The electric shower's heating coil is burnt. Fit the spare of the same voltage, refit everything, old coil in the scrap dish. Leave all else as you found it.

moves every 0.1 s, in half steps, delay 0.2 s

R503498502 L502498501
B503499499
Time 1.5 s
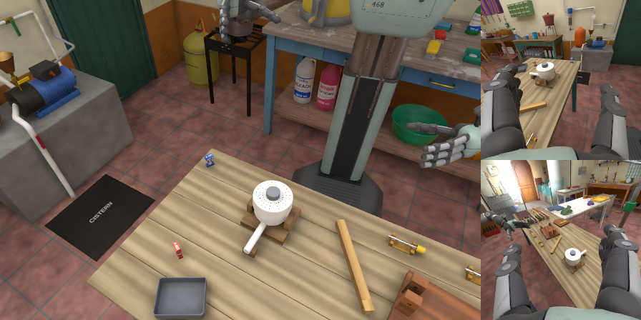C546 R503587459541519411409500458126t500425645i523574647m500574647r477574647e498622573 L611642403402516514517517597126t500576645i523426647m500426647r477426647e722635457

B510496497
B520492494
B530488491
B538485489
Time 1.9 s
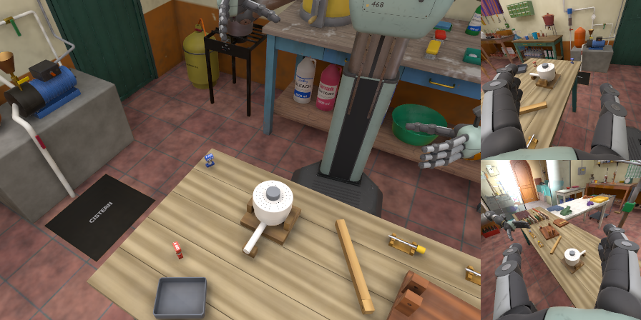C546 R500587458540519411409500459126t500425645i523574647m500574647r477574647e496622571 L608641401402516515518517597126t500576645i523426647m500426647r477426647e718635452

B545483487
B551480485
B555478483
B556478483
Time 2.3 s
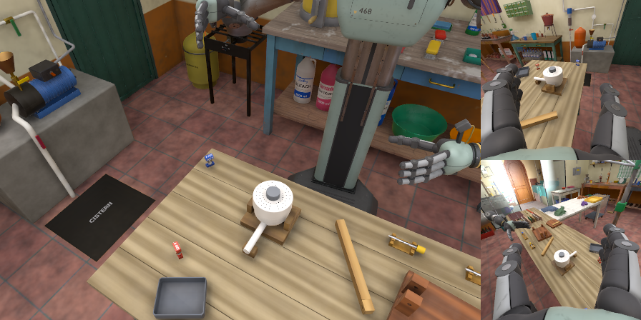C546 R483587446537519409407500462126t500425645i523574647m500574647r477574647e483622561 L588641385403516519521517596126t500576645i523426647m500426647r477426647e701635433

B557478483
R502498505 B555478484
B551479485
B546482486
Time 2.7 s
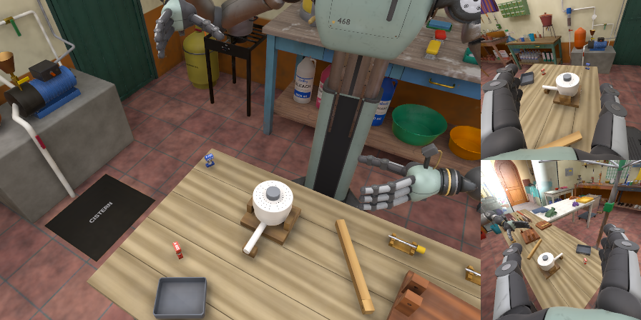C546 R460587434532519407406500467126t500425645i523574647m500574647r477574647e467622548 L562642368404516524526517595126t500576645i523426647m500426647r477426647e677635410

L506496507 B540485487
B532488490
B523491493
B513495496
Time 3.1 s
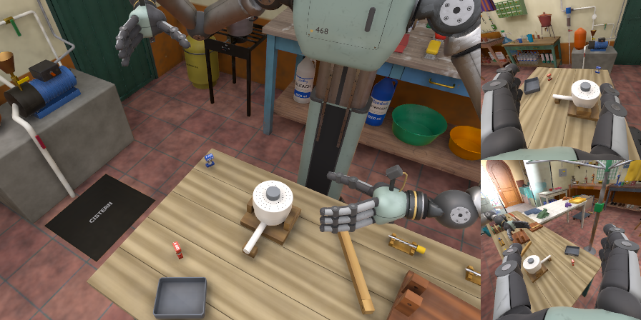C546 R444588427529519406404500471126t500425645i523574647m500574647r477574647e457623542 L544642357405517527530517594126t500576645i523426647m500426647r477426647e663635397

hold
hold
hold
hold
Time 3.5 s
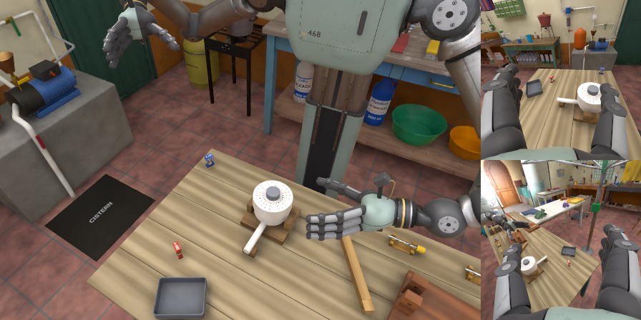C546 R440587426528519406404500471126t500425645i523574647m500574647r477574647e453623539 L539641354405516528531517594126t500576645i523426647m500426647r477426647e657635391

hold
hold
hold
hold
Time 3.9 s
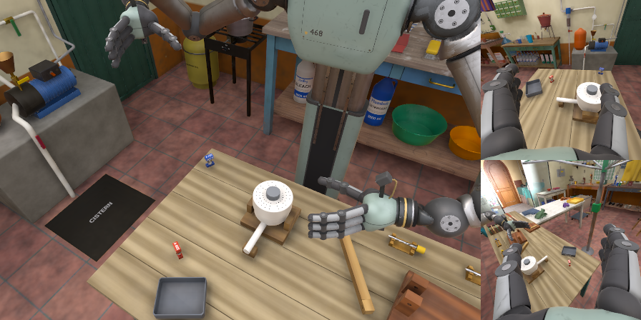C546 R440587425528519406404500471126t500425645i523574647m500574647r477574647e453622539 L539642354405516528531517594126t500576645i523426647m500426647r477426647e657635391

hold
hold
L513496494500498500500
L527490487501494498500
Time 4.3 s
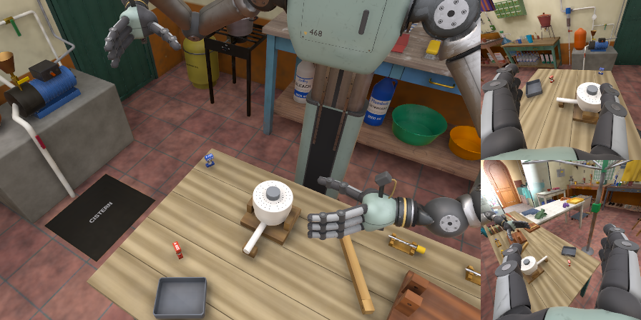C546 R441587425528519406404500471126t500425645i523574647m500574647r477574647e453623539 L539641354405516528531517594126t500576645i523426647m500426647r477426647e657635391

L548484476499486497500
L566478468499482497500
L577474461499480497500
L582472454498478499500
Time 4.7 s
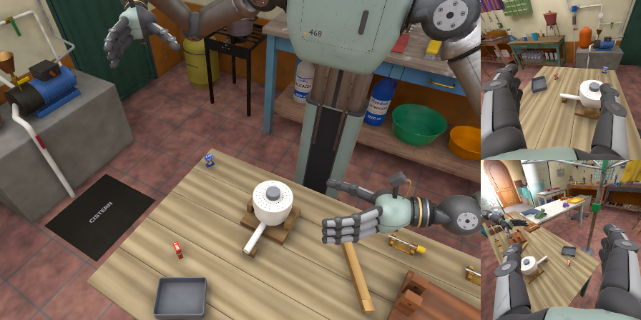C546 R440587425528519406404500471126t500425645i523574647m500574647r477574647e453622539 L546639350404518521524517596126t500576645i523426647m500426647r477426647e661634393

L582472454500476500500
L581474456501476503500
L576474458500478504500
L568476462499482504500
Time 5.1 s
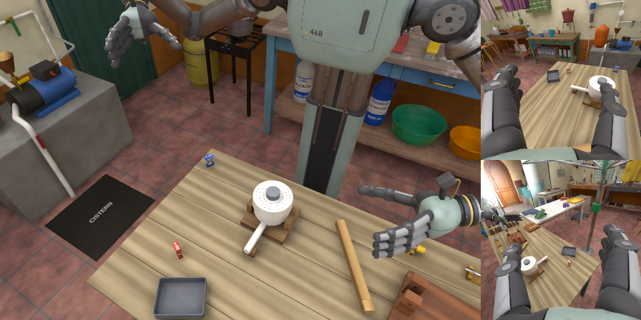C546 R441587425528519406404500471126t500425645i523574647m500574647r477574647e453622539 L566633338402518502505517598126t500576645i523426647m500426647r477426647e675629402

L551482473499486502500
L532490482499490502500
L516494493
hold
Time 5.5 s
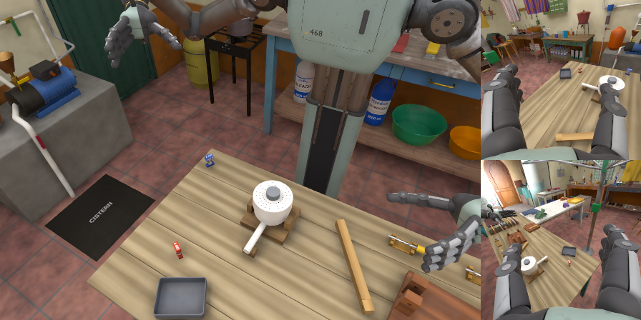C546 R441587425528519406404500471126t500425645i523574647m500574647r477574647e453622539 L577629332402517492495517598126t500576645i523426647m500426647r477426647e679628406

hold
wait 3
L503498503
hold
L501498503
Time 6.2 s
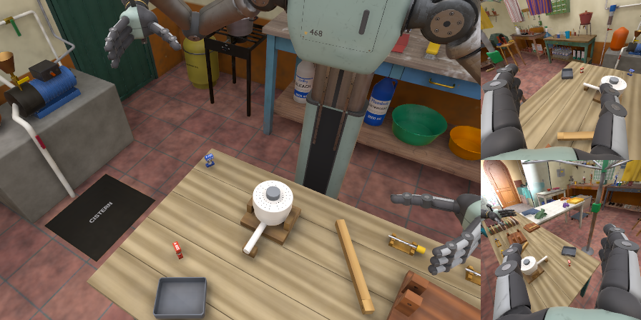C546 R441587425528519406404500471126t500425645i523574647m500574647r477574647e453622539 L578629331402516490493518598126t500576645i523426647m500426647r477426647e679628407

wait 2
L501498503
R502498501
R505498498500498500500
R510500495
R514502492498496499500e496506488
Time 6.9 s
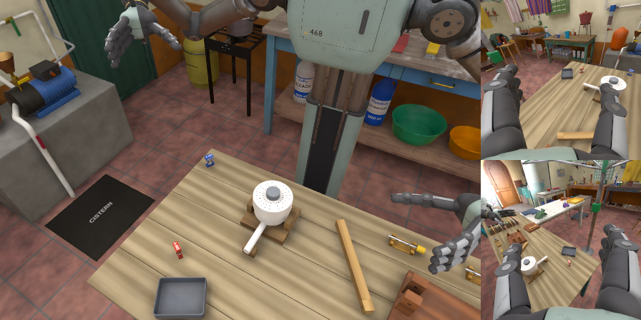C546 R441587425528519406404500471126t500425645i523574647m500574647r477574647e453622539 L578629331402516491493518598126t500576645i523426647m500426647r477426647e679628407

R518502487498492499500e495510481
R524500483498492499500e493508478
R528500478497490501500e493506478
R533500476497488501500e492508476
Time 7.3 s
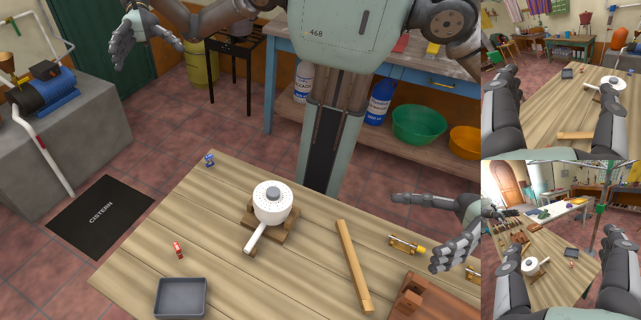C546 R445588422533518407406500467126t500425645i523574647m500574647r477574647e451624535 L578629331402516490493518598126t500576645i523426647m500426647r477426647e679628407

R538500474497486501500e489508468
R543500472496486500500e490510466
R550498470496484500500e489508462
R555496468497482501500e487506456
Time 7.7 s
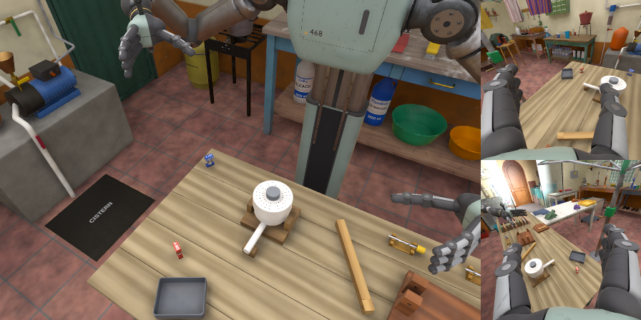C546 R452588416542516411409499458126t500425645i523574647m500574647r477574647e449626529 L578629331402516490493518598126t500576645i523426647m500426647r477426647e679628407

R560496467497480503500e486504452
R567496466496478505500e485502449
R570494467496476505500e484500447
R577494467496474505500e484496442
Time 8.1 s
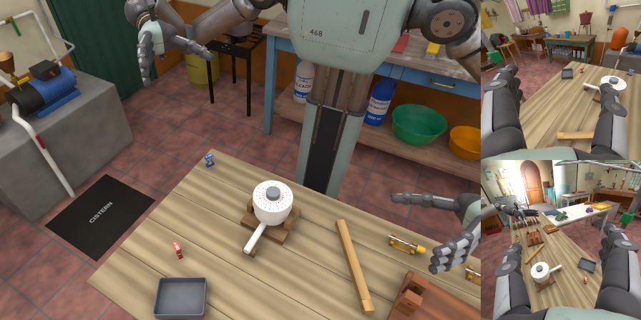C546 R464588409553515416416496446126t500425645i523574647m500574647r477574647e447627521 L578629331402516490493518598126t500576645i523426647m500426647r477426647e679628407

R582494470495474507500e484494440
R587492474496474509500e484490436
R588492476496474511500
R592492478495474513500
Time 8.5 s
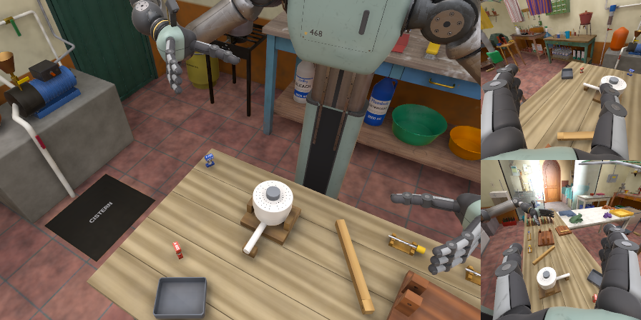C546 R481587402567516428428491431126t500425645i523574647m500574647r477574647e444626509 L578629331402516490493518598126t500576645i523426647m500426647r477426647e679628407

R595492481494474515500e486474430
R598494484495474518500e486468430
R601496489495474519500e487462428
R601500494492476521500e491462428
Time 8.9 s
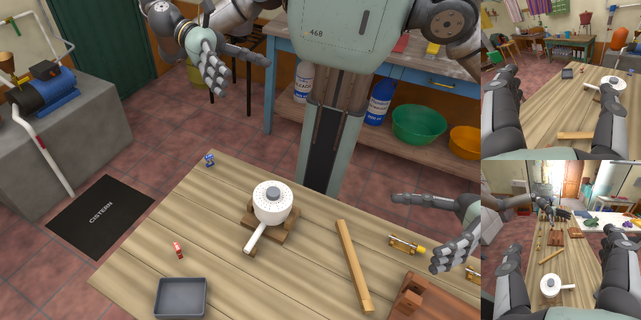C546 R502585397578522442445481419126t500425645i523574647m500574647r477574647e441622494 L578629331402516490493518598126t500576645i523426647m500426647r477426647e679628407

R598502497491476522500e493458429
R595506502493478525500e495450429
R591514507494478526500e499444431
R585522513494478528500e501442436
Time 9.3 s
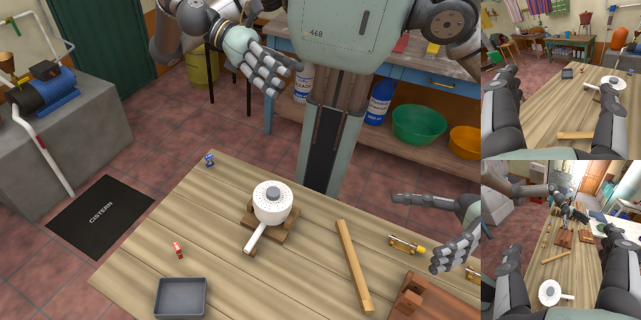C546 R527587395583535457467468411126t500425645i523574647m500574647r477574647e438610475 L578629331402516491493517598126t500576645i523426647m500426647r477426647e679628407

R579528517493480529500e501434441
R569534520492482531500e500426449
R558540522494482532500e507424449
R545546524493482534500e508424456
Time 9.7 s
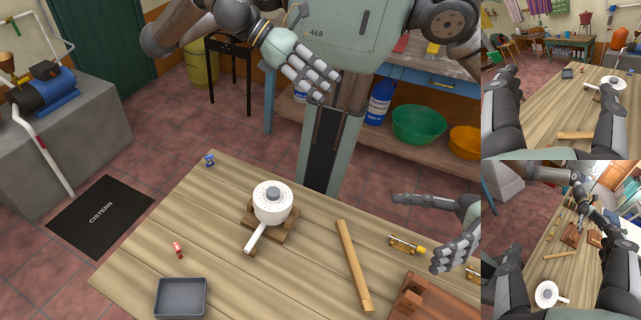C546 R544593398580551468489459409126t500425645i523574647m500574647r477574647e438596462 L578629331402516491493517598126t500576645i523426647m500426647r477426647e679628407

R533550521493484534500e511422461
R520552521495488535500e513420466
R509554521495490535500e515424472
R497554518495490535500e515424478
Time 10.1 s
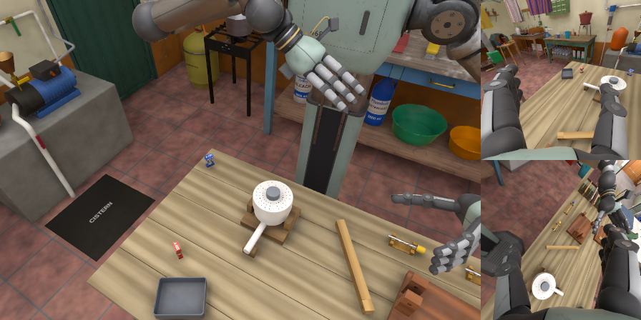C546 R552604402569567474509455411126t500425645i523574647m500574647r477574647e440583455 L578629331402516491493517598126t500576645i523426647m500426647r477426647e679628407

R487554517496492533500e517424485
R478550513496494533500e520424488
R468548511496494533500e520428493
R460542508495496530500e520432499
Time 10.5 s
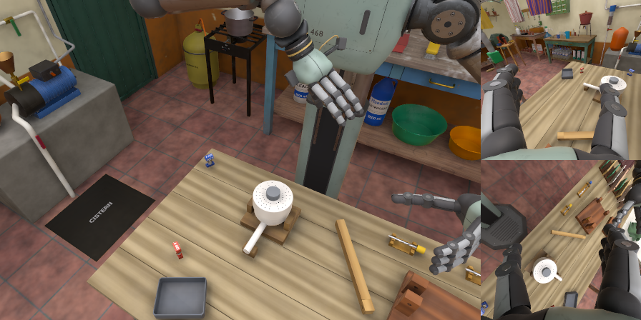C546 R550616405552582475526457413126t500425645i523574647m500574647r477574647e443566450 L579629331402516491493518598126t500576645i523426647m500426647r477426647e679628407

R457538507495498530500e522436498
R452532507496500528500e523440500
R448526506496500526500e524444505
R449522504497500525500e521448506
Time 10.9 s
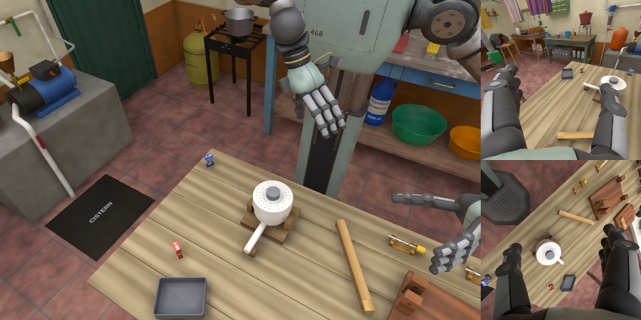C546 R541626406533591474538462416126t500425645i523574647m500574647r477574647e448551449 L578629331402516491493518598126t500576645i523426647m500426647r477426647e679628407

R450518502498502523500e519454505
R452514503498502521500e519460505
R455510504497502518500e517464506
R460506504498502516500e514466508
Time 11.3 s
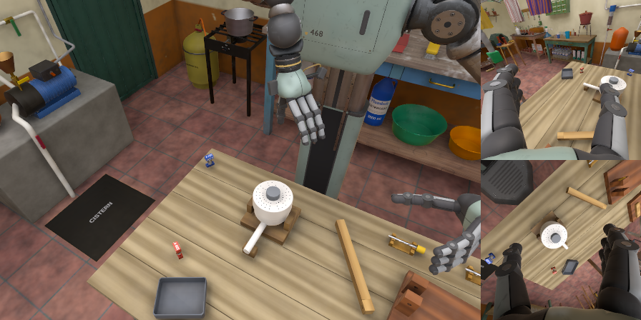C546 R528631406514595471544468416126t500425645i523574647m500574647r477574647e453538451 L578629331402516491493517598126t500576645i523426647m500426647r477426647e679628407

R464504503497502514500e515474506
R469502503498502510500e510480506
R475500503499502508500e509484505
R482500502500502506500e508490501
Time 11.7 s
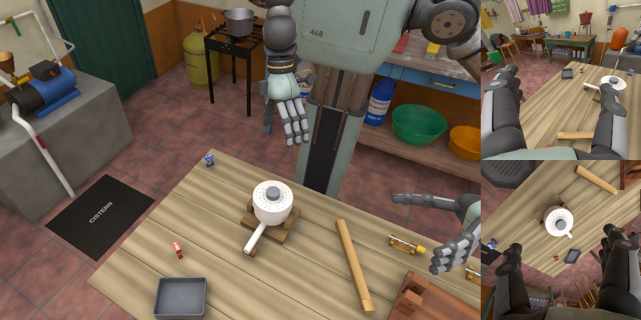C546 R520633406504595470546471416126t500425645i523574647m500574647r477574647e456532453 L579629331402516491493518598126t500576645i523426647m500426647r477426647e679628407

R490500503e504496500
R497500503499500502500
hold
hold
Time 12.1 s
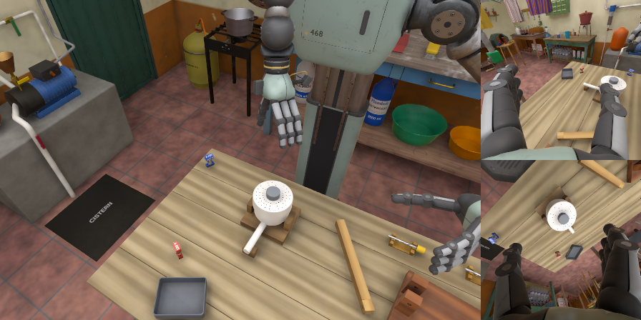C546 R518633406501595470546472416126t500425645i523574647m500574647r477574647e457530454 L578629331402516491493517598126t500576645i523426647m500426647r477426647e679628407

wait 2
R499498504
R498498506
hold
R500498506
R500498504
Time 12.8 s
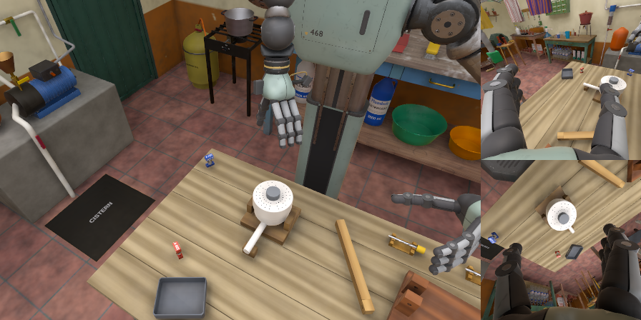C546 R518633406501595469546472416126t500425645i523574647m500574647r477574647e457530454 L578629331402516491493517598126t500576645i523426647m500426647r477426647e679628407

hold
hold
R500502496503504499500
R499508485510510497500
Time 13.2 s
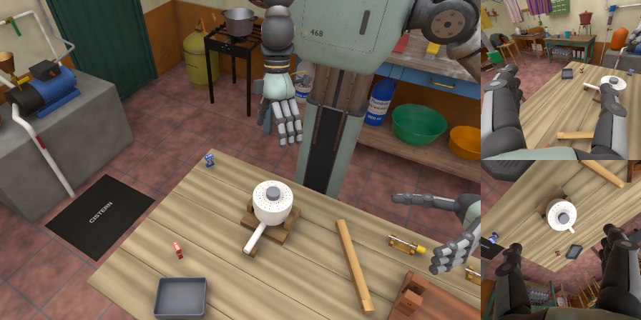C546 R518633406501595469546472416126t500425645i523574647m500574647r477574647e457530454 L578629331402516491493517598126t500576645i523426647m500426647r477426647e679628407

R500522468519518496500
R499536452526524495500
R500558444529526496500
R499574446527526497500e541552428
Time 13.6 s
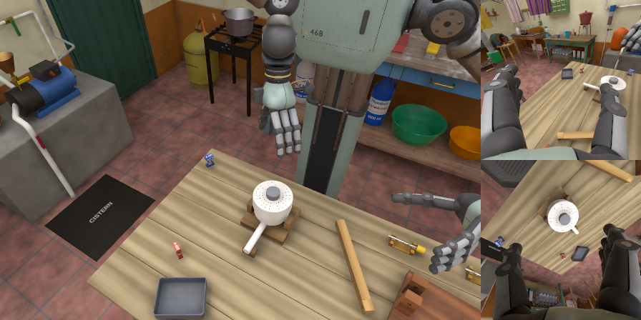C546 R518636401500598479537481409126t500425645i523574647m500574647r477574647e459532449 L578629331402516490493518598126t500576645i523426647m500426647r477426647e679628407

R499578457520520499500e537554437
R500572472511514498500e527552452
R499554487507508498500 L500496506500500500500
R498532495
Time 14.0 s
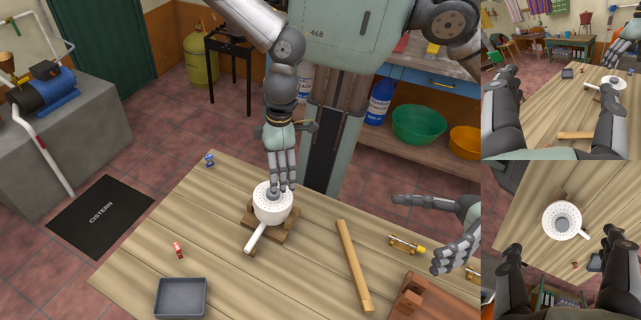C546 R519654390500600499520499402126t500425645i523574647m500574647r477574647e468545432 L579629331402516490493517598126t500576645i523426647m500426647r477426647e679628407

R498514499
R499504502 L499498504
hold
hold
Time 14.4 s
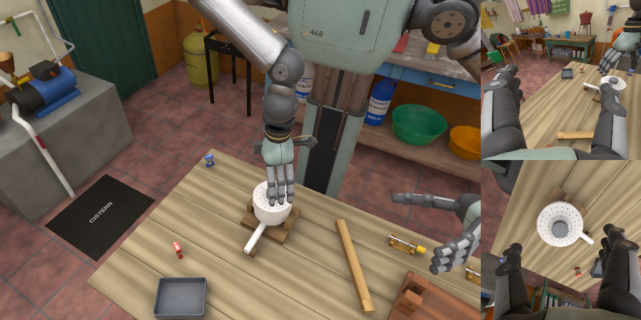C546 R518659389500600500519500402126t500425645i523574647m500574647r477574647e469549430 L579629331402516491493517598126t500576645i523426647m500426647r477426647e679628407

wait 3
R499508504500508500500
R500520504500520500500
R500538504500534500500
R499556502500548500500
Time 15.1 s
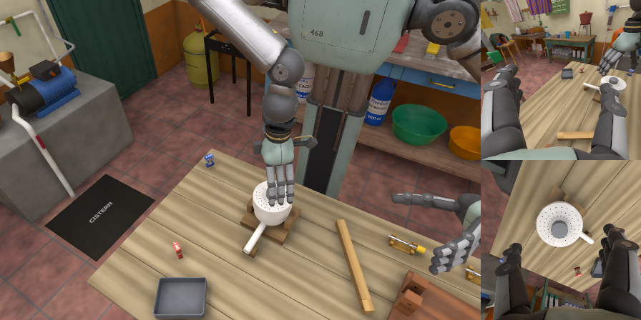C546 R518660389500600500514500401126t500425645i523574647m500574647r477574647e469551430 L578629331402516490493517598126t500576645i523426647m500426647r477426647e679628407

R499566504500556500500
R500564504498556499500e491578490
R500550504497544501500e481606499
R500538504499532502500e474632511
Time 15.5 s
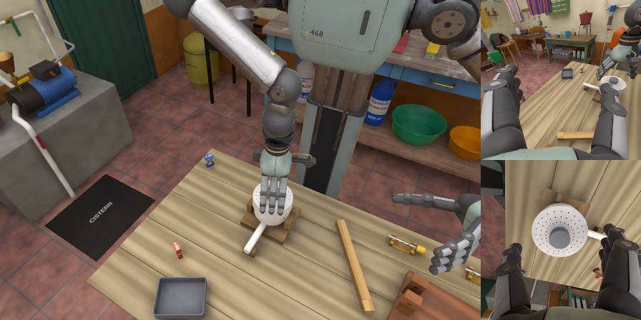C546 R519671388500600500483501401126t500425645i523574647m500574647r477574647e468560427 L578629331402516490493517598126t500576645i523426647m500426647r477426647e679628407

R500526504500522500500e480628518
R498520506500516500500e490606520
R496510505e498556512
Re500522504
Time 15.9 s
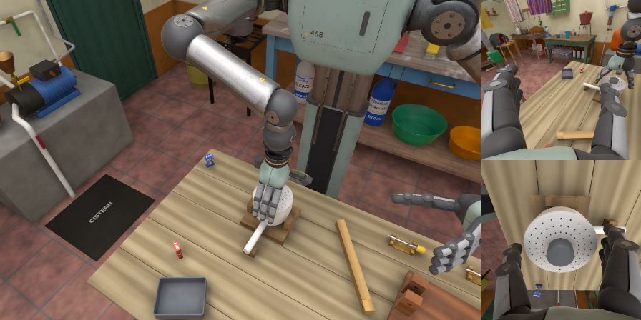C546 R519680388500600500456500410126t500425645i523574647m500574647r477574647e463590430 L578629331402516490493517598126t500576645i523426647m500426647r477426647e679628407

hold
R501498503500500500500
hold
hold
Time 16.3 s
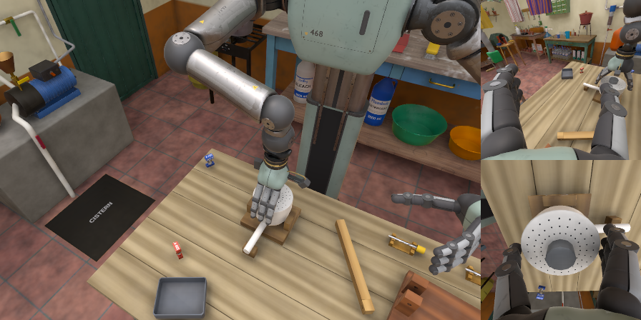C546 R518681389500600500454500411126t500425645i523574647m500574647r477574647e462593431 L579629331402516490493517598126t500576645i523426647m500426647r477426647e679628407

hold
R501496503t500503500i500497500m500497500r500497500e504492495
R502496501500498500500t500505500i500495500m500495500r500495500e505480491
R500496500e505480491
R499498502500496500500t500504500i500496500m500496500r500496500e501486496
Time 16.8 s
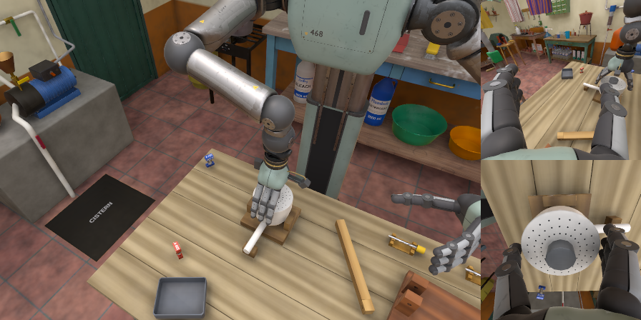C546 R519681389500600500454500411126t500426645i523572647m500572647r477572647e463591430 L578629331402516491493517598126t500576645i523426647m500426647r477426647e679628407

R499498502t500503500i500496500m500496500r500496500e501484496
R499498502498498499500t500503500i500496500m500496500r500496500e501484496
R499498502498498499500t500503500i500496500m500496500r500496500e501484496
R497498503500498500500t500503500i500496500m500496500r500496500e504486495
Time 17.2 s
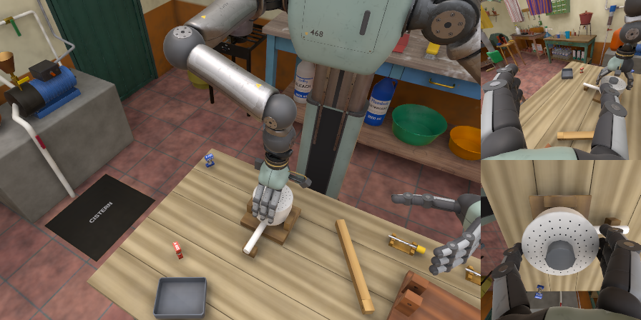C546 R519681388500600500456500410117t500431645i523566647m500566647r477566647e463587429 L578629331402516491493517598126t500576645i523426647m500426647r477426647e679628407

R499498502500496500500t500503500i500496500m500496500r500496500e504484495
Rt500498500i500496500m500496500r500496500e504482495
R499498502500498500500i500496500m500501500r500496500
R499498504500498500500i500496500r500496500e503488497
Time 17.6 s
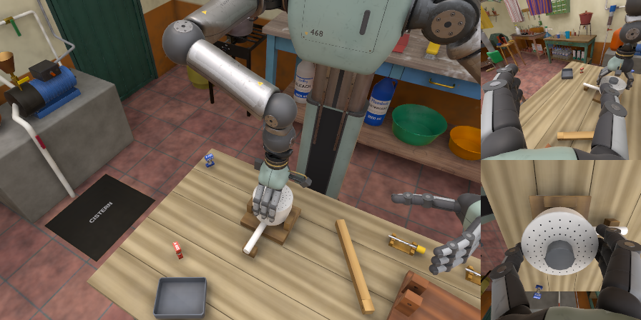C546 R519681388500600500458500409111t500433645i523562647m500562647r477562647e463585429 L578629331402516490493517598126t500576645i523426647m500426647r477426647e679628407

R499498504500496500500i500496500r500496500e503488497
Ri500496500r500496500e503494497
R500498504500498500500i500496500m500501500r500496500
R500498504500494500500t500503500i500501500r500501500
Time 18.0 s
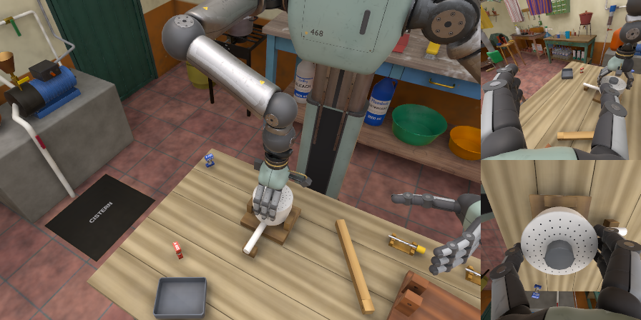C546 R519681388500600500460500408115t500431645i523557647m500563647r477557647e464582428 L578629331402516490493517598126t500576645i523426647m500426647r477426647e679628407

R501498503500476500500t500518502i500494501m500493501r500494501
R501498503500454500500t500532502i500486501m500485502r500486501
R499498504500426500500t500541500i500479500m500480502r500479500
R497498501500404500500i500478500m500481502r500478500e507476492
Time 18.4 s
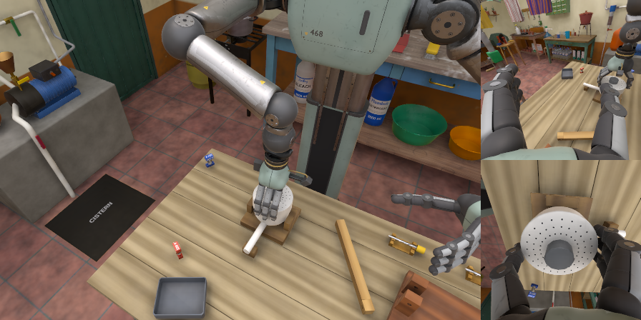C546 R519681388500600500472500404109t500435646i523557647m500562647r477557647e464581428 L578629331402516491493517598126t500576645i523426647m500426647r477426647e679628407

R498498499501396498500t500538499i500476500m500479502r500476500
R498498499501394498500
R498498499500394500500
R498496499502396501500
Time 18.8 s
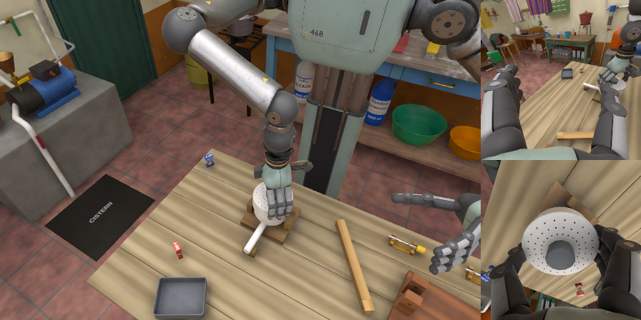C546 R519681389500600500531500405106t500437646i523556647m500561647r477556647e465577427 L579629331402516491493517598126t500576645i523426647m500426647r477426647e679628407

R496496499502396501500
R496496499501404503500
R496496499501440503500
hold
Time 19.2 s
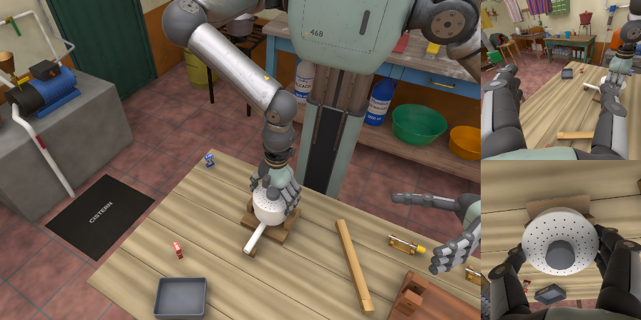C546 R519681389501600500590499456106t500437645i523556647m500561647r477556647e466573427 L578629331402516491493517598126t500576645i523426647m500426647r477426647e679628407

R497498497499498502500
hold
hold
R497496497501458503500e516480491
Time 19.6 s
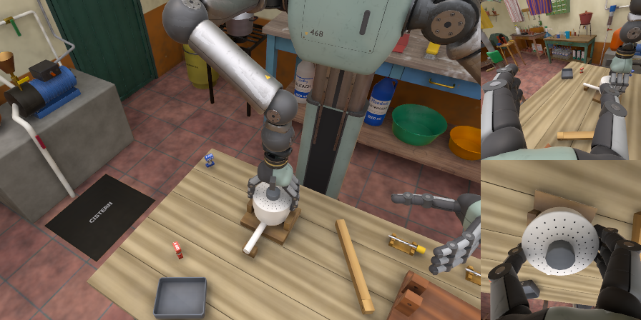C546 R519681389501600500598499482106t500437645i523556647m500561647r477556647e467571426 L578629331402516490493517598126t500576645i523426647m500426647r477426647e679628407

R497496497501414503500
R497496497499398502500
R497496497499396502500e523468490
R498496495499396502500
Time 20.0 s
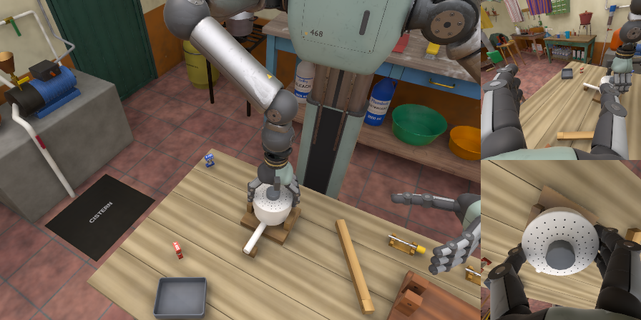C546 R519681389501600501599499513106t500437645i523556647m500561647r477556647e468568426 L578629331402516490493517598126t500576645i523426647m500426647r477426647e679628407

R500496496499394502500
R500496496497396501500e529466492
R500496496497396501500
R500496496497396501500e512488496
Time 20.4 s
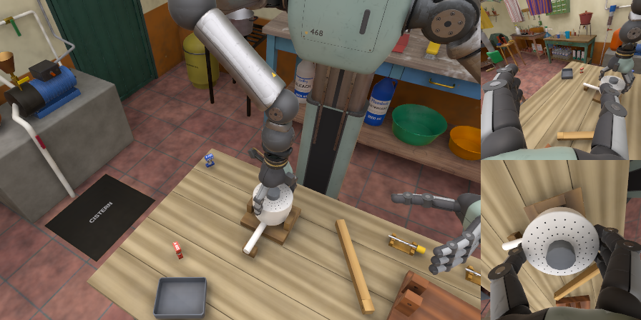C546 R519681389501600501561498580106t500437645i523557647m500561647r477557647e472562424 L578629331402516491493517598126t500576645i523426647m500426647r477426647e679628407

R500496496497396501500e505498498
R500496496497396501500e503498499
R500496496497396501500e501504498
R500496496497396501500e503500499
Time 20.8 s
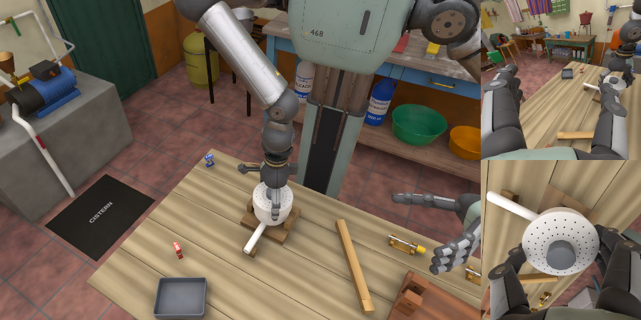C546 R519681389500600501486499599106t500438645i523557647m500561647r477557647e475558423 L579629331402516490493517598126t500576645i523426647m500426647r477426647e679628407

R500496496498396499500e503500499
R500496496500396500500e503498499
R499496497498396499500e500502500
R499496497497396501500e503498499
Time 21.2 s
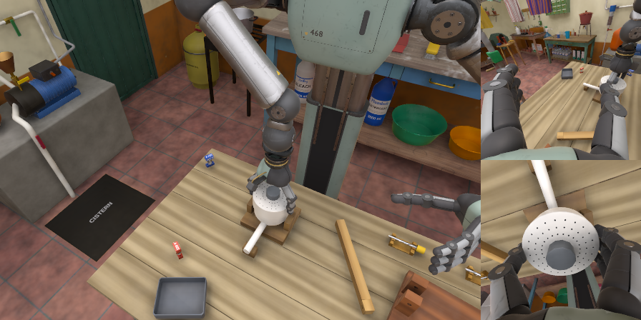C546 R519681389500600501420499560106t500437645i523557647m500561647r477557647e476558423 L578629331402516491493517598126t500576645i523426647m500426647r477426647e679628407

R499496497497396501500e500500500
R499496497500396500500
R499496497500394500500
R499496497500396500500
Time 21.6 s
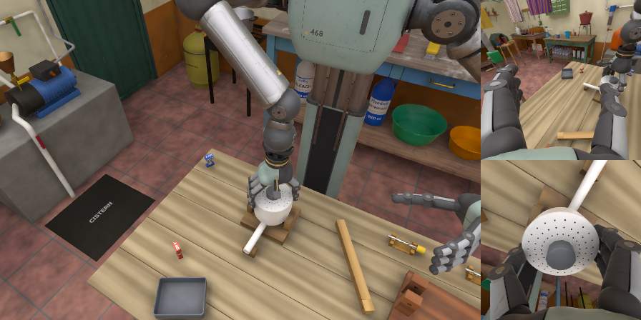C546 R519681389500600500401500486106t500437645i523557647m500561647r477557647e476557423 L579629331402516490493517598126t500576645i523426647m500426647r477426647e679628407

R499494497498400499500
R500494496498418499500
R501496496500442500500e557458492
R500494496500468500500e561458491
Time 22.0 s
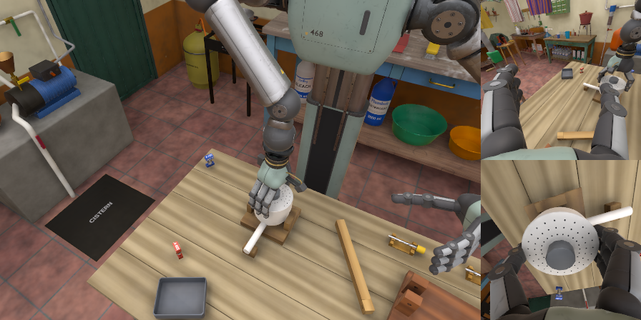C546 R519681389500600500440500420106t500437645i523556647m500561647r477556647e480552422 L579629331402516490493517598126t500576645i523426647m500426647r477426647e679628407

hold
hold
hold
R497498503500500500500
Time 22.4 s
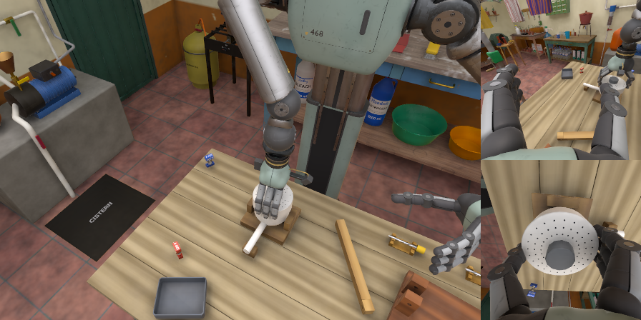C546 R519681389499600500465500406106t500437645i523556647m500560648r477556647e489546421 L579629331402516491493517598126t500576645i523426647m500426647r477426647e679628407

hold
hold
hold
R498496499t500533500i500480500m500483501r500480500
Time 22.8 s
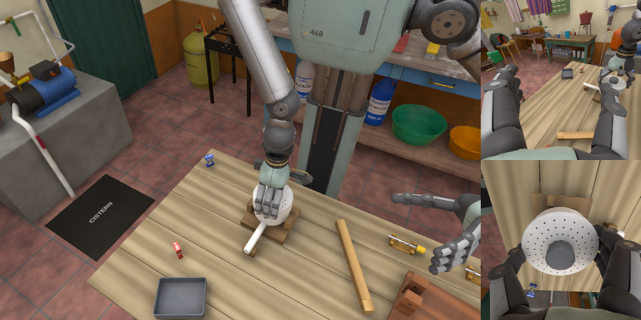C546 R519681389499600500466500406106t500437645i523556647m500561647r477556647e489546421 L578629331402516490493517598126t500576645i523426647m500426647r477426647e679628407

R500496496499504497500t500514502i500492501m500493501r500492501
Rt500499500i500501500m500501500r500501500
R499494497500504500500
R501494498500504500500i500501500m500502500r500501500
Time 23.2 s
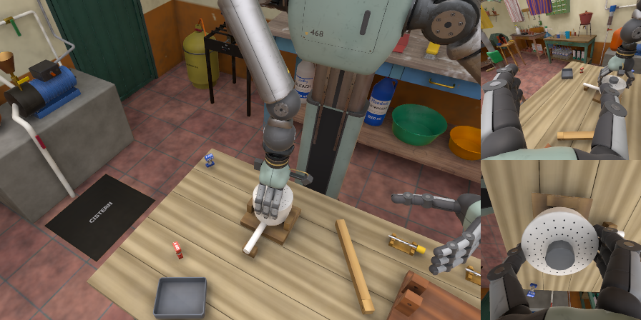C546 R519681389500600500464500407107t500435645i523556647m500560647r477556647e488546422 L578629331402516490493517598126t500576645i523426647m500426647r477426647e679628407

R501496498500504500500t500501501i500502500r500501500
R500496500500504500500t500500501i500503500m500503500r500503500
R500496500500508500500t500497501i500508500m500506500r500508500
R500496500501524498500t500495500i500511500m500509500r500512500
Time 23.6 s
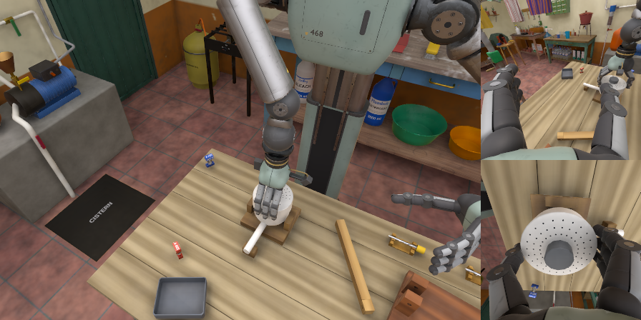C546 R519680389500600500462500407112t500432644i523557647m500562647r477557647e488546421 L578629331402516491493517598126t500576645i523426647m500426647r477426647e679628407

R499498502501546498500t500494500i500511500m500509500r500511500
R499500504500574500500t500495500i500508500r500508500e465532502
R500500504498594499500t500499500m500502499e442554506
R500500506498604499500i500501500r500501500e439562509
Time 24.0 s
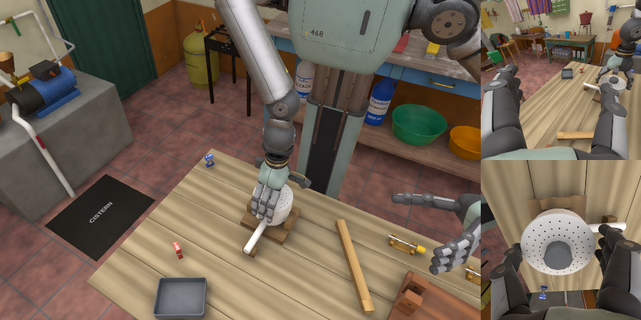C546 R519680388500600500446500416126t500427645i523568647m500571647r477568647e486547422 L579629331402516490493517598126t500576645i523426647m500426647r477426647e679628407

R497500503500604500500m500499500
R499500504500606500500m500499500
R501498503500606500500m500499500
R501498503498606499500
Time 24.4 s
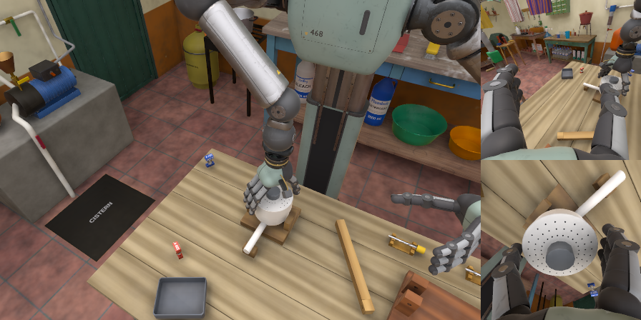C546 R519680388500600500401500485126t500427645i523572647m500573647r477572647e474560424 L578629331402516490493517598126t500576645i523426647m500426647r477426647e679628407

R500500504498604499500
R498500506498604499500e488524504
R499498504500606500500
R499498502500606500500
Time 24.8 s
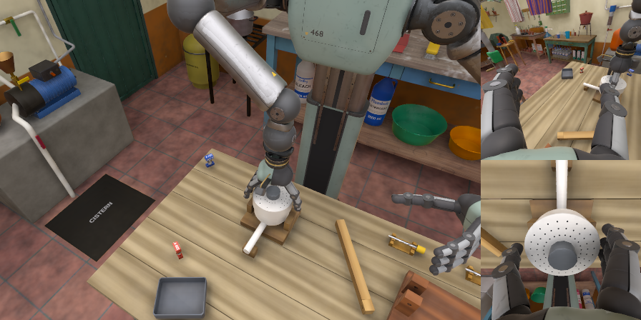C546 R519680388500600500420500560126t500427645i523572647m500572647r477572647e470566425 L579629331402516490493517598126t500576645i523426647m500426647r477426647e679628407

R499500502500604500500
R500500504498604499500
R500498504498606499500
R499498504500606500500e497514501
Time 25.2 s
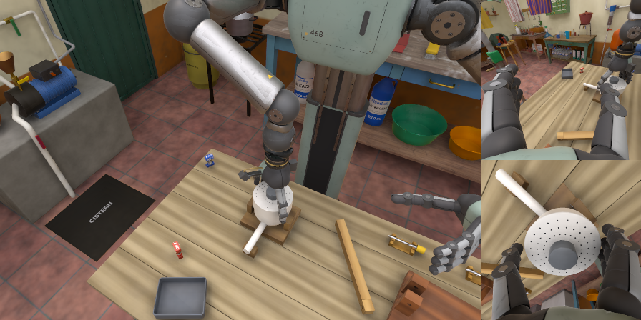C546 R519680388500600500486499599126t500427645i523572647m500572647r477572647e466573426 L579629331402516491493517598126t500576645i523426647m500426647r477426647e679628407

R499500502500606500500
R499500502499606502500
R499500504500604500500e494526504
R499498504498604499500e497512501
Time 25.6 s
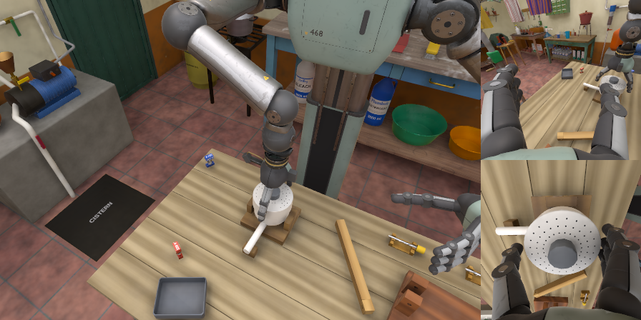C546 R519680388500600500554500584126t500427645i523572647m500572647r477572647e465576427 L578629331402516490493517598126t500576645i523426647m500426647r477426647e679628407

R499498504498604499500e501498496
R501498503500604500500
R501498503500606500500e499508502
R499498504498604499500e501496496
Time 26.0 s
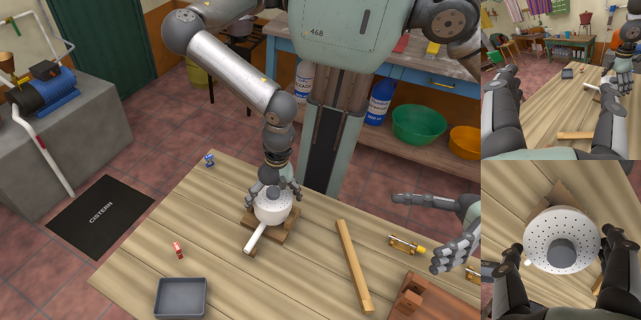C546 R519680388500600500598500522126t500427645i523572647m500572647r477572647e464578428 L578629331402516490493517598126t500576645i523426647m500426647r477426647e679628407

R499498504497604501500e503492497
R499498504500604500500
R499498502500606500500e503500499
R499500502498606499500e503498497
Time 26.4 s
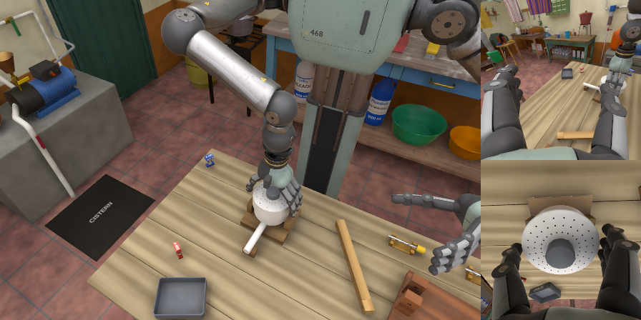C546 R519680388500600500584500445126t500427645i523572647m500572647r477572647e464579428 L578629331402516491493517598126t500576645i523426647m500426647r477426647e679628407

R501498503498604499500
R500500504500606500500
R499500504500602500500
R499498504498582499500
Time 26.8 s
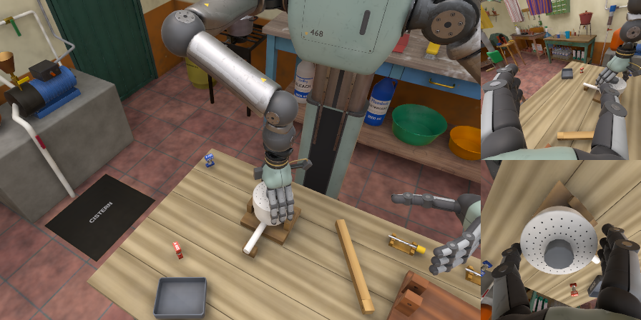C546 R519680388500600500520500402126t500427645i523572647m500572647r477572647e464580428 L579629331402516490493517598126t500576645i523426647m500426647r477426647e679628407

R500498504498558499500e496554511
R499498504500532500500
Re500524504
hold
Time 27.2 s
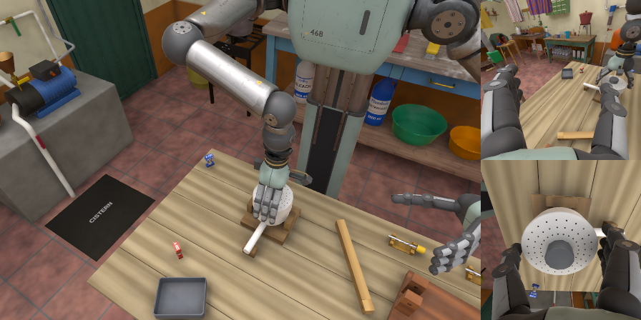C546 R519680388500600500459500409126t500427645i523572647m500572647r477572647e463589430 L578629331402516490493517598126t500576645i523426647m500426647r477426647e679628407

hold
R501498503499498502500t500502501i500499500m500499500r500499500
Rt500506501i500496500m500495500r500496500e505486493
R499498502500496500500t500505500
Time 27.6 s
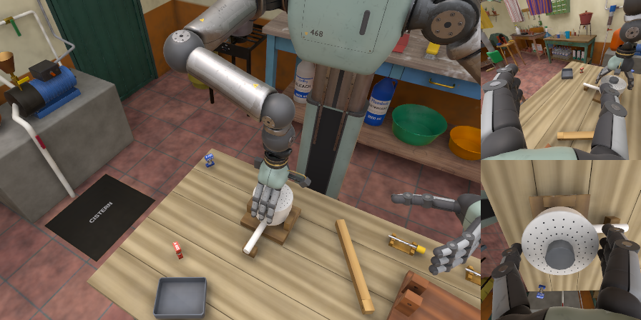C546 R519680388500600500454500411126t500427645i523572647m500572647r477572647e462592431 L578629331402516491493517598126t500576645i523426647m500426647r477426647e679628407

Rt500504500i500496500m500496500r500496500e501484496
Rt500503499i500496499m500496499r500496499e501482496
R499498504500498500500t500503500m500496500e501482496
R499500502498496499500i500496500m500496500r500496500e505482493
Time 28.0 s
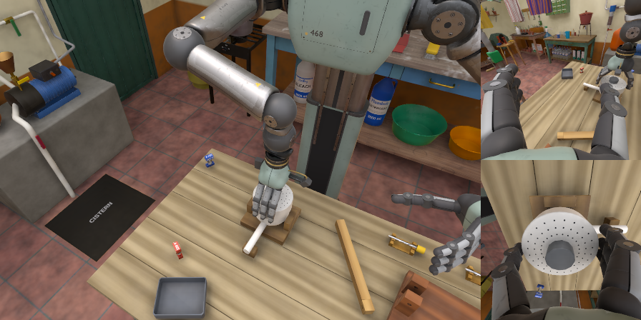C546 R519680388500600500456500410117t500432645i523567647m500566647r477567647e463588430 L578629331402516490493517598126t500576645i523426647m500426647r477426647e679628407

Rt500503500i500495500m500495500r500495500e505480493
R499498502500498500500t500498500i500495500r500495500
R499498502500496500500i500495500m500499500r500495500e503488497
Ri500495500m500501500r500495500e503484497
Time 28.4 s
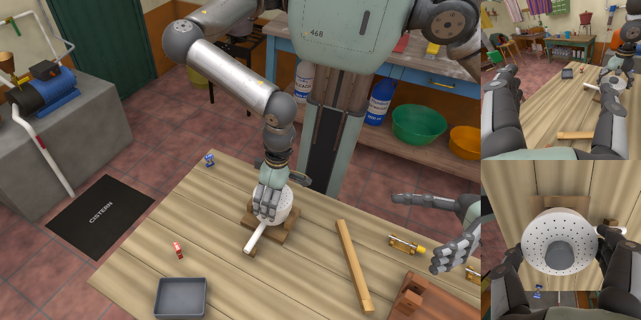C546 R519680388500600500458500409111t500433645i523563647m500562647r477563647e463585429 L578629331402516491493517598126t500576645i523426647m500426647r477426647e679628407

R499498504500498500500i500495500r500495500
R500498504500496500500i500495500r500495500e503490497
R500498504500494500500t500503500i500499500r500499500e503490497
R500498504500478500500t500517502i500493501m500492501r500493501
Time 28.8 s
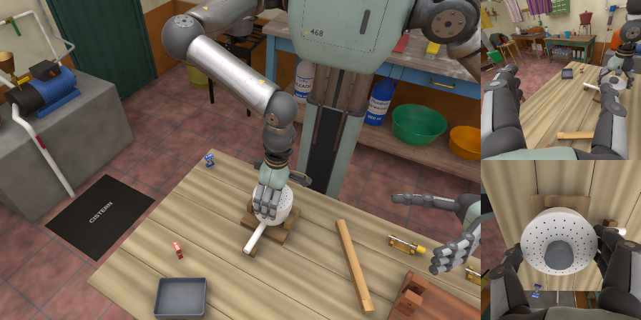C546 R519680388500600500460500409113t500431645i523557647m500562647r477557647e464582428 L578629331402516491493517598126t500576645i523426647m500426647r477426647e679628407

R500498504500456500500t500532502i500486501m500485502r500486501
R499498502500430500500t500541500i500478501m500479502r500478501
R499496502500410500500i500477501m500479502e507476492
R497496501500402500500t500540499i500475500m500477501r500476500
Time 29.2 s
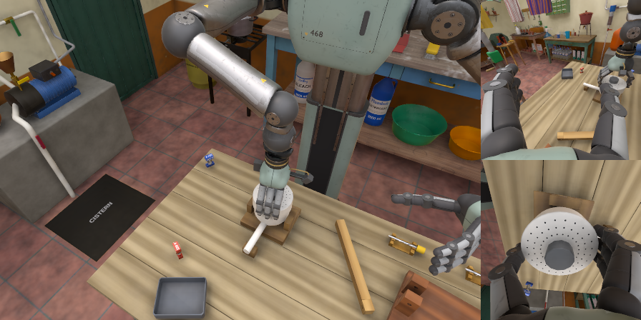C546 R519680388500600500484500401107t500436645i523557646m500561647r477556646e465579428 L578629331402516490493517598126t500576645i523426647m500426647r477426647e679628407

R498498499500398500500t500539499
R498498499502400501500
R498496499502398501500
R496496499502398501500
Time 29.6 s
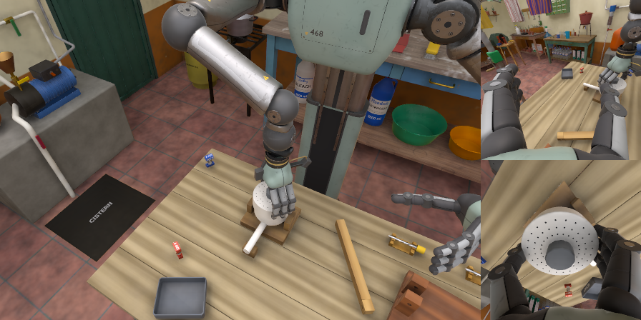C546 R519680389500600499546499411106t500436645i523556647m500560647r477556647e465575427 L579629331402516491493517598126t500576645i523426647m500426647r477426647e679628407

R496496499502398501500
R496496499501400503500
R497496497501400503500e524468488
R497496497501400503500
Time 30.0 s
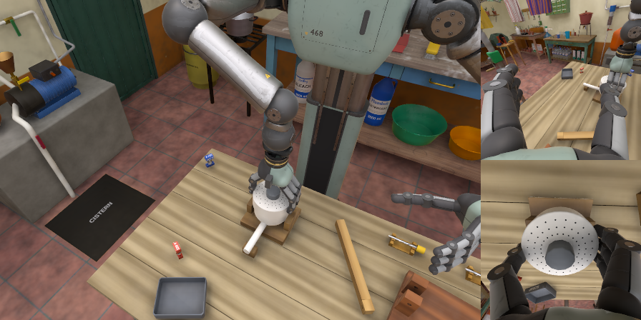C546 R519680389501600500595499469106t500436645i523556647m500560647r477556647e467571426 L578629331402516491493517598126t500576645i523426647m500426647r477426647e679628407

R497496497499400502500
R497496497499400502500
R498496495499398502500e527464491
R498494495499400502500
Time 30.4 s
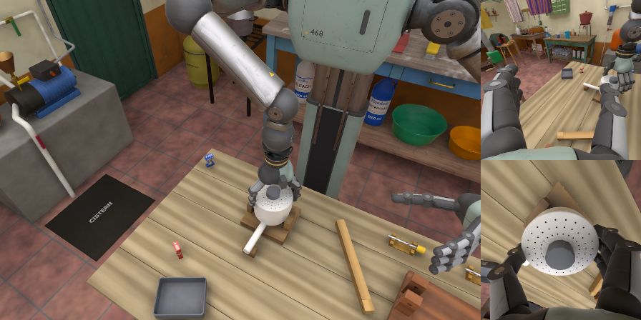C546 R519680389501600501591499542106t500436645i523556647m500560647r477556647e470565425 L578629331402516490493517598126t500576645i523426647m500426647r477426647e679628407

R498494495497400501500
R500494496497400501500e515484495
R500492496497398501500
R500492496497398501500e507492498
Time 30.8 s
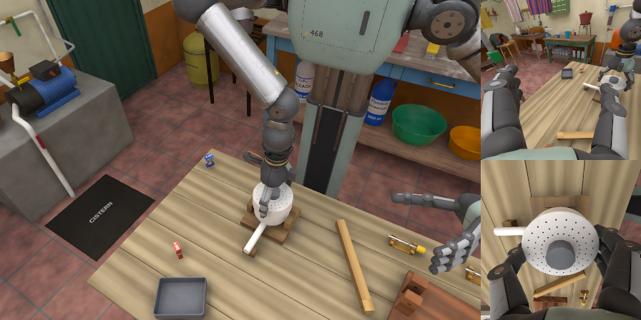C546 R519680389501600501537499593106t500437645i523557647m500561646r477556646e474558424 L579629331402516491493517598126t500576645i523426647m500426647r477426647e679629407

R500490496497398501500e504496500
R500490496497400501500e504496500
R500490496498402499500e503498499
R500490496500420500500e498504499
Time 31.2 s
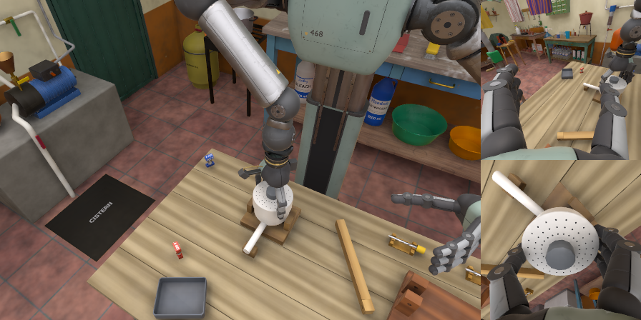C546 R519680389500600501462499592106t500437645i523557647m500561647r477556646e476557423 L578629331402516491493517598126t500576645i523426647m500426647r477426647e679628407

R501490496497444501500
R501490496497470501500
hold
hold
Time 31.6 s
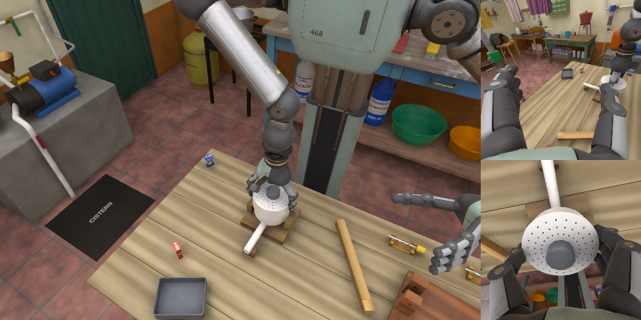C546 R519680389500600501416500555106t500437645i523556647m500561647r477556647e475557423 L578629331402516491493517598126t500576645i523426647m500426647r477426647e679628407

hold
R501490496498482499500
R501490496498460499500e500502500
R501490496499436502500e500500500
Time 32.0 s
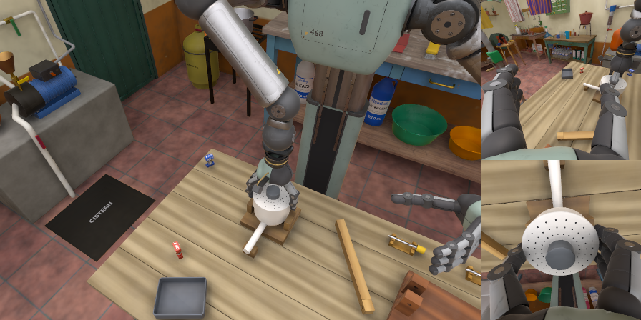C546 R519680389500600501413500549106t500437645i523557647m500561647r477556647e476556423 L578629331402516491493517598126t500576645i523426647m500426647r477426647e679628407

R501490496500418500500e500500500
R501494498500408500500e503500499
R499500502500408500500e498506499
R499498504500408500500e500502500
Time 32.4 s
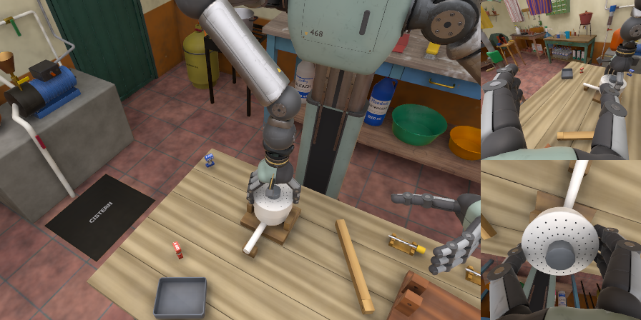C546 R519679388500600500400500508106t500437645i523556647m500561647r477556647e476556423 L578629331402516490493517598126t500576645i523426647m500426647r477426647e679628407

R497498503500406500500
R499498504500406500500
R501496503500410500500
R501498503500426500500e537468493
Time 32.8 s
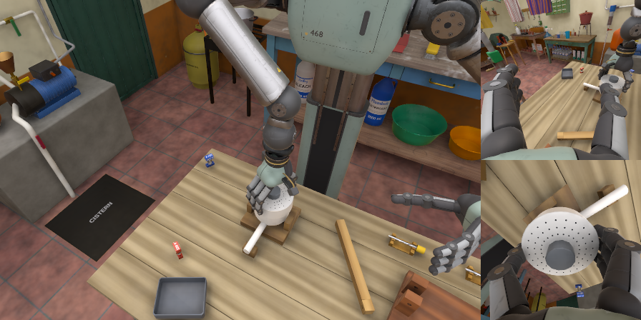C546 R519679388500600500419500442106t500437645i523556647m500561647r477556647e476555424 L578629331402516490493517598126t500576645i523426647m500426647r477426647e679629407

R502498501498448499500e575442490
R499496502500472500500e567452492
hold
hold
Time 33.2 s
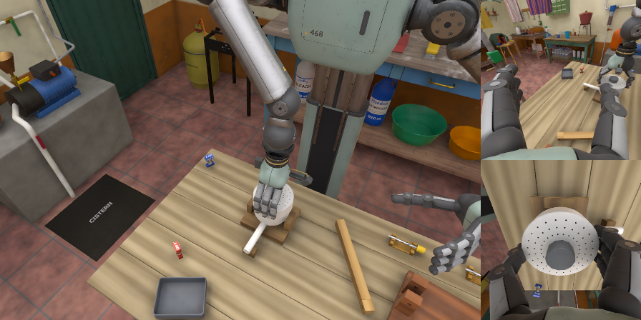C546 R519679388500600500462500408106t500437645i523556647m500561647r477556647e486547422 L578629331402516491493517598126t500576645i523426647m500426647r477426647e679628407

hold
R497498501
R499498502
R501492503
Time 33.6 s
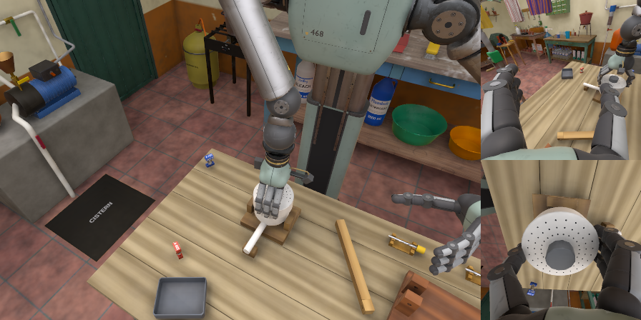C546 R519679388500600500465500406106t500437645i523556647m500561647r477556647e489544422 L578629331402516490493517598126t500576645i523426647m500426647r477426647e679628407

R501482503498502499500
R499466502498508499500
R499450504500512500500
R485440516500522500500
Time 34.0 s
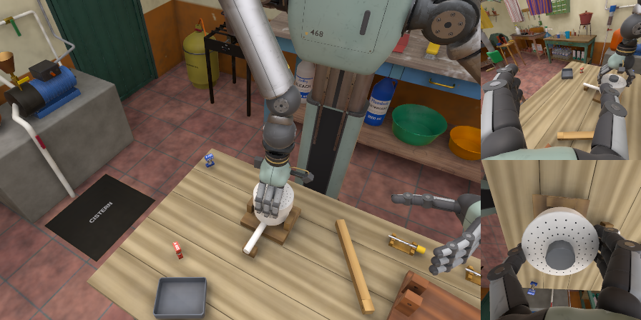C546 R519677388500600500465500406106t500437645i523556647m500561647r477556647e489543423 L579629331402516491493517598126t500576645i523426647m500426647r477426647e679628407

R464440533500540500500
R442458551500554500500e430476548
R430480561501562498500e396512552
R420496568501566498500e376540560
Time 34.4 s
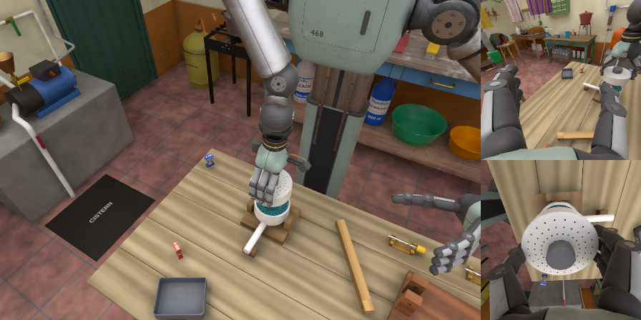C546 R515666391500600500448500415106t500437645i523556647m500560647r477556647e483534429 L579629331402516491493517598126t500576645i523426647m500426647r477426647e679628407

R418502569500566500500e375556570
R420510568502564501500e388568573
R426522564502562501500e400580575
R441548552500550500500e421600560
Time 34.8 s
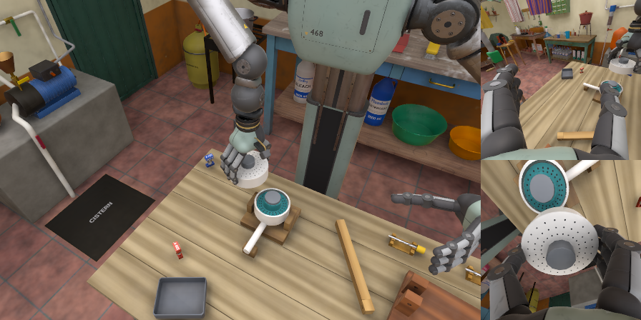C546 R499663404500600499414500449106t500437645i523556647m500560647r477556647e458540443 L578629331402516491493517598126t500576645i523426647m500426647r477426647e679628407

R463576535499532502500e450604530
R481594516501518503500e475604503
R493602506502510501500
R499598504500504500500
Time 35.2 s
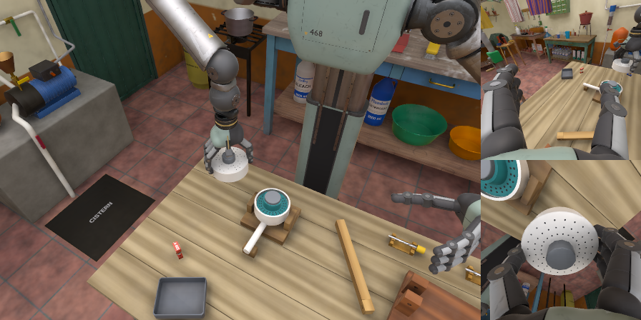C546 R486673415500600500401500483106t500437645i523556647m500560647r477556647e441560456 L578629331402516490493517598126t500576645i523426647m500426647r477426647e679628407

R501582503497502501500
R500564504
R500542504498502499500
R499526502
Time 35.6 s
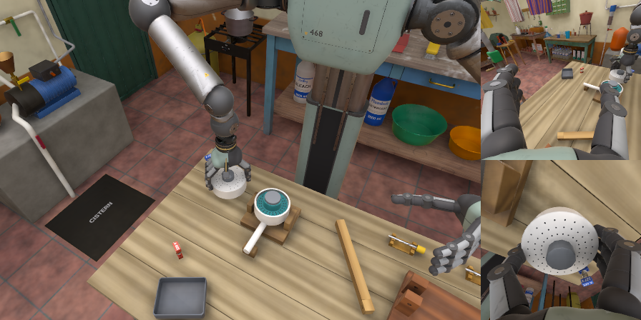C546 R486694415500600500401500489106t500437645i523556647m500560647r477556647e441577453 L578629331402516490493517598126t500576645i523426647m500426647r477426647e679628407

R499516502
R499510502
hold
R499508502501500498500
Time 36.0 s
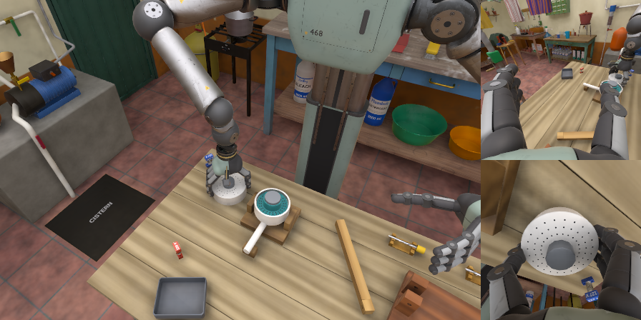C546 R486701415500600500401500490106t500436645i523556647m500560646r477556646e442582452 L578629331402516491493517598126t500576645i523426647m500426647r477426647e679628407

hold
hold
Rt500536501i500480501m500479502r500480501
Rt500519503i500495502m500488503r500495502
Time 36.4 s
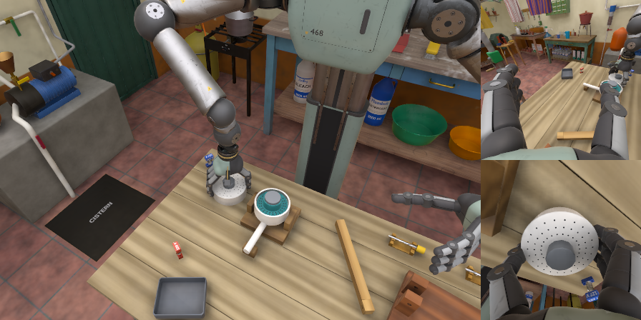C546 R486701415498600500401498490106t500436645i523556647m500560646r477556646e442582451 L579629331402516490493517598126t500576645i523426647m500426647r477426647e679628407

Rt500501503i500523497m500500503r500523497
Rt500491501i500537489m500507501r500538489
Rt500487500i500536487m500510500r500537487
Rt500490499m500509499
Ri500512492r500512492
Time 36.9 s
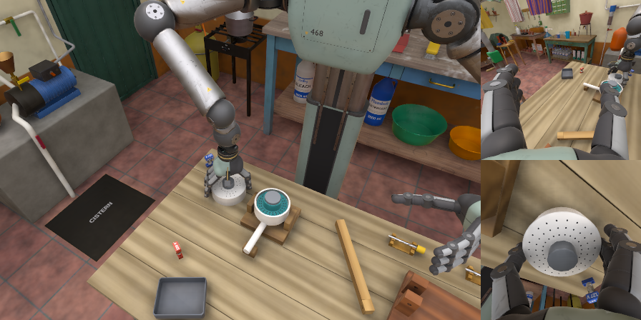C546 R486702415499600500401499490116t500433646i523581642m500566648r477582642e442582451 L579629331402516490493517598126t500576645i523426647m500426647r477426647e679628407

Rt500498499i500508494r500508493
Ri500507495
R501492503t500502499i500505496m500496500
R499482502t500506500m500493500
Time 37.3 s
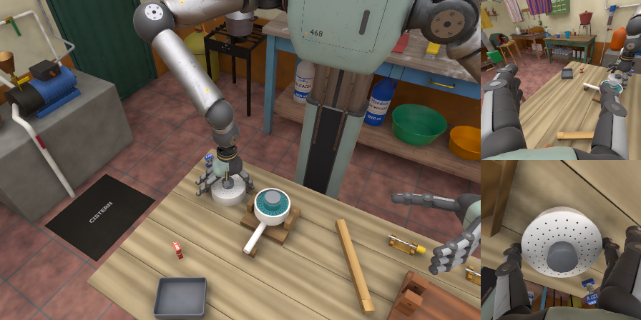C546 R486702415500600500401500490126t500425645i523599632m500574647r477600632e442583452 L578629331402516491493517598126t500576645i523426647m500426647r477426647e679628407

R499462502t500510500m500490500
R499440502t500511500m500489500
R501420503t500510500m500489500
R501408503t500508500m500489500
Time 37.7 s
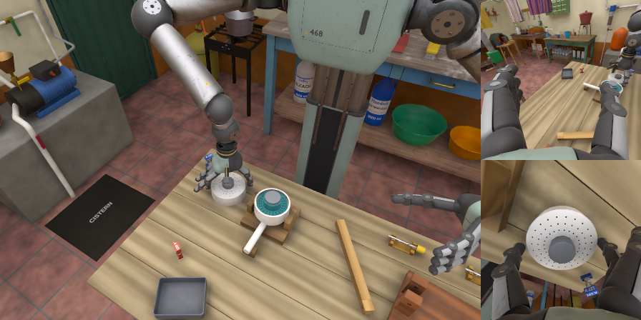C546 R486697415500600500401500490115t500432645i523603629m500565647r477599633e441580453 L578629331402516491493517598126t500576645i523426647m500426647r477426647e679628407

R504402500498500499500t500506500m500489500e495438518
R512404496496502499500t500506500m500489500e501438513
R530420484490502498500t500506500m500489500
R556448466481502499500t500507499m500490500
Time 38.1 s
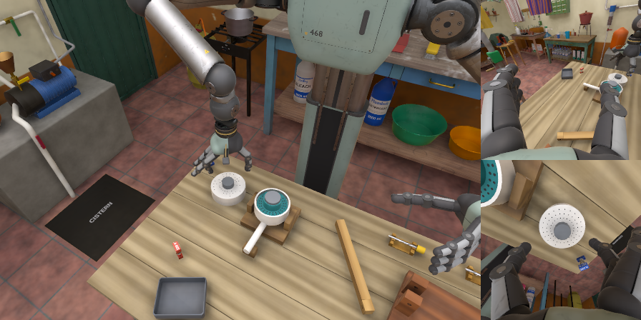C546 R487674415500600498400500490091t500442646i523603629m500551647r477599633e439564458 L578629331402516491493517598126t500576645i523426647m500426647r477426647e679628407

R575474456475504499500t500508499m500495500
R581492452470506499500t500509500m500496500
R583500451468504499500t500509500
R583502451469504497500t500501500m500494499
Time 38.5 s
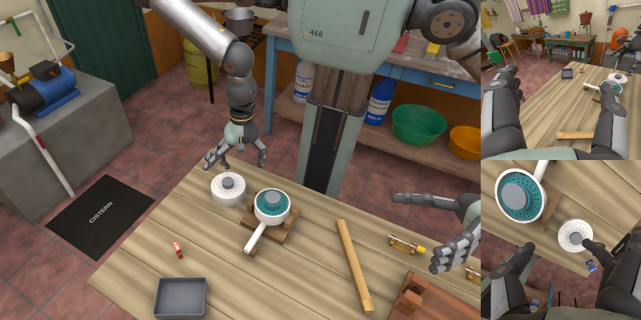C546 R499667407500599483400499493076t500449645i523603629m500542647r477599633e442561454 L578629331402516490493517598126t500576645i523426647m500426647r477426647e679628407

R571518454474504496500t500511499i500496504m500477496r500502498e544526442
R553542456477504498500t500499500i500500501m500501500r500504496
R531558465484502498500t500502500m500505501
R510556480492500499500t500503500m500510502
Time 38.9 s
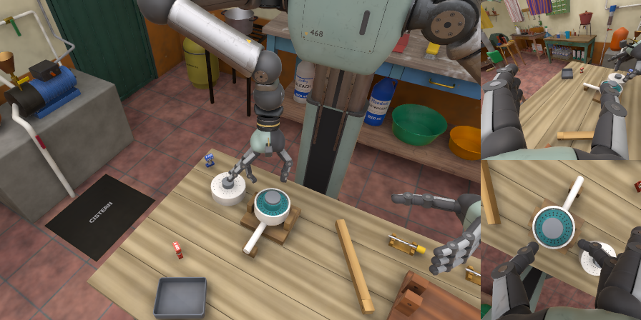C546 R516670395501593463400499496057t500456645i523602630m500530645r477598633e451566441 L579629331402516490493517598126t500576645i523426647m500426647r477426647e679628407

R498544489496500500500t500502500i500501499m500506500
R496530494
R498516499
Ri500502498
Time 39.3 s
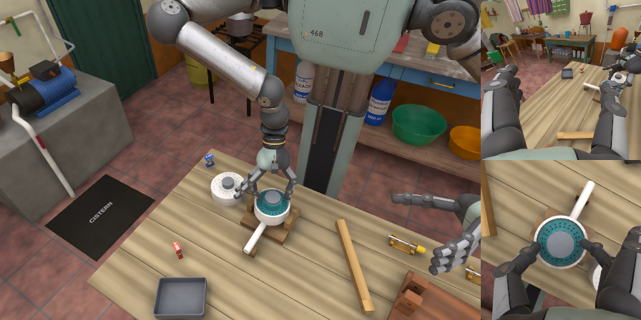C546 R519681390501591458400500497064t500457645i523601630m500539647r477598633e455576436 L578629331402516490493517598126t500576645i523426647m500426647r477426647e679628407

R501500503
hold
hold
hold
hold
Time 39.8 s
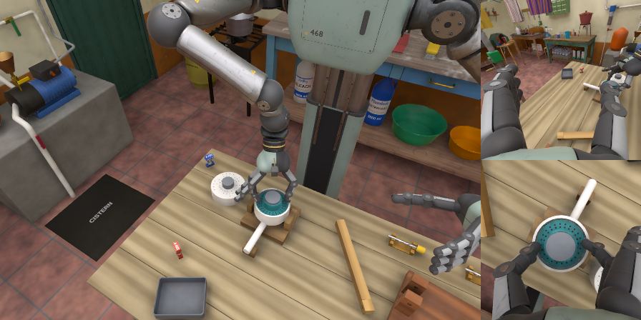C546 R519682389501591458400500497066t500457645i523601631m500541646r477598633e455578436 L578629331402516490493517598126t500576645i523426647m500426647r477426647e679628407

hold
R499504502t500503500i500502498m500496500
R499508502500502500500t500505500m500495500
Rm500495500
R499500502500498500500t500505500m500495500
Rt500505500m500495500
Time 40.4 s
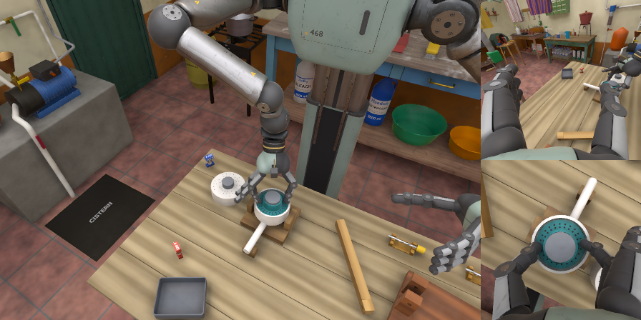C546 R519683389501591458400500498059t500460645i523600631m500537646r477598633e455579435 L578629331402516490493517598126t500576645i523426647m500426647r477426647e679628407

Rt500505500m500495500
Rt500505500m500495500
R499496504t500502500m500499500
R499488504t500505499i500501499m500492499r500504497
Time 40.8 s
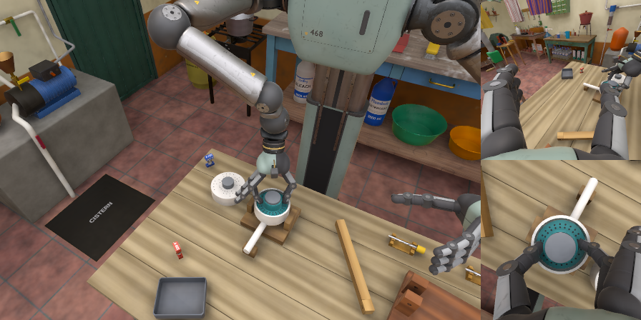C546 R519683389501591458400500497051t500464645i523600631m500533647r477598633e455579436 L578629331402516490493517598126t500576645i523426647m500426647r477426647e679628407

R501480503t500511498i500498501m500483496r500501499
R501474503t500516496i500495504m500476493r500497502
R499468502i500493505r500493505
R499454504t500517496i500495504m500476493r500494505
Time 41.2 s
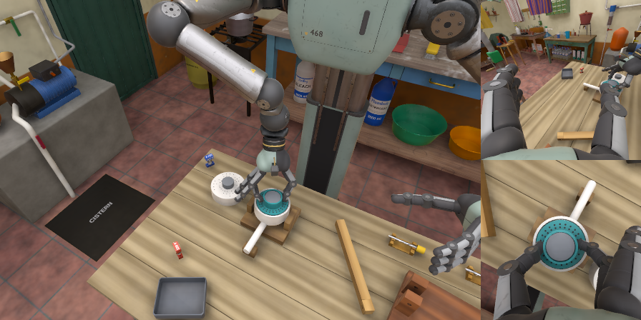C546 R519680389501591458400500497048t500465645i523598633m500531646r477599632e455577436 L578629331402516491493517598126t500576645i523426647m500426647r477426647e679628407

R495446502500502500500i500497502r500493505
R467446498500508500500i500499500r500493504
R436456495500514500500i500499500r500494504
R412474494501518498500i500497502r500494504
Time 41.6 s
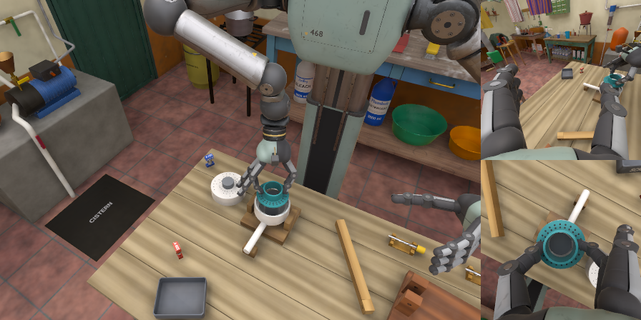C546 R516669389500591458400499499047t500466645i523589640m500531646r477590639e453569438 L579629331402516491493517598126t500576645i523426647m500426647r477426647e679628407

R401492494500520500500i500494503r500493504e458490554
R396498492500522500500r500496502e463494552
R399500489500522500500e465500553
R400510492500522500500i500496502r500498501e472506545
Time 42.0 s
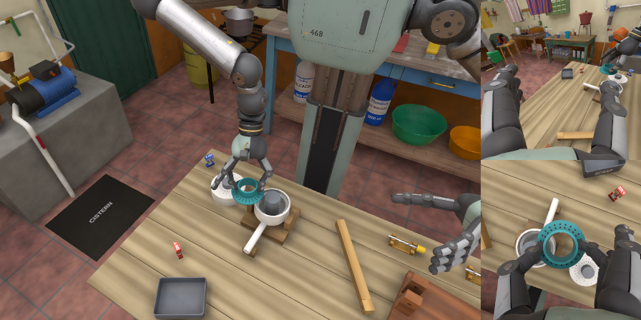C546 R498666387495591458401500512047t500466645i523585642m500531646r477584643e445566448 L578629331402516491493517598126t500576645i523426647m500426647r477426647e679628407

R409522493499520502500i500495502r500497501e477516536
R433550496499516502500e488534515
R460580499497512501500e496550499
R484596502497506501500r500497501
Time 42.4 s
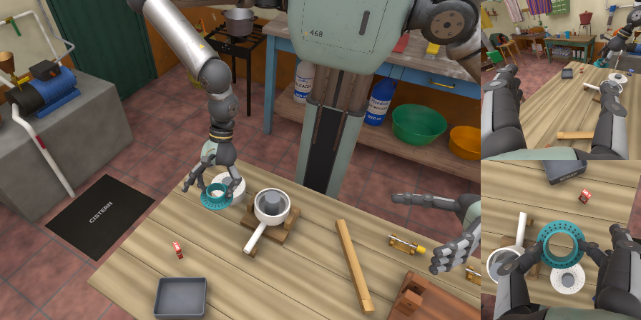C546 R477672384488591460404500529047t500466645i523579644m500531646r477580644e438569458 L578629331402516490493517598126t500576645i523426647m500426647r477426647e679628407

R497598503500504500500
R501590503
R500578504497502501500
R500554504497502501500
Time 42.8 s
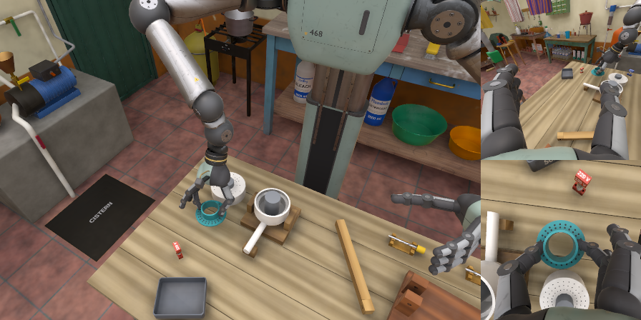C546 R475691384486591461405500532047t500466645i523578645m500531646r477578645e439579456 L578629331402516490493517598126t500576645i523426647m500426647r477426647e679628407

R500534504
R499518502
R499512502
R501506503
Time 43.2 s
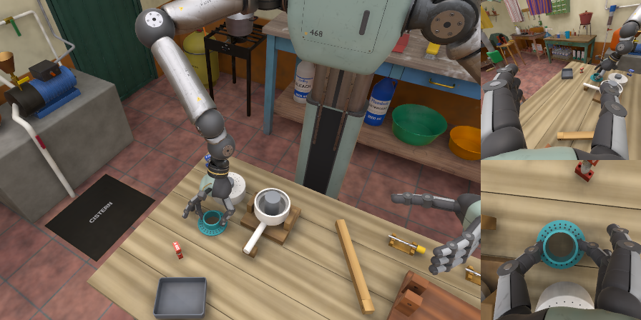C546 R474702384485591460406499533047t500466645i523578645m500531646r477578645e441588454 L578629331402516490493517598126t500576645i523426647m500426647r477426647e679628407

hold
hold
R499502504t500508499m500488498
R499500504501502498500t500501500m500499500
Rt500499500m500501500
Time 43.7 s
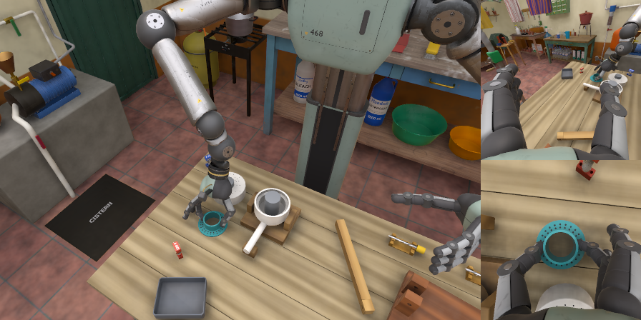C546 R475703384486590460406500533047t500466645i523578645m500531646r477578645e441589454 L579629331402516490493517598126t500576645i523426647m500426647r477426647e679628407

R499500504500500500500
Rt500499500m500500499
R499498502500498500500t500499500m500501500
R500486504t500495500i500502499m500504500r500502499
R500472504t500492500i500512494m500507501r500512494
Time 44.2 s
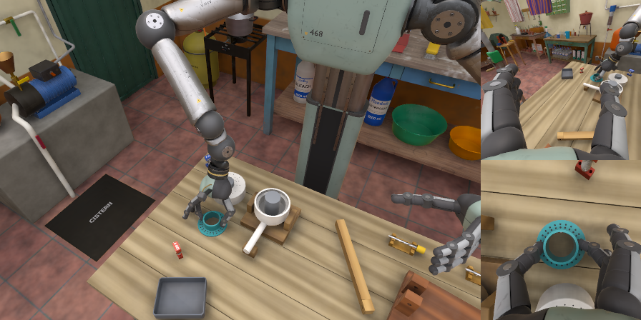C546 R475703384486590460406500534051t500465645i523578645m500534646r477578645e441589454 L578629331402516490493517598126t500576645i523426647m500426647r477426647e679628407

R502448507t500494500i500517491r500517491
R503426510m500503500
R504408512t500499500i500513491r500513491e491442514
R506400513r500509493
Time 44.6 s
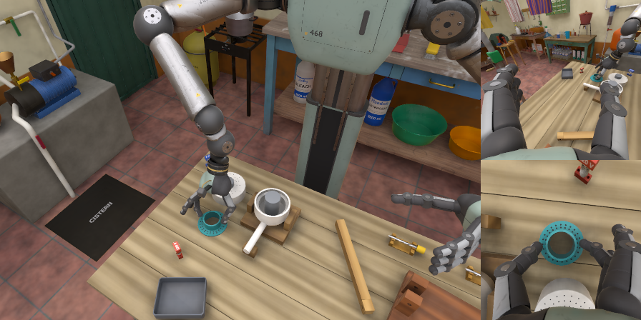C546 R475694385486590460406500533063t500459645i523591639m500540647r477590639e439582457 L578629331402516491493517598126t500576645i523426647m500426647r477426647e679628407

R516400515502498501500r500508494
R530410516502494501500i500504496
R561436515501488498500i500503497r500502498
R586464516501480498500i500503497r500502498
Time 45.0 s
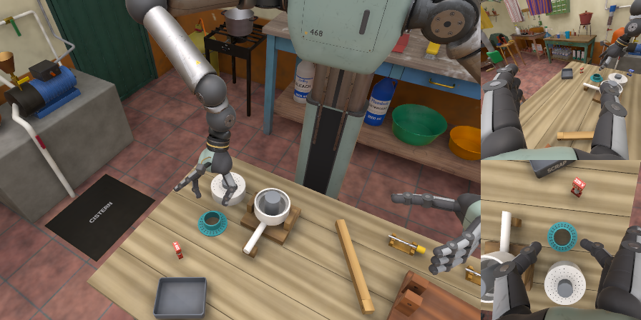C546 R477673388486590460405500532063t500459645i523600632m500539646r477601631e438570459 L578629331402516491493517598126t500576645i523426647m500426647r477426647e679628407

R597486516502476501500i500503498e533486446
R602496513502476501500r500503497
R601500515500476500500i500504497
R598504514498478499500i500502498
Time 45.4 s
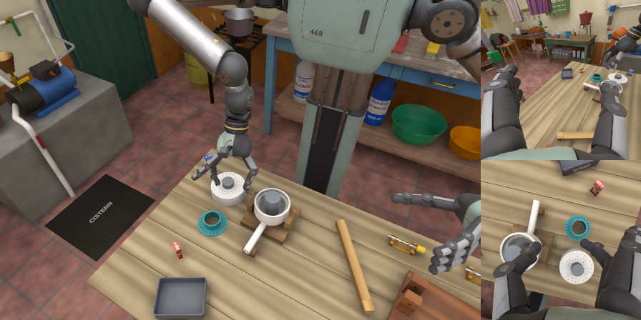C546 R493667391492591459402500519063t500459645i523600632m500539646r477600631e442567453 L578629331402516490493517598126t500576645i523426647m500426647r477426647e679628407

R585526507498480499500
R565548497500482500500
R534556490500488500500i500502498
R509554488
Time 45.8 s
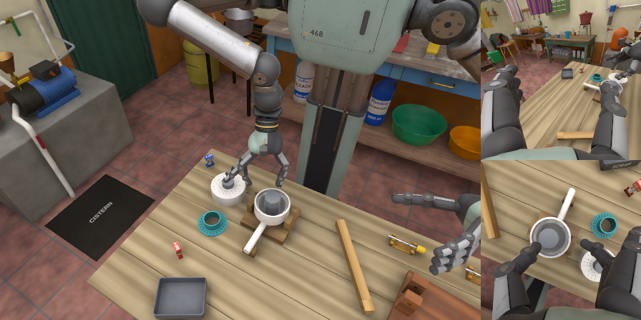C546 R516671393499591458400499501063t500459645i523601631m500539646r477600631e453572437 L579629331402516490493517598126t500576645i523426647m500426647r477426647e679628407

R499540491
R498524495
hold
hold
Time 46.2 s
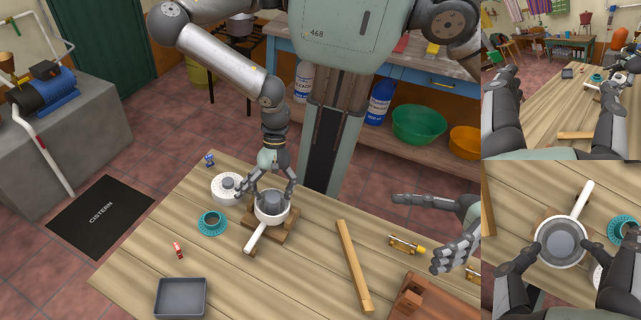C546 R519680390501591458400499498063t500459645i523600631m500539646r477600631e455578436 L578629331402516490493517598126t500576645i523426647m500426647r477426647e679628407

hold
hold
R499500504
hold
R499498504500498500500
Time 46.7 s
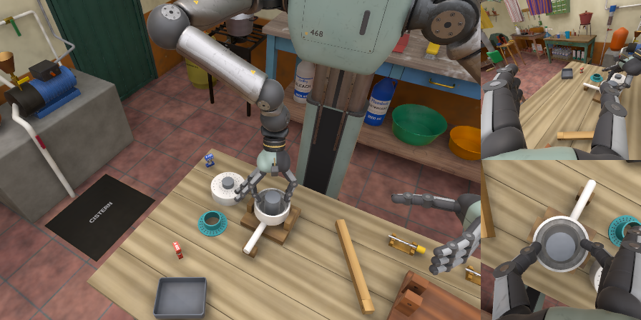C546 R519682389501591458400500498063t500459645i523600631m500539646r477600631e454579436 L579629331402516491493517598126t500576645i523426647m500426647r477426647e679628407

R499498502
hold
hold
R500502504500502500500t500502500i500502498m500498500r500502498
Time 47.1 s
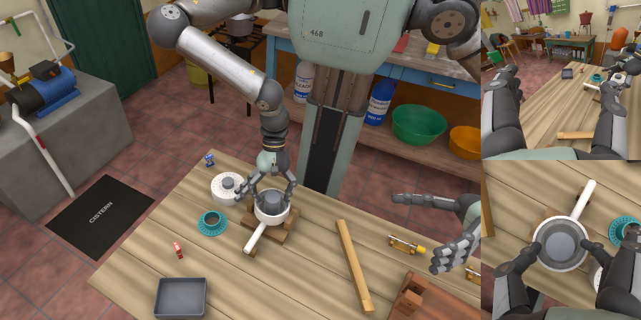C546 R519682389501591458400500497063t500459645i523600631m500539646r477600631e454579436 L578629331402516490493517598126t500576645i523426647m500426647r477426647e679628407

R500506504t500505500m500495500
R501504503e504500495
Rt500505500m500495500r500503497e501498496
Rt500505500m500495500
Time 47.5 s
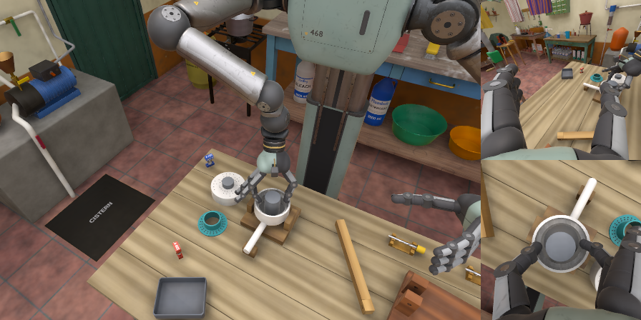C546 R519683390501591458400500498059t500461645i523600632m500537646r477599632e455580436 L578629331402516490493517598126t500576645i523426647m500426647r477426647e679628407

Rt500505500m500495500
Rt500505500m500495500
Rt500505500m500495500
Rt500505500m500495500
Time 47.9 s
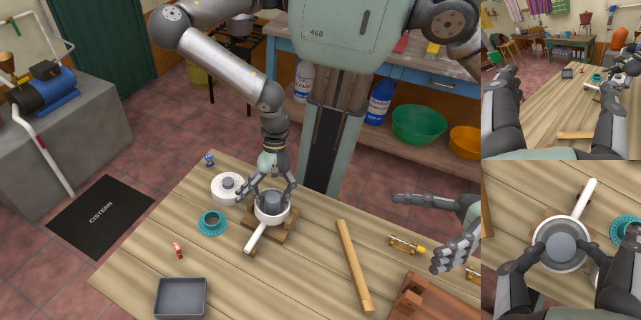C546 R519683389501591458400500498047t500466645i523600632m500531647r477599632e455579436 L578629331402516490493517598126t500576645i523426647m500426647r477426647e679628407

Rt500505500m500499500
Rt500505500
Rt500512497i500501499m500481495r500502498
R499492504t500523492i500499501m500463485r500499501
R499484504t500532485i500496504m500451473r500496503
R499478502498498499500t500532485i500494505r500494504
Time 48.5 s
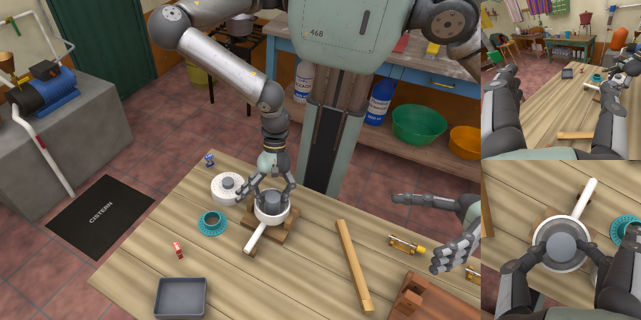C546 R519683389501591458400500498041t500471645i523600632m500529647r477599632e455579436 L579629331402516491493517598126t500576645i523426647m500426647r477426647e679628407

R499472504t500534485i500493505m500452473r500494505
R500466504i500493505r500493505
R501454503r500493504
R500432500t500532486i500495503r500494504
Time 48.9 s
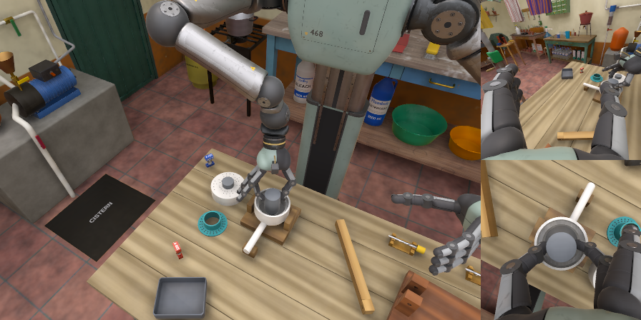C546 R519679390501591457400500497037t500472644i523594636m500527646r477593637e454577436 L578629331402516491493517598126t500576645i523426647m500426647r477426647e679628407

R505418493e506436502
R527430470500496500500i500496502r500495503e525446484
R551454445500492500500i500496502r500497501
R564480428502488501500i500496502
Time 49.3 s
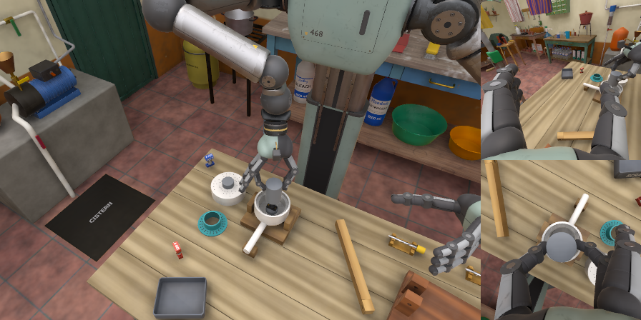C546 R519666389501590457400500497037t500472644i523587641m500527646r477587641e454567437 L578629331402516491493517598126t500576645i523426647m500426647r477426647e679628407

R567494421502486501500i500496502r500498501
R567502421500488500500i500496502r500496502
R562510427498488499500
R553536441498488499500i500497501
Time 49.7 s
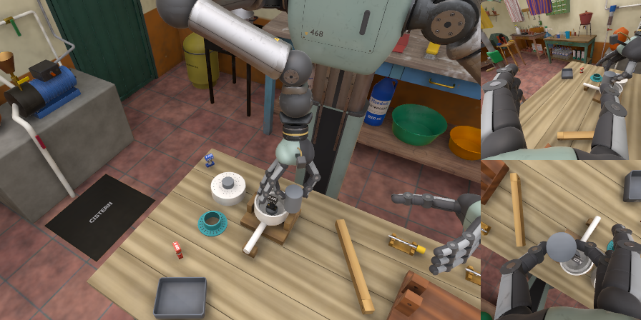C546 R532660374504591459401499488037t500472644i523583643m500527646r477583643e466563428 L579629331402516490493517598126t500576645i523426647m500426647r477426647e679628407

R537566459498492499500
R519592479498496499500i500497501r500498500
R504602495498498499500
R497596503498498499500
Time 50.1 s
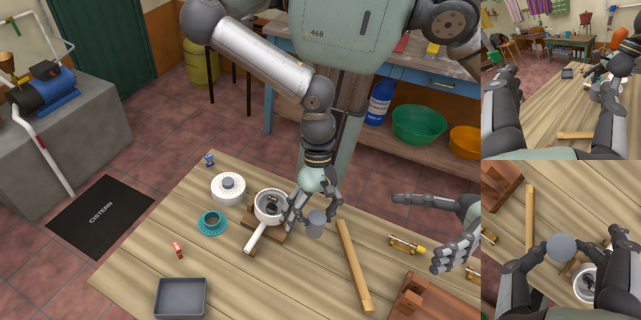C546 R545671359508591459402500480037t500472644i523579645m500527646r477579645e480574419 L579629331402516490493517598126t500576645i523426647m500426647r477426647e679628407

R495586507
R498562506
R499538504
R499522504
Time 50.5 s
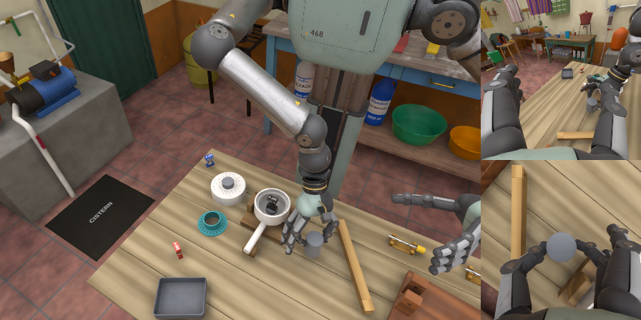C546 R545689359509591459402500479037t500472644i523578645m500527646r477577645e481584419 L578629331402516490493517598126t500576645i523426647m500426647r477426647e679628407

R499514504
R499506504500498500500
hold
hold
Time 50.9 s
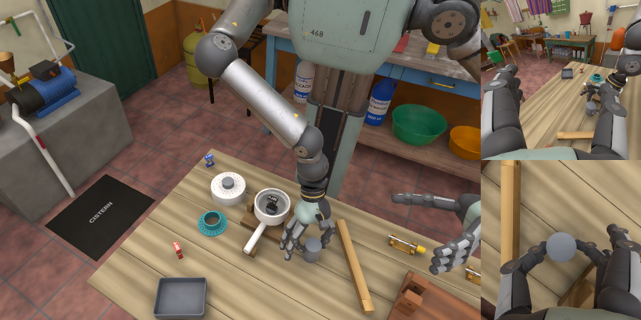C546 R545695359509591459402500479037t500472644i523578645m500527646r477578645e482588419 L579629331402516490493517598126t500576645i523426647m500426647r477426647e679628407

R499502504500502500500t500525491m500461483
R499500504t500509498m500485497
Rt500499500m500500501
hold
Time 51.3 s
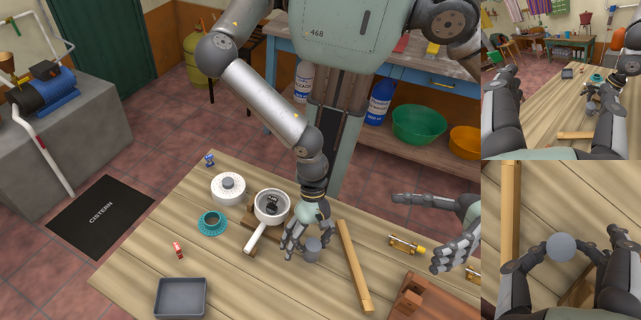C546 R545695359508590458402500479038t500472644i523578645m500528646r477578645e483588419 L578629331402516490493517598126t500576645i523426647m500426647r477426647e679628407

Rm500500499
R499498504500498500500t500500499m500500499
R498486506t500498500i500503499m500502499r500503499
R497470507t500493500i500510495m500506500r500510495
R498442510t500492500i500516491m500506500r500514493
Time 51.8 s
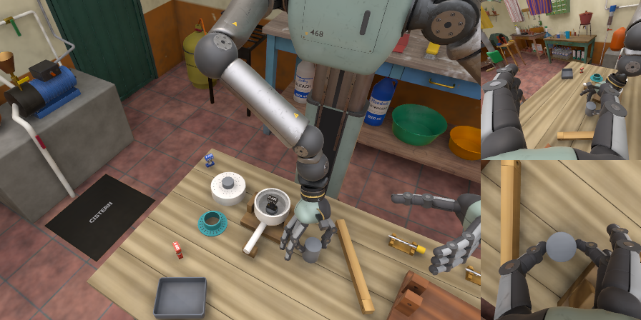C546 R545695359508591458402499479042t500470645i523578645m500530647r477578645e482588419 L578629331402516491493517598126t500576645i523426647m500426647r477426647e679628407

R498418512501502498500t500495500i500516491m500504500r500514492
R491406522503506499500i500513491m500501500r500513492
R482408536502514501500i500510492r500511491
R467436558502532501500i500507494r500509493e484454509
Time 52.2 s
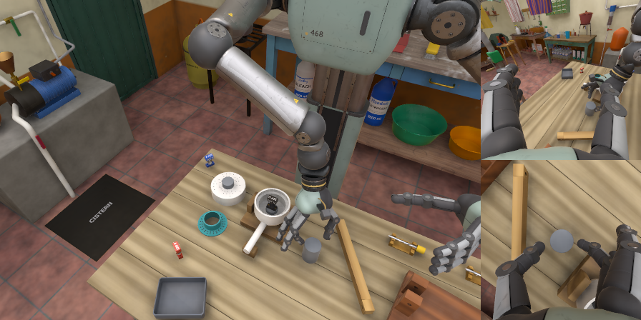C546 R545684361509591458402500479054t500464644i523591638m500535646r477590639e479581419 L578629331402516491493517598126t500576645i523426647m500426647r477426647e679628407

R451468578504548500500i500505496
R444492590504556500500
R442504589500558500500i500501499e502482501
R446508584497556501500e520468493
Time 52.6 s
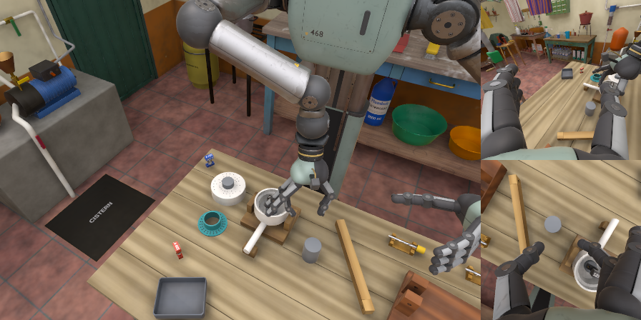C546 R538670372500591459400500501054t500464644i523601630m500535646r477600631e474571422 L579629331402516491493517598126t500576645i523426647m500426647r477426647e679628407

R452506576497550503500e532458489
R465504557499536504500e532470489
R477502536499522502500e522478493
R488502519500512500500e512486496
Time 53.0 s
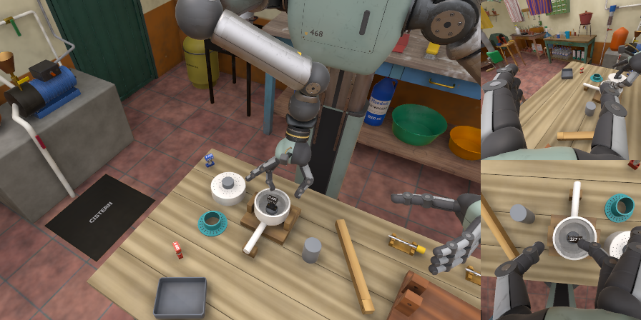C546 R524671391482591462410500543054t500464644i523602629m500535646r477602630e478563421 L578629331402516491493517598126t500576645i523426647m500426647r477426647e679628407

hold
hold
hold
R497506501t500501500m500498500
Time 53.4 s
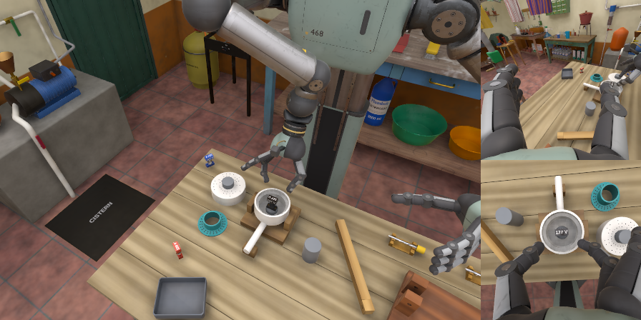C546 R522671394479591464414500550054t500464644i523602629m500535646r477602630e479561420 L578629331402516491493517598126t500576645i523426647m500426647r477426647e679628407

R494516500t500504500m500495500
R489530496500502500500
R485540490t500504500m500495500
R487540489t500500501m500499500
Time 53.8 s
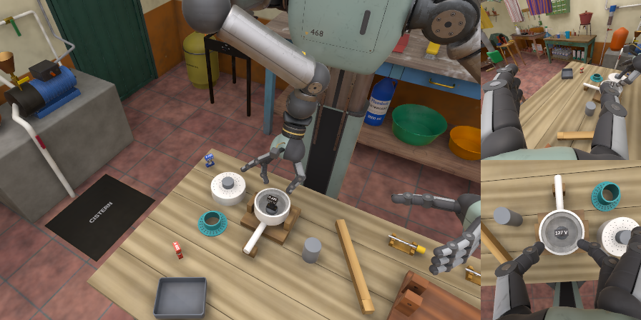C546 R522673394479591464413500550052t500464644i523602629m500534646r477602630e479563420 L579629331402516490493517598126t500576645i523426647m500426647r477426647e679628407

R488532491t500506499i500498502m500490498r500499501
R494522493t500501500i500501500m500499500r500500499
R495514496t500503500m500496500
Rm500503501
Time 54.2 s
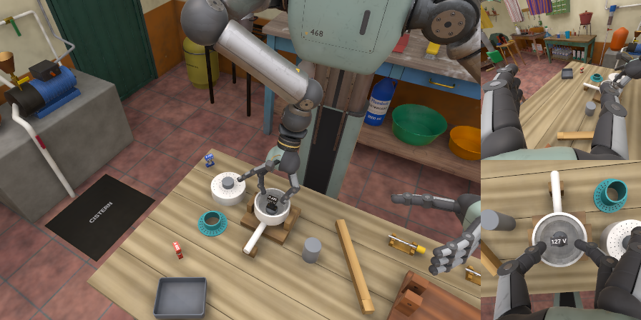C546 R519681391479591464414500551044t500467645i523602629m500529646r477602630e478569420 L578629331402516490493517598126t500576645i523426647m500426647r477426647e679628407

Rr500504496
R499498502r500504496
Rr500504496
Rr500504496
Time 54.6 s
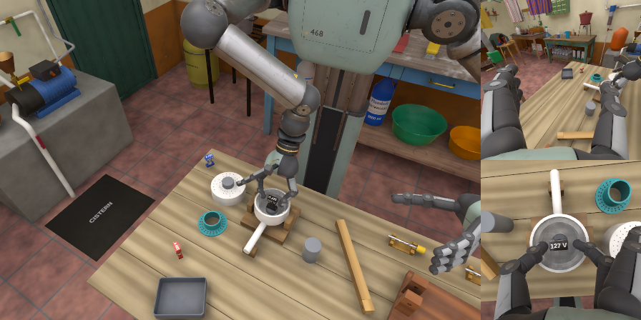C546 R519683390479591464414500551040t500470645i523601630m500528647r477599633e477571420 L578629331402516491493517598126t500576645i523426647m500426647r477426647e679628407

Rr500504496
Rr500504496
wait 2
R502500501499502502500t500503500m500497500
R503500499t500504500m500495500r500504496
Rt500504500
Rt500504500m500495500
Rt500504500m500495500
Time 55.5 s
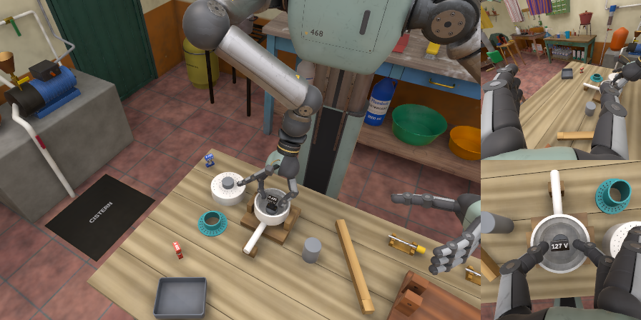C546 R519684390478591464414499552037t500472645i523601630m500526647r477598633e479571420 L578629331402516490493517598126t500576645i523426647m500426647r477426647e679628407

Rt500504500m500495500
Rt500504500m500495500
Rt500504500m500498500
Rt500506499i500501499m500490497r500504497
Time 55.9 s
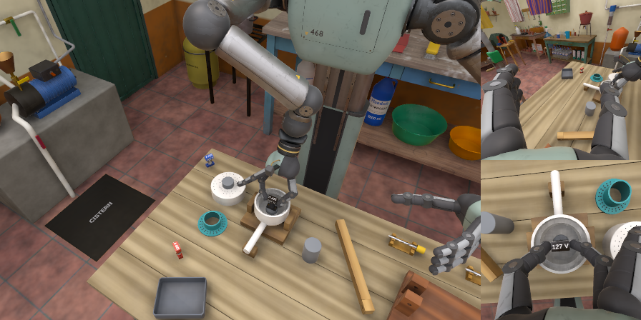C546 R519684390478591464414499552027t500476645i523601630m500521647r477598633e479571420 L578629331402516490493517598126t500576645i523426647m500426647r477426647e679628407

Rt500518493i500498502m500472487r500501499
R499492502t500528486i500495504m500457474r500498502
R501484503t500530484i500493506m500455470r500494505
R501478503t500532483i500492506m500455470r500494505
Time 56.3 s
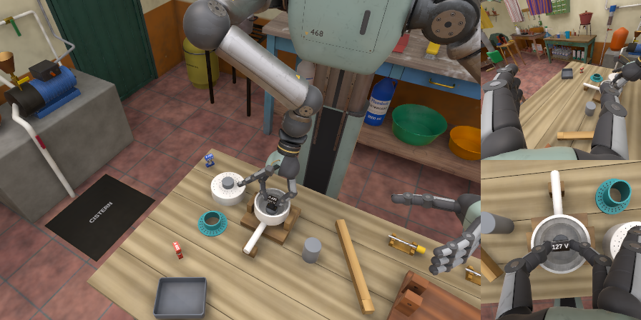C546 R519684390477591464414499552023t500478645i523600631m500519646r477599632e479571420 L578629331402516491493517598126t500576645i523426647m500426647r477426647e679628407

R501474503498498499500i500494505r500494505
R500472504t500531484i500494504r500494504
R499470504i500494504
R494456498
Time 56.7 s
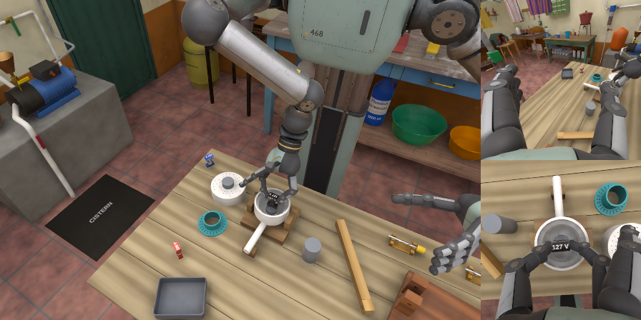C546 R519679390478590464414500551021t500479644i523592638m500518646r477593637e478569420 L579629331402516491493517598126t500576645i523426647m500426647r477426647e679628407

R486446491i500496503r500495503
R463456469500498500500
R439476447500494500500i500499501r500495503e451478533
R425490433501494498500i500502499r500496502
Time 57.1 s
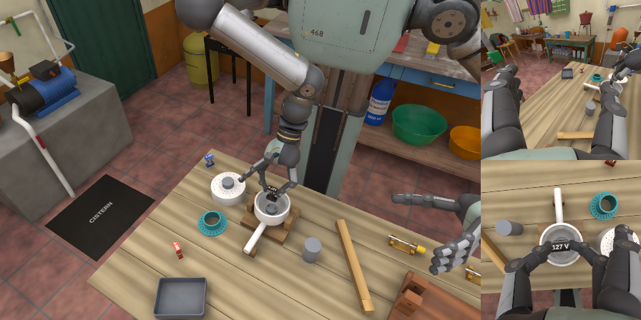C546 R517670387478590463414500551021t500479644i523587641m500518646r477588640e476562422 L579629331402516491493517598126t500576645i523426647m500426647r477426647e679628407

R423496432501494498500
R425498433500492500500
R428498432500492500500r500497501
R428498432500492500500
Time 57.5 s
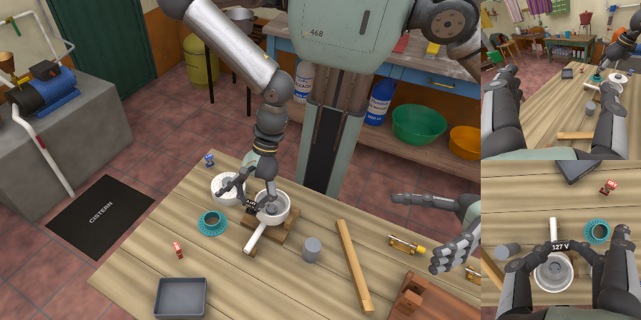C546 R502668373481591463411500547021t500479644i523587641m500518646r477583643e465559429 L578629331402516490493517598126t500576645i523426647m500426647r477426647e679628407

R427498433498494499500
R425496433497494501500r500497501
R425496433499492502500e493524502
R427498433500492500500e497532497
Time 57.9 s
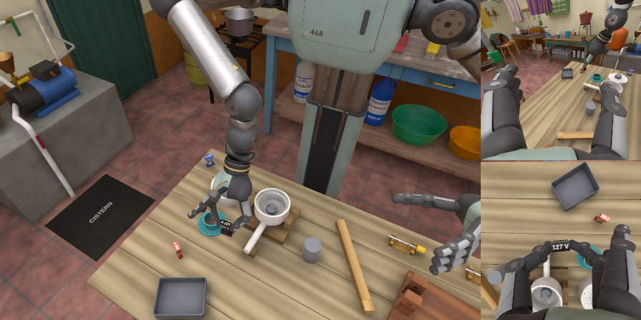C546 R486668357483591462409500542021t500479644i523587641m500518646r477580644e460561433 L579629331402516490493517598126t500576645i523426647m500426647r477426647e679628407

R427500433498494499500
R427498433498494499500
R430502437497492501500
R450526453499492502500
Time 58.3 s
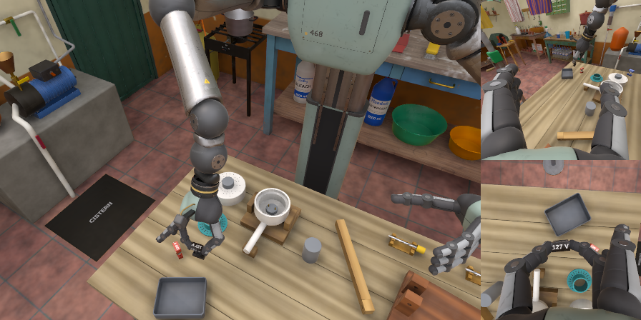C546 R470669341485591461407500537021t500479644i523587641m500518646r477578645e459566432 L578629331402516490493517598126t500576645i523426647m500426647r477426647e679628407

R470550473500494500500
R486548491
R493532502497498501500
R500514504
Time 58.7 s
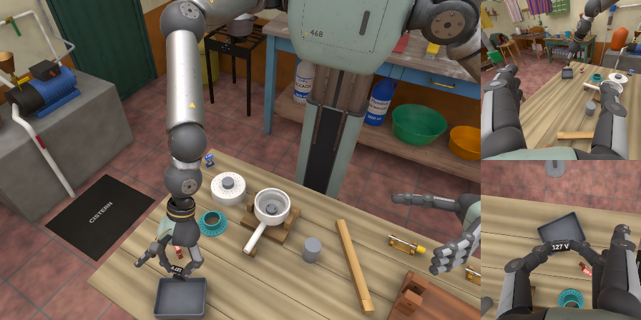C546 R460676331487591461405500532021t500479644i523587641m500518646r477578645e465574427 L579629331402516490493517598126t500576645i523426647m500426647r477426647e679628407

hold
hold
hold
R500508500
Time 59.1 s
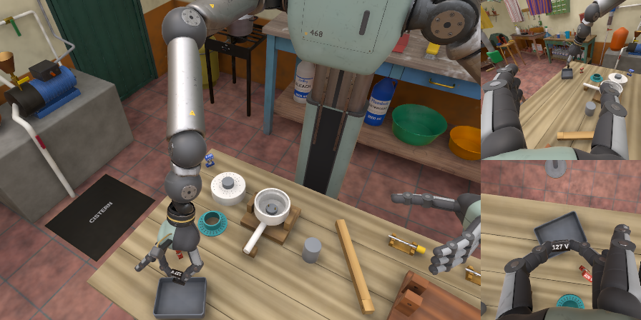C546 R460679331487591460405500531021t500479644i523587641m500518646r477578645e465577427 L578629331402516490493517598126t500576645i523426647m500426647r477426647e679628407

R499520497
R498538493
R500552489
R501558492
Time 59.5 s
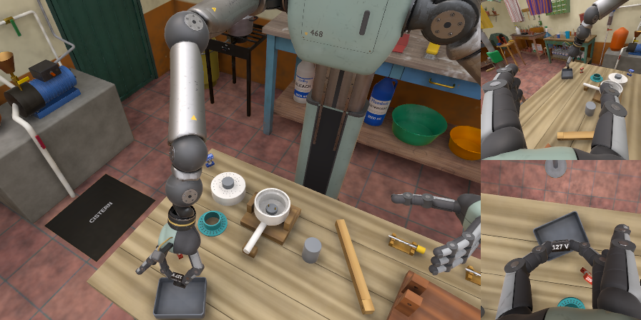C546 R460682330487591460405500531021t500479644i523587641m500518646r477578645e466579426 L578629331402516490493517598126t500576645i523426647m500426647r477426647e679628407

R499552497
R499538502
R500522504
R499512504
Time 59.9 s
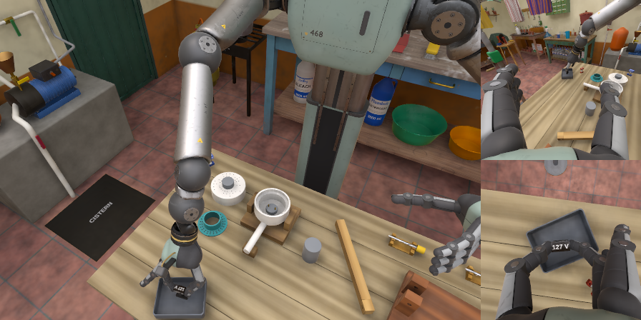C546 R460694328487591460405500531021t500479644i523587641m500518646r477578645e473590423 L578629331402516490493517598126t500576645i523426647m500426647r477426647e679628407

R499510504e513526499
R500506504
hold
hold
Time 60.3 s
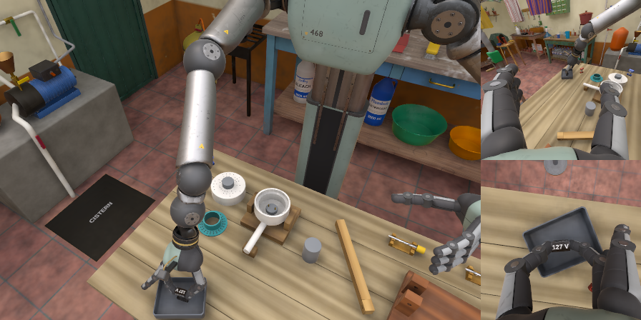C546 R460697328486591460405499531021t500479644i523587641m500518646r477580644e475594423 L579629331402516490493517598126t500576645i523426647m500426647r477426647e679628407

hold
Rt500516494i500501500m500474489r500499501
R500500504499502497500t500499500m500499500r500499500
Rm500501500r500499500
Rr500499500
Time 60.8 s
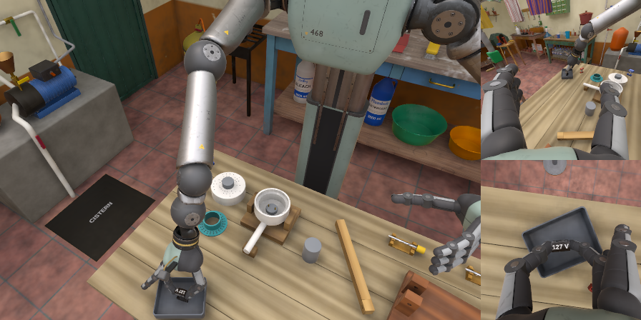C546 R460697328486591460405499531022t500479644i523587641m500519647r477580644e475595423 L578629331402516490493517598126t500576645i523426647m500426647r477426647e679628407

Rt500500499i500499501
R500496504t500499500m500500499
R502486507500498500500t500495500i500500501m500504500r500500501
R501470509t500490500i500508495m500510499r500508496
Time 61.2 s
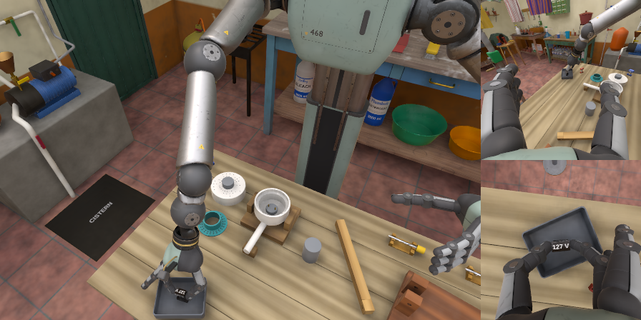C546 R460697328486591460405499532026t500477644i523588641m500521647r477581643e475595423 L578629331402516491493517598126t500576645i523426647m500426647r477426647e679628407

R499442508t500489501i500507495m500510500r500516491
R500420511499502497500t500494501i500511491m500507500r500516490
R502406516i500507494m500502500r500514490
R505402526501506496500i500506495r500509493
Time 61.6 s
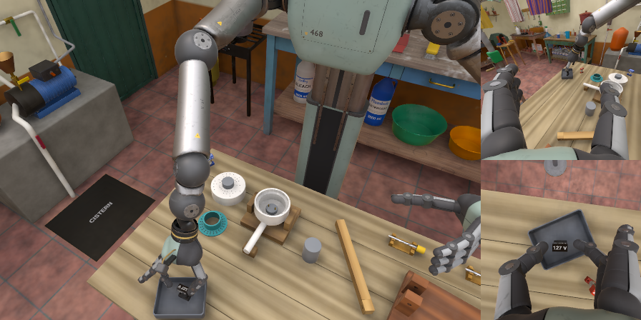C546 R461686329486590460405500532045t500468645i523592638m500530646r477593637e468585425 L578629331402516491493517598126t500576645i523426647m500426647r477426647e679628407

R507414550505520493500t500501500i500506496
R507438576509534488500i500505496r500503497
R507468593510546485500r500501499
R507490604511552483500i500506495
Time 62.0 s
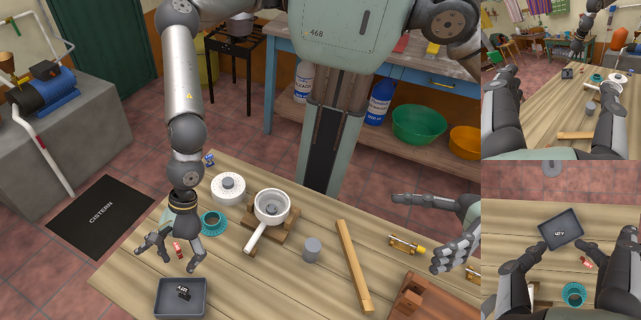C546 R462670337485592463409502541045t500468645i523596635m500530646r477602630e461573430 L579629331402516491493517598126t500576645i523426647m500426647r477426647e679628407

R508500608512556485500
R508502608511558487500
R510502609512558490500
R508502608512558492500
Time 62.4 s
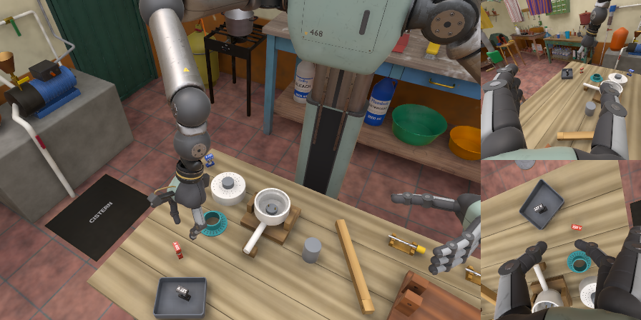C546 R463667358484596476432507573045t500468645i523602630m500530646r477602629e452569439 L578629331402516491493517598126t500576645i523426647m500426647r477426647e679628407

R509502606511558494500e482492523
R509502606510558495500e491466518
R509502606511558500500e494462515
R510500609511558500500e497464514
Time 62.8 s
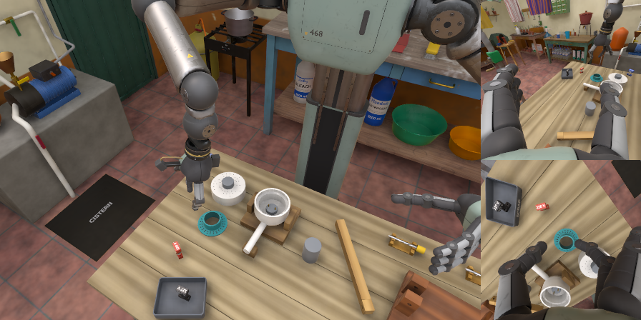C546 R465667381482598490469504595045t500468645i523602630m500530646r477602629e446569446 L578629331402516491493517598126t500576645i523426647m500426647r477426647e679628407

R510502609510558502500e500466511
R508502608509558505500e498474512
R506502607510558508500e498480510
R507500605510558508500e498480512
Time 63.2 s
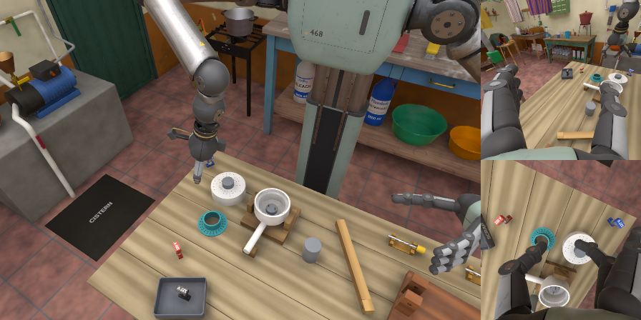C546 R467667405480598506512497599045t500468645i523602630m500530646r477602629e444560451 L579629331402516491493517598126t500576645i523426647m500426647r477426647e679628407

R509500606509558510500e495488513
R510506602508556514500e500488504
R507528593507556516500e503506493
R505552577507554516500e503536482
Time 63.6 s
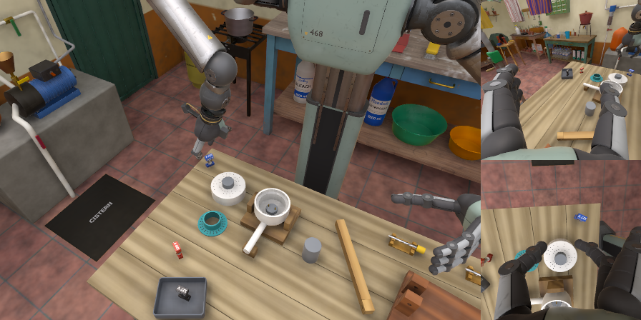C546 R469668430478595522557494582045t500468645i523602630m500530646r477602629e443555454 L578629331402516491493517598126t500576645i523426647m500426647r477426647e679628407

R503572548507544516500
R499578519504530512500
R500562506502518507500
R501538503501510503500
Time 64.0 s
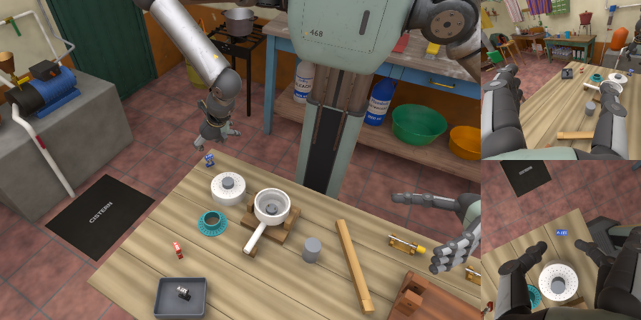C546 R470680441477591533580498560045t500468645i523602630m500530646r477602629e444562451 L578629331402516490493517598126t500576645i523426647m500426647r477426647e679628407

R501516503
hold
R499500502
hold
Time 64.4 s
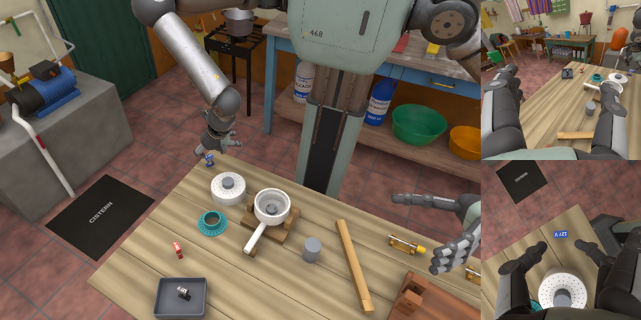C546 R470687441477590536584499554045t500468645i523602630m500530646r477602629e445570447 L578629331402516490493517598126t500576645i523426647m500426647r477426647e679628407

hold
hold
R497510507
R495522513
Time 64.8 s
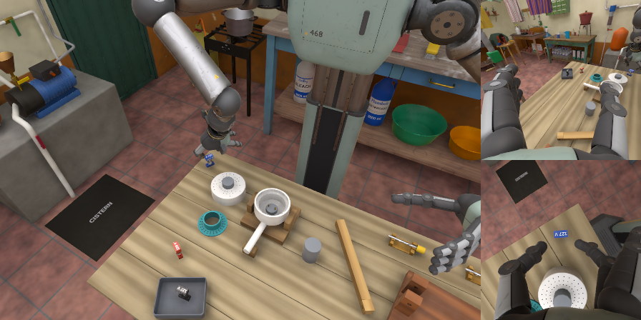C546 R470687441477591536584499555045t500468645i523602630m500530646r477602629e445570447 L578629331402516491493517598126t500576645i523426647m500426647r477426647e679628407

R491534518
R490540520
R492534516
R493522512
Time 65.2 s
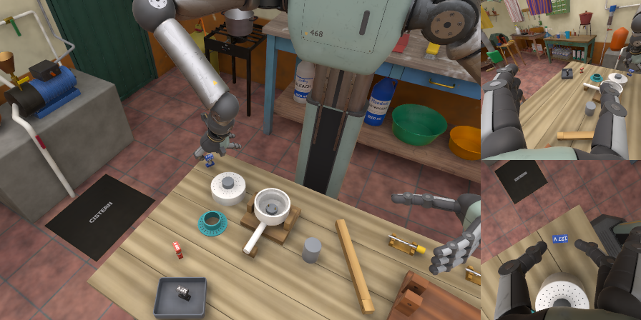C546 R469694444477591536584499555045t500468645i523602630m500530646r477602629e445575447 L578629331402516490493517598126t500576645i523426647m500426647r477426647e679628407

R495510507
hold
hold
hold
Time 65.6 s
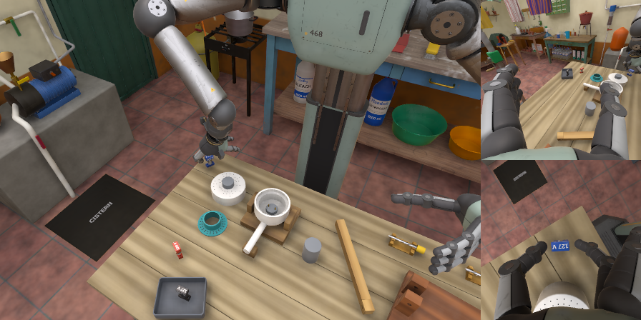C546 R468697445477591536584499555045t500468645i523602630m500530646r477602629e444577448 L578629331402516490493517598126t500576645i523426647m500426647r477426647e679628407

hold
R501500503t500504500m500497500
R501502503499498502500t500505500m500496500
R499502502499500502500t500505500m500496500
R499500504500502500500t500505500m500496500
Rt500505500m500496500
Rt500505500m500496500
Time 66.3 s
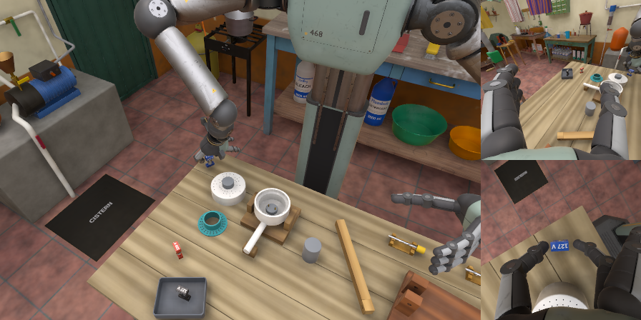C546 R468697445476590536584500555038t500472645i523602630m500527646r477602629e445578447 L578629331402516490493517598126t500576645i523426647m500426647r477426647e679628407

Rt500505500m500496500
Rt500505500m500496500
Rt500505500m500496500
Rt500501500m500499500
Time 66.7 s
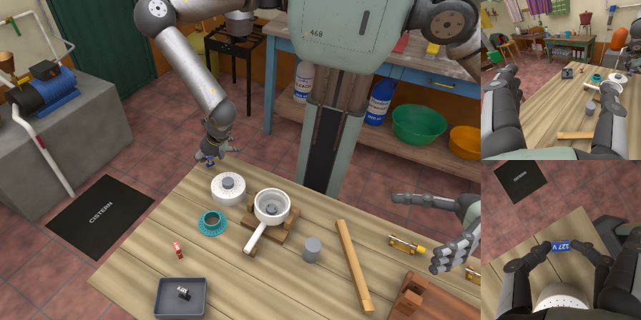C546 R468697446477590536584500554027t500478645i523602630m500522646r477602629e444578448 L578629331402516490493517598126t500576645i523426647m500426647r477426647e679628407

Rt500512495i500499501m500481493r500497502
R499498502t500524489i500496504m500464482r500494505
R499488502t500532483i500493506m500455472r500494505e499488497
R501474503i500492506r500494505e500478500 Le499498497
R501458503i500493505m500455472r500494505e495466507
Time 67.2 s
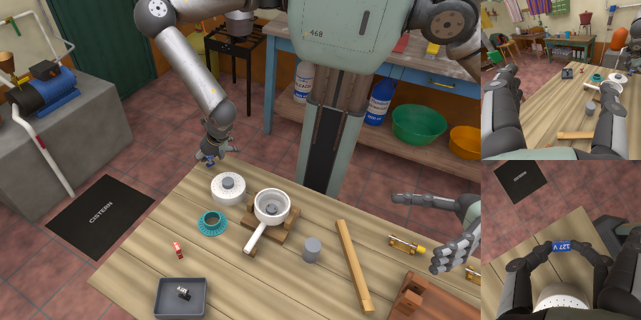C546 R468697446477590536584500554023t500480645i523601630m500520646r477600631e444578448 L578629331402516490493517598126t500576645i523426647m500426647r477426647e679628407

R499442502i500494505r500493505
R499420502i500493504r500493504
R502406501i500493504r500493504
R508400497499494497500i500494504r500493504
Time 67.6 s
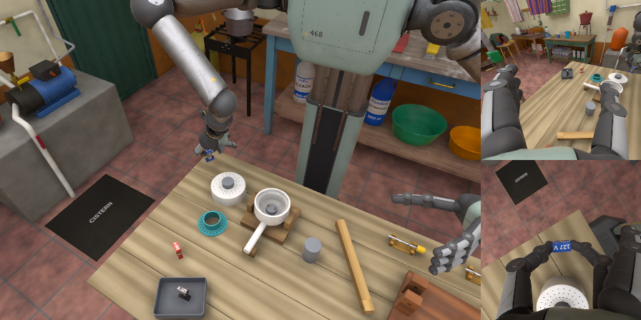C546 R468687445477591535584500555021t500481644i523592638m500520646r477592638e443568451 L578629331402516491493517598126t500576645i523426647m500426647r477426647e679629407

R516406487498484493500i500493504r500493504e512418513
R535434464496460488500i500493503r500493504e531422486
R555462442494438483500i500497502r500494503e537450469
R567484431492426482500i500497501r500495502e537476460
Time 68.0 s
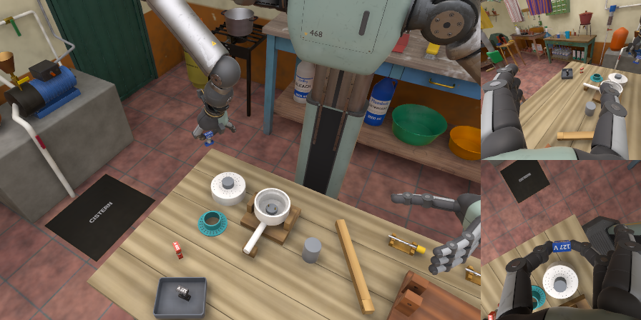C546 R469668444477592533581499559021t500481644i523585642m500520646r477585642e443555455 L578629331402516491493517598126t500576645i523426647m500426647r477426647e679628407

R568496428491424484500i500497501e535486458
R567500431490422488500i500498500e534504457
R567500431490422492500i500498501
R569498432489420496500
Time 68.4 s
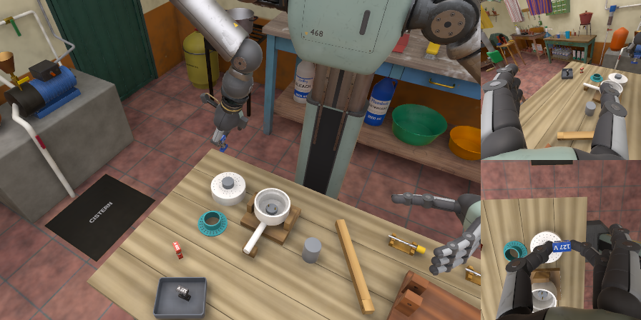C546 R483663429476596515540495592021t500481644i523580644m500520646r477578645e451547447 L579629331402516490493517598126t500576645i523426647m500426647r477426647e679628407

R568498430489420500500
R568498430490422505500
R568500430490422509500
R567500431489422513500e566496457
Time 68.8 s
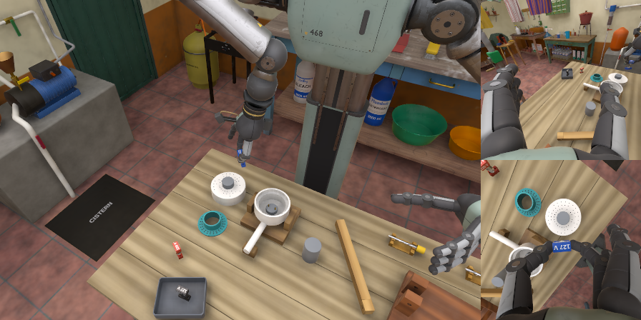C546 R498663413477597494480502598021t500481644i523578645m500520646r477577645e461548437 L578629331402516490493517598126t500576645i523426647m500426647r477426647e679628407

R566502433487424517500e570498458
R557522441489434517500e565516459
R546544453492446516500
R525554475496468511500
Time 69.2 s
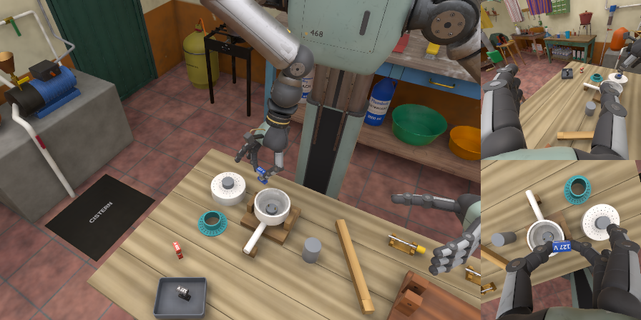C546 R513664397477594473429504571021t500481644i523578645m500520646r477577645e475547427 L578629331402516490493517598126t500576645i523426647m500426647r477426647e679628407

R507552494
R497542503
R498526506
R499512504
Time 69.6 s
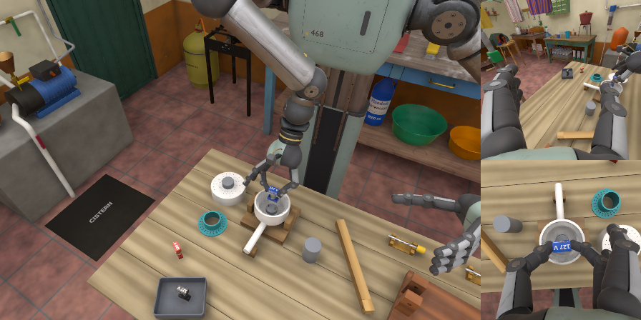C546 R519675389478591464413499550021t500481644i523578645m500520646r477577645e484556420 L579629331402516490493517598126t500576645i523426647m500426647r477426647e679628407

R500502504498500499500
hold
hold
R497498501
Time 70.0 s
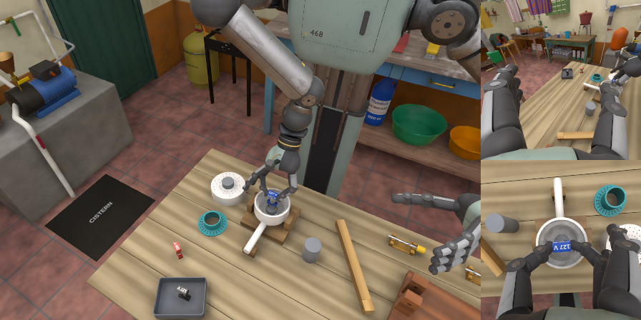C546 R519678390478591463413500550021t500481644i523578645m500520646r477577645e484559419 L578629331402516490493517598126t500576645i523426647m500426647r477426647e679628407

hold
hold
hold
R499500502
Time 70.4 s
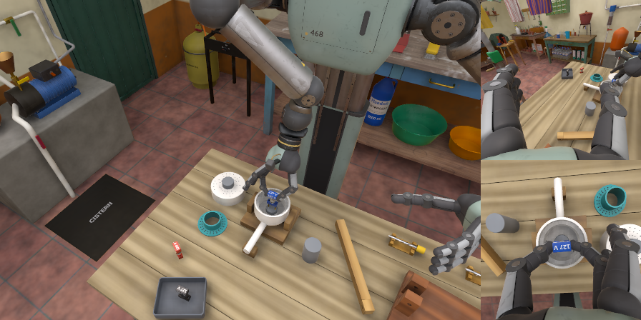C546 R519678390479591463413500550021t500481644i523578645m500520646r477577645e484559419 L578629331402516490493517598126t500576645i523426647m500426647r477426647e679628407

R500502500497502501500
R500504500497504501500
R499506502
R499508502
R499508504
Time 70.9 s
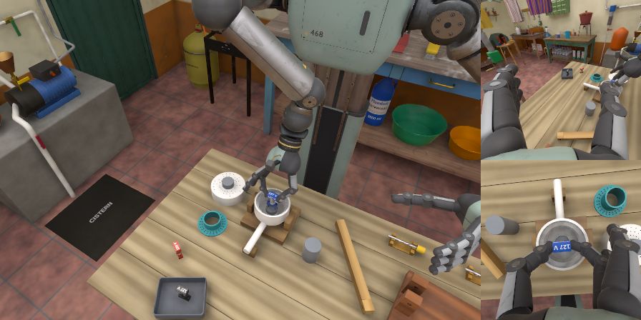C546 R519679389477590463414500552021t500481644i523578645m500520646r477577645e485560419 L578629331402516490493517598126t500576645i523426647m500426647r477426647e679628407

R499508504
R499508502
R499508502
R499508504
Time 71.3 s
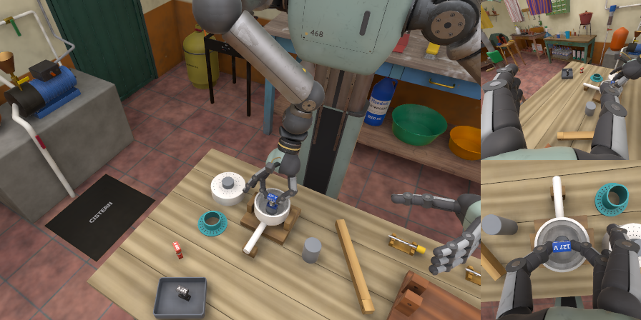C546 R519682389477590463414500552021t500481644i523578645m500520646r477577645e485562418 L578629331402516490493517598126t500576645i523426647m500426647r477426647e679628407

R499512504
R499514504
R500514504
R500514504e496518499
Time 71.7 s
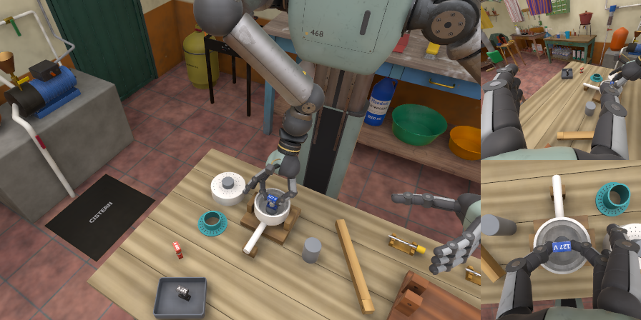C546 R519683389477590463414500552021t500481644i523578645m500520646r477577645e485563418 L579629331402516491493517598126t500576645i523426647m500426647r477426647e679628407

R499516504e489526500
R499516504e484530502
R499518504e489530500
Re494522500
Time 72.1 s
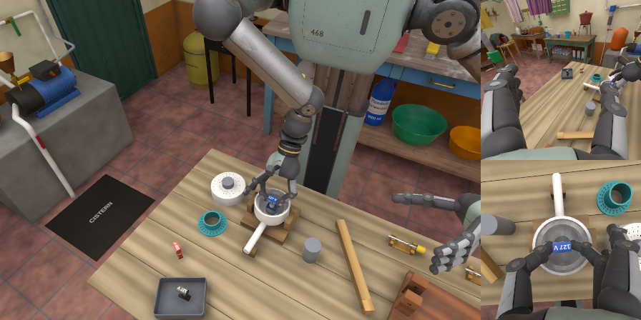C546 R519684389477590462414500552021t500482644i523578645m500520646r477577645e485565418 L579629331402516490493517598126t500576645i523426647m500426647r477426647e679628407

hold
hold
hold
R497512503
R497506503
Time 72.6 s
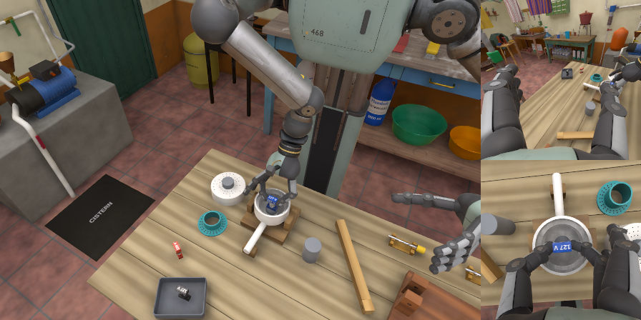C546 R519684389477590462414500552021t500482643i523578645m500520645r477577645e483568418 L579629331402516490493517598126t500576645i523426647m500426647r477426647e679628407

R497500503
R499496504
R499496504
hold
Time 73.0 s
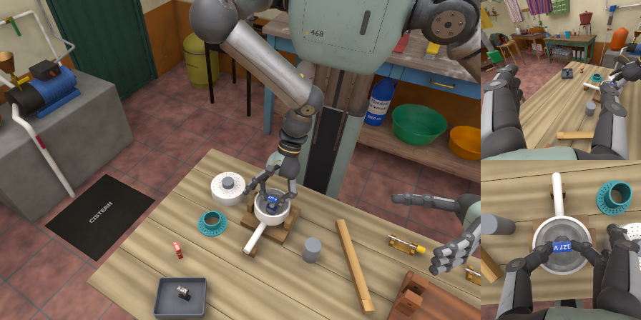C546 R519684389477590463414500552021t500481644i523578645m500520646r477577645e483567418 L578629331402516490493517598126t500576645i523426647m500426647r477426647e679628407

hold
R499498502t500516494m500475490
R499500502500502500500t500501500m500499500
Rt500499500m500500501
R499500502500500500500m500500499
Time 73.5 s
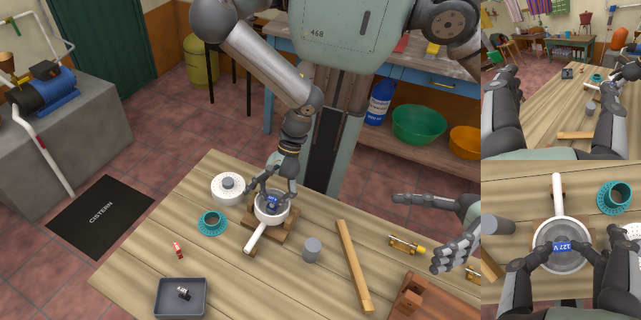C546 R519683389477590463415500552023t500481644i523578645m500521646r477577645e483567418 L578629331402516491493517598126t500576645i523426647m500426647r477426647e679628407

R499500502500498500500t500499499m500500499
R499498504
R500488504t500495500i500502499m500503500r500502499
R502470507t500489500i500513493m500509500r500512494
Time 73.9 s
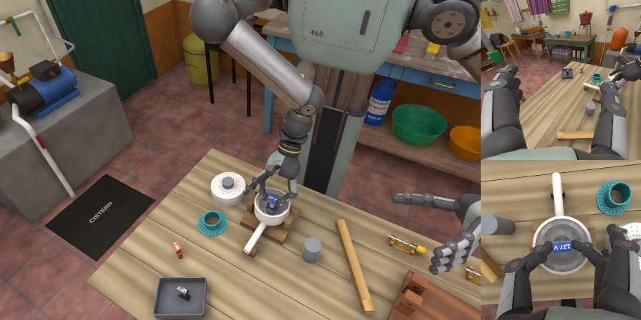C546 R519683389477590463414499552027t500479644i523578645m500523646r477577645e483567418 L578629331402516491493517598126t500576645i523426647m500426647r477426647e679628407

R508444507500498500500t500485501i500516491m500514501r500517491
R518428503500492500500t500485501i500516491m500513501
R535442475503474499500i500512491r500513491
R553466445507456498500i500509493m500504500r500509493
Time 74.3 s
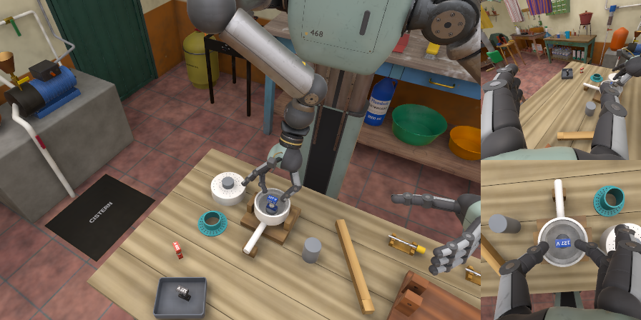C546 R521675390478590463414499550046t500469644i523590639m500532646r477590639e482562419 L578629331402516491493517598126t500576645i523426647m500426647r477426647e679628407

R560486427505448498500i500507494r500508493
R565496420503444497500i500507494e510502495
R561516425501444498500i500504496e517514489
R556534432498444499500t500499500
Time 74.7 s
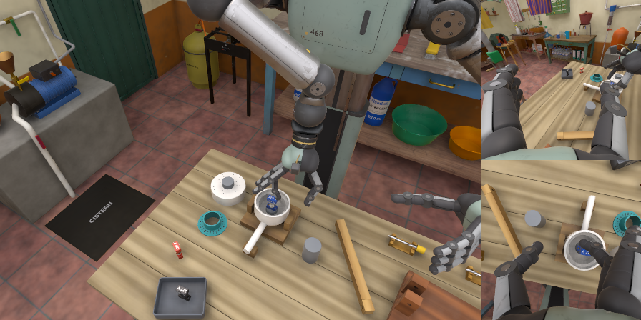C546 R533669377491592461402499520059t500461645i523600632m500538647r477600631e482556420 L578629331402516490493517598126t500576645i523426647m500426647r477426647e679628407

R539556455496456499500
R519570477496470499500
R507560494496484499500
R499540502496492499500
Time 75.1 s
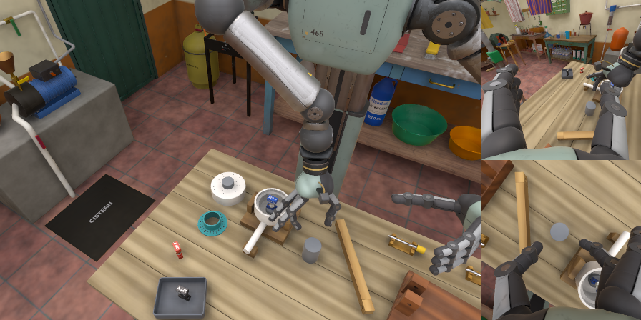C546 R544680364507591460402500482060t500461645i523602629m500538647r477602629e486565417 L579629331402516490493517598126t500576645i523426647m500426647r477426647e679628407

R499516504498498499500
R499504504
hold
hold
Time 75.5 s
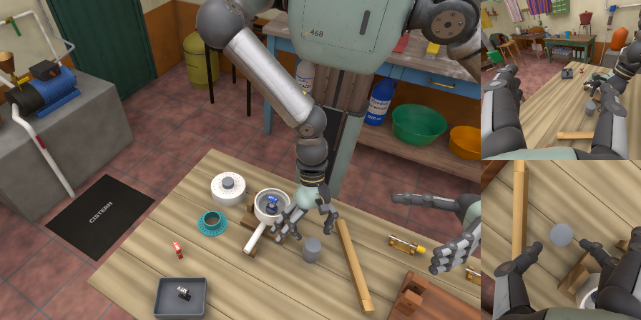C546 R544685363509591459402500479060t500460645i523602629m500538647r477602629e486569417 L578629331402516491493517598126t500576645i523426647m500426647r477426647e679628407

R498508499
R498520495e496530500
R500532489e494550500 Le499500497
R501538487e501548496
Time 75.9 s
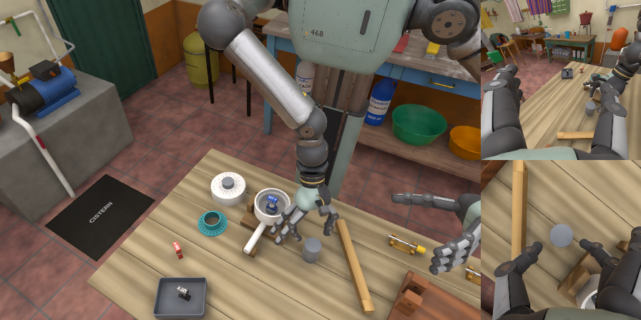C546 R544687362509591459402500479060t500460645i523602629m500538647r477602629e486572416 L579629331402516490493517598126t500576645i523426647m500426647r477426647e679628407

R500530489e505536498
R503518493e500530500
R501508498
hold
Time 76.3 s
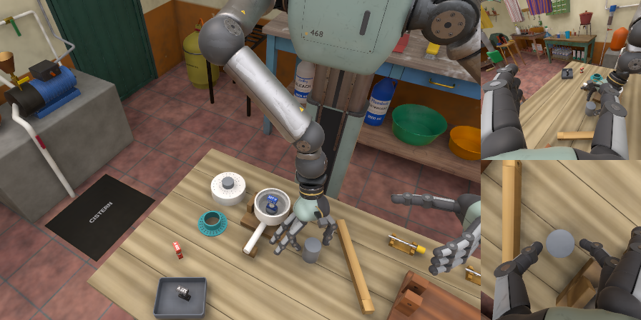C546 R544694360509591459402500479060t500460645i523602629m500538647r477602629e486579416 L578629331402516490493517598126t500576645i523426647m500426647r477426647e679628407

hold
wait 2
R499498502t500503500m500496500
R497498501500502500500t500505500m500495500
R497498501500500500500m500495500
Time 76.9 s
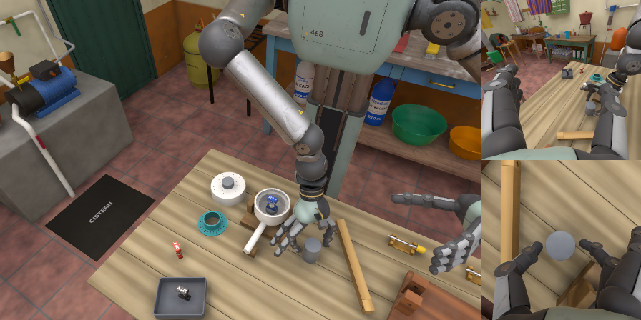C546 R545694359509591459402500479060t500460645i523602629m500538647r477602629e486581417 L578629331402516491493517598126t500576645i523426647m500426647r477426647e679628407

Rt500505500m500495500
Rt500505500m500495500
Rt500505500m500495500
Rt500505500m500494500
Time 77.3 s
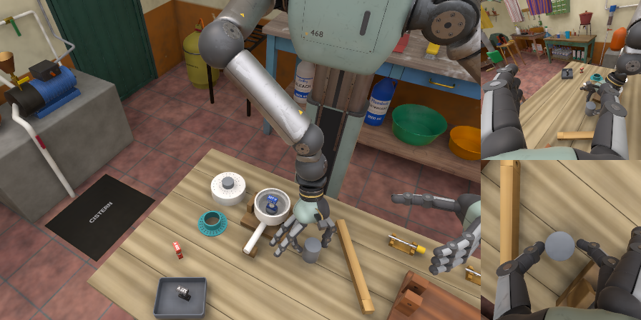C546 R544694359509591459402500479050t500465645i523602629m500533647r477602629e486581417 L578629331402516490493517598126t500576645i523426647m500426647r477426647e679628407

Rt500505500m500494500
Rt500501500m500499500
R499496502t500513497i500497502m500481494r500498502
R499486502t500525491i500495504m500463484r500495504
R499472504t500534485i500494505m500452473r500494505
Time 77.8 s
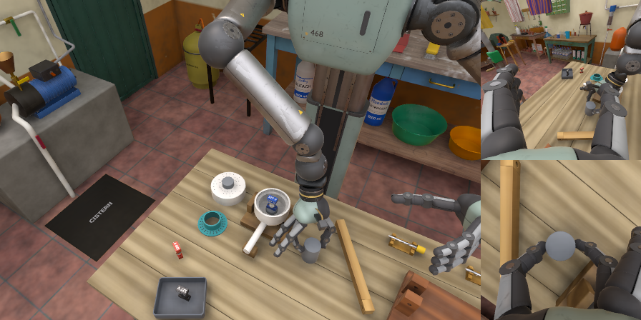C546 R544694359509591459402500479042t500469645i523602629m500529647r477602629e486581417 L578629331402516490493517598126t500576645i523426647m500426647r477426647e679628407

R499452504i500494505m500454474r500494505
R501432503t500534486i500494505m500453474r500494505
R501410503t500533486i500493505r500493505
R499398504i500493504r500493505
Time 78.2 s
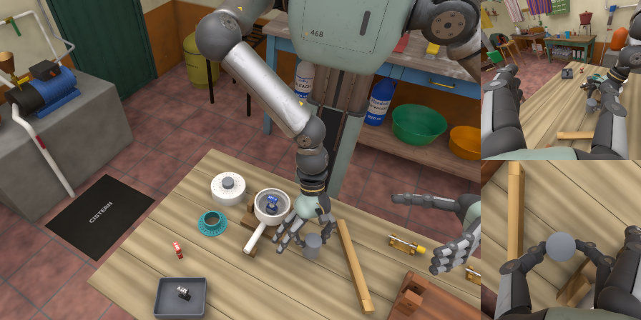C546 R544687359509591459402500479038t500472644i523596634m500527646r477596634e485577417 L578629331402516491493517598126t500576645i523426647m500426647r477426647e679628407

R487398517500502500500i500493504r500493504
R474408535500506500500i500493504r500493504
R454440557500510500500i500494503r500493504
R438474577500512500500i500494503r500493504
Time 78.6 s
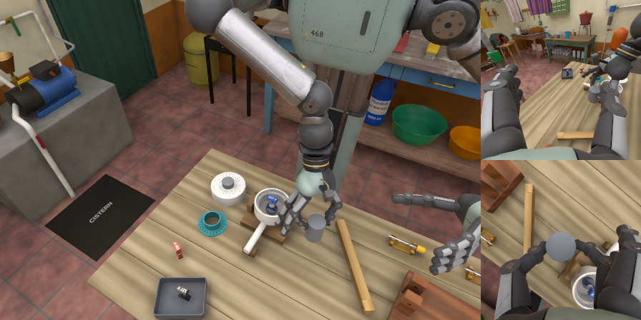C546 R542666361508591459402500480038t500472644i523588639m500527646r477588640e481563420 L579629331402516491493517598126t500576645i523426647m500426647r477426647e679628407

R433492586501512498500i500495503m500452473r500493504
R431498585502514501500e443484542
R436504578502514501500i500496502r500497501e453490538
R446508567500512500500e457498535
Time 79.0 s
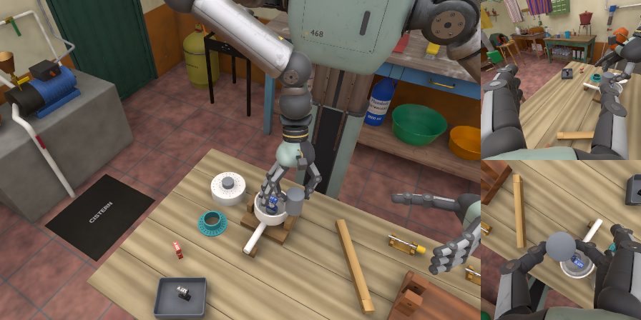C546 R529660377505591458401500489038t500472644i523582643m500527646r477581644e468555429 L578629331402516491493517598126t500576645i523426647m500426647r477426647e679628407

R465516547500508500500
R482522523
R495516509
hold
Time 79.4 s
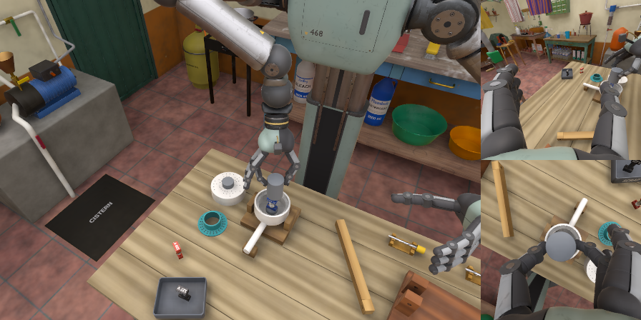C546 R519663389502591458400500496038t500472644i523578644m500527646r477578645e459554436 L578629331402516491493517598126t500576645i523426647m500426647r477426647e679628407

hold
hold
R499506504
R499518504
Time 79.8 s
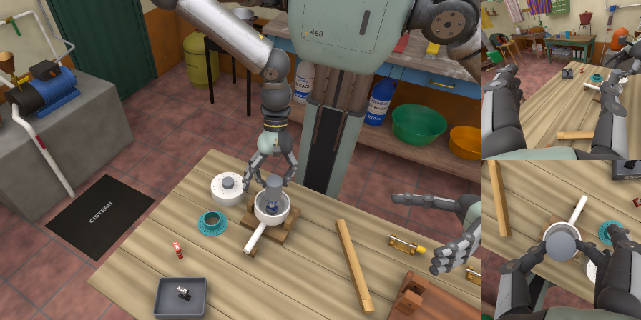C546 R519664389502591458400500496038t500472644i523578644m500527646r477578645e458556436 L579629331402516491493517598126t500576645i523426647m500426647r477426647e679628407

R499534502
R499544502
R499546504
R499540504
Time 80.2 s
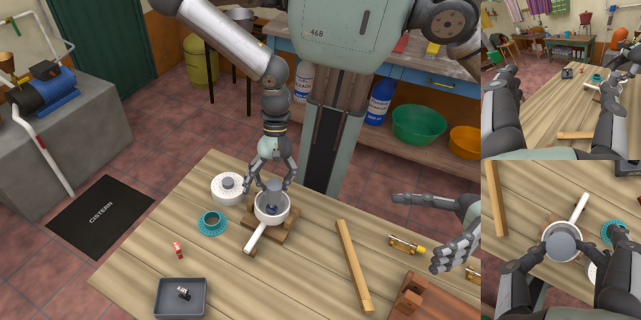C546 R519671389502591458400500496038t500472644i523578644m500527646r477579645e458562434 L578629331402516490493517598126t500576645i523426647m500426647r477426647e679628407

R499530504
R500520504
R499508502
hold
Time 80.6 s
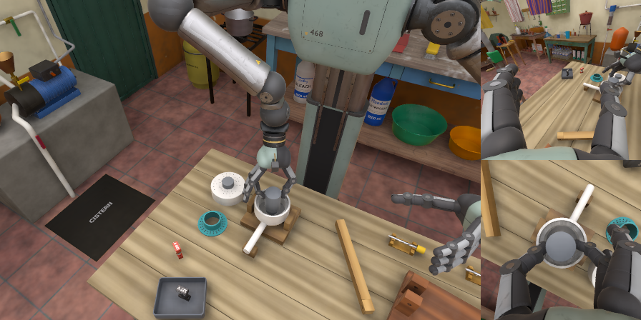C546 R519678389502591458400500496038t500472644i523578644m500527646r477579645e458567433 L578629331402516490493517598126t500576645i523426647m500426647r477426647e679628407

hold
R499498504
R499500504
R498502506
R499506504
R500508504
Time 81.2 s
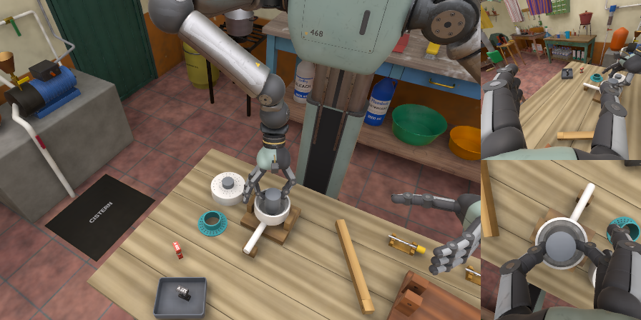C546 R519679390502591458400500497038t500472644i523578644m500527646r477579645e458568433 L578629331402516491493517598126t500576645i523426647m500426647r477426647e679628407

R501508503
R499508502
R499510504
R499510504
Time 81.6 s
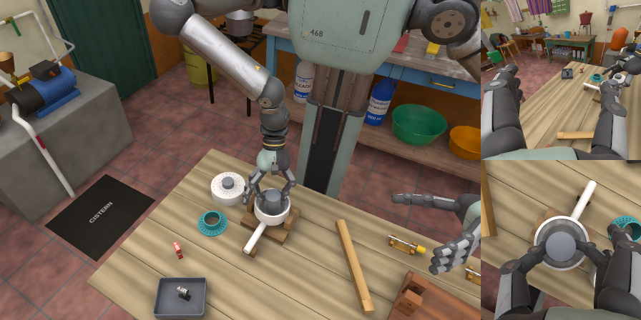C546 R519681390502591458400500497038t500472644i523578644m500527646r477579645e458569433 L578629331402516490493517598126t500576645i523426647m500426647r477426647e679628407

R499508504
R499508504499502502500
R499512504
R499516502500500500500
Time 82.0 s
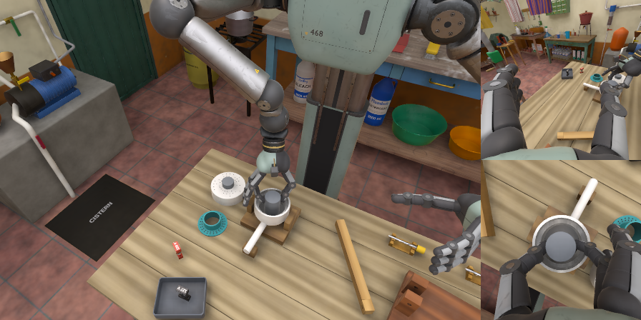C546 R519683390502591458400500497038t500472644i523578644m500527646r477579645e458571433 L578629331402516490493517598126t500576645i523426647m500426647r477426647e679628407

R497520503
R497522503
hold
hold
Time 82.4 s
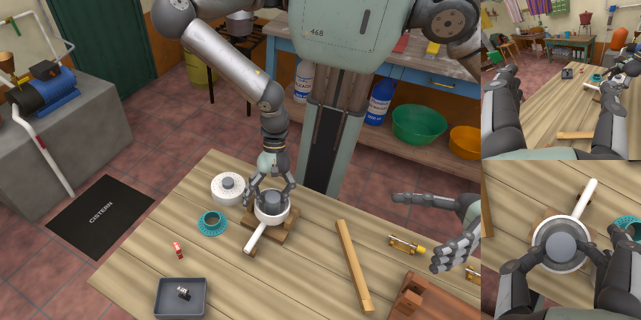C546 R519683390501590457400500497037t500472644i523578644m500527646r477579645e459572432 L579629331402516490493517598126t500576645i523426647m500426647r477426647e679628407

R497514503e507502494
R497506503
R497500503
R499494504
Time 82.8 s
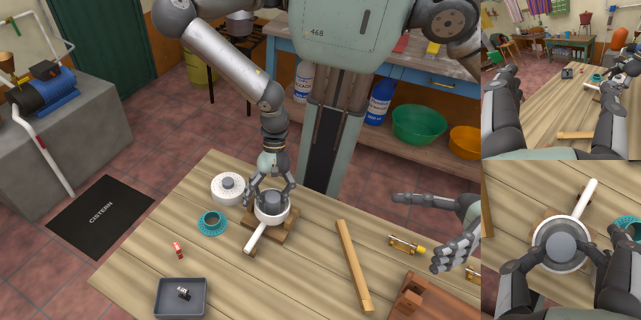C546 R519683390501590457400500497037t500472644i523578644m500527646r477579645e459571432 L579629331402516490493517598126t500576645i523426647m500426647r477426647e679628407

hold
hold
hold
hold
hold
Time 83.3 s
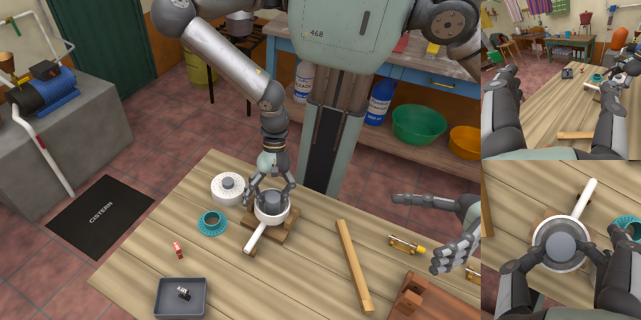C546 R519683390501591458400500497037t500472644i523578644m500527646r477579645e459570432 L578629331402516490493517598126t500576645i523426647m500426647r477426647e679628407

Rt500517495m500473491
R499498502500502500500t500499500m500499500
Rm500500501
R499500502500500500500m500501500
R499500502t500500499
R499498504t500499500i500502499m500500499r500502499
R498486506t500496500i500503499m500504499r500503499
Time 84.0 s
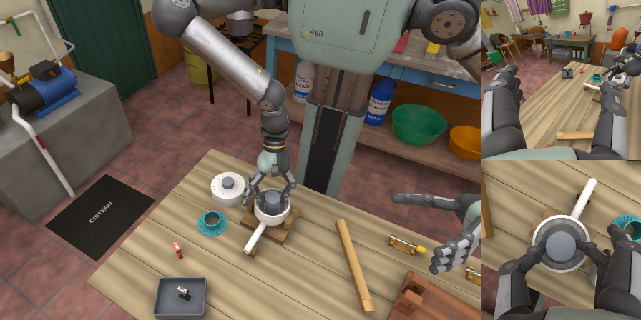C546 R519683390501591458400500498042t500469644i523578644m500529647r477579645e460570432 L578629331402516491493517598126t500576645i523426647m500426647r477426647e679628407

R497470507t500491501i500513493m500509500r500512493
R493444512t500486500i500517490m500512500r500514492
R480428514500504500500t500489500i500516490r500514492
R445444509501512498500t500493500i500513491m500506500r500512492
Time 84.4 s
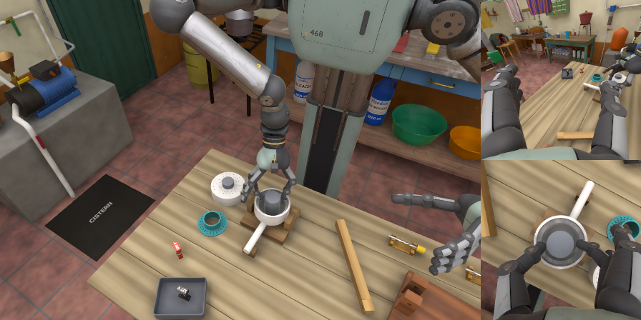C546 R519678390501591458400500498052t500465645i523585641m500534646r477585642e459568432 L578629331402516491493517598126t500576645i523426647m500426647r477426647e679628407

R412472500501520498500i500508494r500510493
R394490496500522500500t500499500i500505496e452488559
R390498492500524500500r500504496e448508563
R391504493500524500500i500502498r500502498e447528565
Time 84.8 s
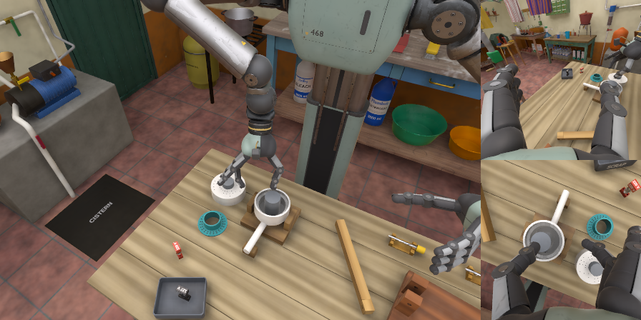C546 R505669391497591458400500508068t500456645i523600631m500542646r477600632e451560442 L579629331402516491493517598126t500576645i523426647m500426647r477426647e679628407

R397516495502524501500r500503497e457532556
R416544496500520500500e472548534
R439572498499516502500e482568519
R466586500499512502500e493576502
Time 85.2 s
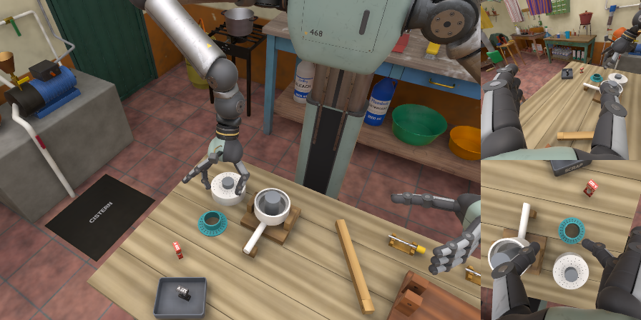C546 R480673389489591460404500527068t500456645i523602629m500542646r477600631e439566457 L578629331402516490493517598126t500576645i523426647m500426647r477426647e679628407

R489584500e504562489
R499564504497504501500
R502540505e501534496
R500518504e501524503
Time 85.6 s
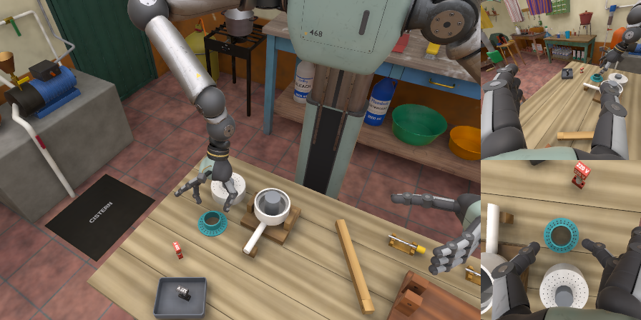C546 R476690388486591461406500533068t500456645i523603629m500542646r477600631e439579456 L578629331402516490493517598126t500576645i523426647m500426647r477426647e679628407

Re499508502
R499498502
hold
hold
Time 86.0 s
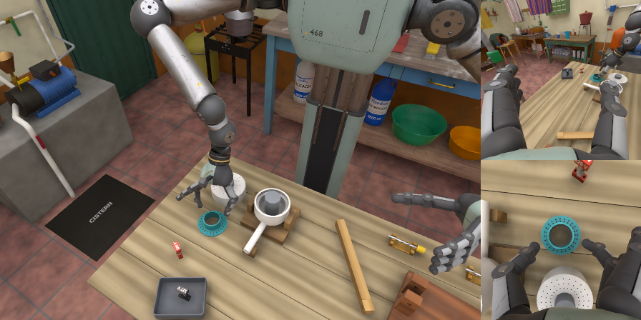C546 R476693388486591460406500533068t500456645i523603629m500542646r477600631e439582457 L578629331402516490493517598126t500576645i523426647m500426647r477426647e679628407

R498508499
R497520497
R494530493
R494536489
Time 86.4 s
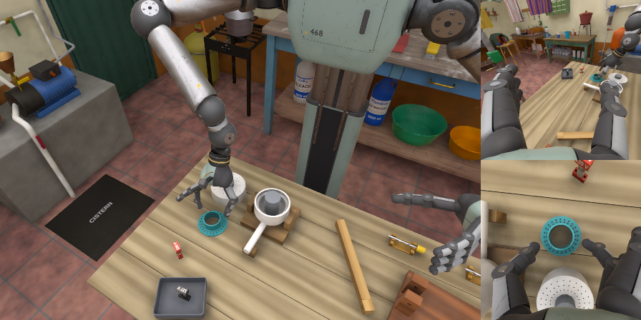C546 R476694388486591460406500533068t500456645i523603629m500542646r477600631e439582457 L578629331402516490493517598126t500576645i523426647m500426647r477426647e679628407

R494530489
R496518494
R498506499
R499502502
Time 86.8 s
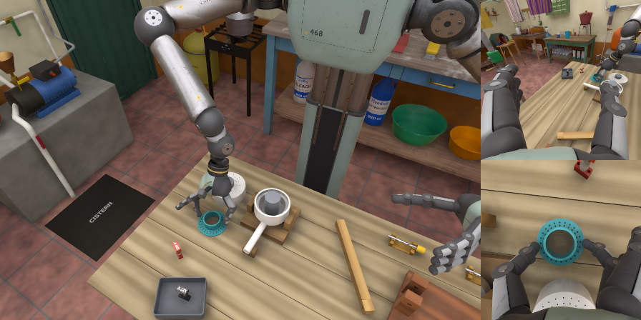C546 R475701385486591460406500533068t500456645i523603629m500542646r477600631e441587454 L578629331402516490493517598126t500576645i523426647m500426647r477426647e679628407

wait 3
Rt500504500m500496500r500502498
R501500503500502500500t500505500m500495500
hold
R502498501500498500500t500505500m500495500
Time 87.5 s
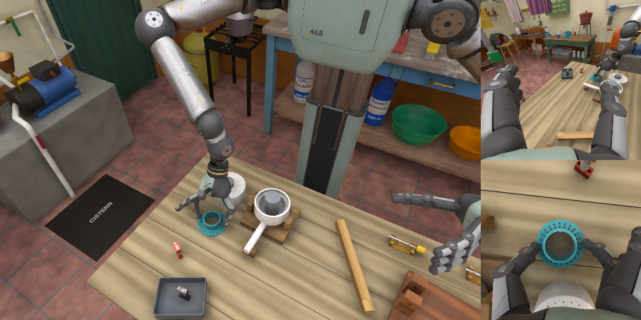C546 R474702385486591460406500533068t500456645i523603629m500542646r477600631e441587454 L578629331402516491493517598126t500576645i523426647m500426647r477426647e679628407

Rt500505500m500495500r500503497
R499498502t500505500m500495500
Rt500505500m500495500
Rt500505500m500495500
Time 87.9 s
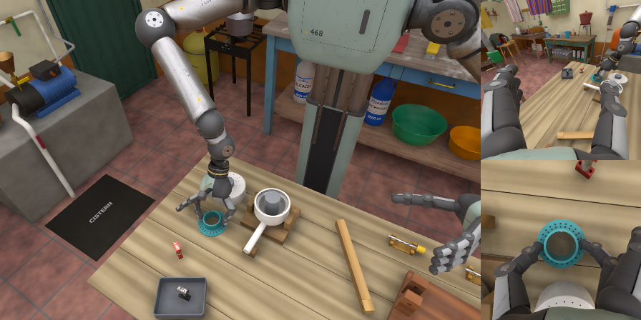C546 R475702385486591460406500533057t500462645i523603629m500536646r477599632e441588454 L578629331402516490493517598126t500576645i523426647m500426647r477426647e679628407

R499488502t500501500m500495500
R499474502t500505500i500499501m500492499r500503497
R501456503t500510498i500495504m500484496r500500499
R499438502t500516496i500494505m500477493r500497503
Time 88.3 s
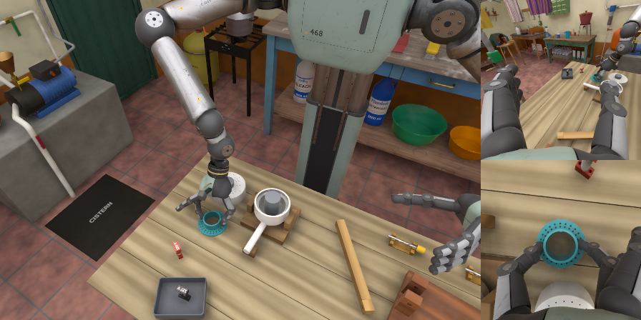C546 R475701385486591460406500533050t500465645i523603629m500533647r477599633e441587454 L578629331402516490493517598126t500576645i523426647m500426647r477426647e679628407

R499420502i500494505r500495504
R501406503t500517496i500494505m500477493r500495504
R507398503i500494505r500495504
R522404504501496498500i500493505
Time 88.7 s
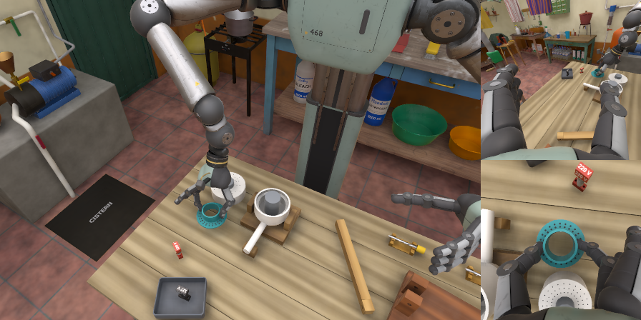C546 R475686385486591460406500533047t500466645i523597634m500531646r477594636e438577457 L578629331402516491493517598126t500576645i523426647m500426647r477426647e679628407

R549426506503488499500i500493504r500497502
R578454509502482501500i500493504e521470467
R596478511500478500500i500493504r500498501e532480450
R600494513500476500500i500493504r500498501
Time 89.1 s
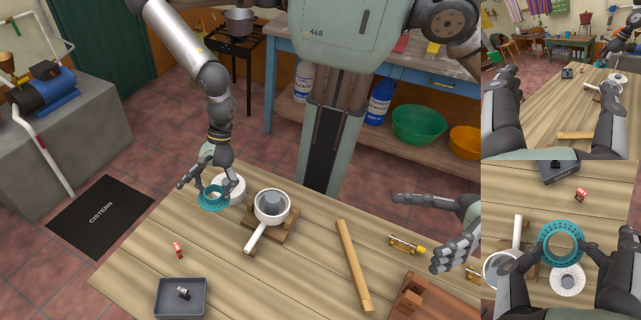C546 R480669386488591460404500529047t500466645i523590639m500531646r477590639e438569458 L578629331402516491493517598126t500576645i523426647m500426647r477426647e679628407

R601500511500476500500i500493504r500498501
R600500513500478500500i500494503r500496502
R591504514500478500500
R577508512498480499500r500496502
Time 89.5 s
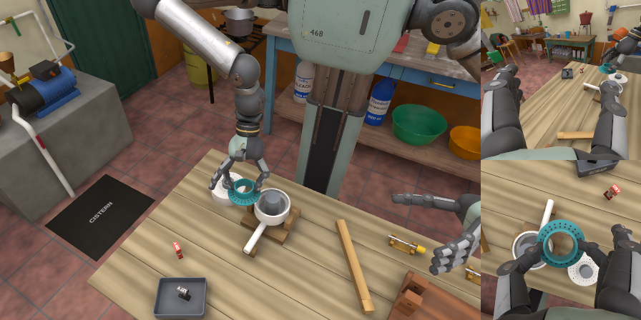C546 R501667388495591459401500512047t500466645i523582643m500531646r477588641e446566447 L579629331402516491493517598126t500576645i523426647m500426647r477426647e679628407

R550516509499486497500i500498501r500496502
R519520505
R503514503500498500500i500499500r500496502
hold
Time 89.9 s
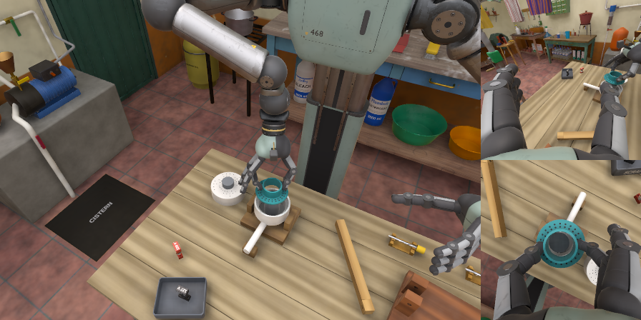C546 R518669390501591458400500498047t500466645i523579645m500531646r477583643e453569437 L579629331402516490493517598126t500576645i523426647m500426647r477426647e679628407

hold
hold
R499506504
R499514504
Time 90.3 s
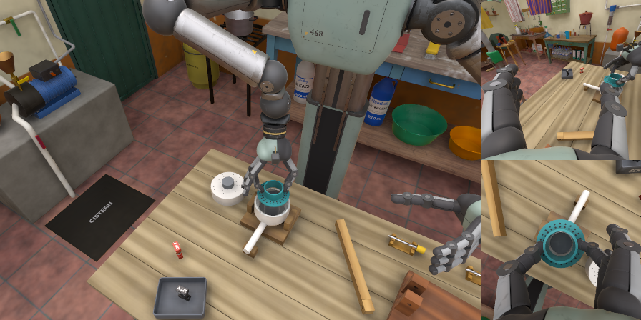C546 R519671390501591458400500497047t500466645i523577645m500531646r477580645e454570437 L578629331402516491493517598126t500576645i523426647m500426647r477426647e679628407

R497520501
R499522502
R499522504
R499522504
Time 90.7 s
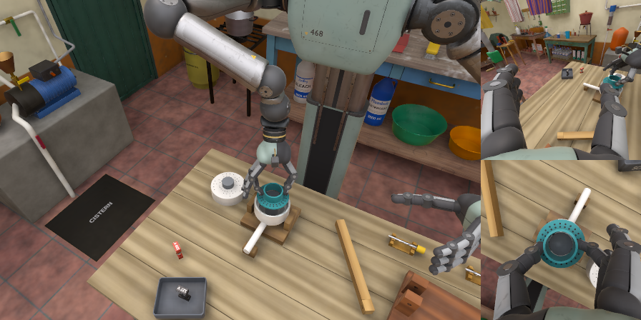C546 R519674389501591458400500497047t500466645i523577645m500531646r477580645e454573437 L578629331402516490493517598126t500576645i523426647m500426647r477426647e679628407

R499522504
R499522504
R499520502
R501516503
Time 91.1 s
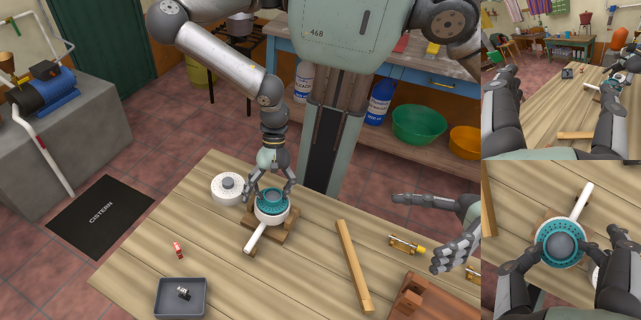C546 R519680390501591458400500497047t500466645i523577645m500531646r477580645e454577436 L578629331402516490493517598126t500576645i523426647m500426647r477426647e679628407

R499514504
R499510504
R499506504
Re501496496
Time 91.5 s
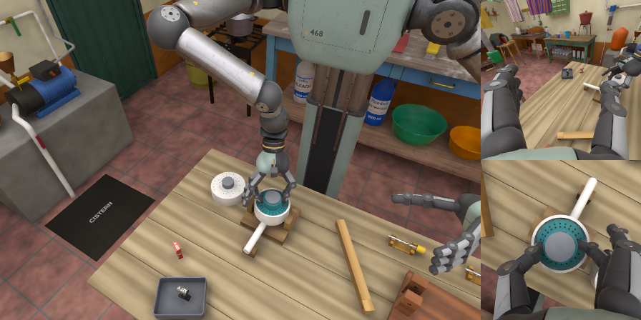C546 R519683390501591458400500497047t500466645i523577645m500531646r477580645e454580436 L578629331402516490493517598126t500576645i523426647m500426647r477426647e679628407

hold
hold
R499500502t500512498m500482496r500499500
R499498502t500504499m500494499
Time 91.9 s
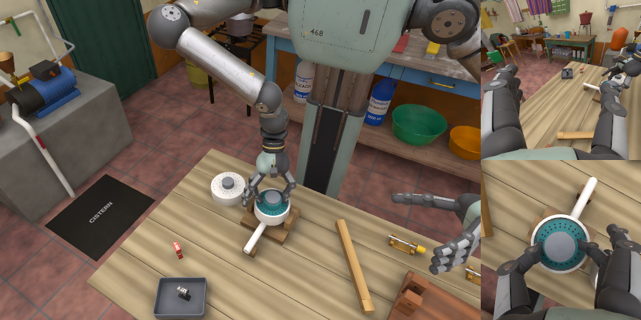C546 R519683390501591458400500497047t500466645i523577645m500531646r477580645e454579436 L579629331402516490493517598126t500576645i523426647m500426647r477426647e679628407

Rt500499500m500501500r500501500
Rr500501500
Rt500499500
R499496504t500499500m500501500
R500488506t500497500m500502500
R499474508t500494500i500508496m500506500r500507496
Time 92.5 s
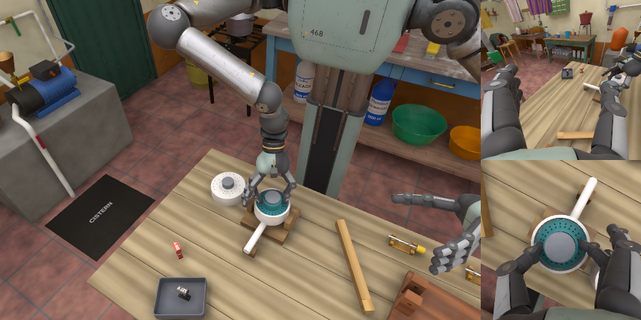C546 R519683389501591458400500497051t500464645i523577645m500533646r477580645e454579436 L578629331402516490493517598126t500576645i523426647m500426647r477426647e679628407

R496450511502500501500t500494500i500514492r500513493
R488436521504498500500t500497500i500514492r500517489
R462446537513498501500i500513492r500515489
R435468552521498502500i500510493r500509493
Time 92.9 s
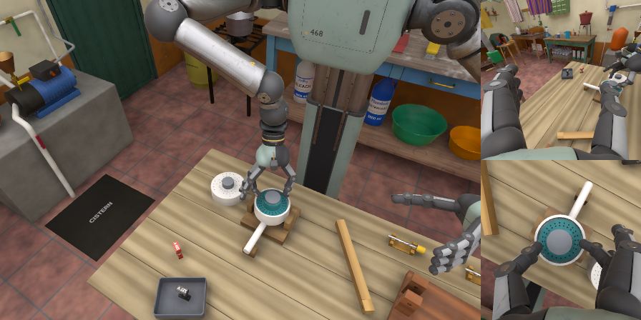C546 R518676391501591459400500497061t500460645i523586641m500538646r477588640e454575437 L578629331402516491493517598126t500576645i523426647m500426647r477426647e679628407

R422484558527496502500i500508494r500507494
R419496559529496503500i500507495
R419502559529496503500i500505496r500503497e466482555
R423510556527496502500i500503497e473488548
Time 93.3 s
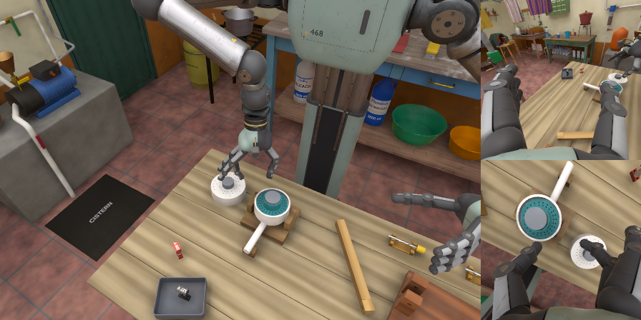C546 R502670404501597477400499494062t500459645i523599632m500539646r477601631e443566451 L578629331402516491493517598126t500576645i523426647m500426647r477426647e679628407

R435536548525496501500
R446562539523496500500i500503497
R467576524516496502500i500504496
R488574510508498501500i500504496
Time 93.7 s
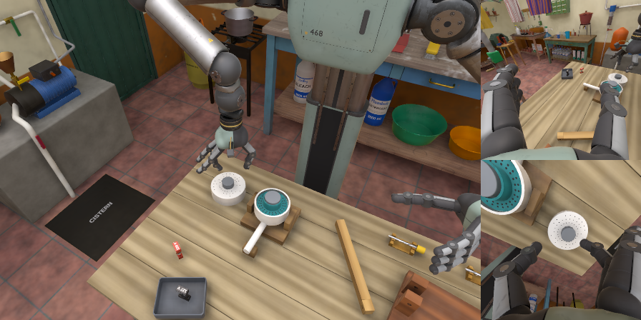C546 R489675414500600494400500491062t500459645i523599633m500539646r477602629e439565458 L579629331402516490493517598126t500576645i523426647m500426647r477426647e679628407

R499554504504500501500i500504496
R500534504i500504496
R501514503500500500500i500504496
hold
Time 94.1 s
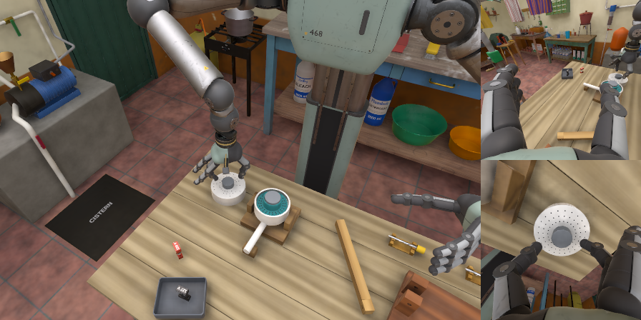C546 R486689415500600500401500490062t500459645i523599633m500539646r477602629e440574455 L578629331402516490493517598126t500576645i523426647m500426647r477426647e679628407

R499498502
hold
Ri500502498
Rt500494502i500499501m500505502r500496504
Rt500487504i500493505m500517503r500488510
Rt500473502i500484510m500523502r500478515
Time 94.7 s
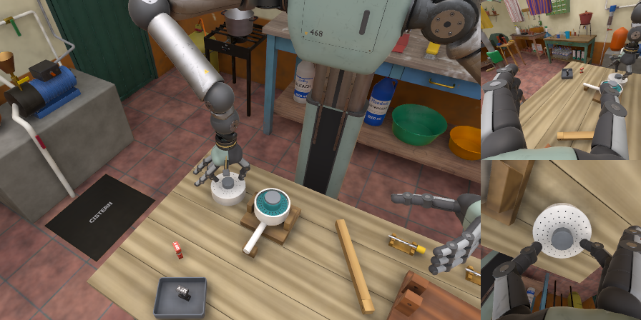C546 R486690415500600500401500490062t500459645i523598633m500539646r477602629e440575454 L578629331402516491493517598126t500576645i523426647m500426647r477426647e679628407

Rt500469499i500479511m500529499r500476514
Ri500483508r500481509
hold
Rr500496502
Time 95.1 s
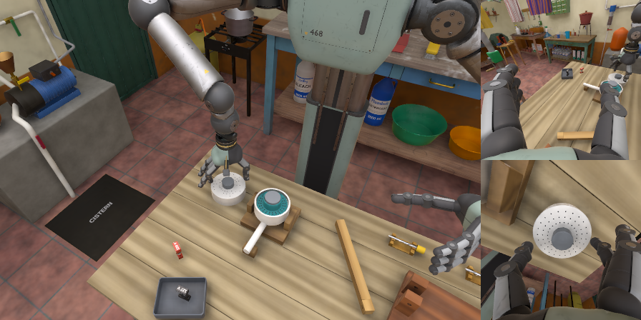C546 R486690415500600500401500490115t500433647i523581644m500566649r477581644e440575455 L578629331402516490493517598126t500576645i523426647m500426647r477426647e679628407

Rt500498499m500502499
R499502502t500501499i500497500m500499499r500497500
R497510501t500503501i500497501m500499500r500497501
R495522502t500507503i500495502m500497502r500495502
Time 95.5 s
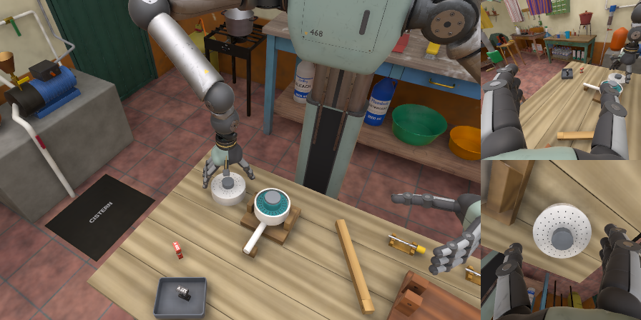C546 R486690415500600500401500490126t500425645i523575646m500573647r477575646e440576454 L578629331402516490493517598126t500576645i523426647m500426647r477426647e679628407

R495536502t500501500i500498500m500499500r500499500
R497542503i500500499r500500499
R499534502t500498498i500501499m500500499r500501499
R499522502
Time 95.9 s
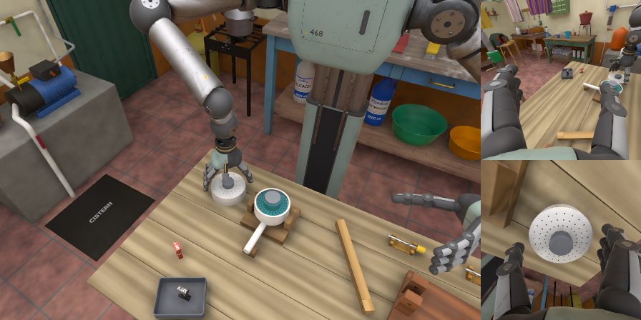C546 R485696415500600501401500490124t500429647i523570647m500571648r477570648e441580453 L578629331402516490493517598126t500576645i523426647m500426647r477426647e679628407

R499512502
hold
hold
hold
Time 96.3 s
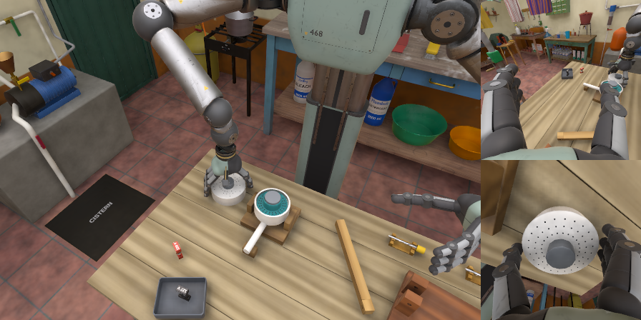C546 R485701415500600500401500490126t500427645i523572646m500571647r477572647e441582453 L578629331402516490493517598126t500576645i523426647m500426647r477426647e679628407

hold
R499500502t500504500i500496500m500497500r500496500
R501502503500502500500t500505500i500494500m500496500r500495500
Rt500505500m500496500r500495500
R499500502500498500500t500504500i500495500m500496500r500496500
Rt500503500i500495500m500496500r500495500
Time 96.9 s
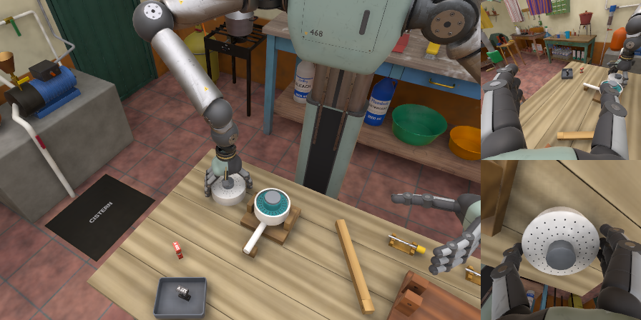C546 R485701415500600500400500491119t500431645i523567646m500568647r477567647e441583453 L578629331402516490493517598126t500576645i523426647m500426647r477426647e679628407

Rt500503500i500494500m500496500
Ri500495500m500496500r500496500
Rt500503500i500494501m500496500r500496500
Rt500499500i500494500m500501500r500496500
Rr500496500
Rt500499500i500501500r500496500
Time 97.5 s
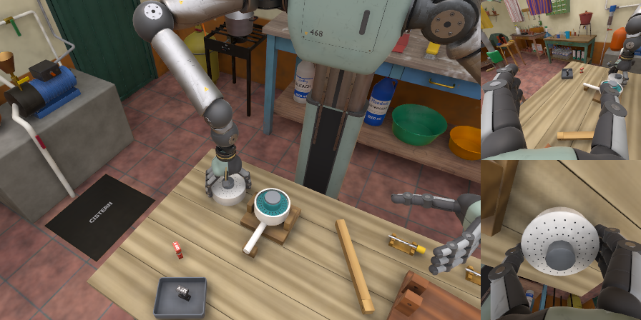C546 R485701415500600501401500489110t500434645i523558647m500562647r477559647e441583453 L578629331402516490493517598126t500576645i523426647m500426647r477426647e679628407

Ri500501500r500496500
Rr500495500
Rt500510502i500495501m500497501r500497501
Rt500526502i500487501m500489502r500490501
Rt500540500i500480501m500482502r500483501
Rt500540499i500478500m500481502r500478500
R500498504i500476500m500480501r500477500
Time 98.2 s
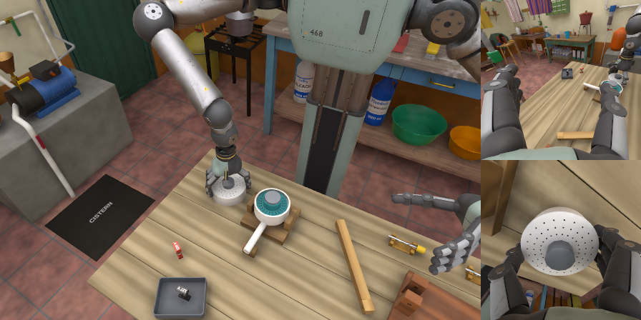C546 R485701415500600501401500490109t500436645i523557647m500562648r477557647e441583453 L578629331402516490493517598126t500576645i523426647m500426647r477426647e679628407

R500488504r500476500
R499474502
R500456500500498500500t500539499e497468501
R499440502500496500500e496458505
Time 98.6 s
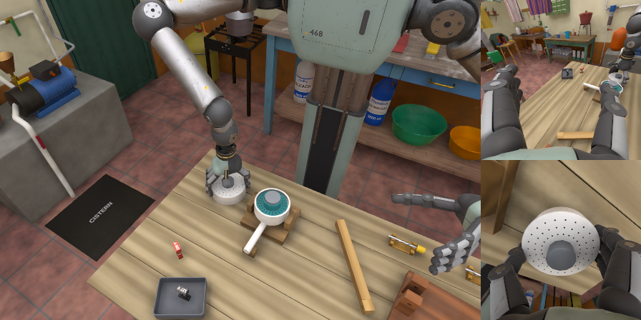C546 R485700415500600501401500489106t500438645i523557647m500561647r477557647e441582453 L578629331402516491493517598126t500576645i523426647m500426647r477426647e679628407

R499422502500494500500e493446512
R502406501500492500500
R505400498500490500500
R514404492500486500500
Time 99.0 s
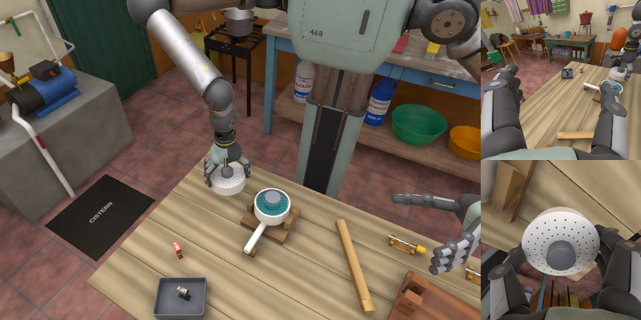C546 R485685415500600500401500486106t500438645i523557647m500561647r477557647e440573455 L578629331402516491493517598126t500576645i523426647m500426647r477426647e679628407

R538426474500472500500
R560450455502458501500
R575476443502450501500
R581492439501448498500e564488422
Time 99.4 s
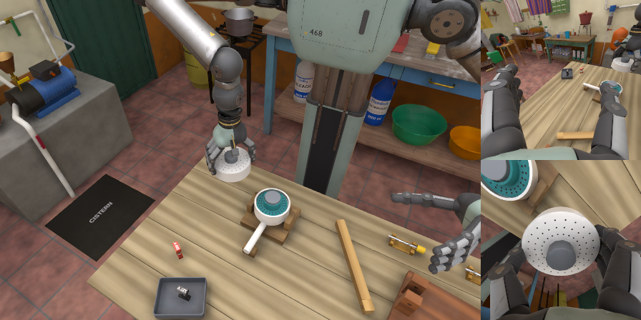C546 R491667411500600500405500469106t500438645i523557647m500561647r477557647e441561455 L578629331402516490493517598126t500576645i523426647m500426647r477426647e679628407

R581498439501448498500e572492423
R578500442500450500500e572496429
R571508450498454499500
R556518459498460499500
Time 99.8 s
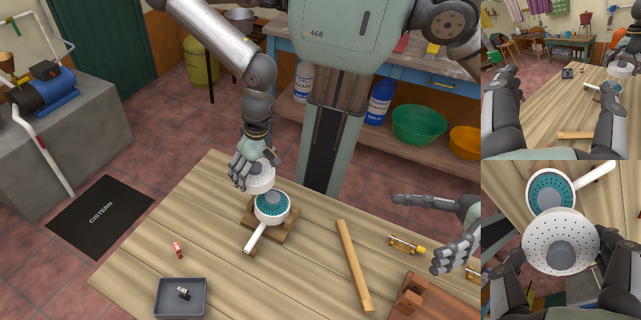C546 R511666396500600501427500432106t500438645i523557647m500561647r477557647e459558434 L579629331402516491493517598126t500576645i523426647m500426647r477426647e679628407

R532524478498474499500
R511524494498488499500
R499514502
hold
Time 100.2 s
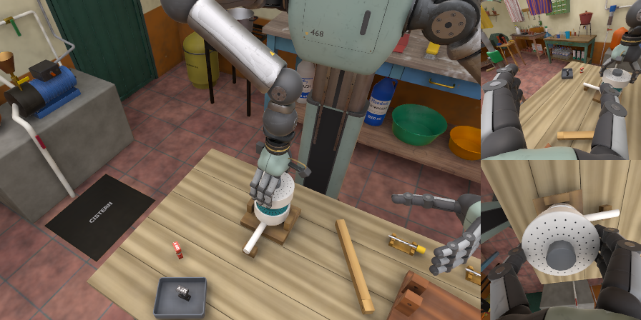C546 R519670390500600500442500418106t500438645i523557647m500561647r477557647e467560428 L579629331402516490493517598126t500576645i523426647m500426647r477426647e679628407

R499498504500500500500
hold
R501500503500498500500
R502508501500486500500e520476493
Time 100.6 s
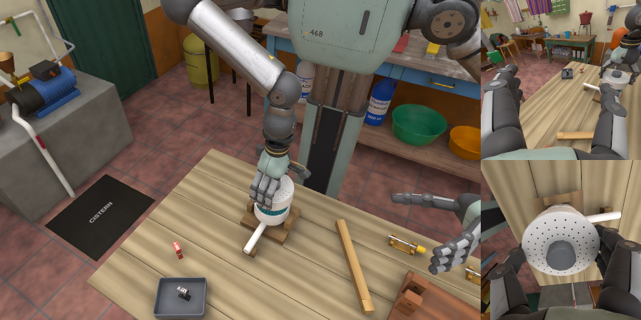C546 R519671390500600500443500418106t500438645i523557647m500561647r477557647e468561427 L578629331402516490493517598126t500576645i523426647m500426647r477426647e679628407

R502518501498474499500e560432482
R499526502498472499500e579426479
R497530501500480500500e574452479
R497524503500488500500e551480485
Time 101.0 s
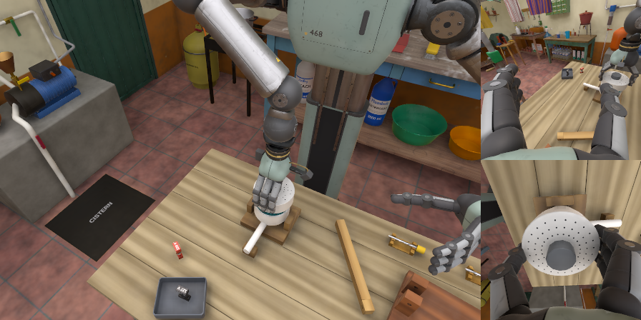C546 R519675389500600500454500411106t500438645i523557647m500561647r477557647e474554425 L578629331402516491493517598126t500576645i523426647m500426647r477426647e679628407

R497514503498494499500e527494491
R497512503498496499500e517498494
R497508501500496500500e513502494
R499504502500498500500e508504497
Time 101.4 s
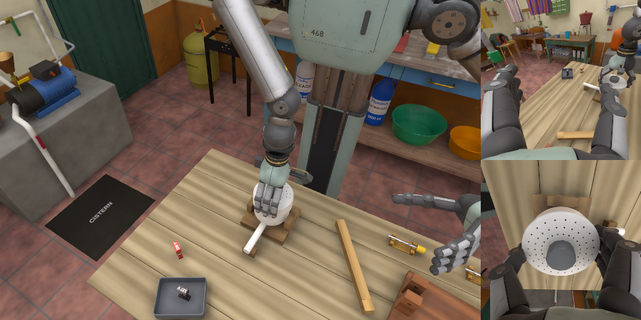C546 R519680389500600500462500408106t500438645i523557647m500561647r477557647e485547422 L579629331402516490493517598126t500576645i523426647m500426647r477426647e679628407

hold
hold
hold
hold
R499502504500506500500
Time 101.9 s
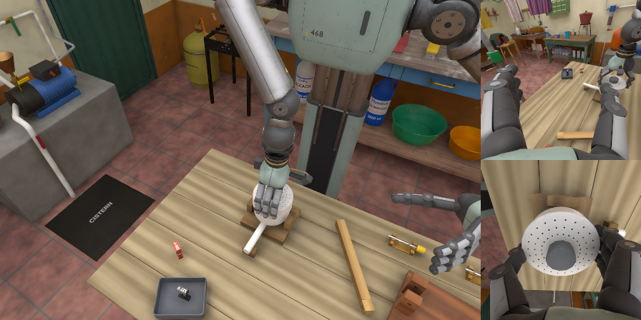C546 R519680389500600500463500407106t500438645i523557647m500561647r477557647e487547422 L578629331402516491493517598126t500576645i523426647m500426647r477426647e679628407

R499502504500524500500
R499502504500548500500
R499502504498574499500
R500502504498596499500e455544504
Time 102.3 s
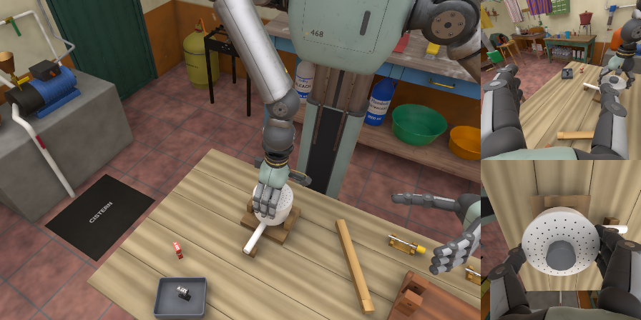C546 R519680389500600500447500415106t500438645i523557647m500561647r477557647e485548422 L579629331402516490493517598126t500576645i523426647m500426647r477426647e679628407

R500504504500606500500e437568508
R498504506500608500500
R498504506500608500500
R500504506500608500500
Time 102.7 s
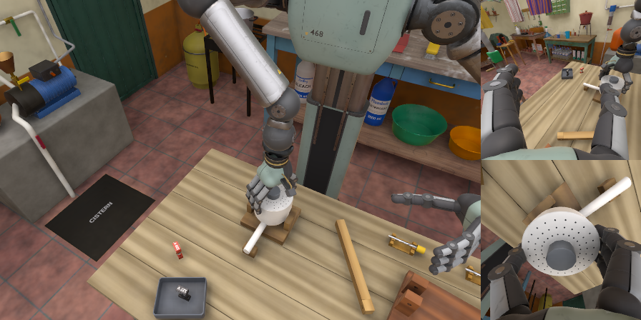C546 R519680389500600500407500464106t500438645i523557647m500562647r477557647e477556423 L578629331402516490493517598126t500576645i523426647m500426647r477426647e679628407

R500504506498606499500
R500504506498608499500
R500504506500608500500t500538499m500479502
R500504506501608498500
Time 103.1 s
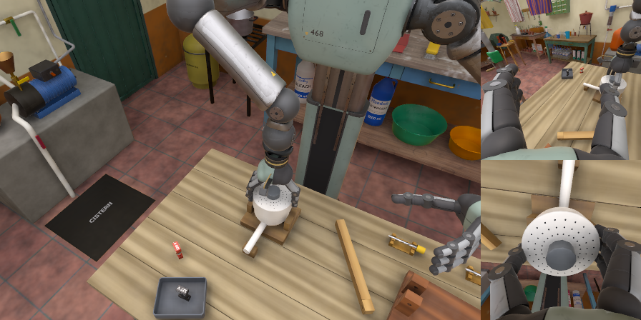C546 R519680389500600500414500551106t500438645i523557647m500562647r477557647e470566425 L578629331402516490493517598126t500576645i523426647m500426647r477426647e679628407

R500504506498608499500
R500504506498606499500
R500504506498606499500e487530506
R500504506498606499500e492520503
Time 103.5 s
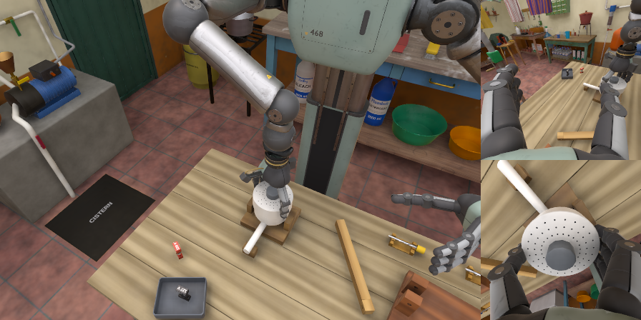C546 R519681389500600500467500594106t500437645i523557647m500561647r477557647e467571426 L578629331402516491493517598126t500576645i523426647m500426647r477426647e679628407

R500504506498608499500
R499504508498608499500e492524503
R499504508497608501500
R499504508497608501500
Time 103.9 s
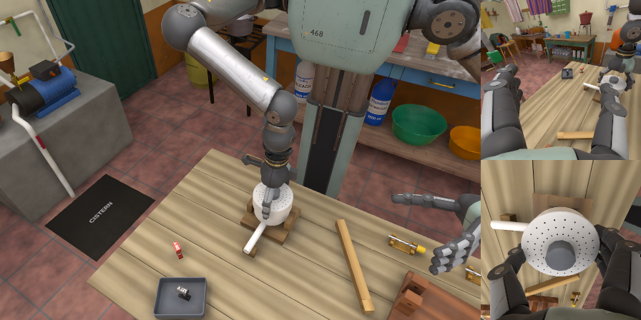C546 R519681389501600501544499590106t500437645i523557647m500561647r477556647e465576427 L578629331402516491493517598126t500576645i523426647m500426647r477426647e679628407

R497504507497608501500e501512498
R497504507499606502500e503500497
R499504508499606502500e503510497
R499504508499608502500e503512497
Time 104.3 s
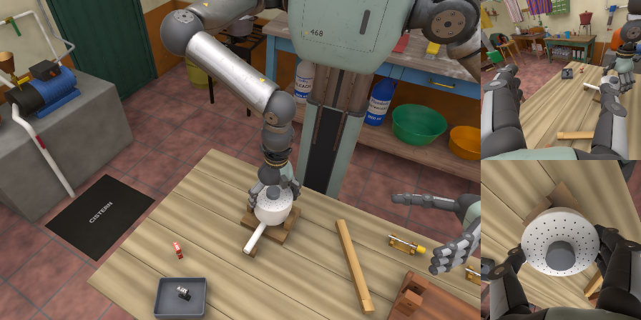C546 R519681389501600500595499531106t500437645i523557646m500561647r477556647e464579428 L578629331402516491493517598126t500576645i523426647m500426647r477426647e679628407

R497504507499606502500e506498496
R499504508499606502500e506504496
R499504508501608503500e509506493
R499504508502608501500e506502496
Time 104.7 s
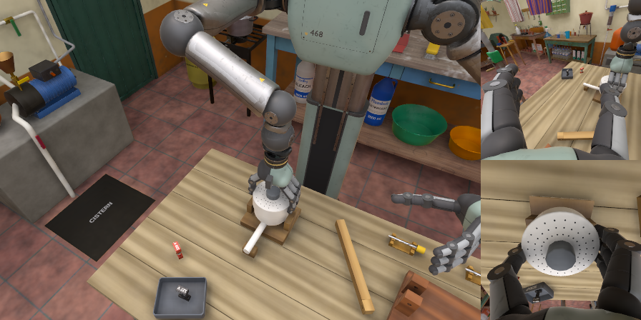C546 R519681389501600499589499454106t500437645i523557646m500561647r477557647e463579428 L578629331402516490493517598126t500576645i523426647m500426647r477426647e679628407

R499504508502608501500e506504496
R499504508502606501500e506500496
R499504508502606501500e506508496
R499504508502602501500e503520499
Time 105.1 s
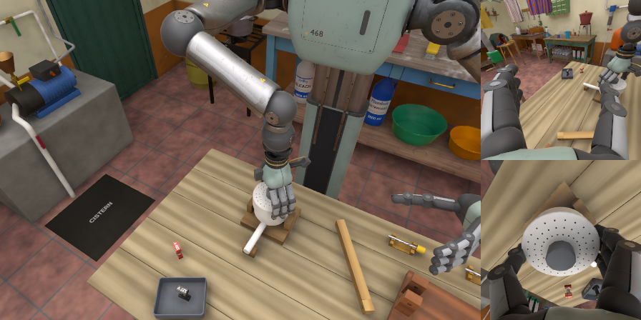C546 R519681389501600499519499402106t500437645i523557646m500561647r477557646e464579428 L578629331402516491493517598126t500576645i523426647m500426647r477426647e679628407

R499504508500576500500e499524502
R501504509500550500500e499536504
R501506509503534499500e496588516
R499506508503522499500e497588518
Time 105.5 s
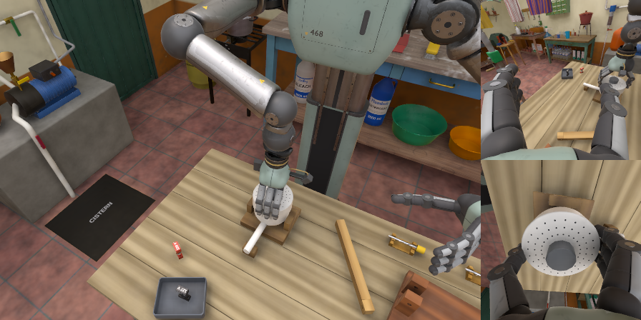C546 R519681389500600499462499407106t500438645i523557646m500561647r477557646e463583429 L578629331402516491493517598126t500576645i523426647m500426647r477426647e679628407

Re500546511
hold
hold
R497502507502500501500t500530501i500481501m500483502r500481501
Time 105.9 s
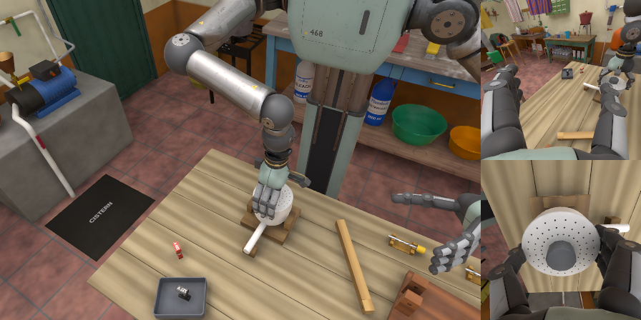C546 R519681389500600499453499411106t500438645i523557646m500562647r477557646e462594431 L578629331402516490493517598126t500576645i523426647m500426647r477426647e679628407

R497498507t500511502i500493501m500494501r500493501
Rt500499500i500501500m500501500r500501500
R496498505
Rt500499500
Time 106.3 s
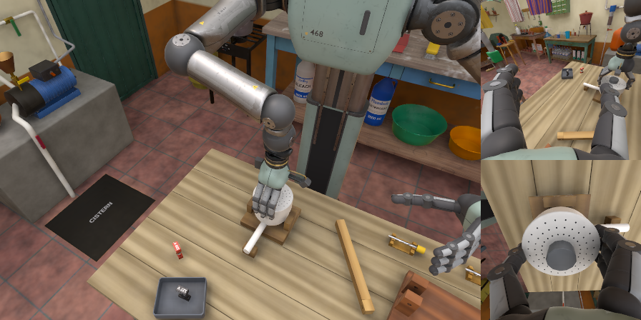C546 R519681389500600500454500411108t500437645i523559646m500563647r477558646e463594431 L578629331402516491493517598126t500576645i523426647m500426647r477426647e679628407

Ri500500501m500500501r500500501
Rt500498500i500502500m500502500r500502500
R498498506500498500500t500495500i500508500m500506500r500508500
R500498504500480500500t500492500i500510500m500509500r500510500e500474494
R501498503500454500500t500492500i500511500r500510500e506444483
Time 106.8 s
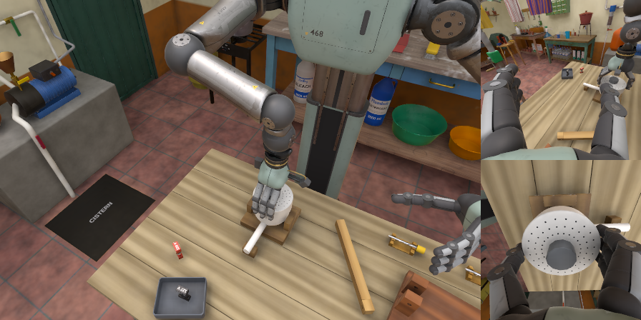C546 R519681389500600500454500411115t500434645i523562646m500566647r477561647e462594431 L578629331402516490493517598126t500576645i523426647m500426647r477426647e679628407

R501496503500426500500t500495500i500506500m500504500r500506500e510422480
R499498502500406500500e513436483
R497498501500398500500
R499498504500396500500i500499500m500499500
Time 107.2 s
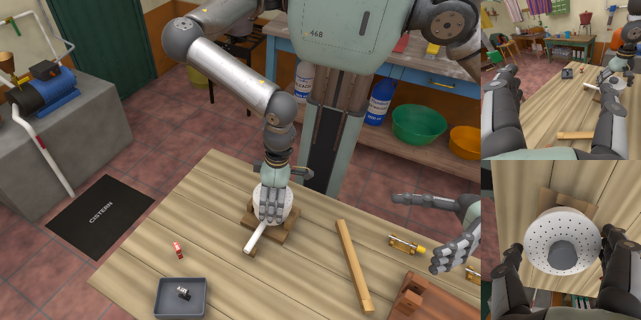C546 R519681389499600500494500400126t500426645i523572646m500574647r477572646e463584429 L578629331402516491493517598126t500576645i523426647m500426647r477426647e679629407

R499498504500394500500m500498500e507474494
R499498502502394501500
R499498502502392501500
R499498502501392498500
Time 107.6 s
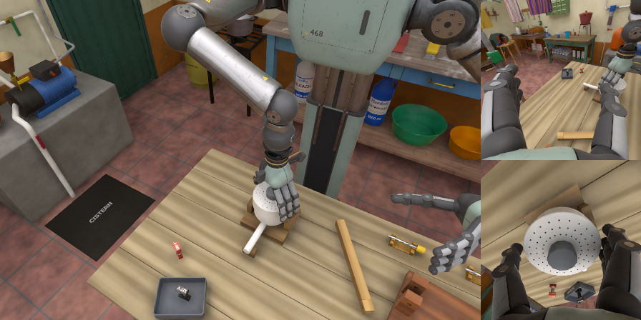C546 R519681389499600500574500433126t500426645i523571646m500572647r477572646e466575427 L578629331402516491493517598126t500576645i523426647m500426647r477426647e679629407

R499498502501394498500
R499498504500394500500
R499498504500394500500
R499498502500394500500
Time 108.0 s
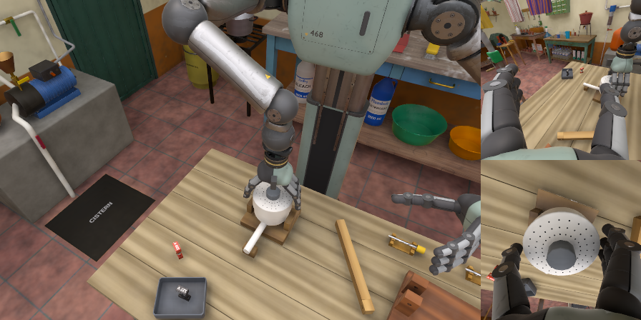C546 R519681389500600500600500496126t500426645i523571646m500572647r477572646e466571427 L578629331402516490493517598126t500576645i523426647m500426647r477426647e679629407

R499498502500396500500e521470491
R499498502499394502500
R499498502500394500500
R501500503500394500500
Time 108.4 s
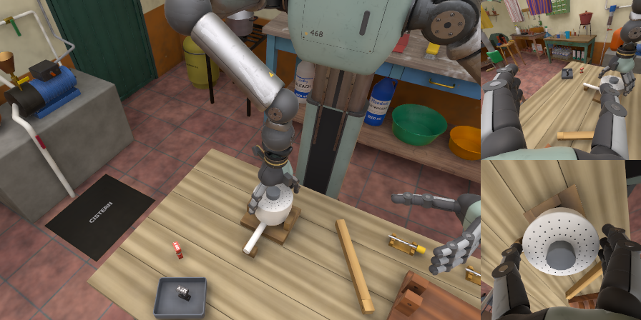C546 R519681389500600500564500576126t500426645i523571646m500572647r477572646e470564425 L578629331402516490493517598126t500576645i523426647m500426647r477426647e679628407

R499498502500394500500e524470492
R499498504502394501500
R499498502500394500500e512490496
R499498502500396500500e496508500
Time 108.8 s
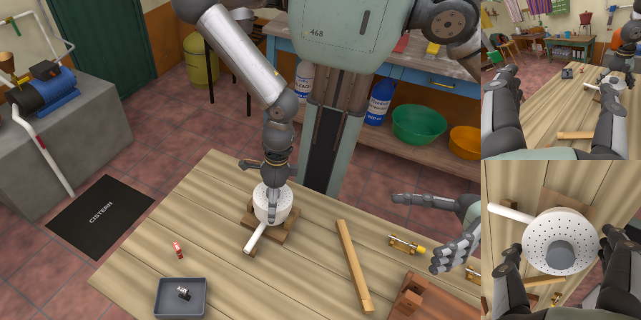C546 R519681389500600500500500600126t500426645i523571646m500572647r477572646e474559424 L578629331402516491493517598126t500576645i523426647m500426647r477426647e679628407

R499498504500396500500e500502500
R497498503500394500500e505498498
R499498504500394500500e498506499
R501498503500394500500
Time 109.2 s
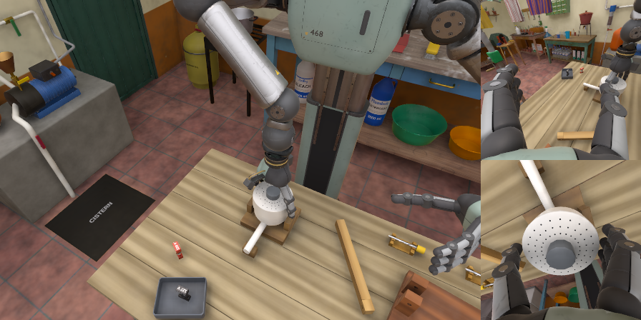C546 R519681389500600500428500570126t500426645i523571646m500572647r477572646e475558424 L578629331402516491493517598126t500576645i523426647m500426647r477426647e679628407

R499500502500394500500e503502499
R499498502500394500500e498508499
R499500504500394500500e498508499
R499498504499394502500
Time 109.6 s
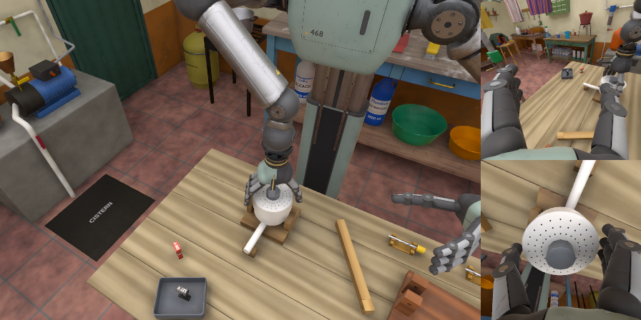C546 R519681389500600500400500497126t500426645i523571646m500572647r477572646e475557424 L579629331402516491493517598126t500576645i523426647m500426647r477426647e679628407

R499498504499394502500
R502498501500398500500
R499498502502418501500e528476494
R499498502500440500500e564450490
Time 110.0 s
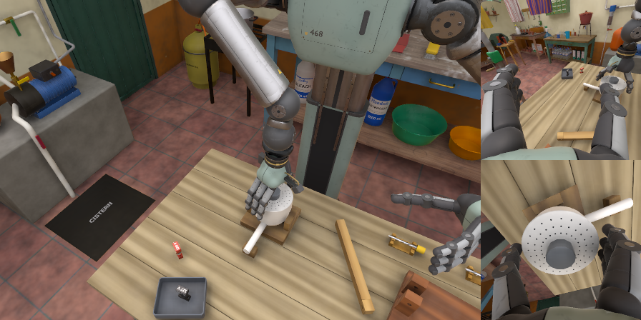C546 R519681389500600500432500426126t500426645i523571646m500572647r477572646e477555423 L578629331402516491493517598126t500576645i523426647m500426647r477426647e679628407

R499498502500468500500e563452492
hold
hold
hold
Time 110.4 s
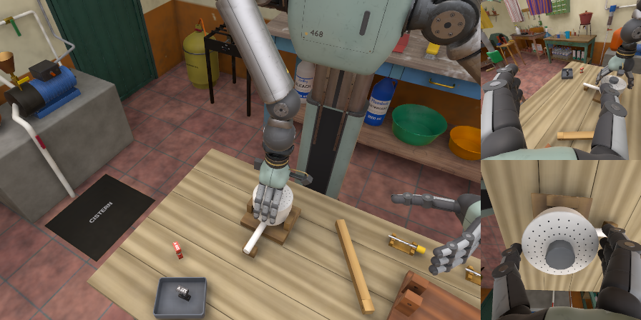C546 R519681389499600500464500407126t500426645i523571646m500572647r477572646e488546421 L579629331402516491493517598126t500576645i523426647m500426647r477426647e679628407

hold
hold
Rt500504500i500496500m500497499r500496500
Rt500506500i500494500m500496499r500495500
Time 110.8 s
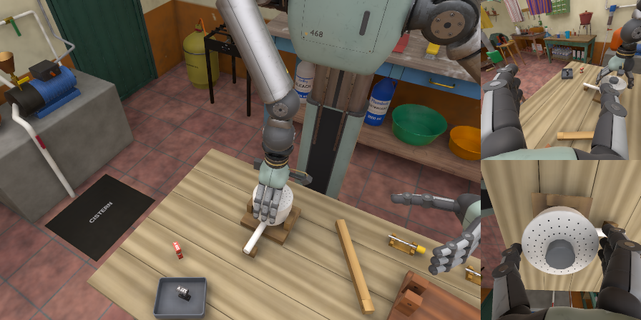C546 R519681389500600500464500407126t500426645i523571646m500572647r477572646e488546422 L578629331402516491493517598126t500576645i523426647m500426647r477426647e679628407

R499498502500502500500m500496500r500495500
R499498504500504500500t500504500i500495500m500495500r500495500
Rt500503500i500495500m500494500r500495500
R499498504498502499500t500503500i500495500r500495500
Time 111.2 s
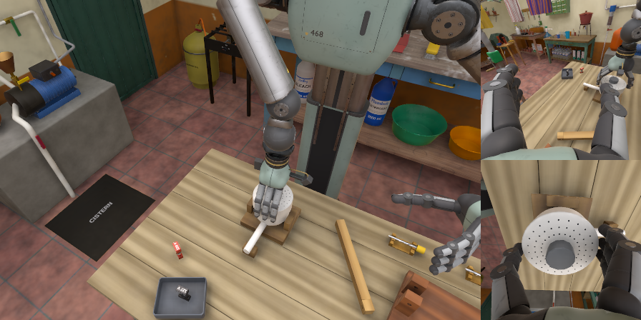C546 R519681389499600500462500407117t500432645i523565646m500567647r477566647e488546422 L579629331402516490493517598126t500576645i523426647m500426647r477426647e679628407

R499498502498504499500t500503500i500495500m500495500r500495500
R499498502500504500500t500503500i500495500m500500501r500495500
Rt500499500i500495500r500495500
R499498502500502500500i500494500r500495500
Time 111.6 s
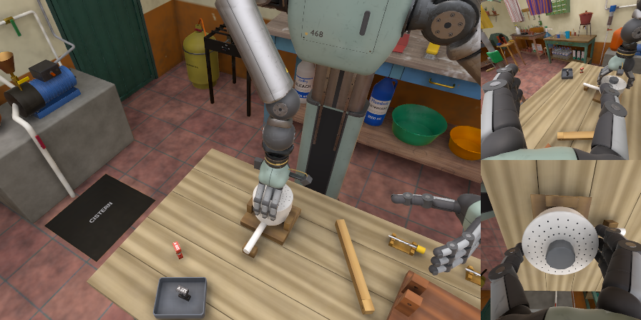C546 R519681389500600500460500408111t500434645i523559646m500563646r477560647e488546422 L578629331402516490493517598126t500576645i523426647m500426647r477426647e679628407

R499498502500504500500t500500501i500499500r500499500
R499500504500508500500t500516502i500494501m500493501r500494501
R500500504498524499500t500532502i500487501m500486501r500488501
R499498504498548499500t500542499i500480501m500480501r500481501
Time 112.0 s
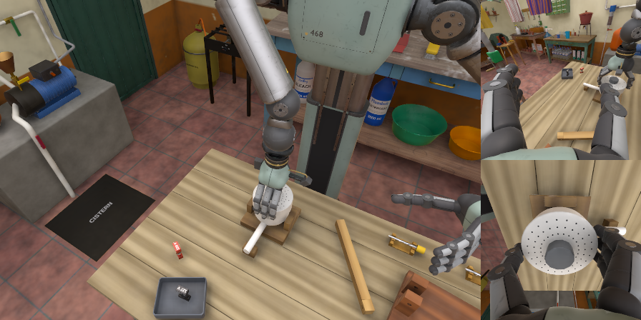C546 R519681389500600501458500409113t500432645i523557646m500563647r477558647e487547422 L578629331402516491493517598126t500576645i523426647m500426647r477426647e679628407

R499500504500576500500i500479501m500480502r500480501e467530502
R499500504500598500500t500540498i500477500m500478501r500478500e444554506
R497500503498608499500e441560509
R497500503498608499500
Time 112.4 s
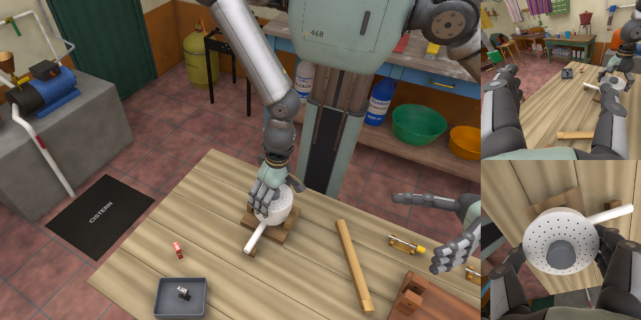C546 R519681389500600500423500436107t500438645i523557646m500562647r477558647e483550422 L579629331402516490493517598126t500576645i523426647m500426647r477426647e679628407

R499500504500608500500
R499500504500608500500
R498500506498608499500
R498500506498608499500
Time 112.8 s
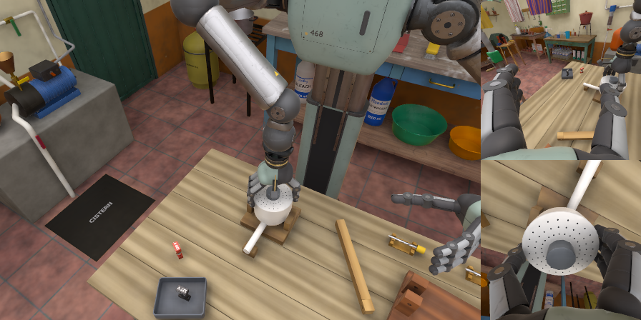C546 R519681389500600500401500512107t500437645i523557646m500562647r477557646e473560424 L579629331402516490493517598126t500576645i523426647m500426647r477426647e679628407

R498500506498608499500
R500500506499608497500
R500500504499608497500e487528506
R500500504498608499500
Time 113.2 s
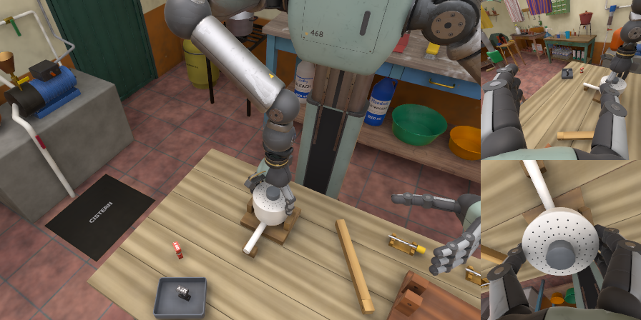C546 R519681389500600500450500587107t500437645i523557646m500561647r477557646e468570426 L579629331402516490493517598126t500576645i523426647m500426647r477426647e679628407

R500500504498608499500
R500500504498608499500e492522503 Le500496496
R499500504497608501500
R498500506497608501500e494520504 Le498498495
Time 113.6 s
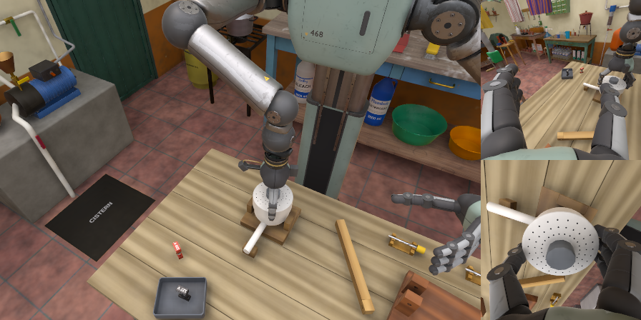C546 R519681389500600501519499598107t500437645i523557646m500561647r477557646e466574427 L578629331402516491493517598126t500576645i523426647m500426647r477426647e679629407

R498500506497606501500
R498500506497600501500
R498500506497582501500
R499500504497562501500e503502497
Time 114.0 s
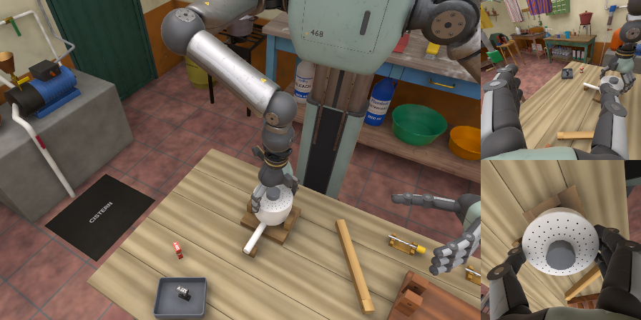C546 R519681389501600501584499555107t500437645i523557646m500562647r477557646e464578428 L579629331402516491493517598126t500576645i523426647m500426647r477426647e679628407

R499500504499548504500e512482490
R499500504499540504500
R499500504499536502500
R498500506499536502500
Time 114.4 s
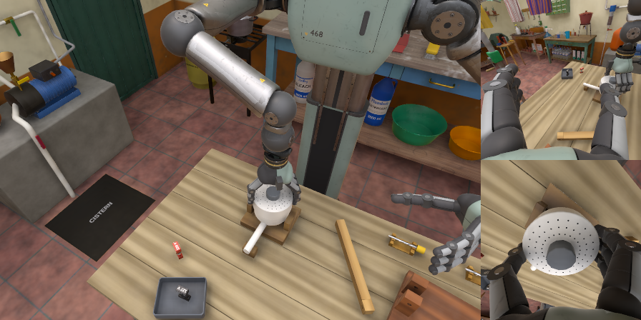C546 R519681389501600500600499509107t500438645i523557646m500562647r477557646e464579428 L579629331402516490493517598126t500576645i523426647m500426647r477426647e679628407

R498500506499536504500
R498500506499536504500e506504496
R499500504499538502500e510492491
R499500504501538503500t500538499i500477501m500477502r500477501
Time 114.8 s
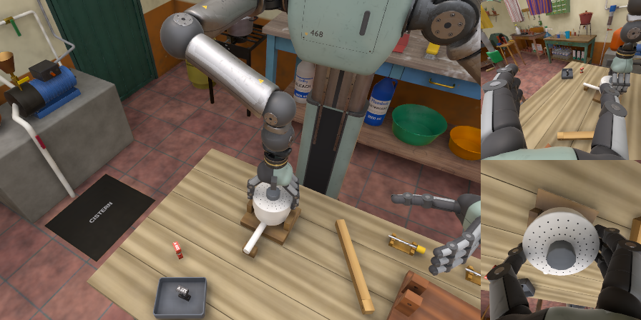C546 R519681389501600500599499485107t500438645i523557646m500562647r477558646e463581429 L578629331402516490493517598126t500576645i523426647m500426647r477426647e679628407

R499500504501538503500
R499498502500500500500
hold
hold
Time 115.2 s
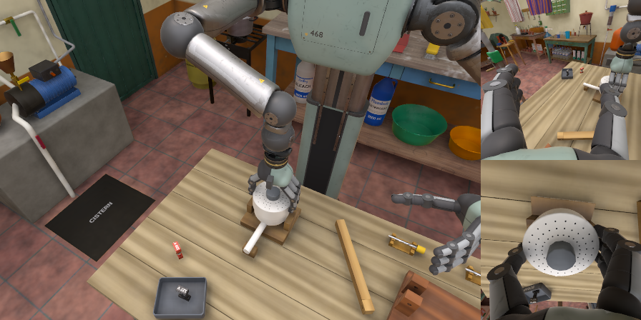C546 R519681389501600500595499467106t500438645i523556646m500562647r477558646e463581429 L579629331402516490493517598126t500576645i523426647m500426647r477426647e679629407

hold
hold
R497498501499506502500
R497498501499510502500
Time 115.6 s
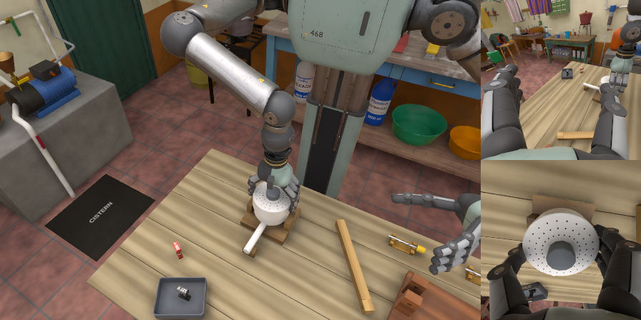C546 R519681389501600500596499471106t500438645i523557646m500562647r477558646e463581429 L578629331402516491493517598126t500576645i523426647m500426647r477426647e679629407

R497498501499510502500
R497500501500510500500
hold
R497498501499510502500
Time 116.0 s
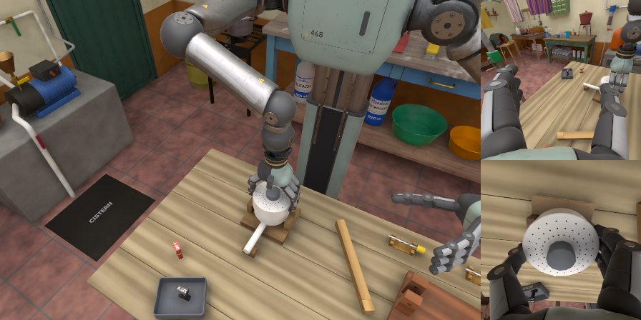C546 R519681389501600500595499469106t500438645i523557646m500562647r477558646e463581429 L579629331402516490493517598126t500576645i523426647m500426647r477426647e679629407

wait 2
Rt500529501i500484501m500483502r500482501
R497498501499508502500t500510502i500494501m500494501r500494501
Rt500499500i500501500m500501500r500501500
R497498501499510502500
Rt500499500m500501500
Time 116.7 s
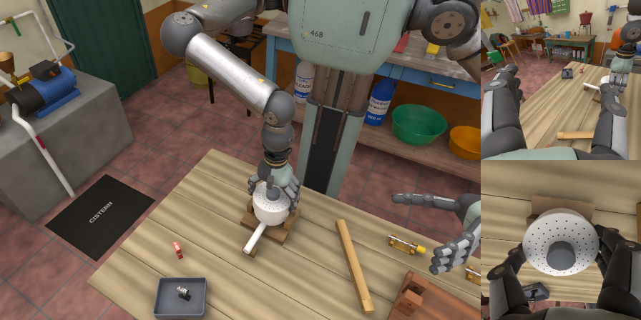C546 R519681389501600500595499469107t500437645i523557646m500562647r477558646e463581429 L578629331402516490493517598126t500576645i523426647m500426647r477426647e679629407

Ri500501500r500500501
Rt500497500i500502500m500502500r500502500
R499498502t500494500i500508500m500506500r500507500
R499490502t500493500i500512500m500510500r500509500e503490497
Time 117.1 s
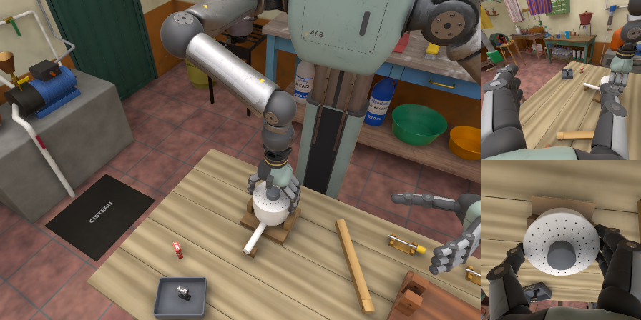C546 R519681389501600500594499466111t500435645i523559646m500564646r477561646e463581429 L578629331402516491493517598126t500576645i523426647m500426647r477426647e679629407

R501476503t500493500m500508500r500509500e503472497 Le501498498
R503460503e506452496
R500446504m500500501e502436501
R497428507496500499500m500498500e493424512 L500498504
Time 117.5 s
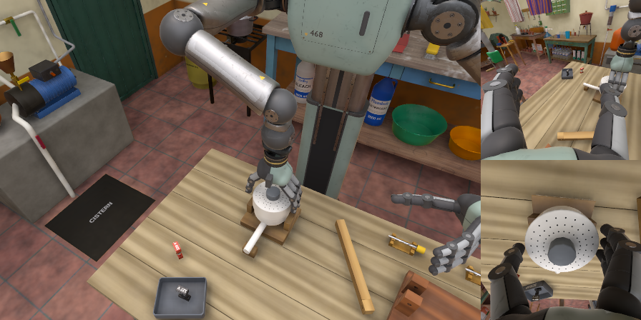C546 R519678389501600500594499465126t500428645i523571646m500574646r477570646e464575428 L578629331402516490493517598126t500576645i523426647m500426647r477426647e679629407

R490416515492500499500m500497500
R475420531483502500500i500500501
R463432546477502500500
R462446548474500501500
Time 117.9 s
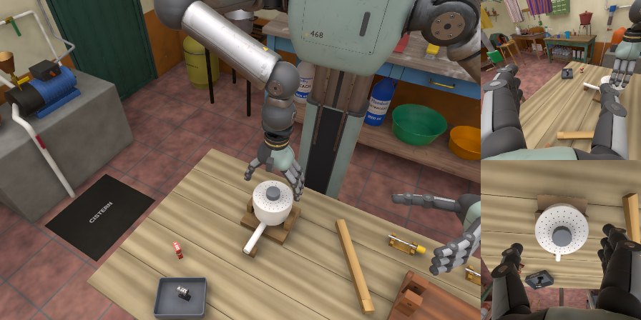C546 R518664390501600497594498465126t500426645i523572646m500572647r477572646e462563431 L579629331402516491493517598126t500576645i523426647m500426647r477426647e680629407

R469458542477500500500i500499500
R480472529483500500500
R487482518491500501500
hold
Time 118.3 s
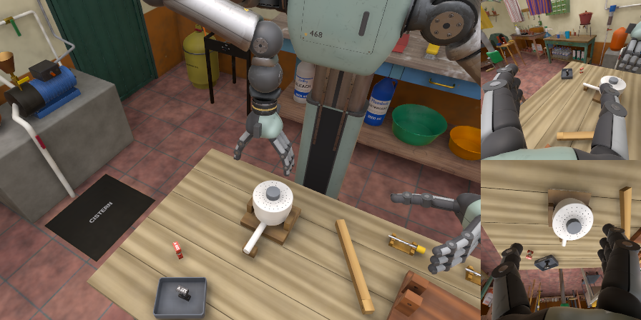C546 R510651400501597477593491465126t500426645i523572647m500572646r477572646e447556448 L578629331402516491493517598126t500576645i523426647m500426647r477426647e679629407

hold
R499500504500500500500
hold
hold
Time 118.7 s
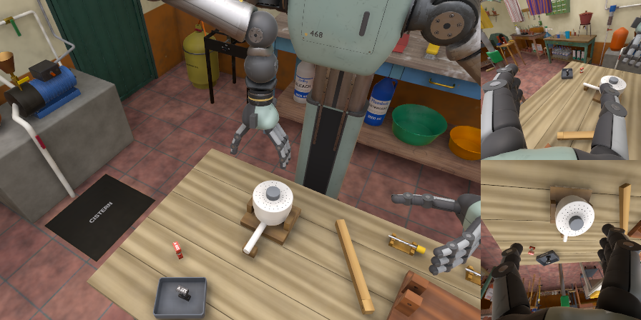C546 R509650401500597474593490465126t500426645i523571647m500572646r477572646e447556449 L579629331402516491493517598126t500576645i523426647m500426647r477426647e680629407

hold
R501498503
hold
hold
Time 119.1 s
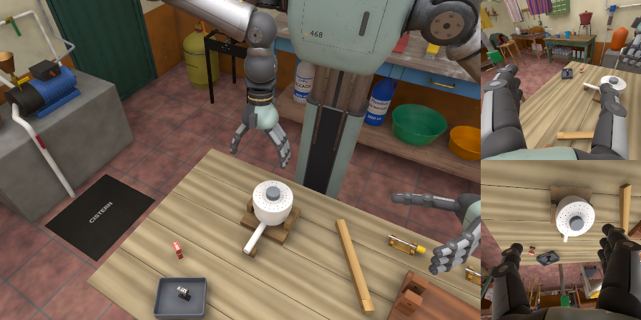C546 R509650401500597474593490465126t500426645i523572647m500572646r477572646e446556449 L578629331402516490493517598126t500576645i523426647m500426647r477426647e680629407

hold
hold
hold
hold
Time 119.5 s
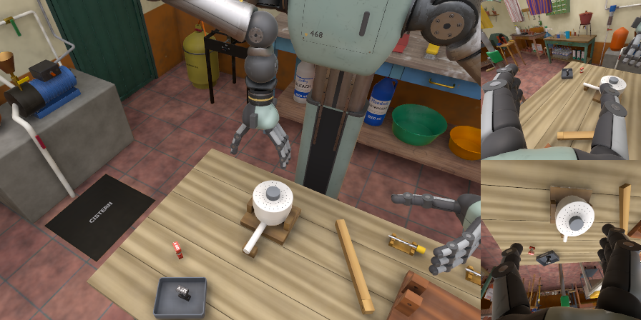C546 R509650401500597474593490465126t500426645i523572647m500572646r477572646e447556449 L579629331402516491493517598126t500576645i523426647m500426647r477426647e680629407

hold
hold
hold
hold
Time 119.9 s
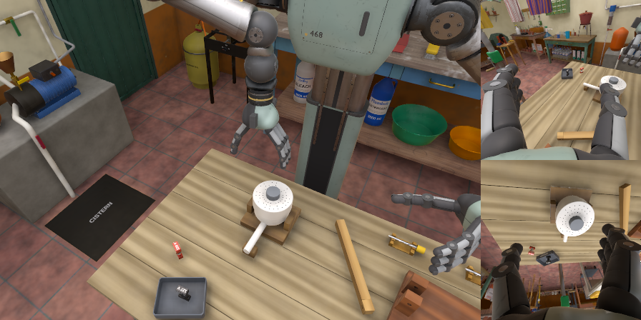C546 R509650401500597474593490465126t500426645i523572647m500572646r477572646e447556449 L579629331402516490493517598126t500576645i523426647m500426647r477426647e680629407

done
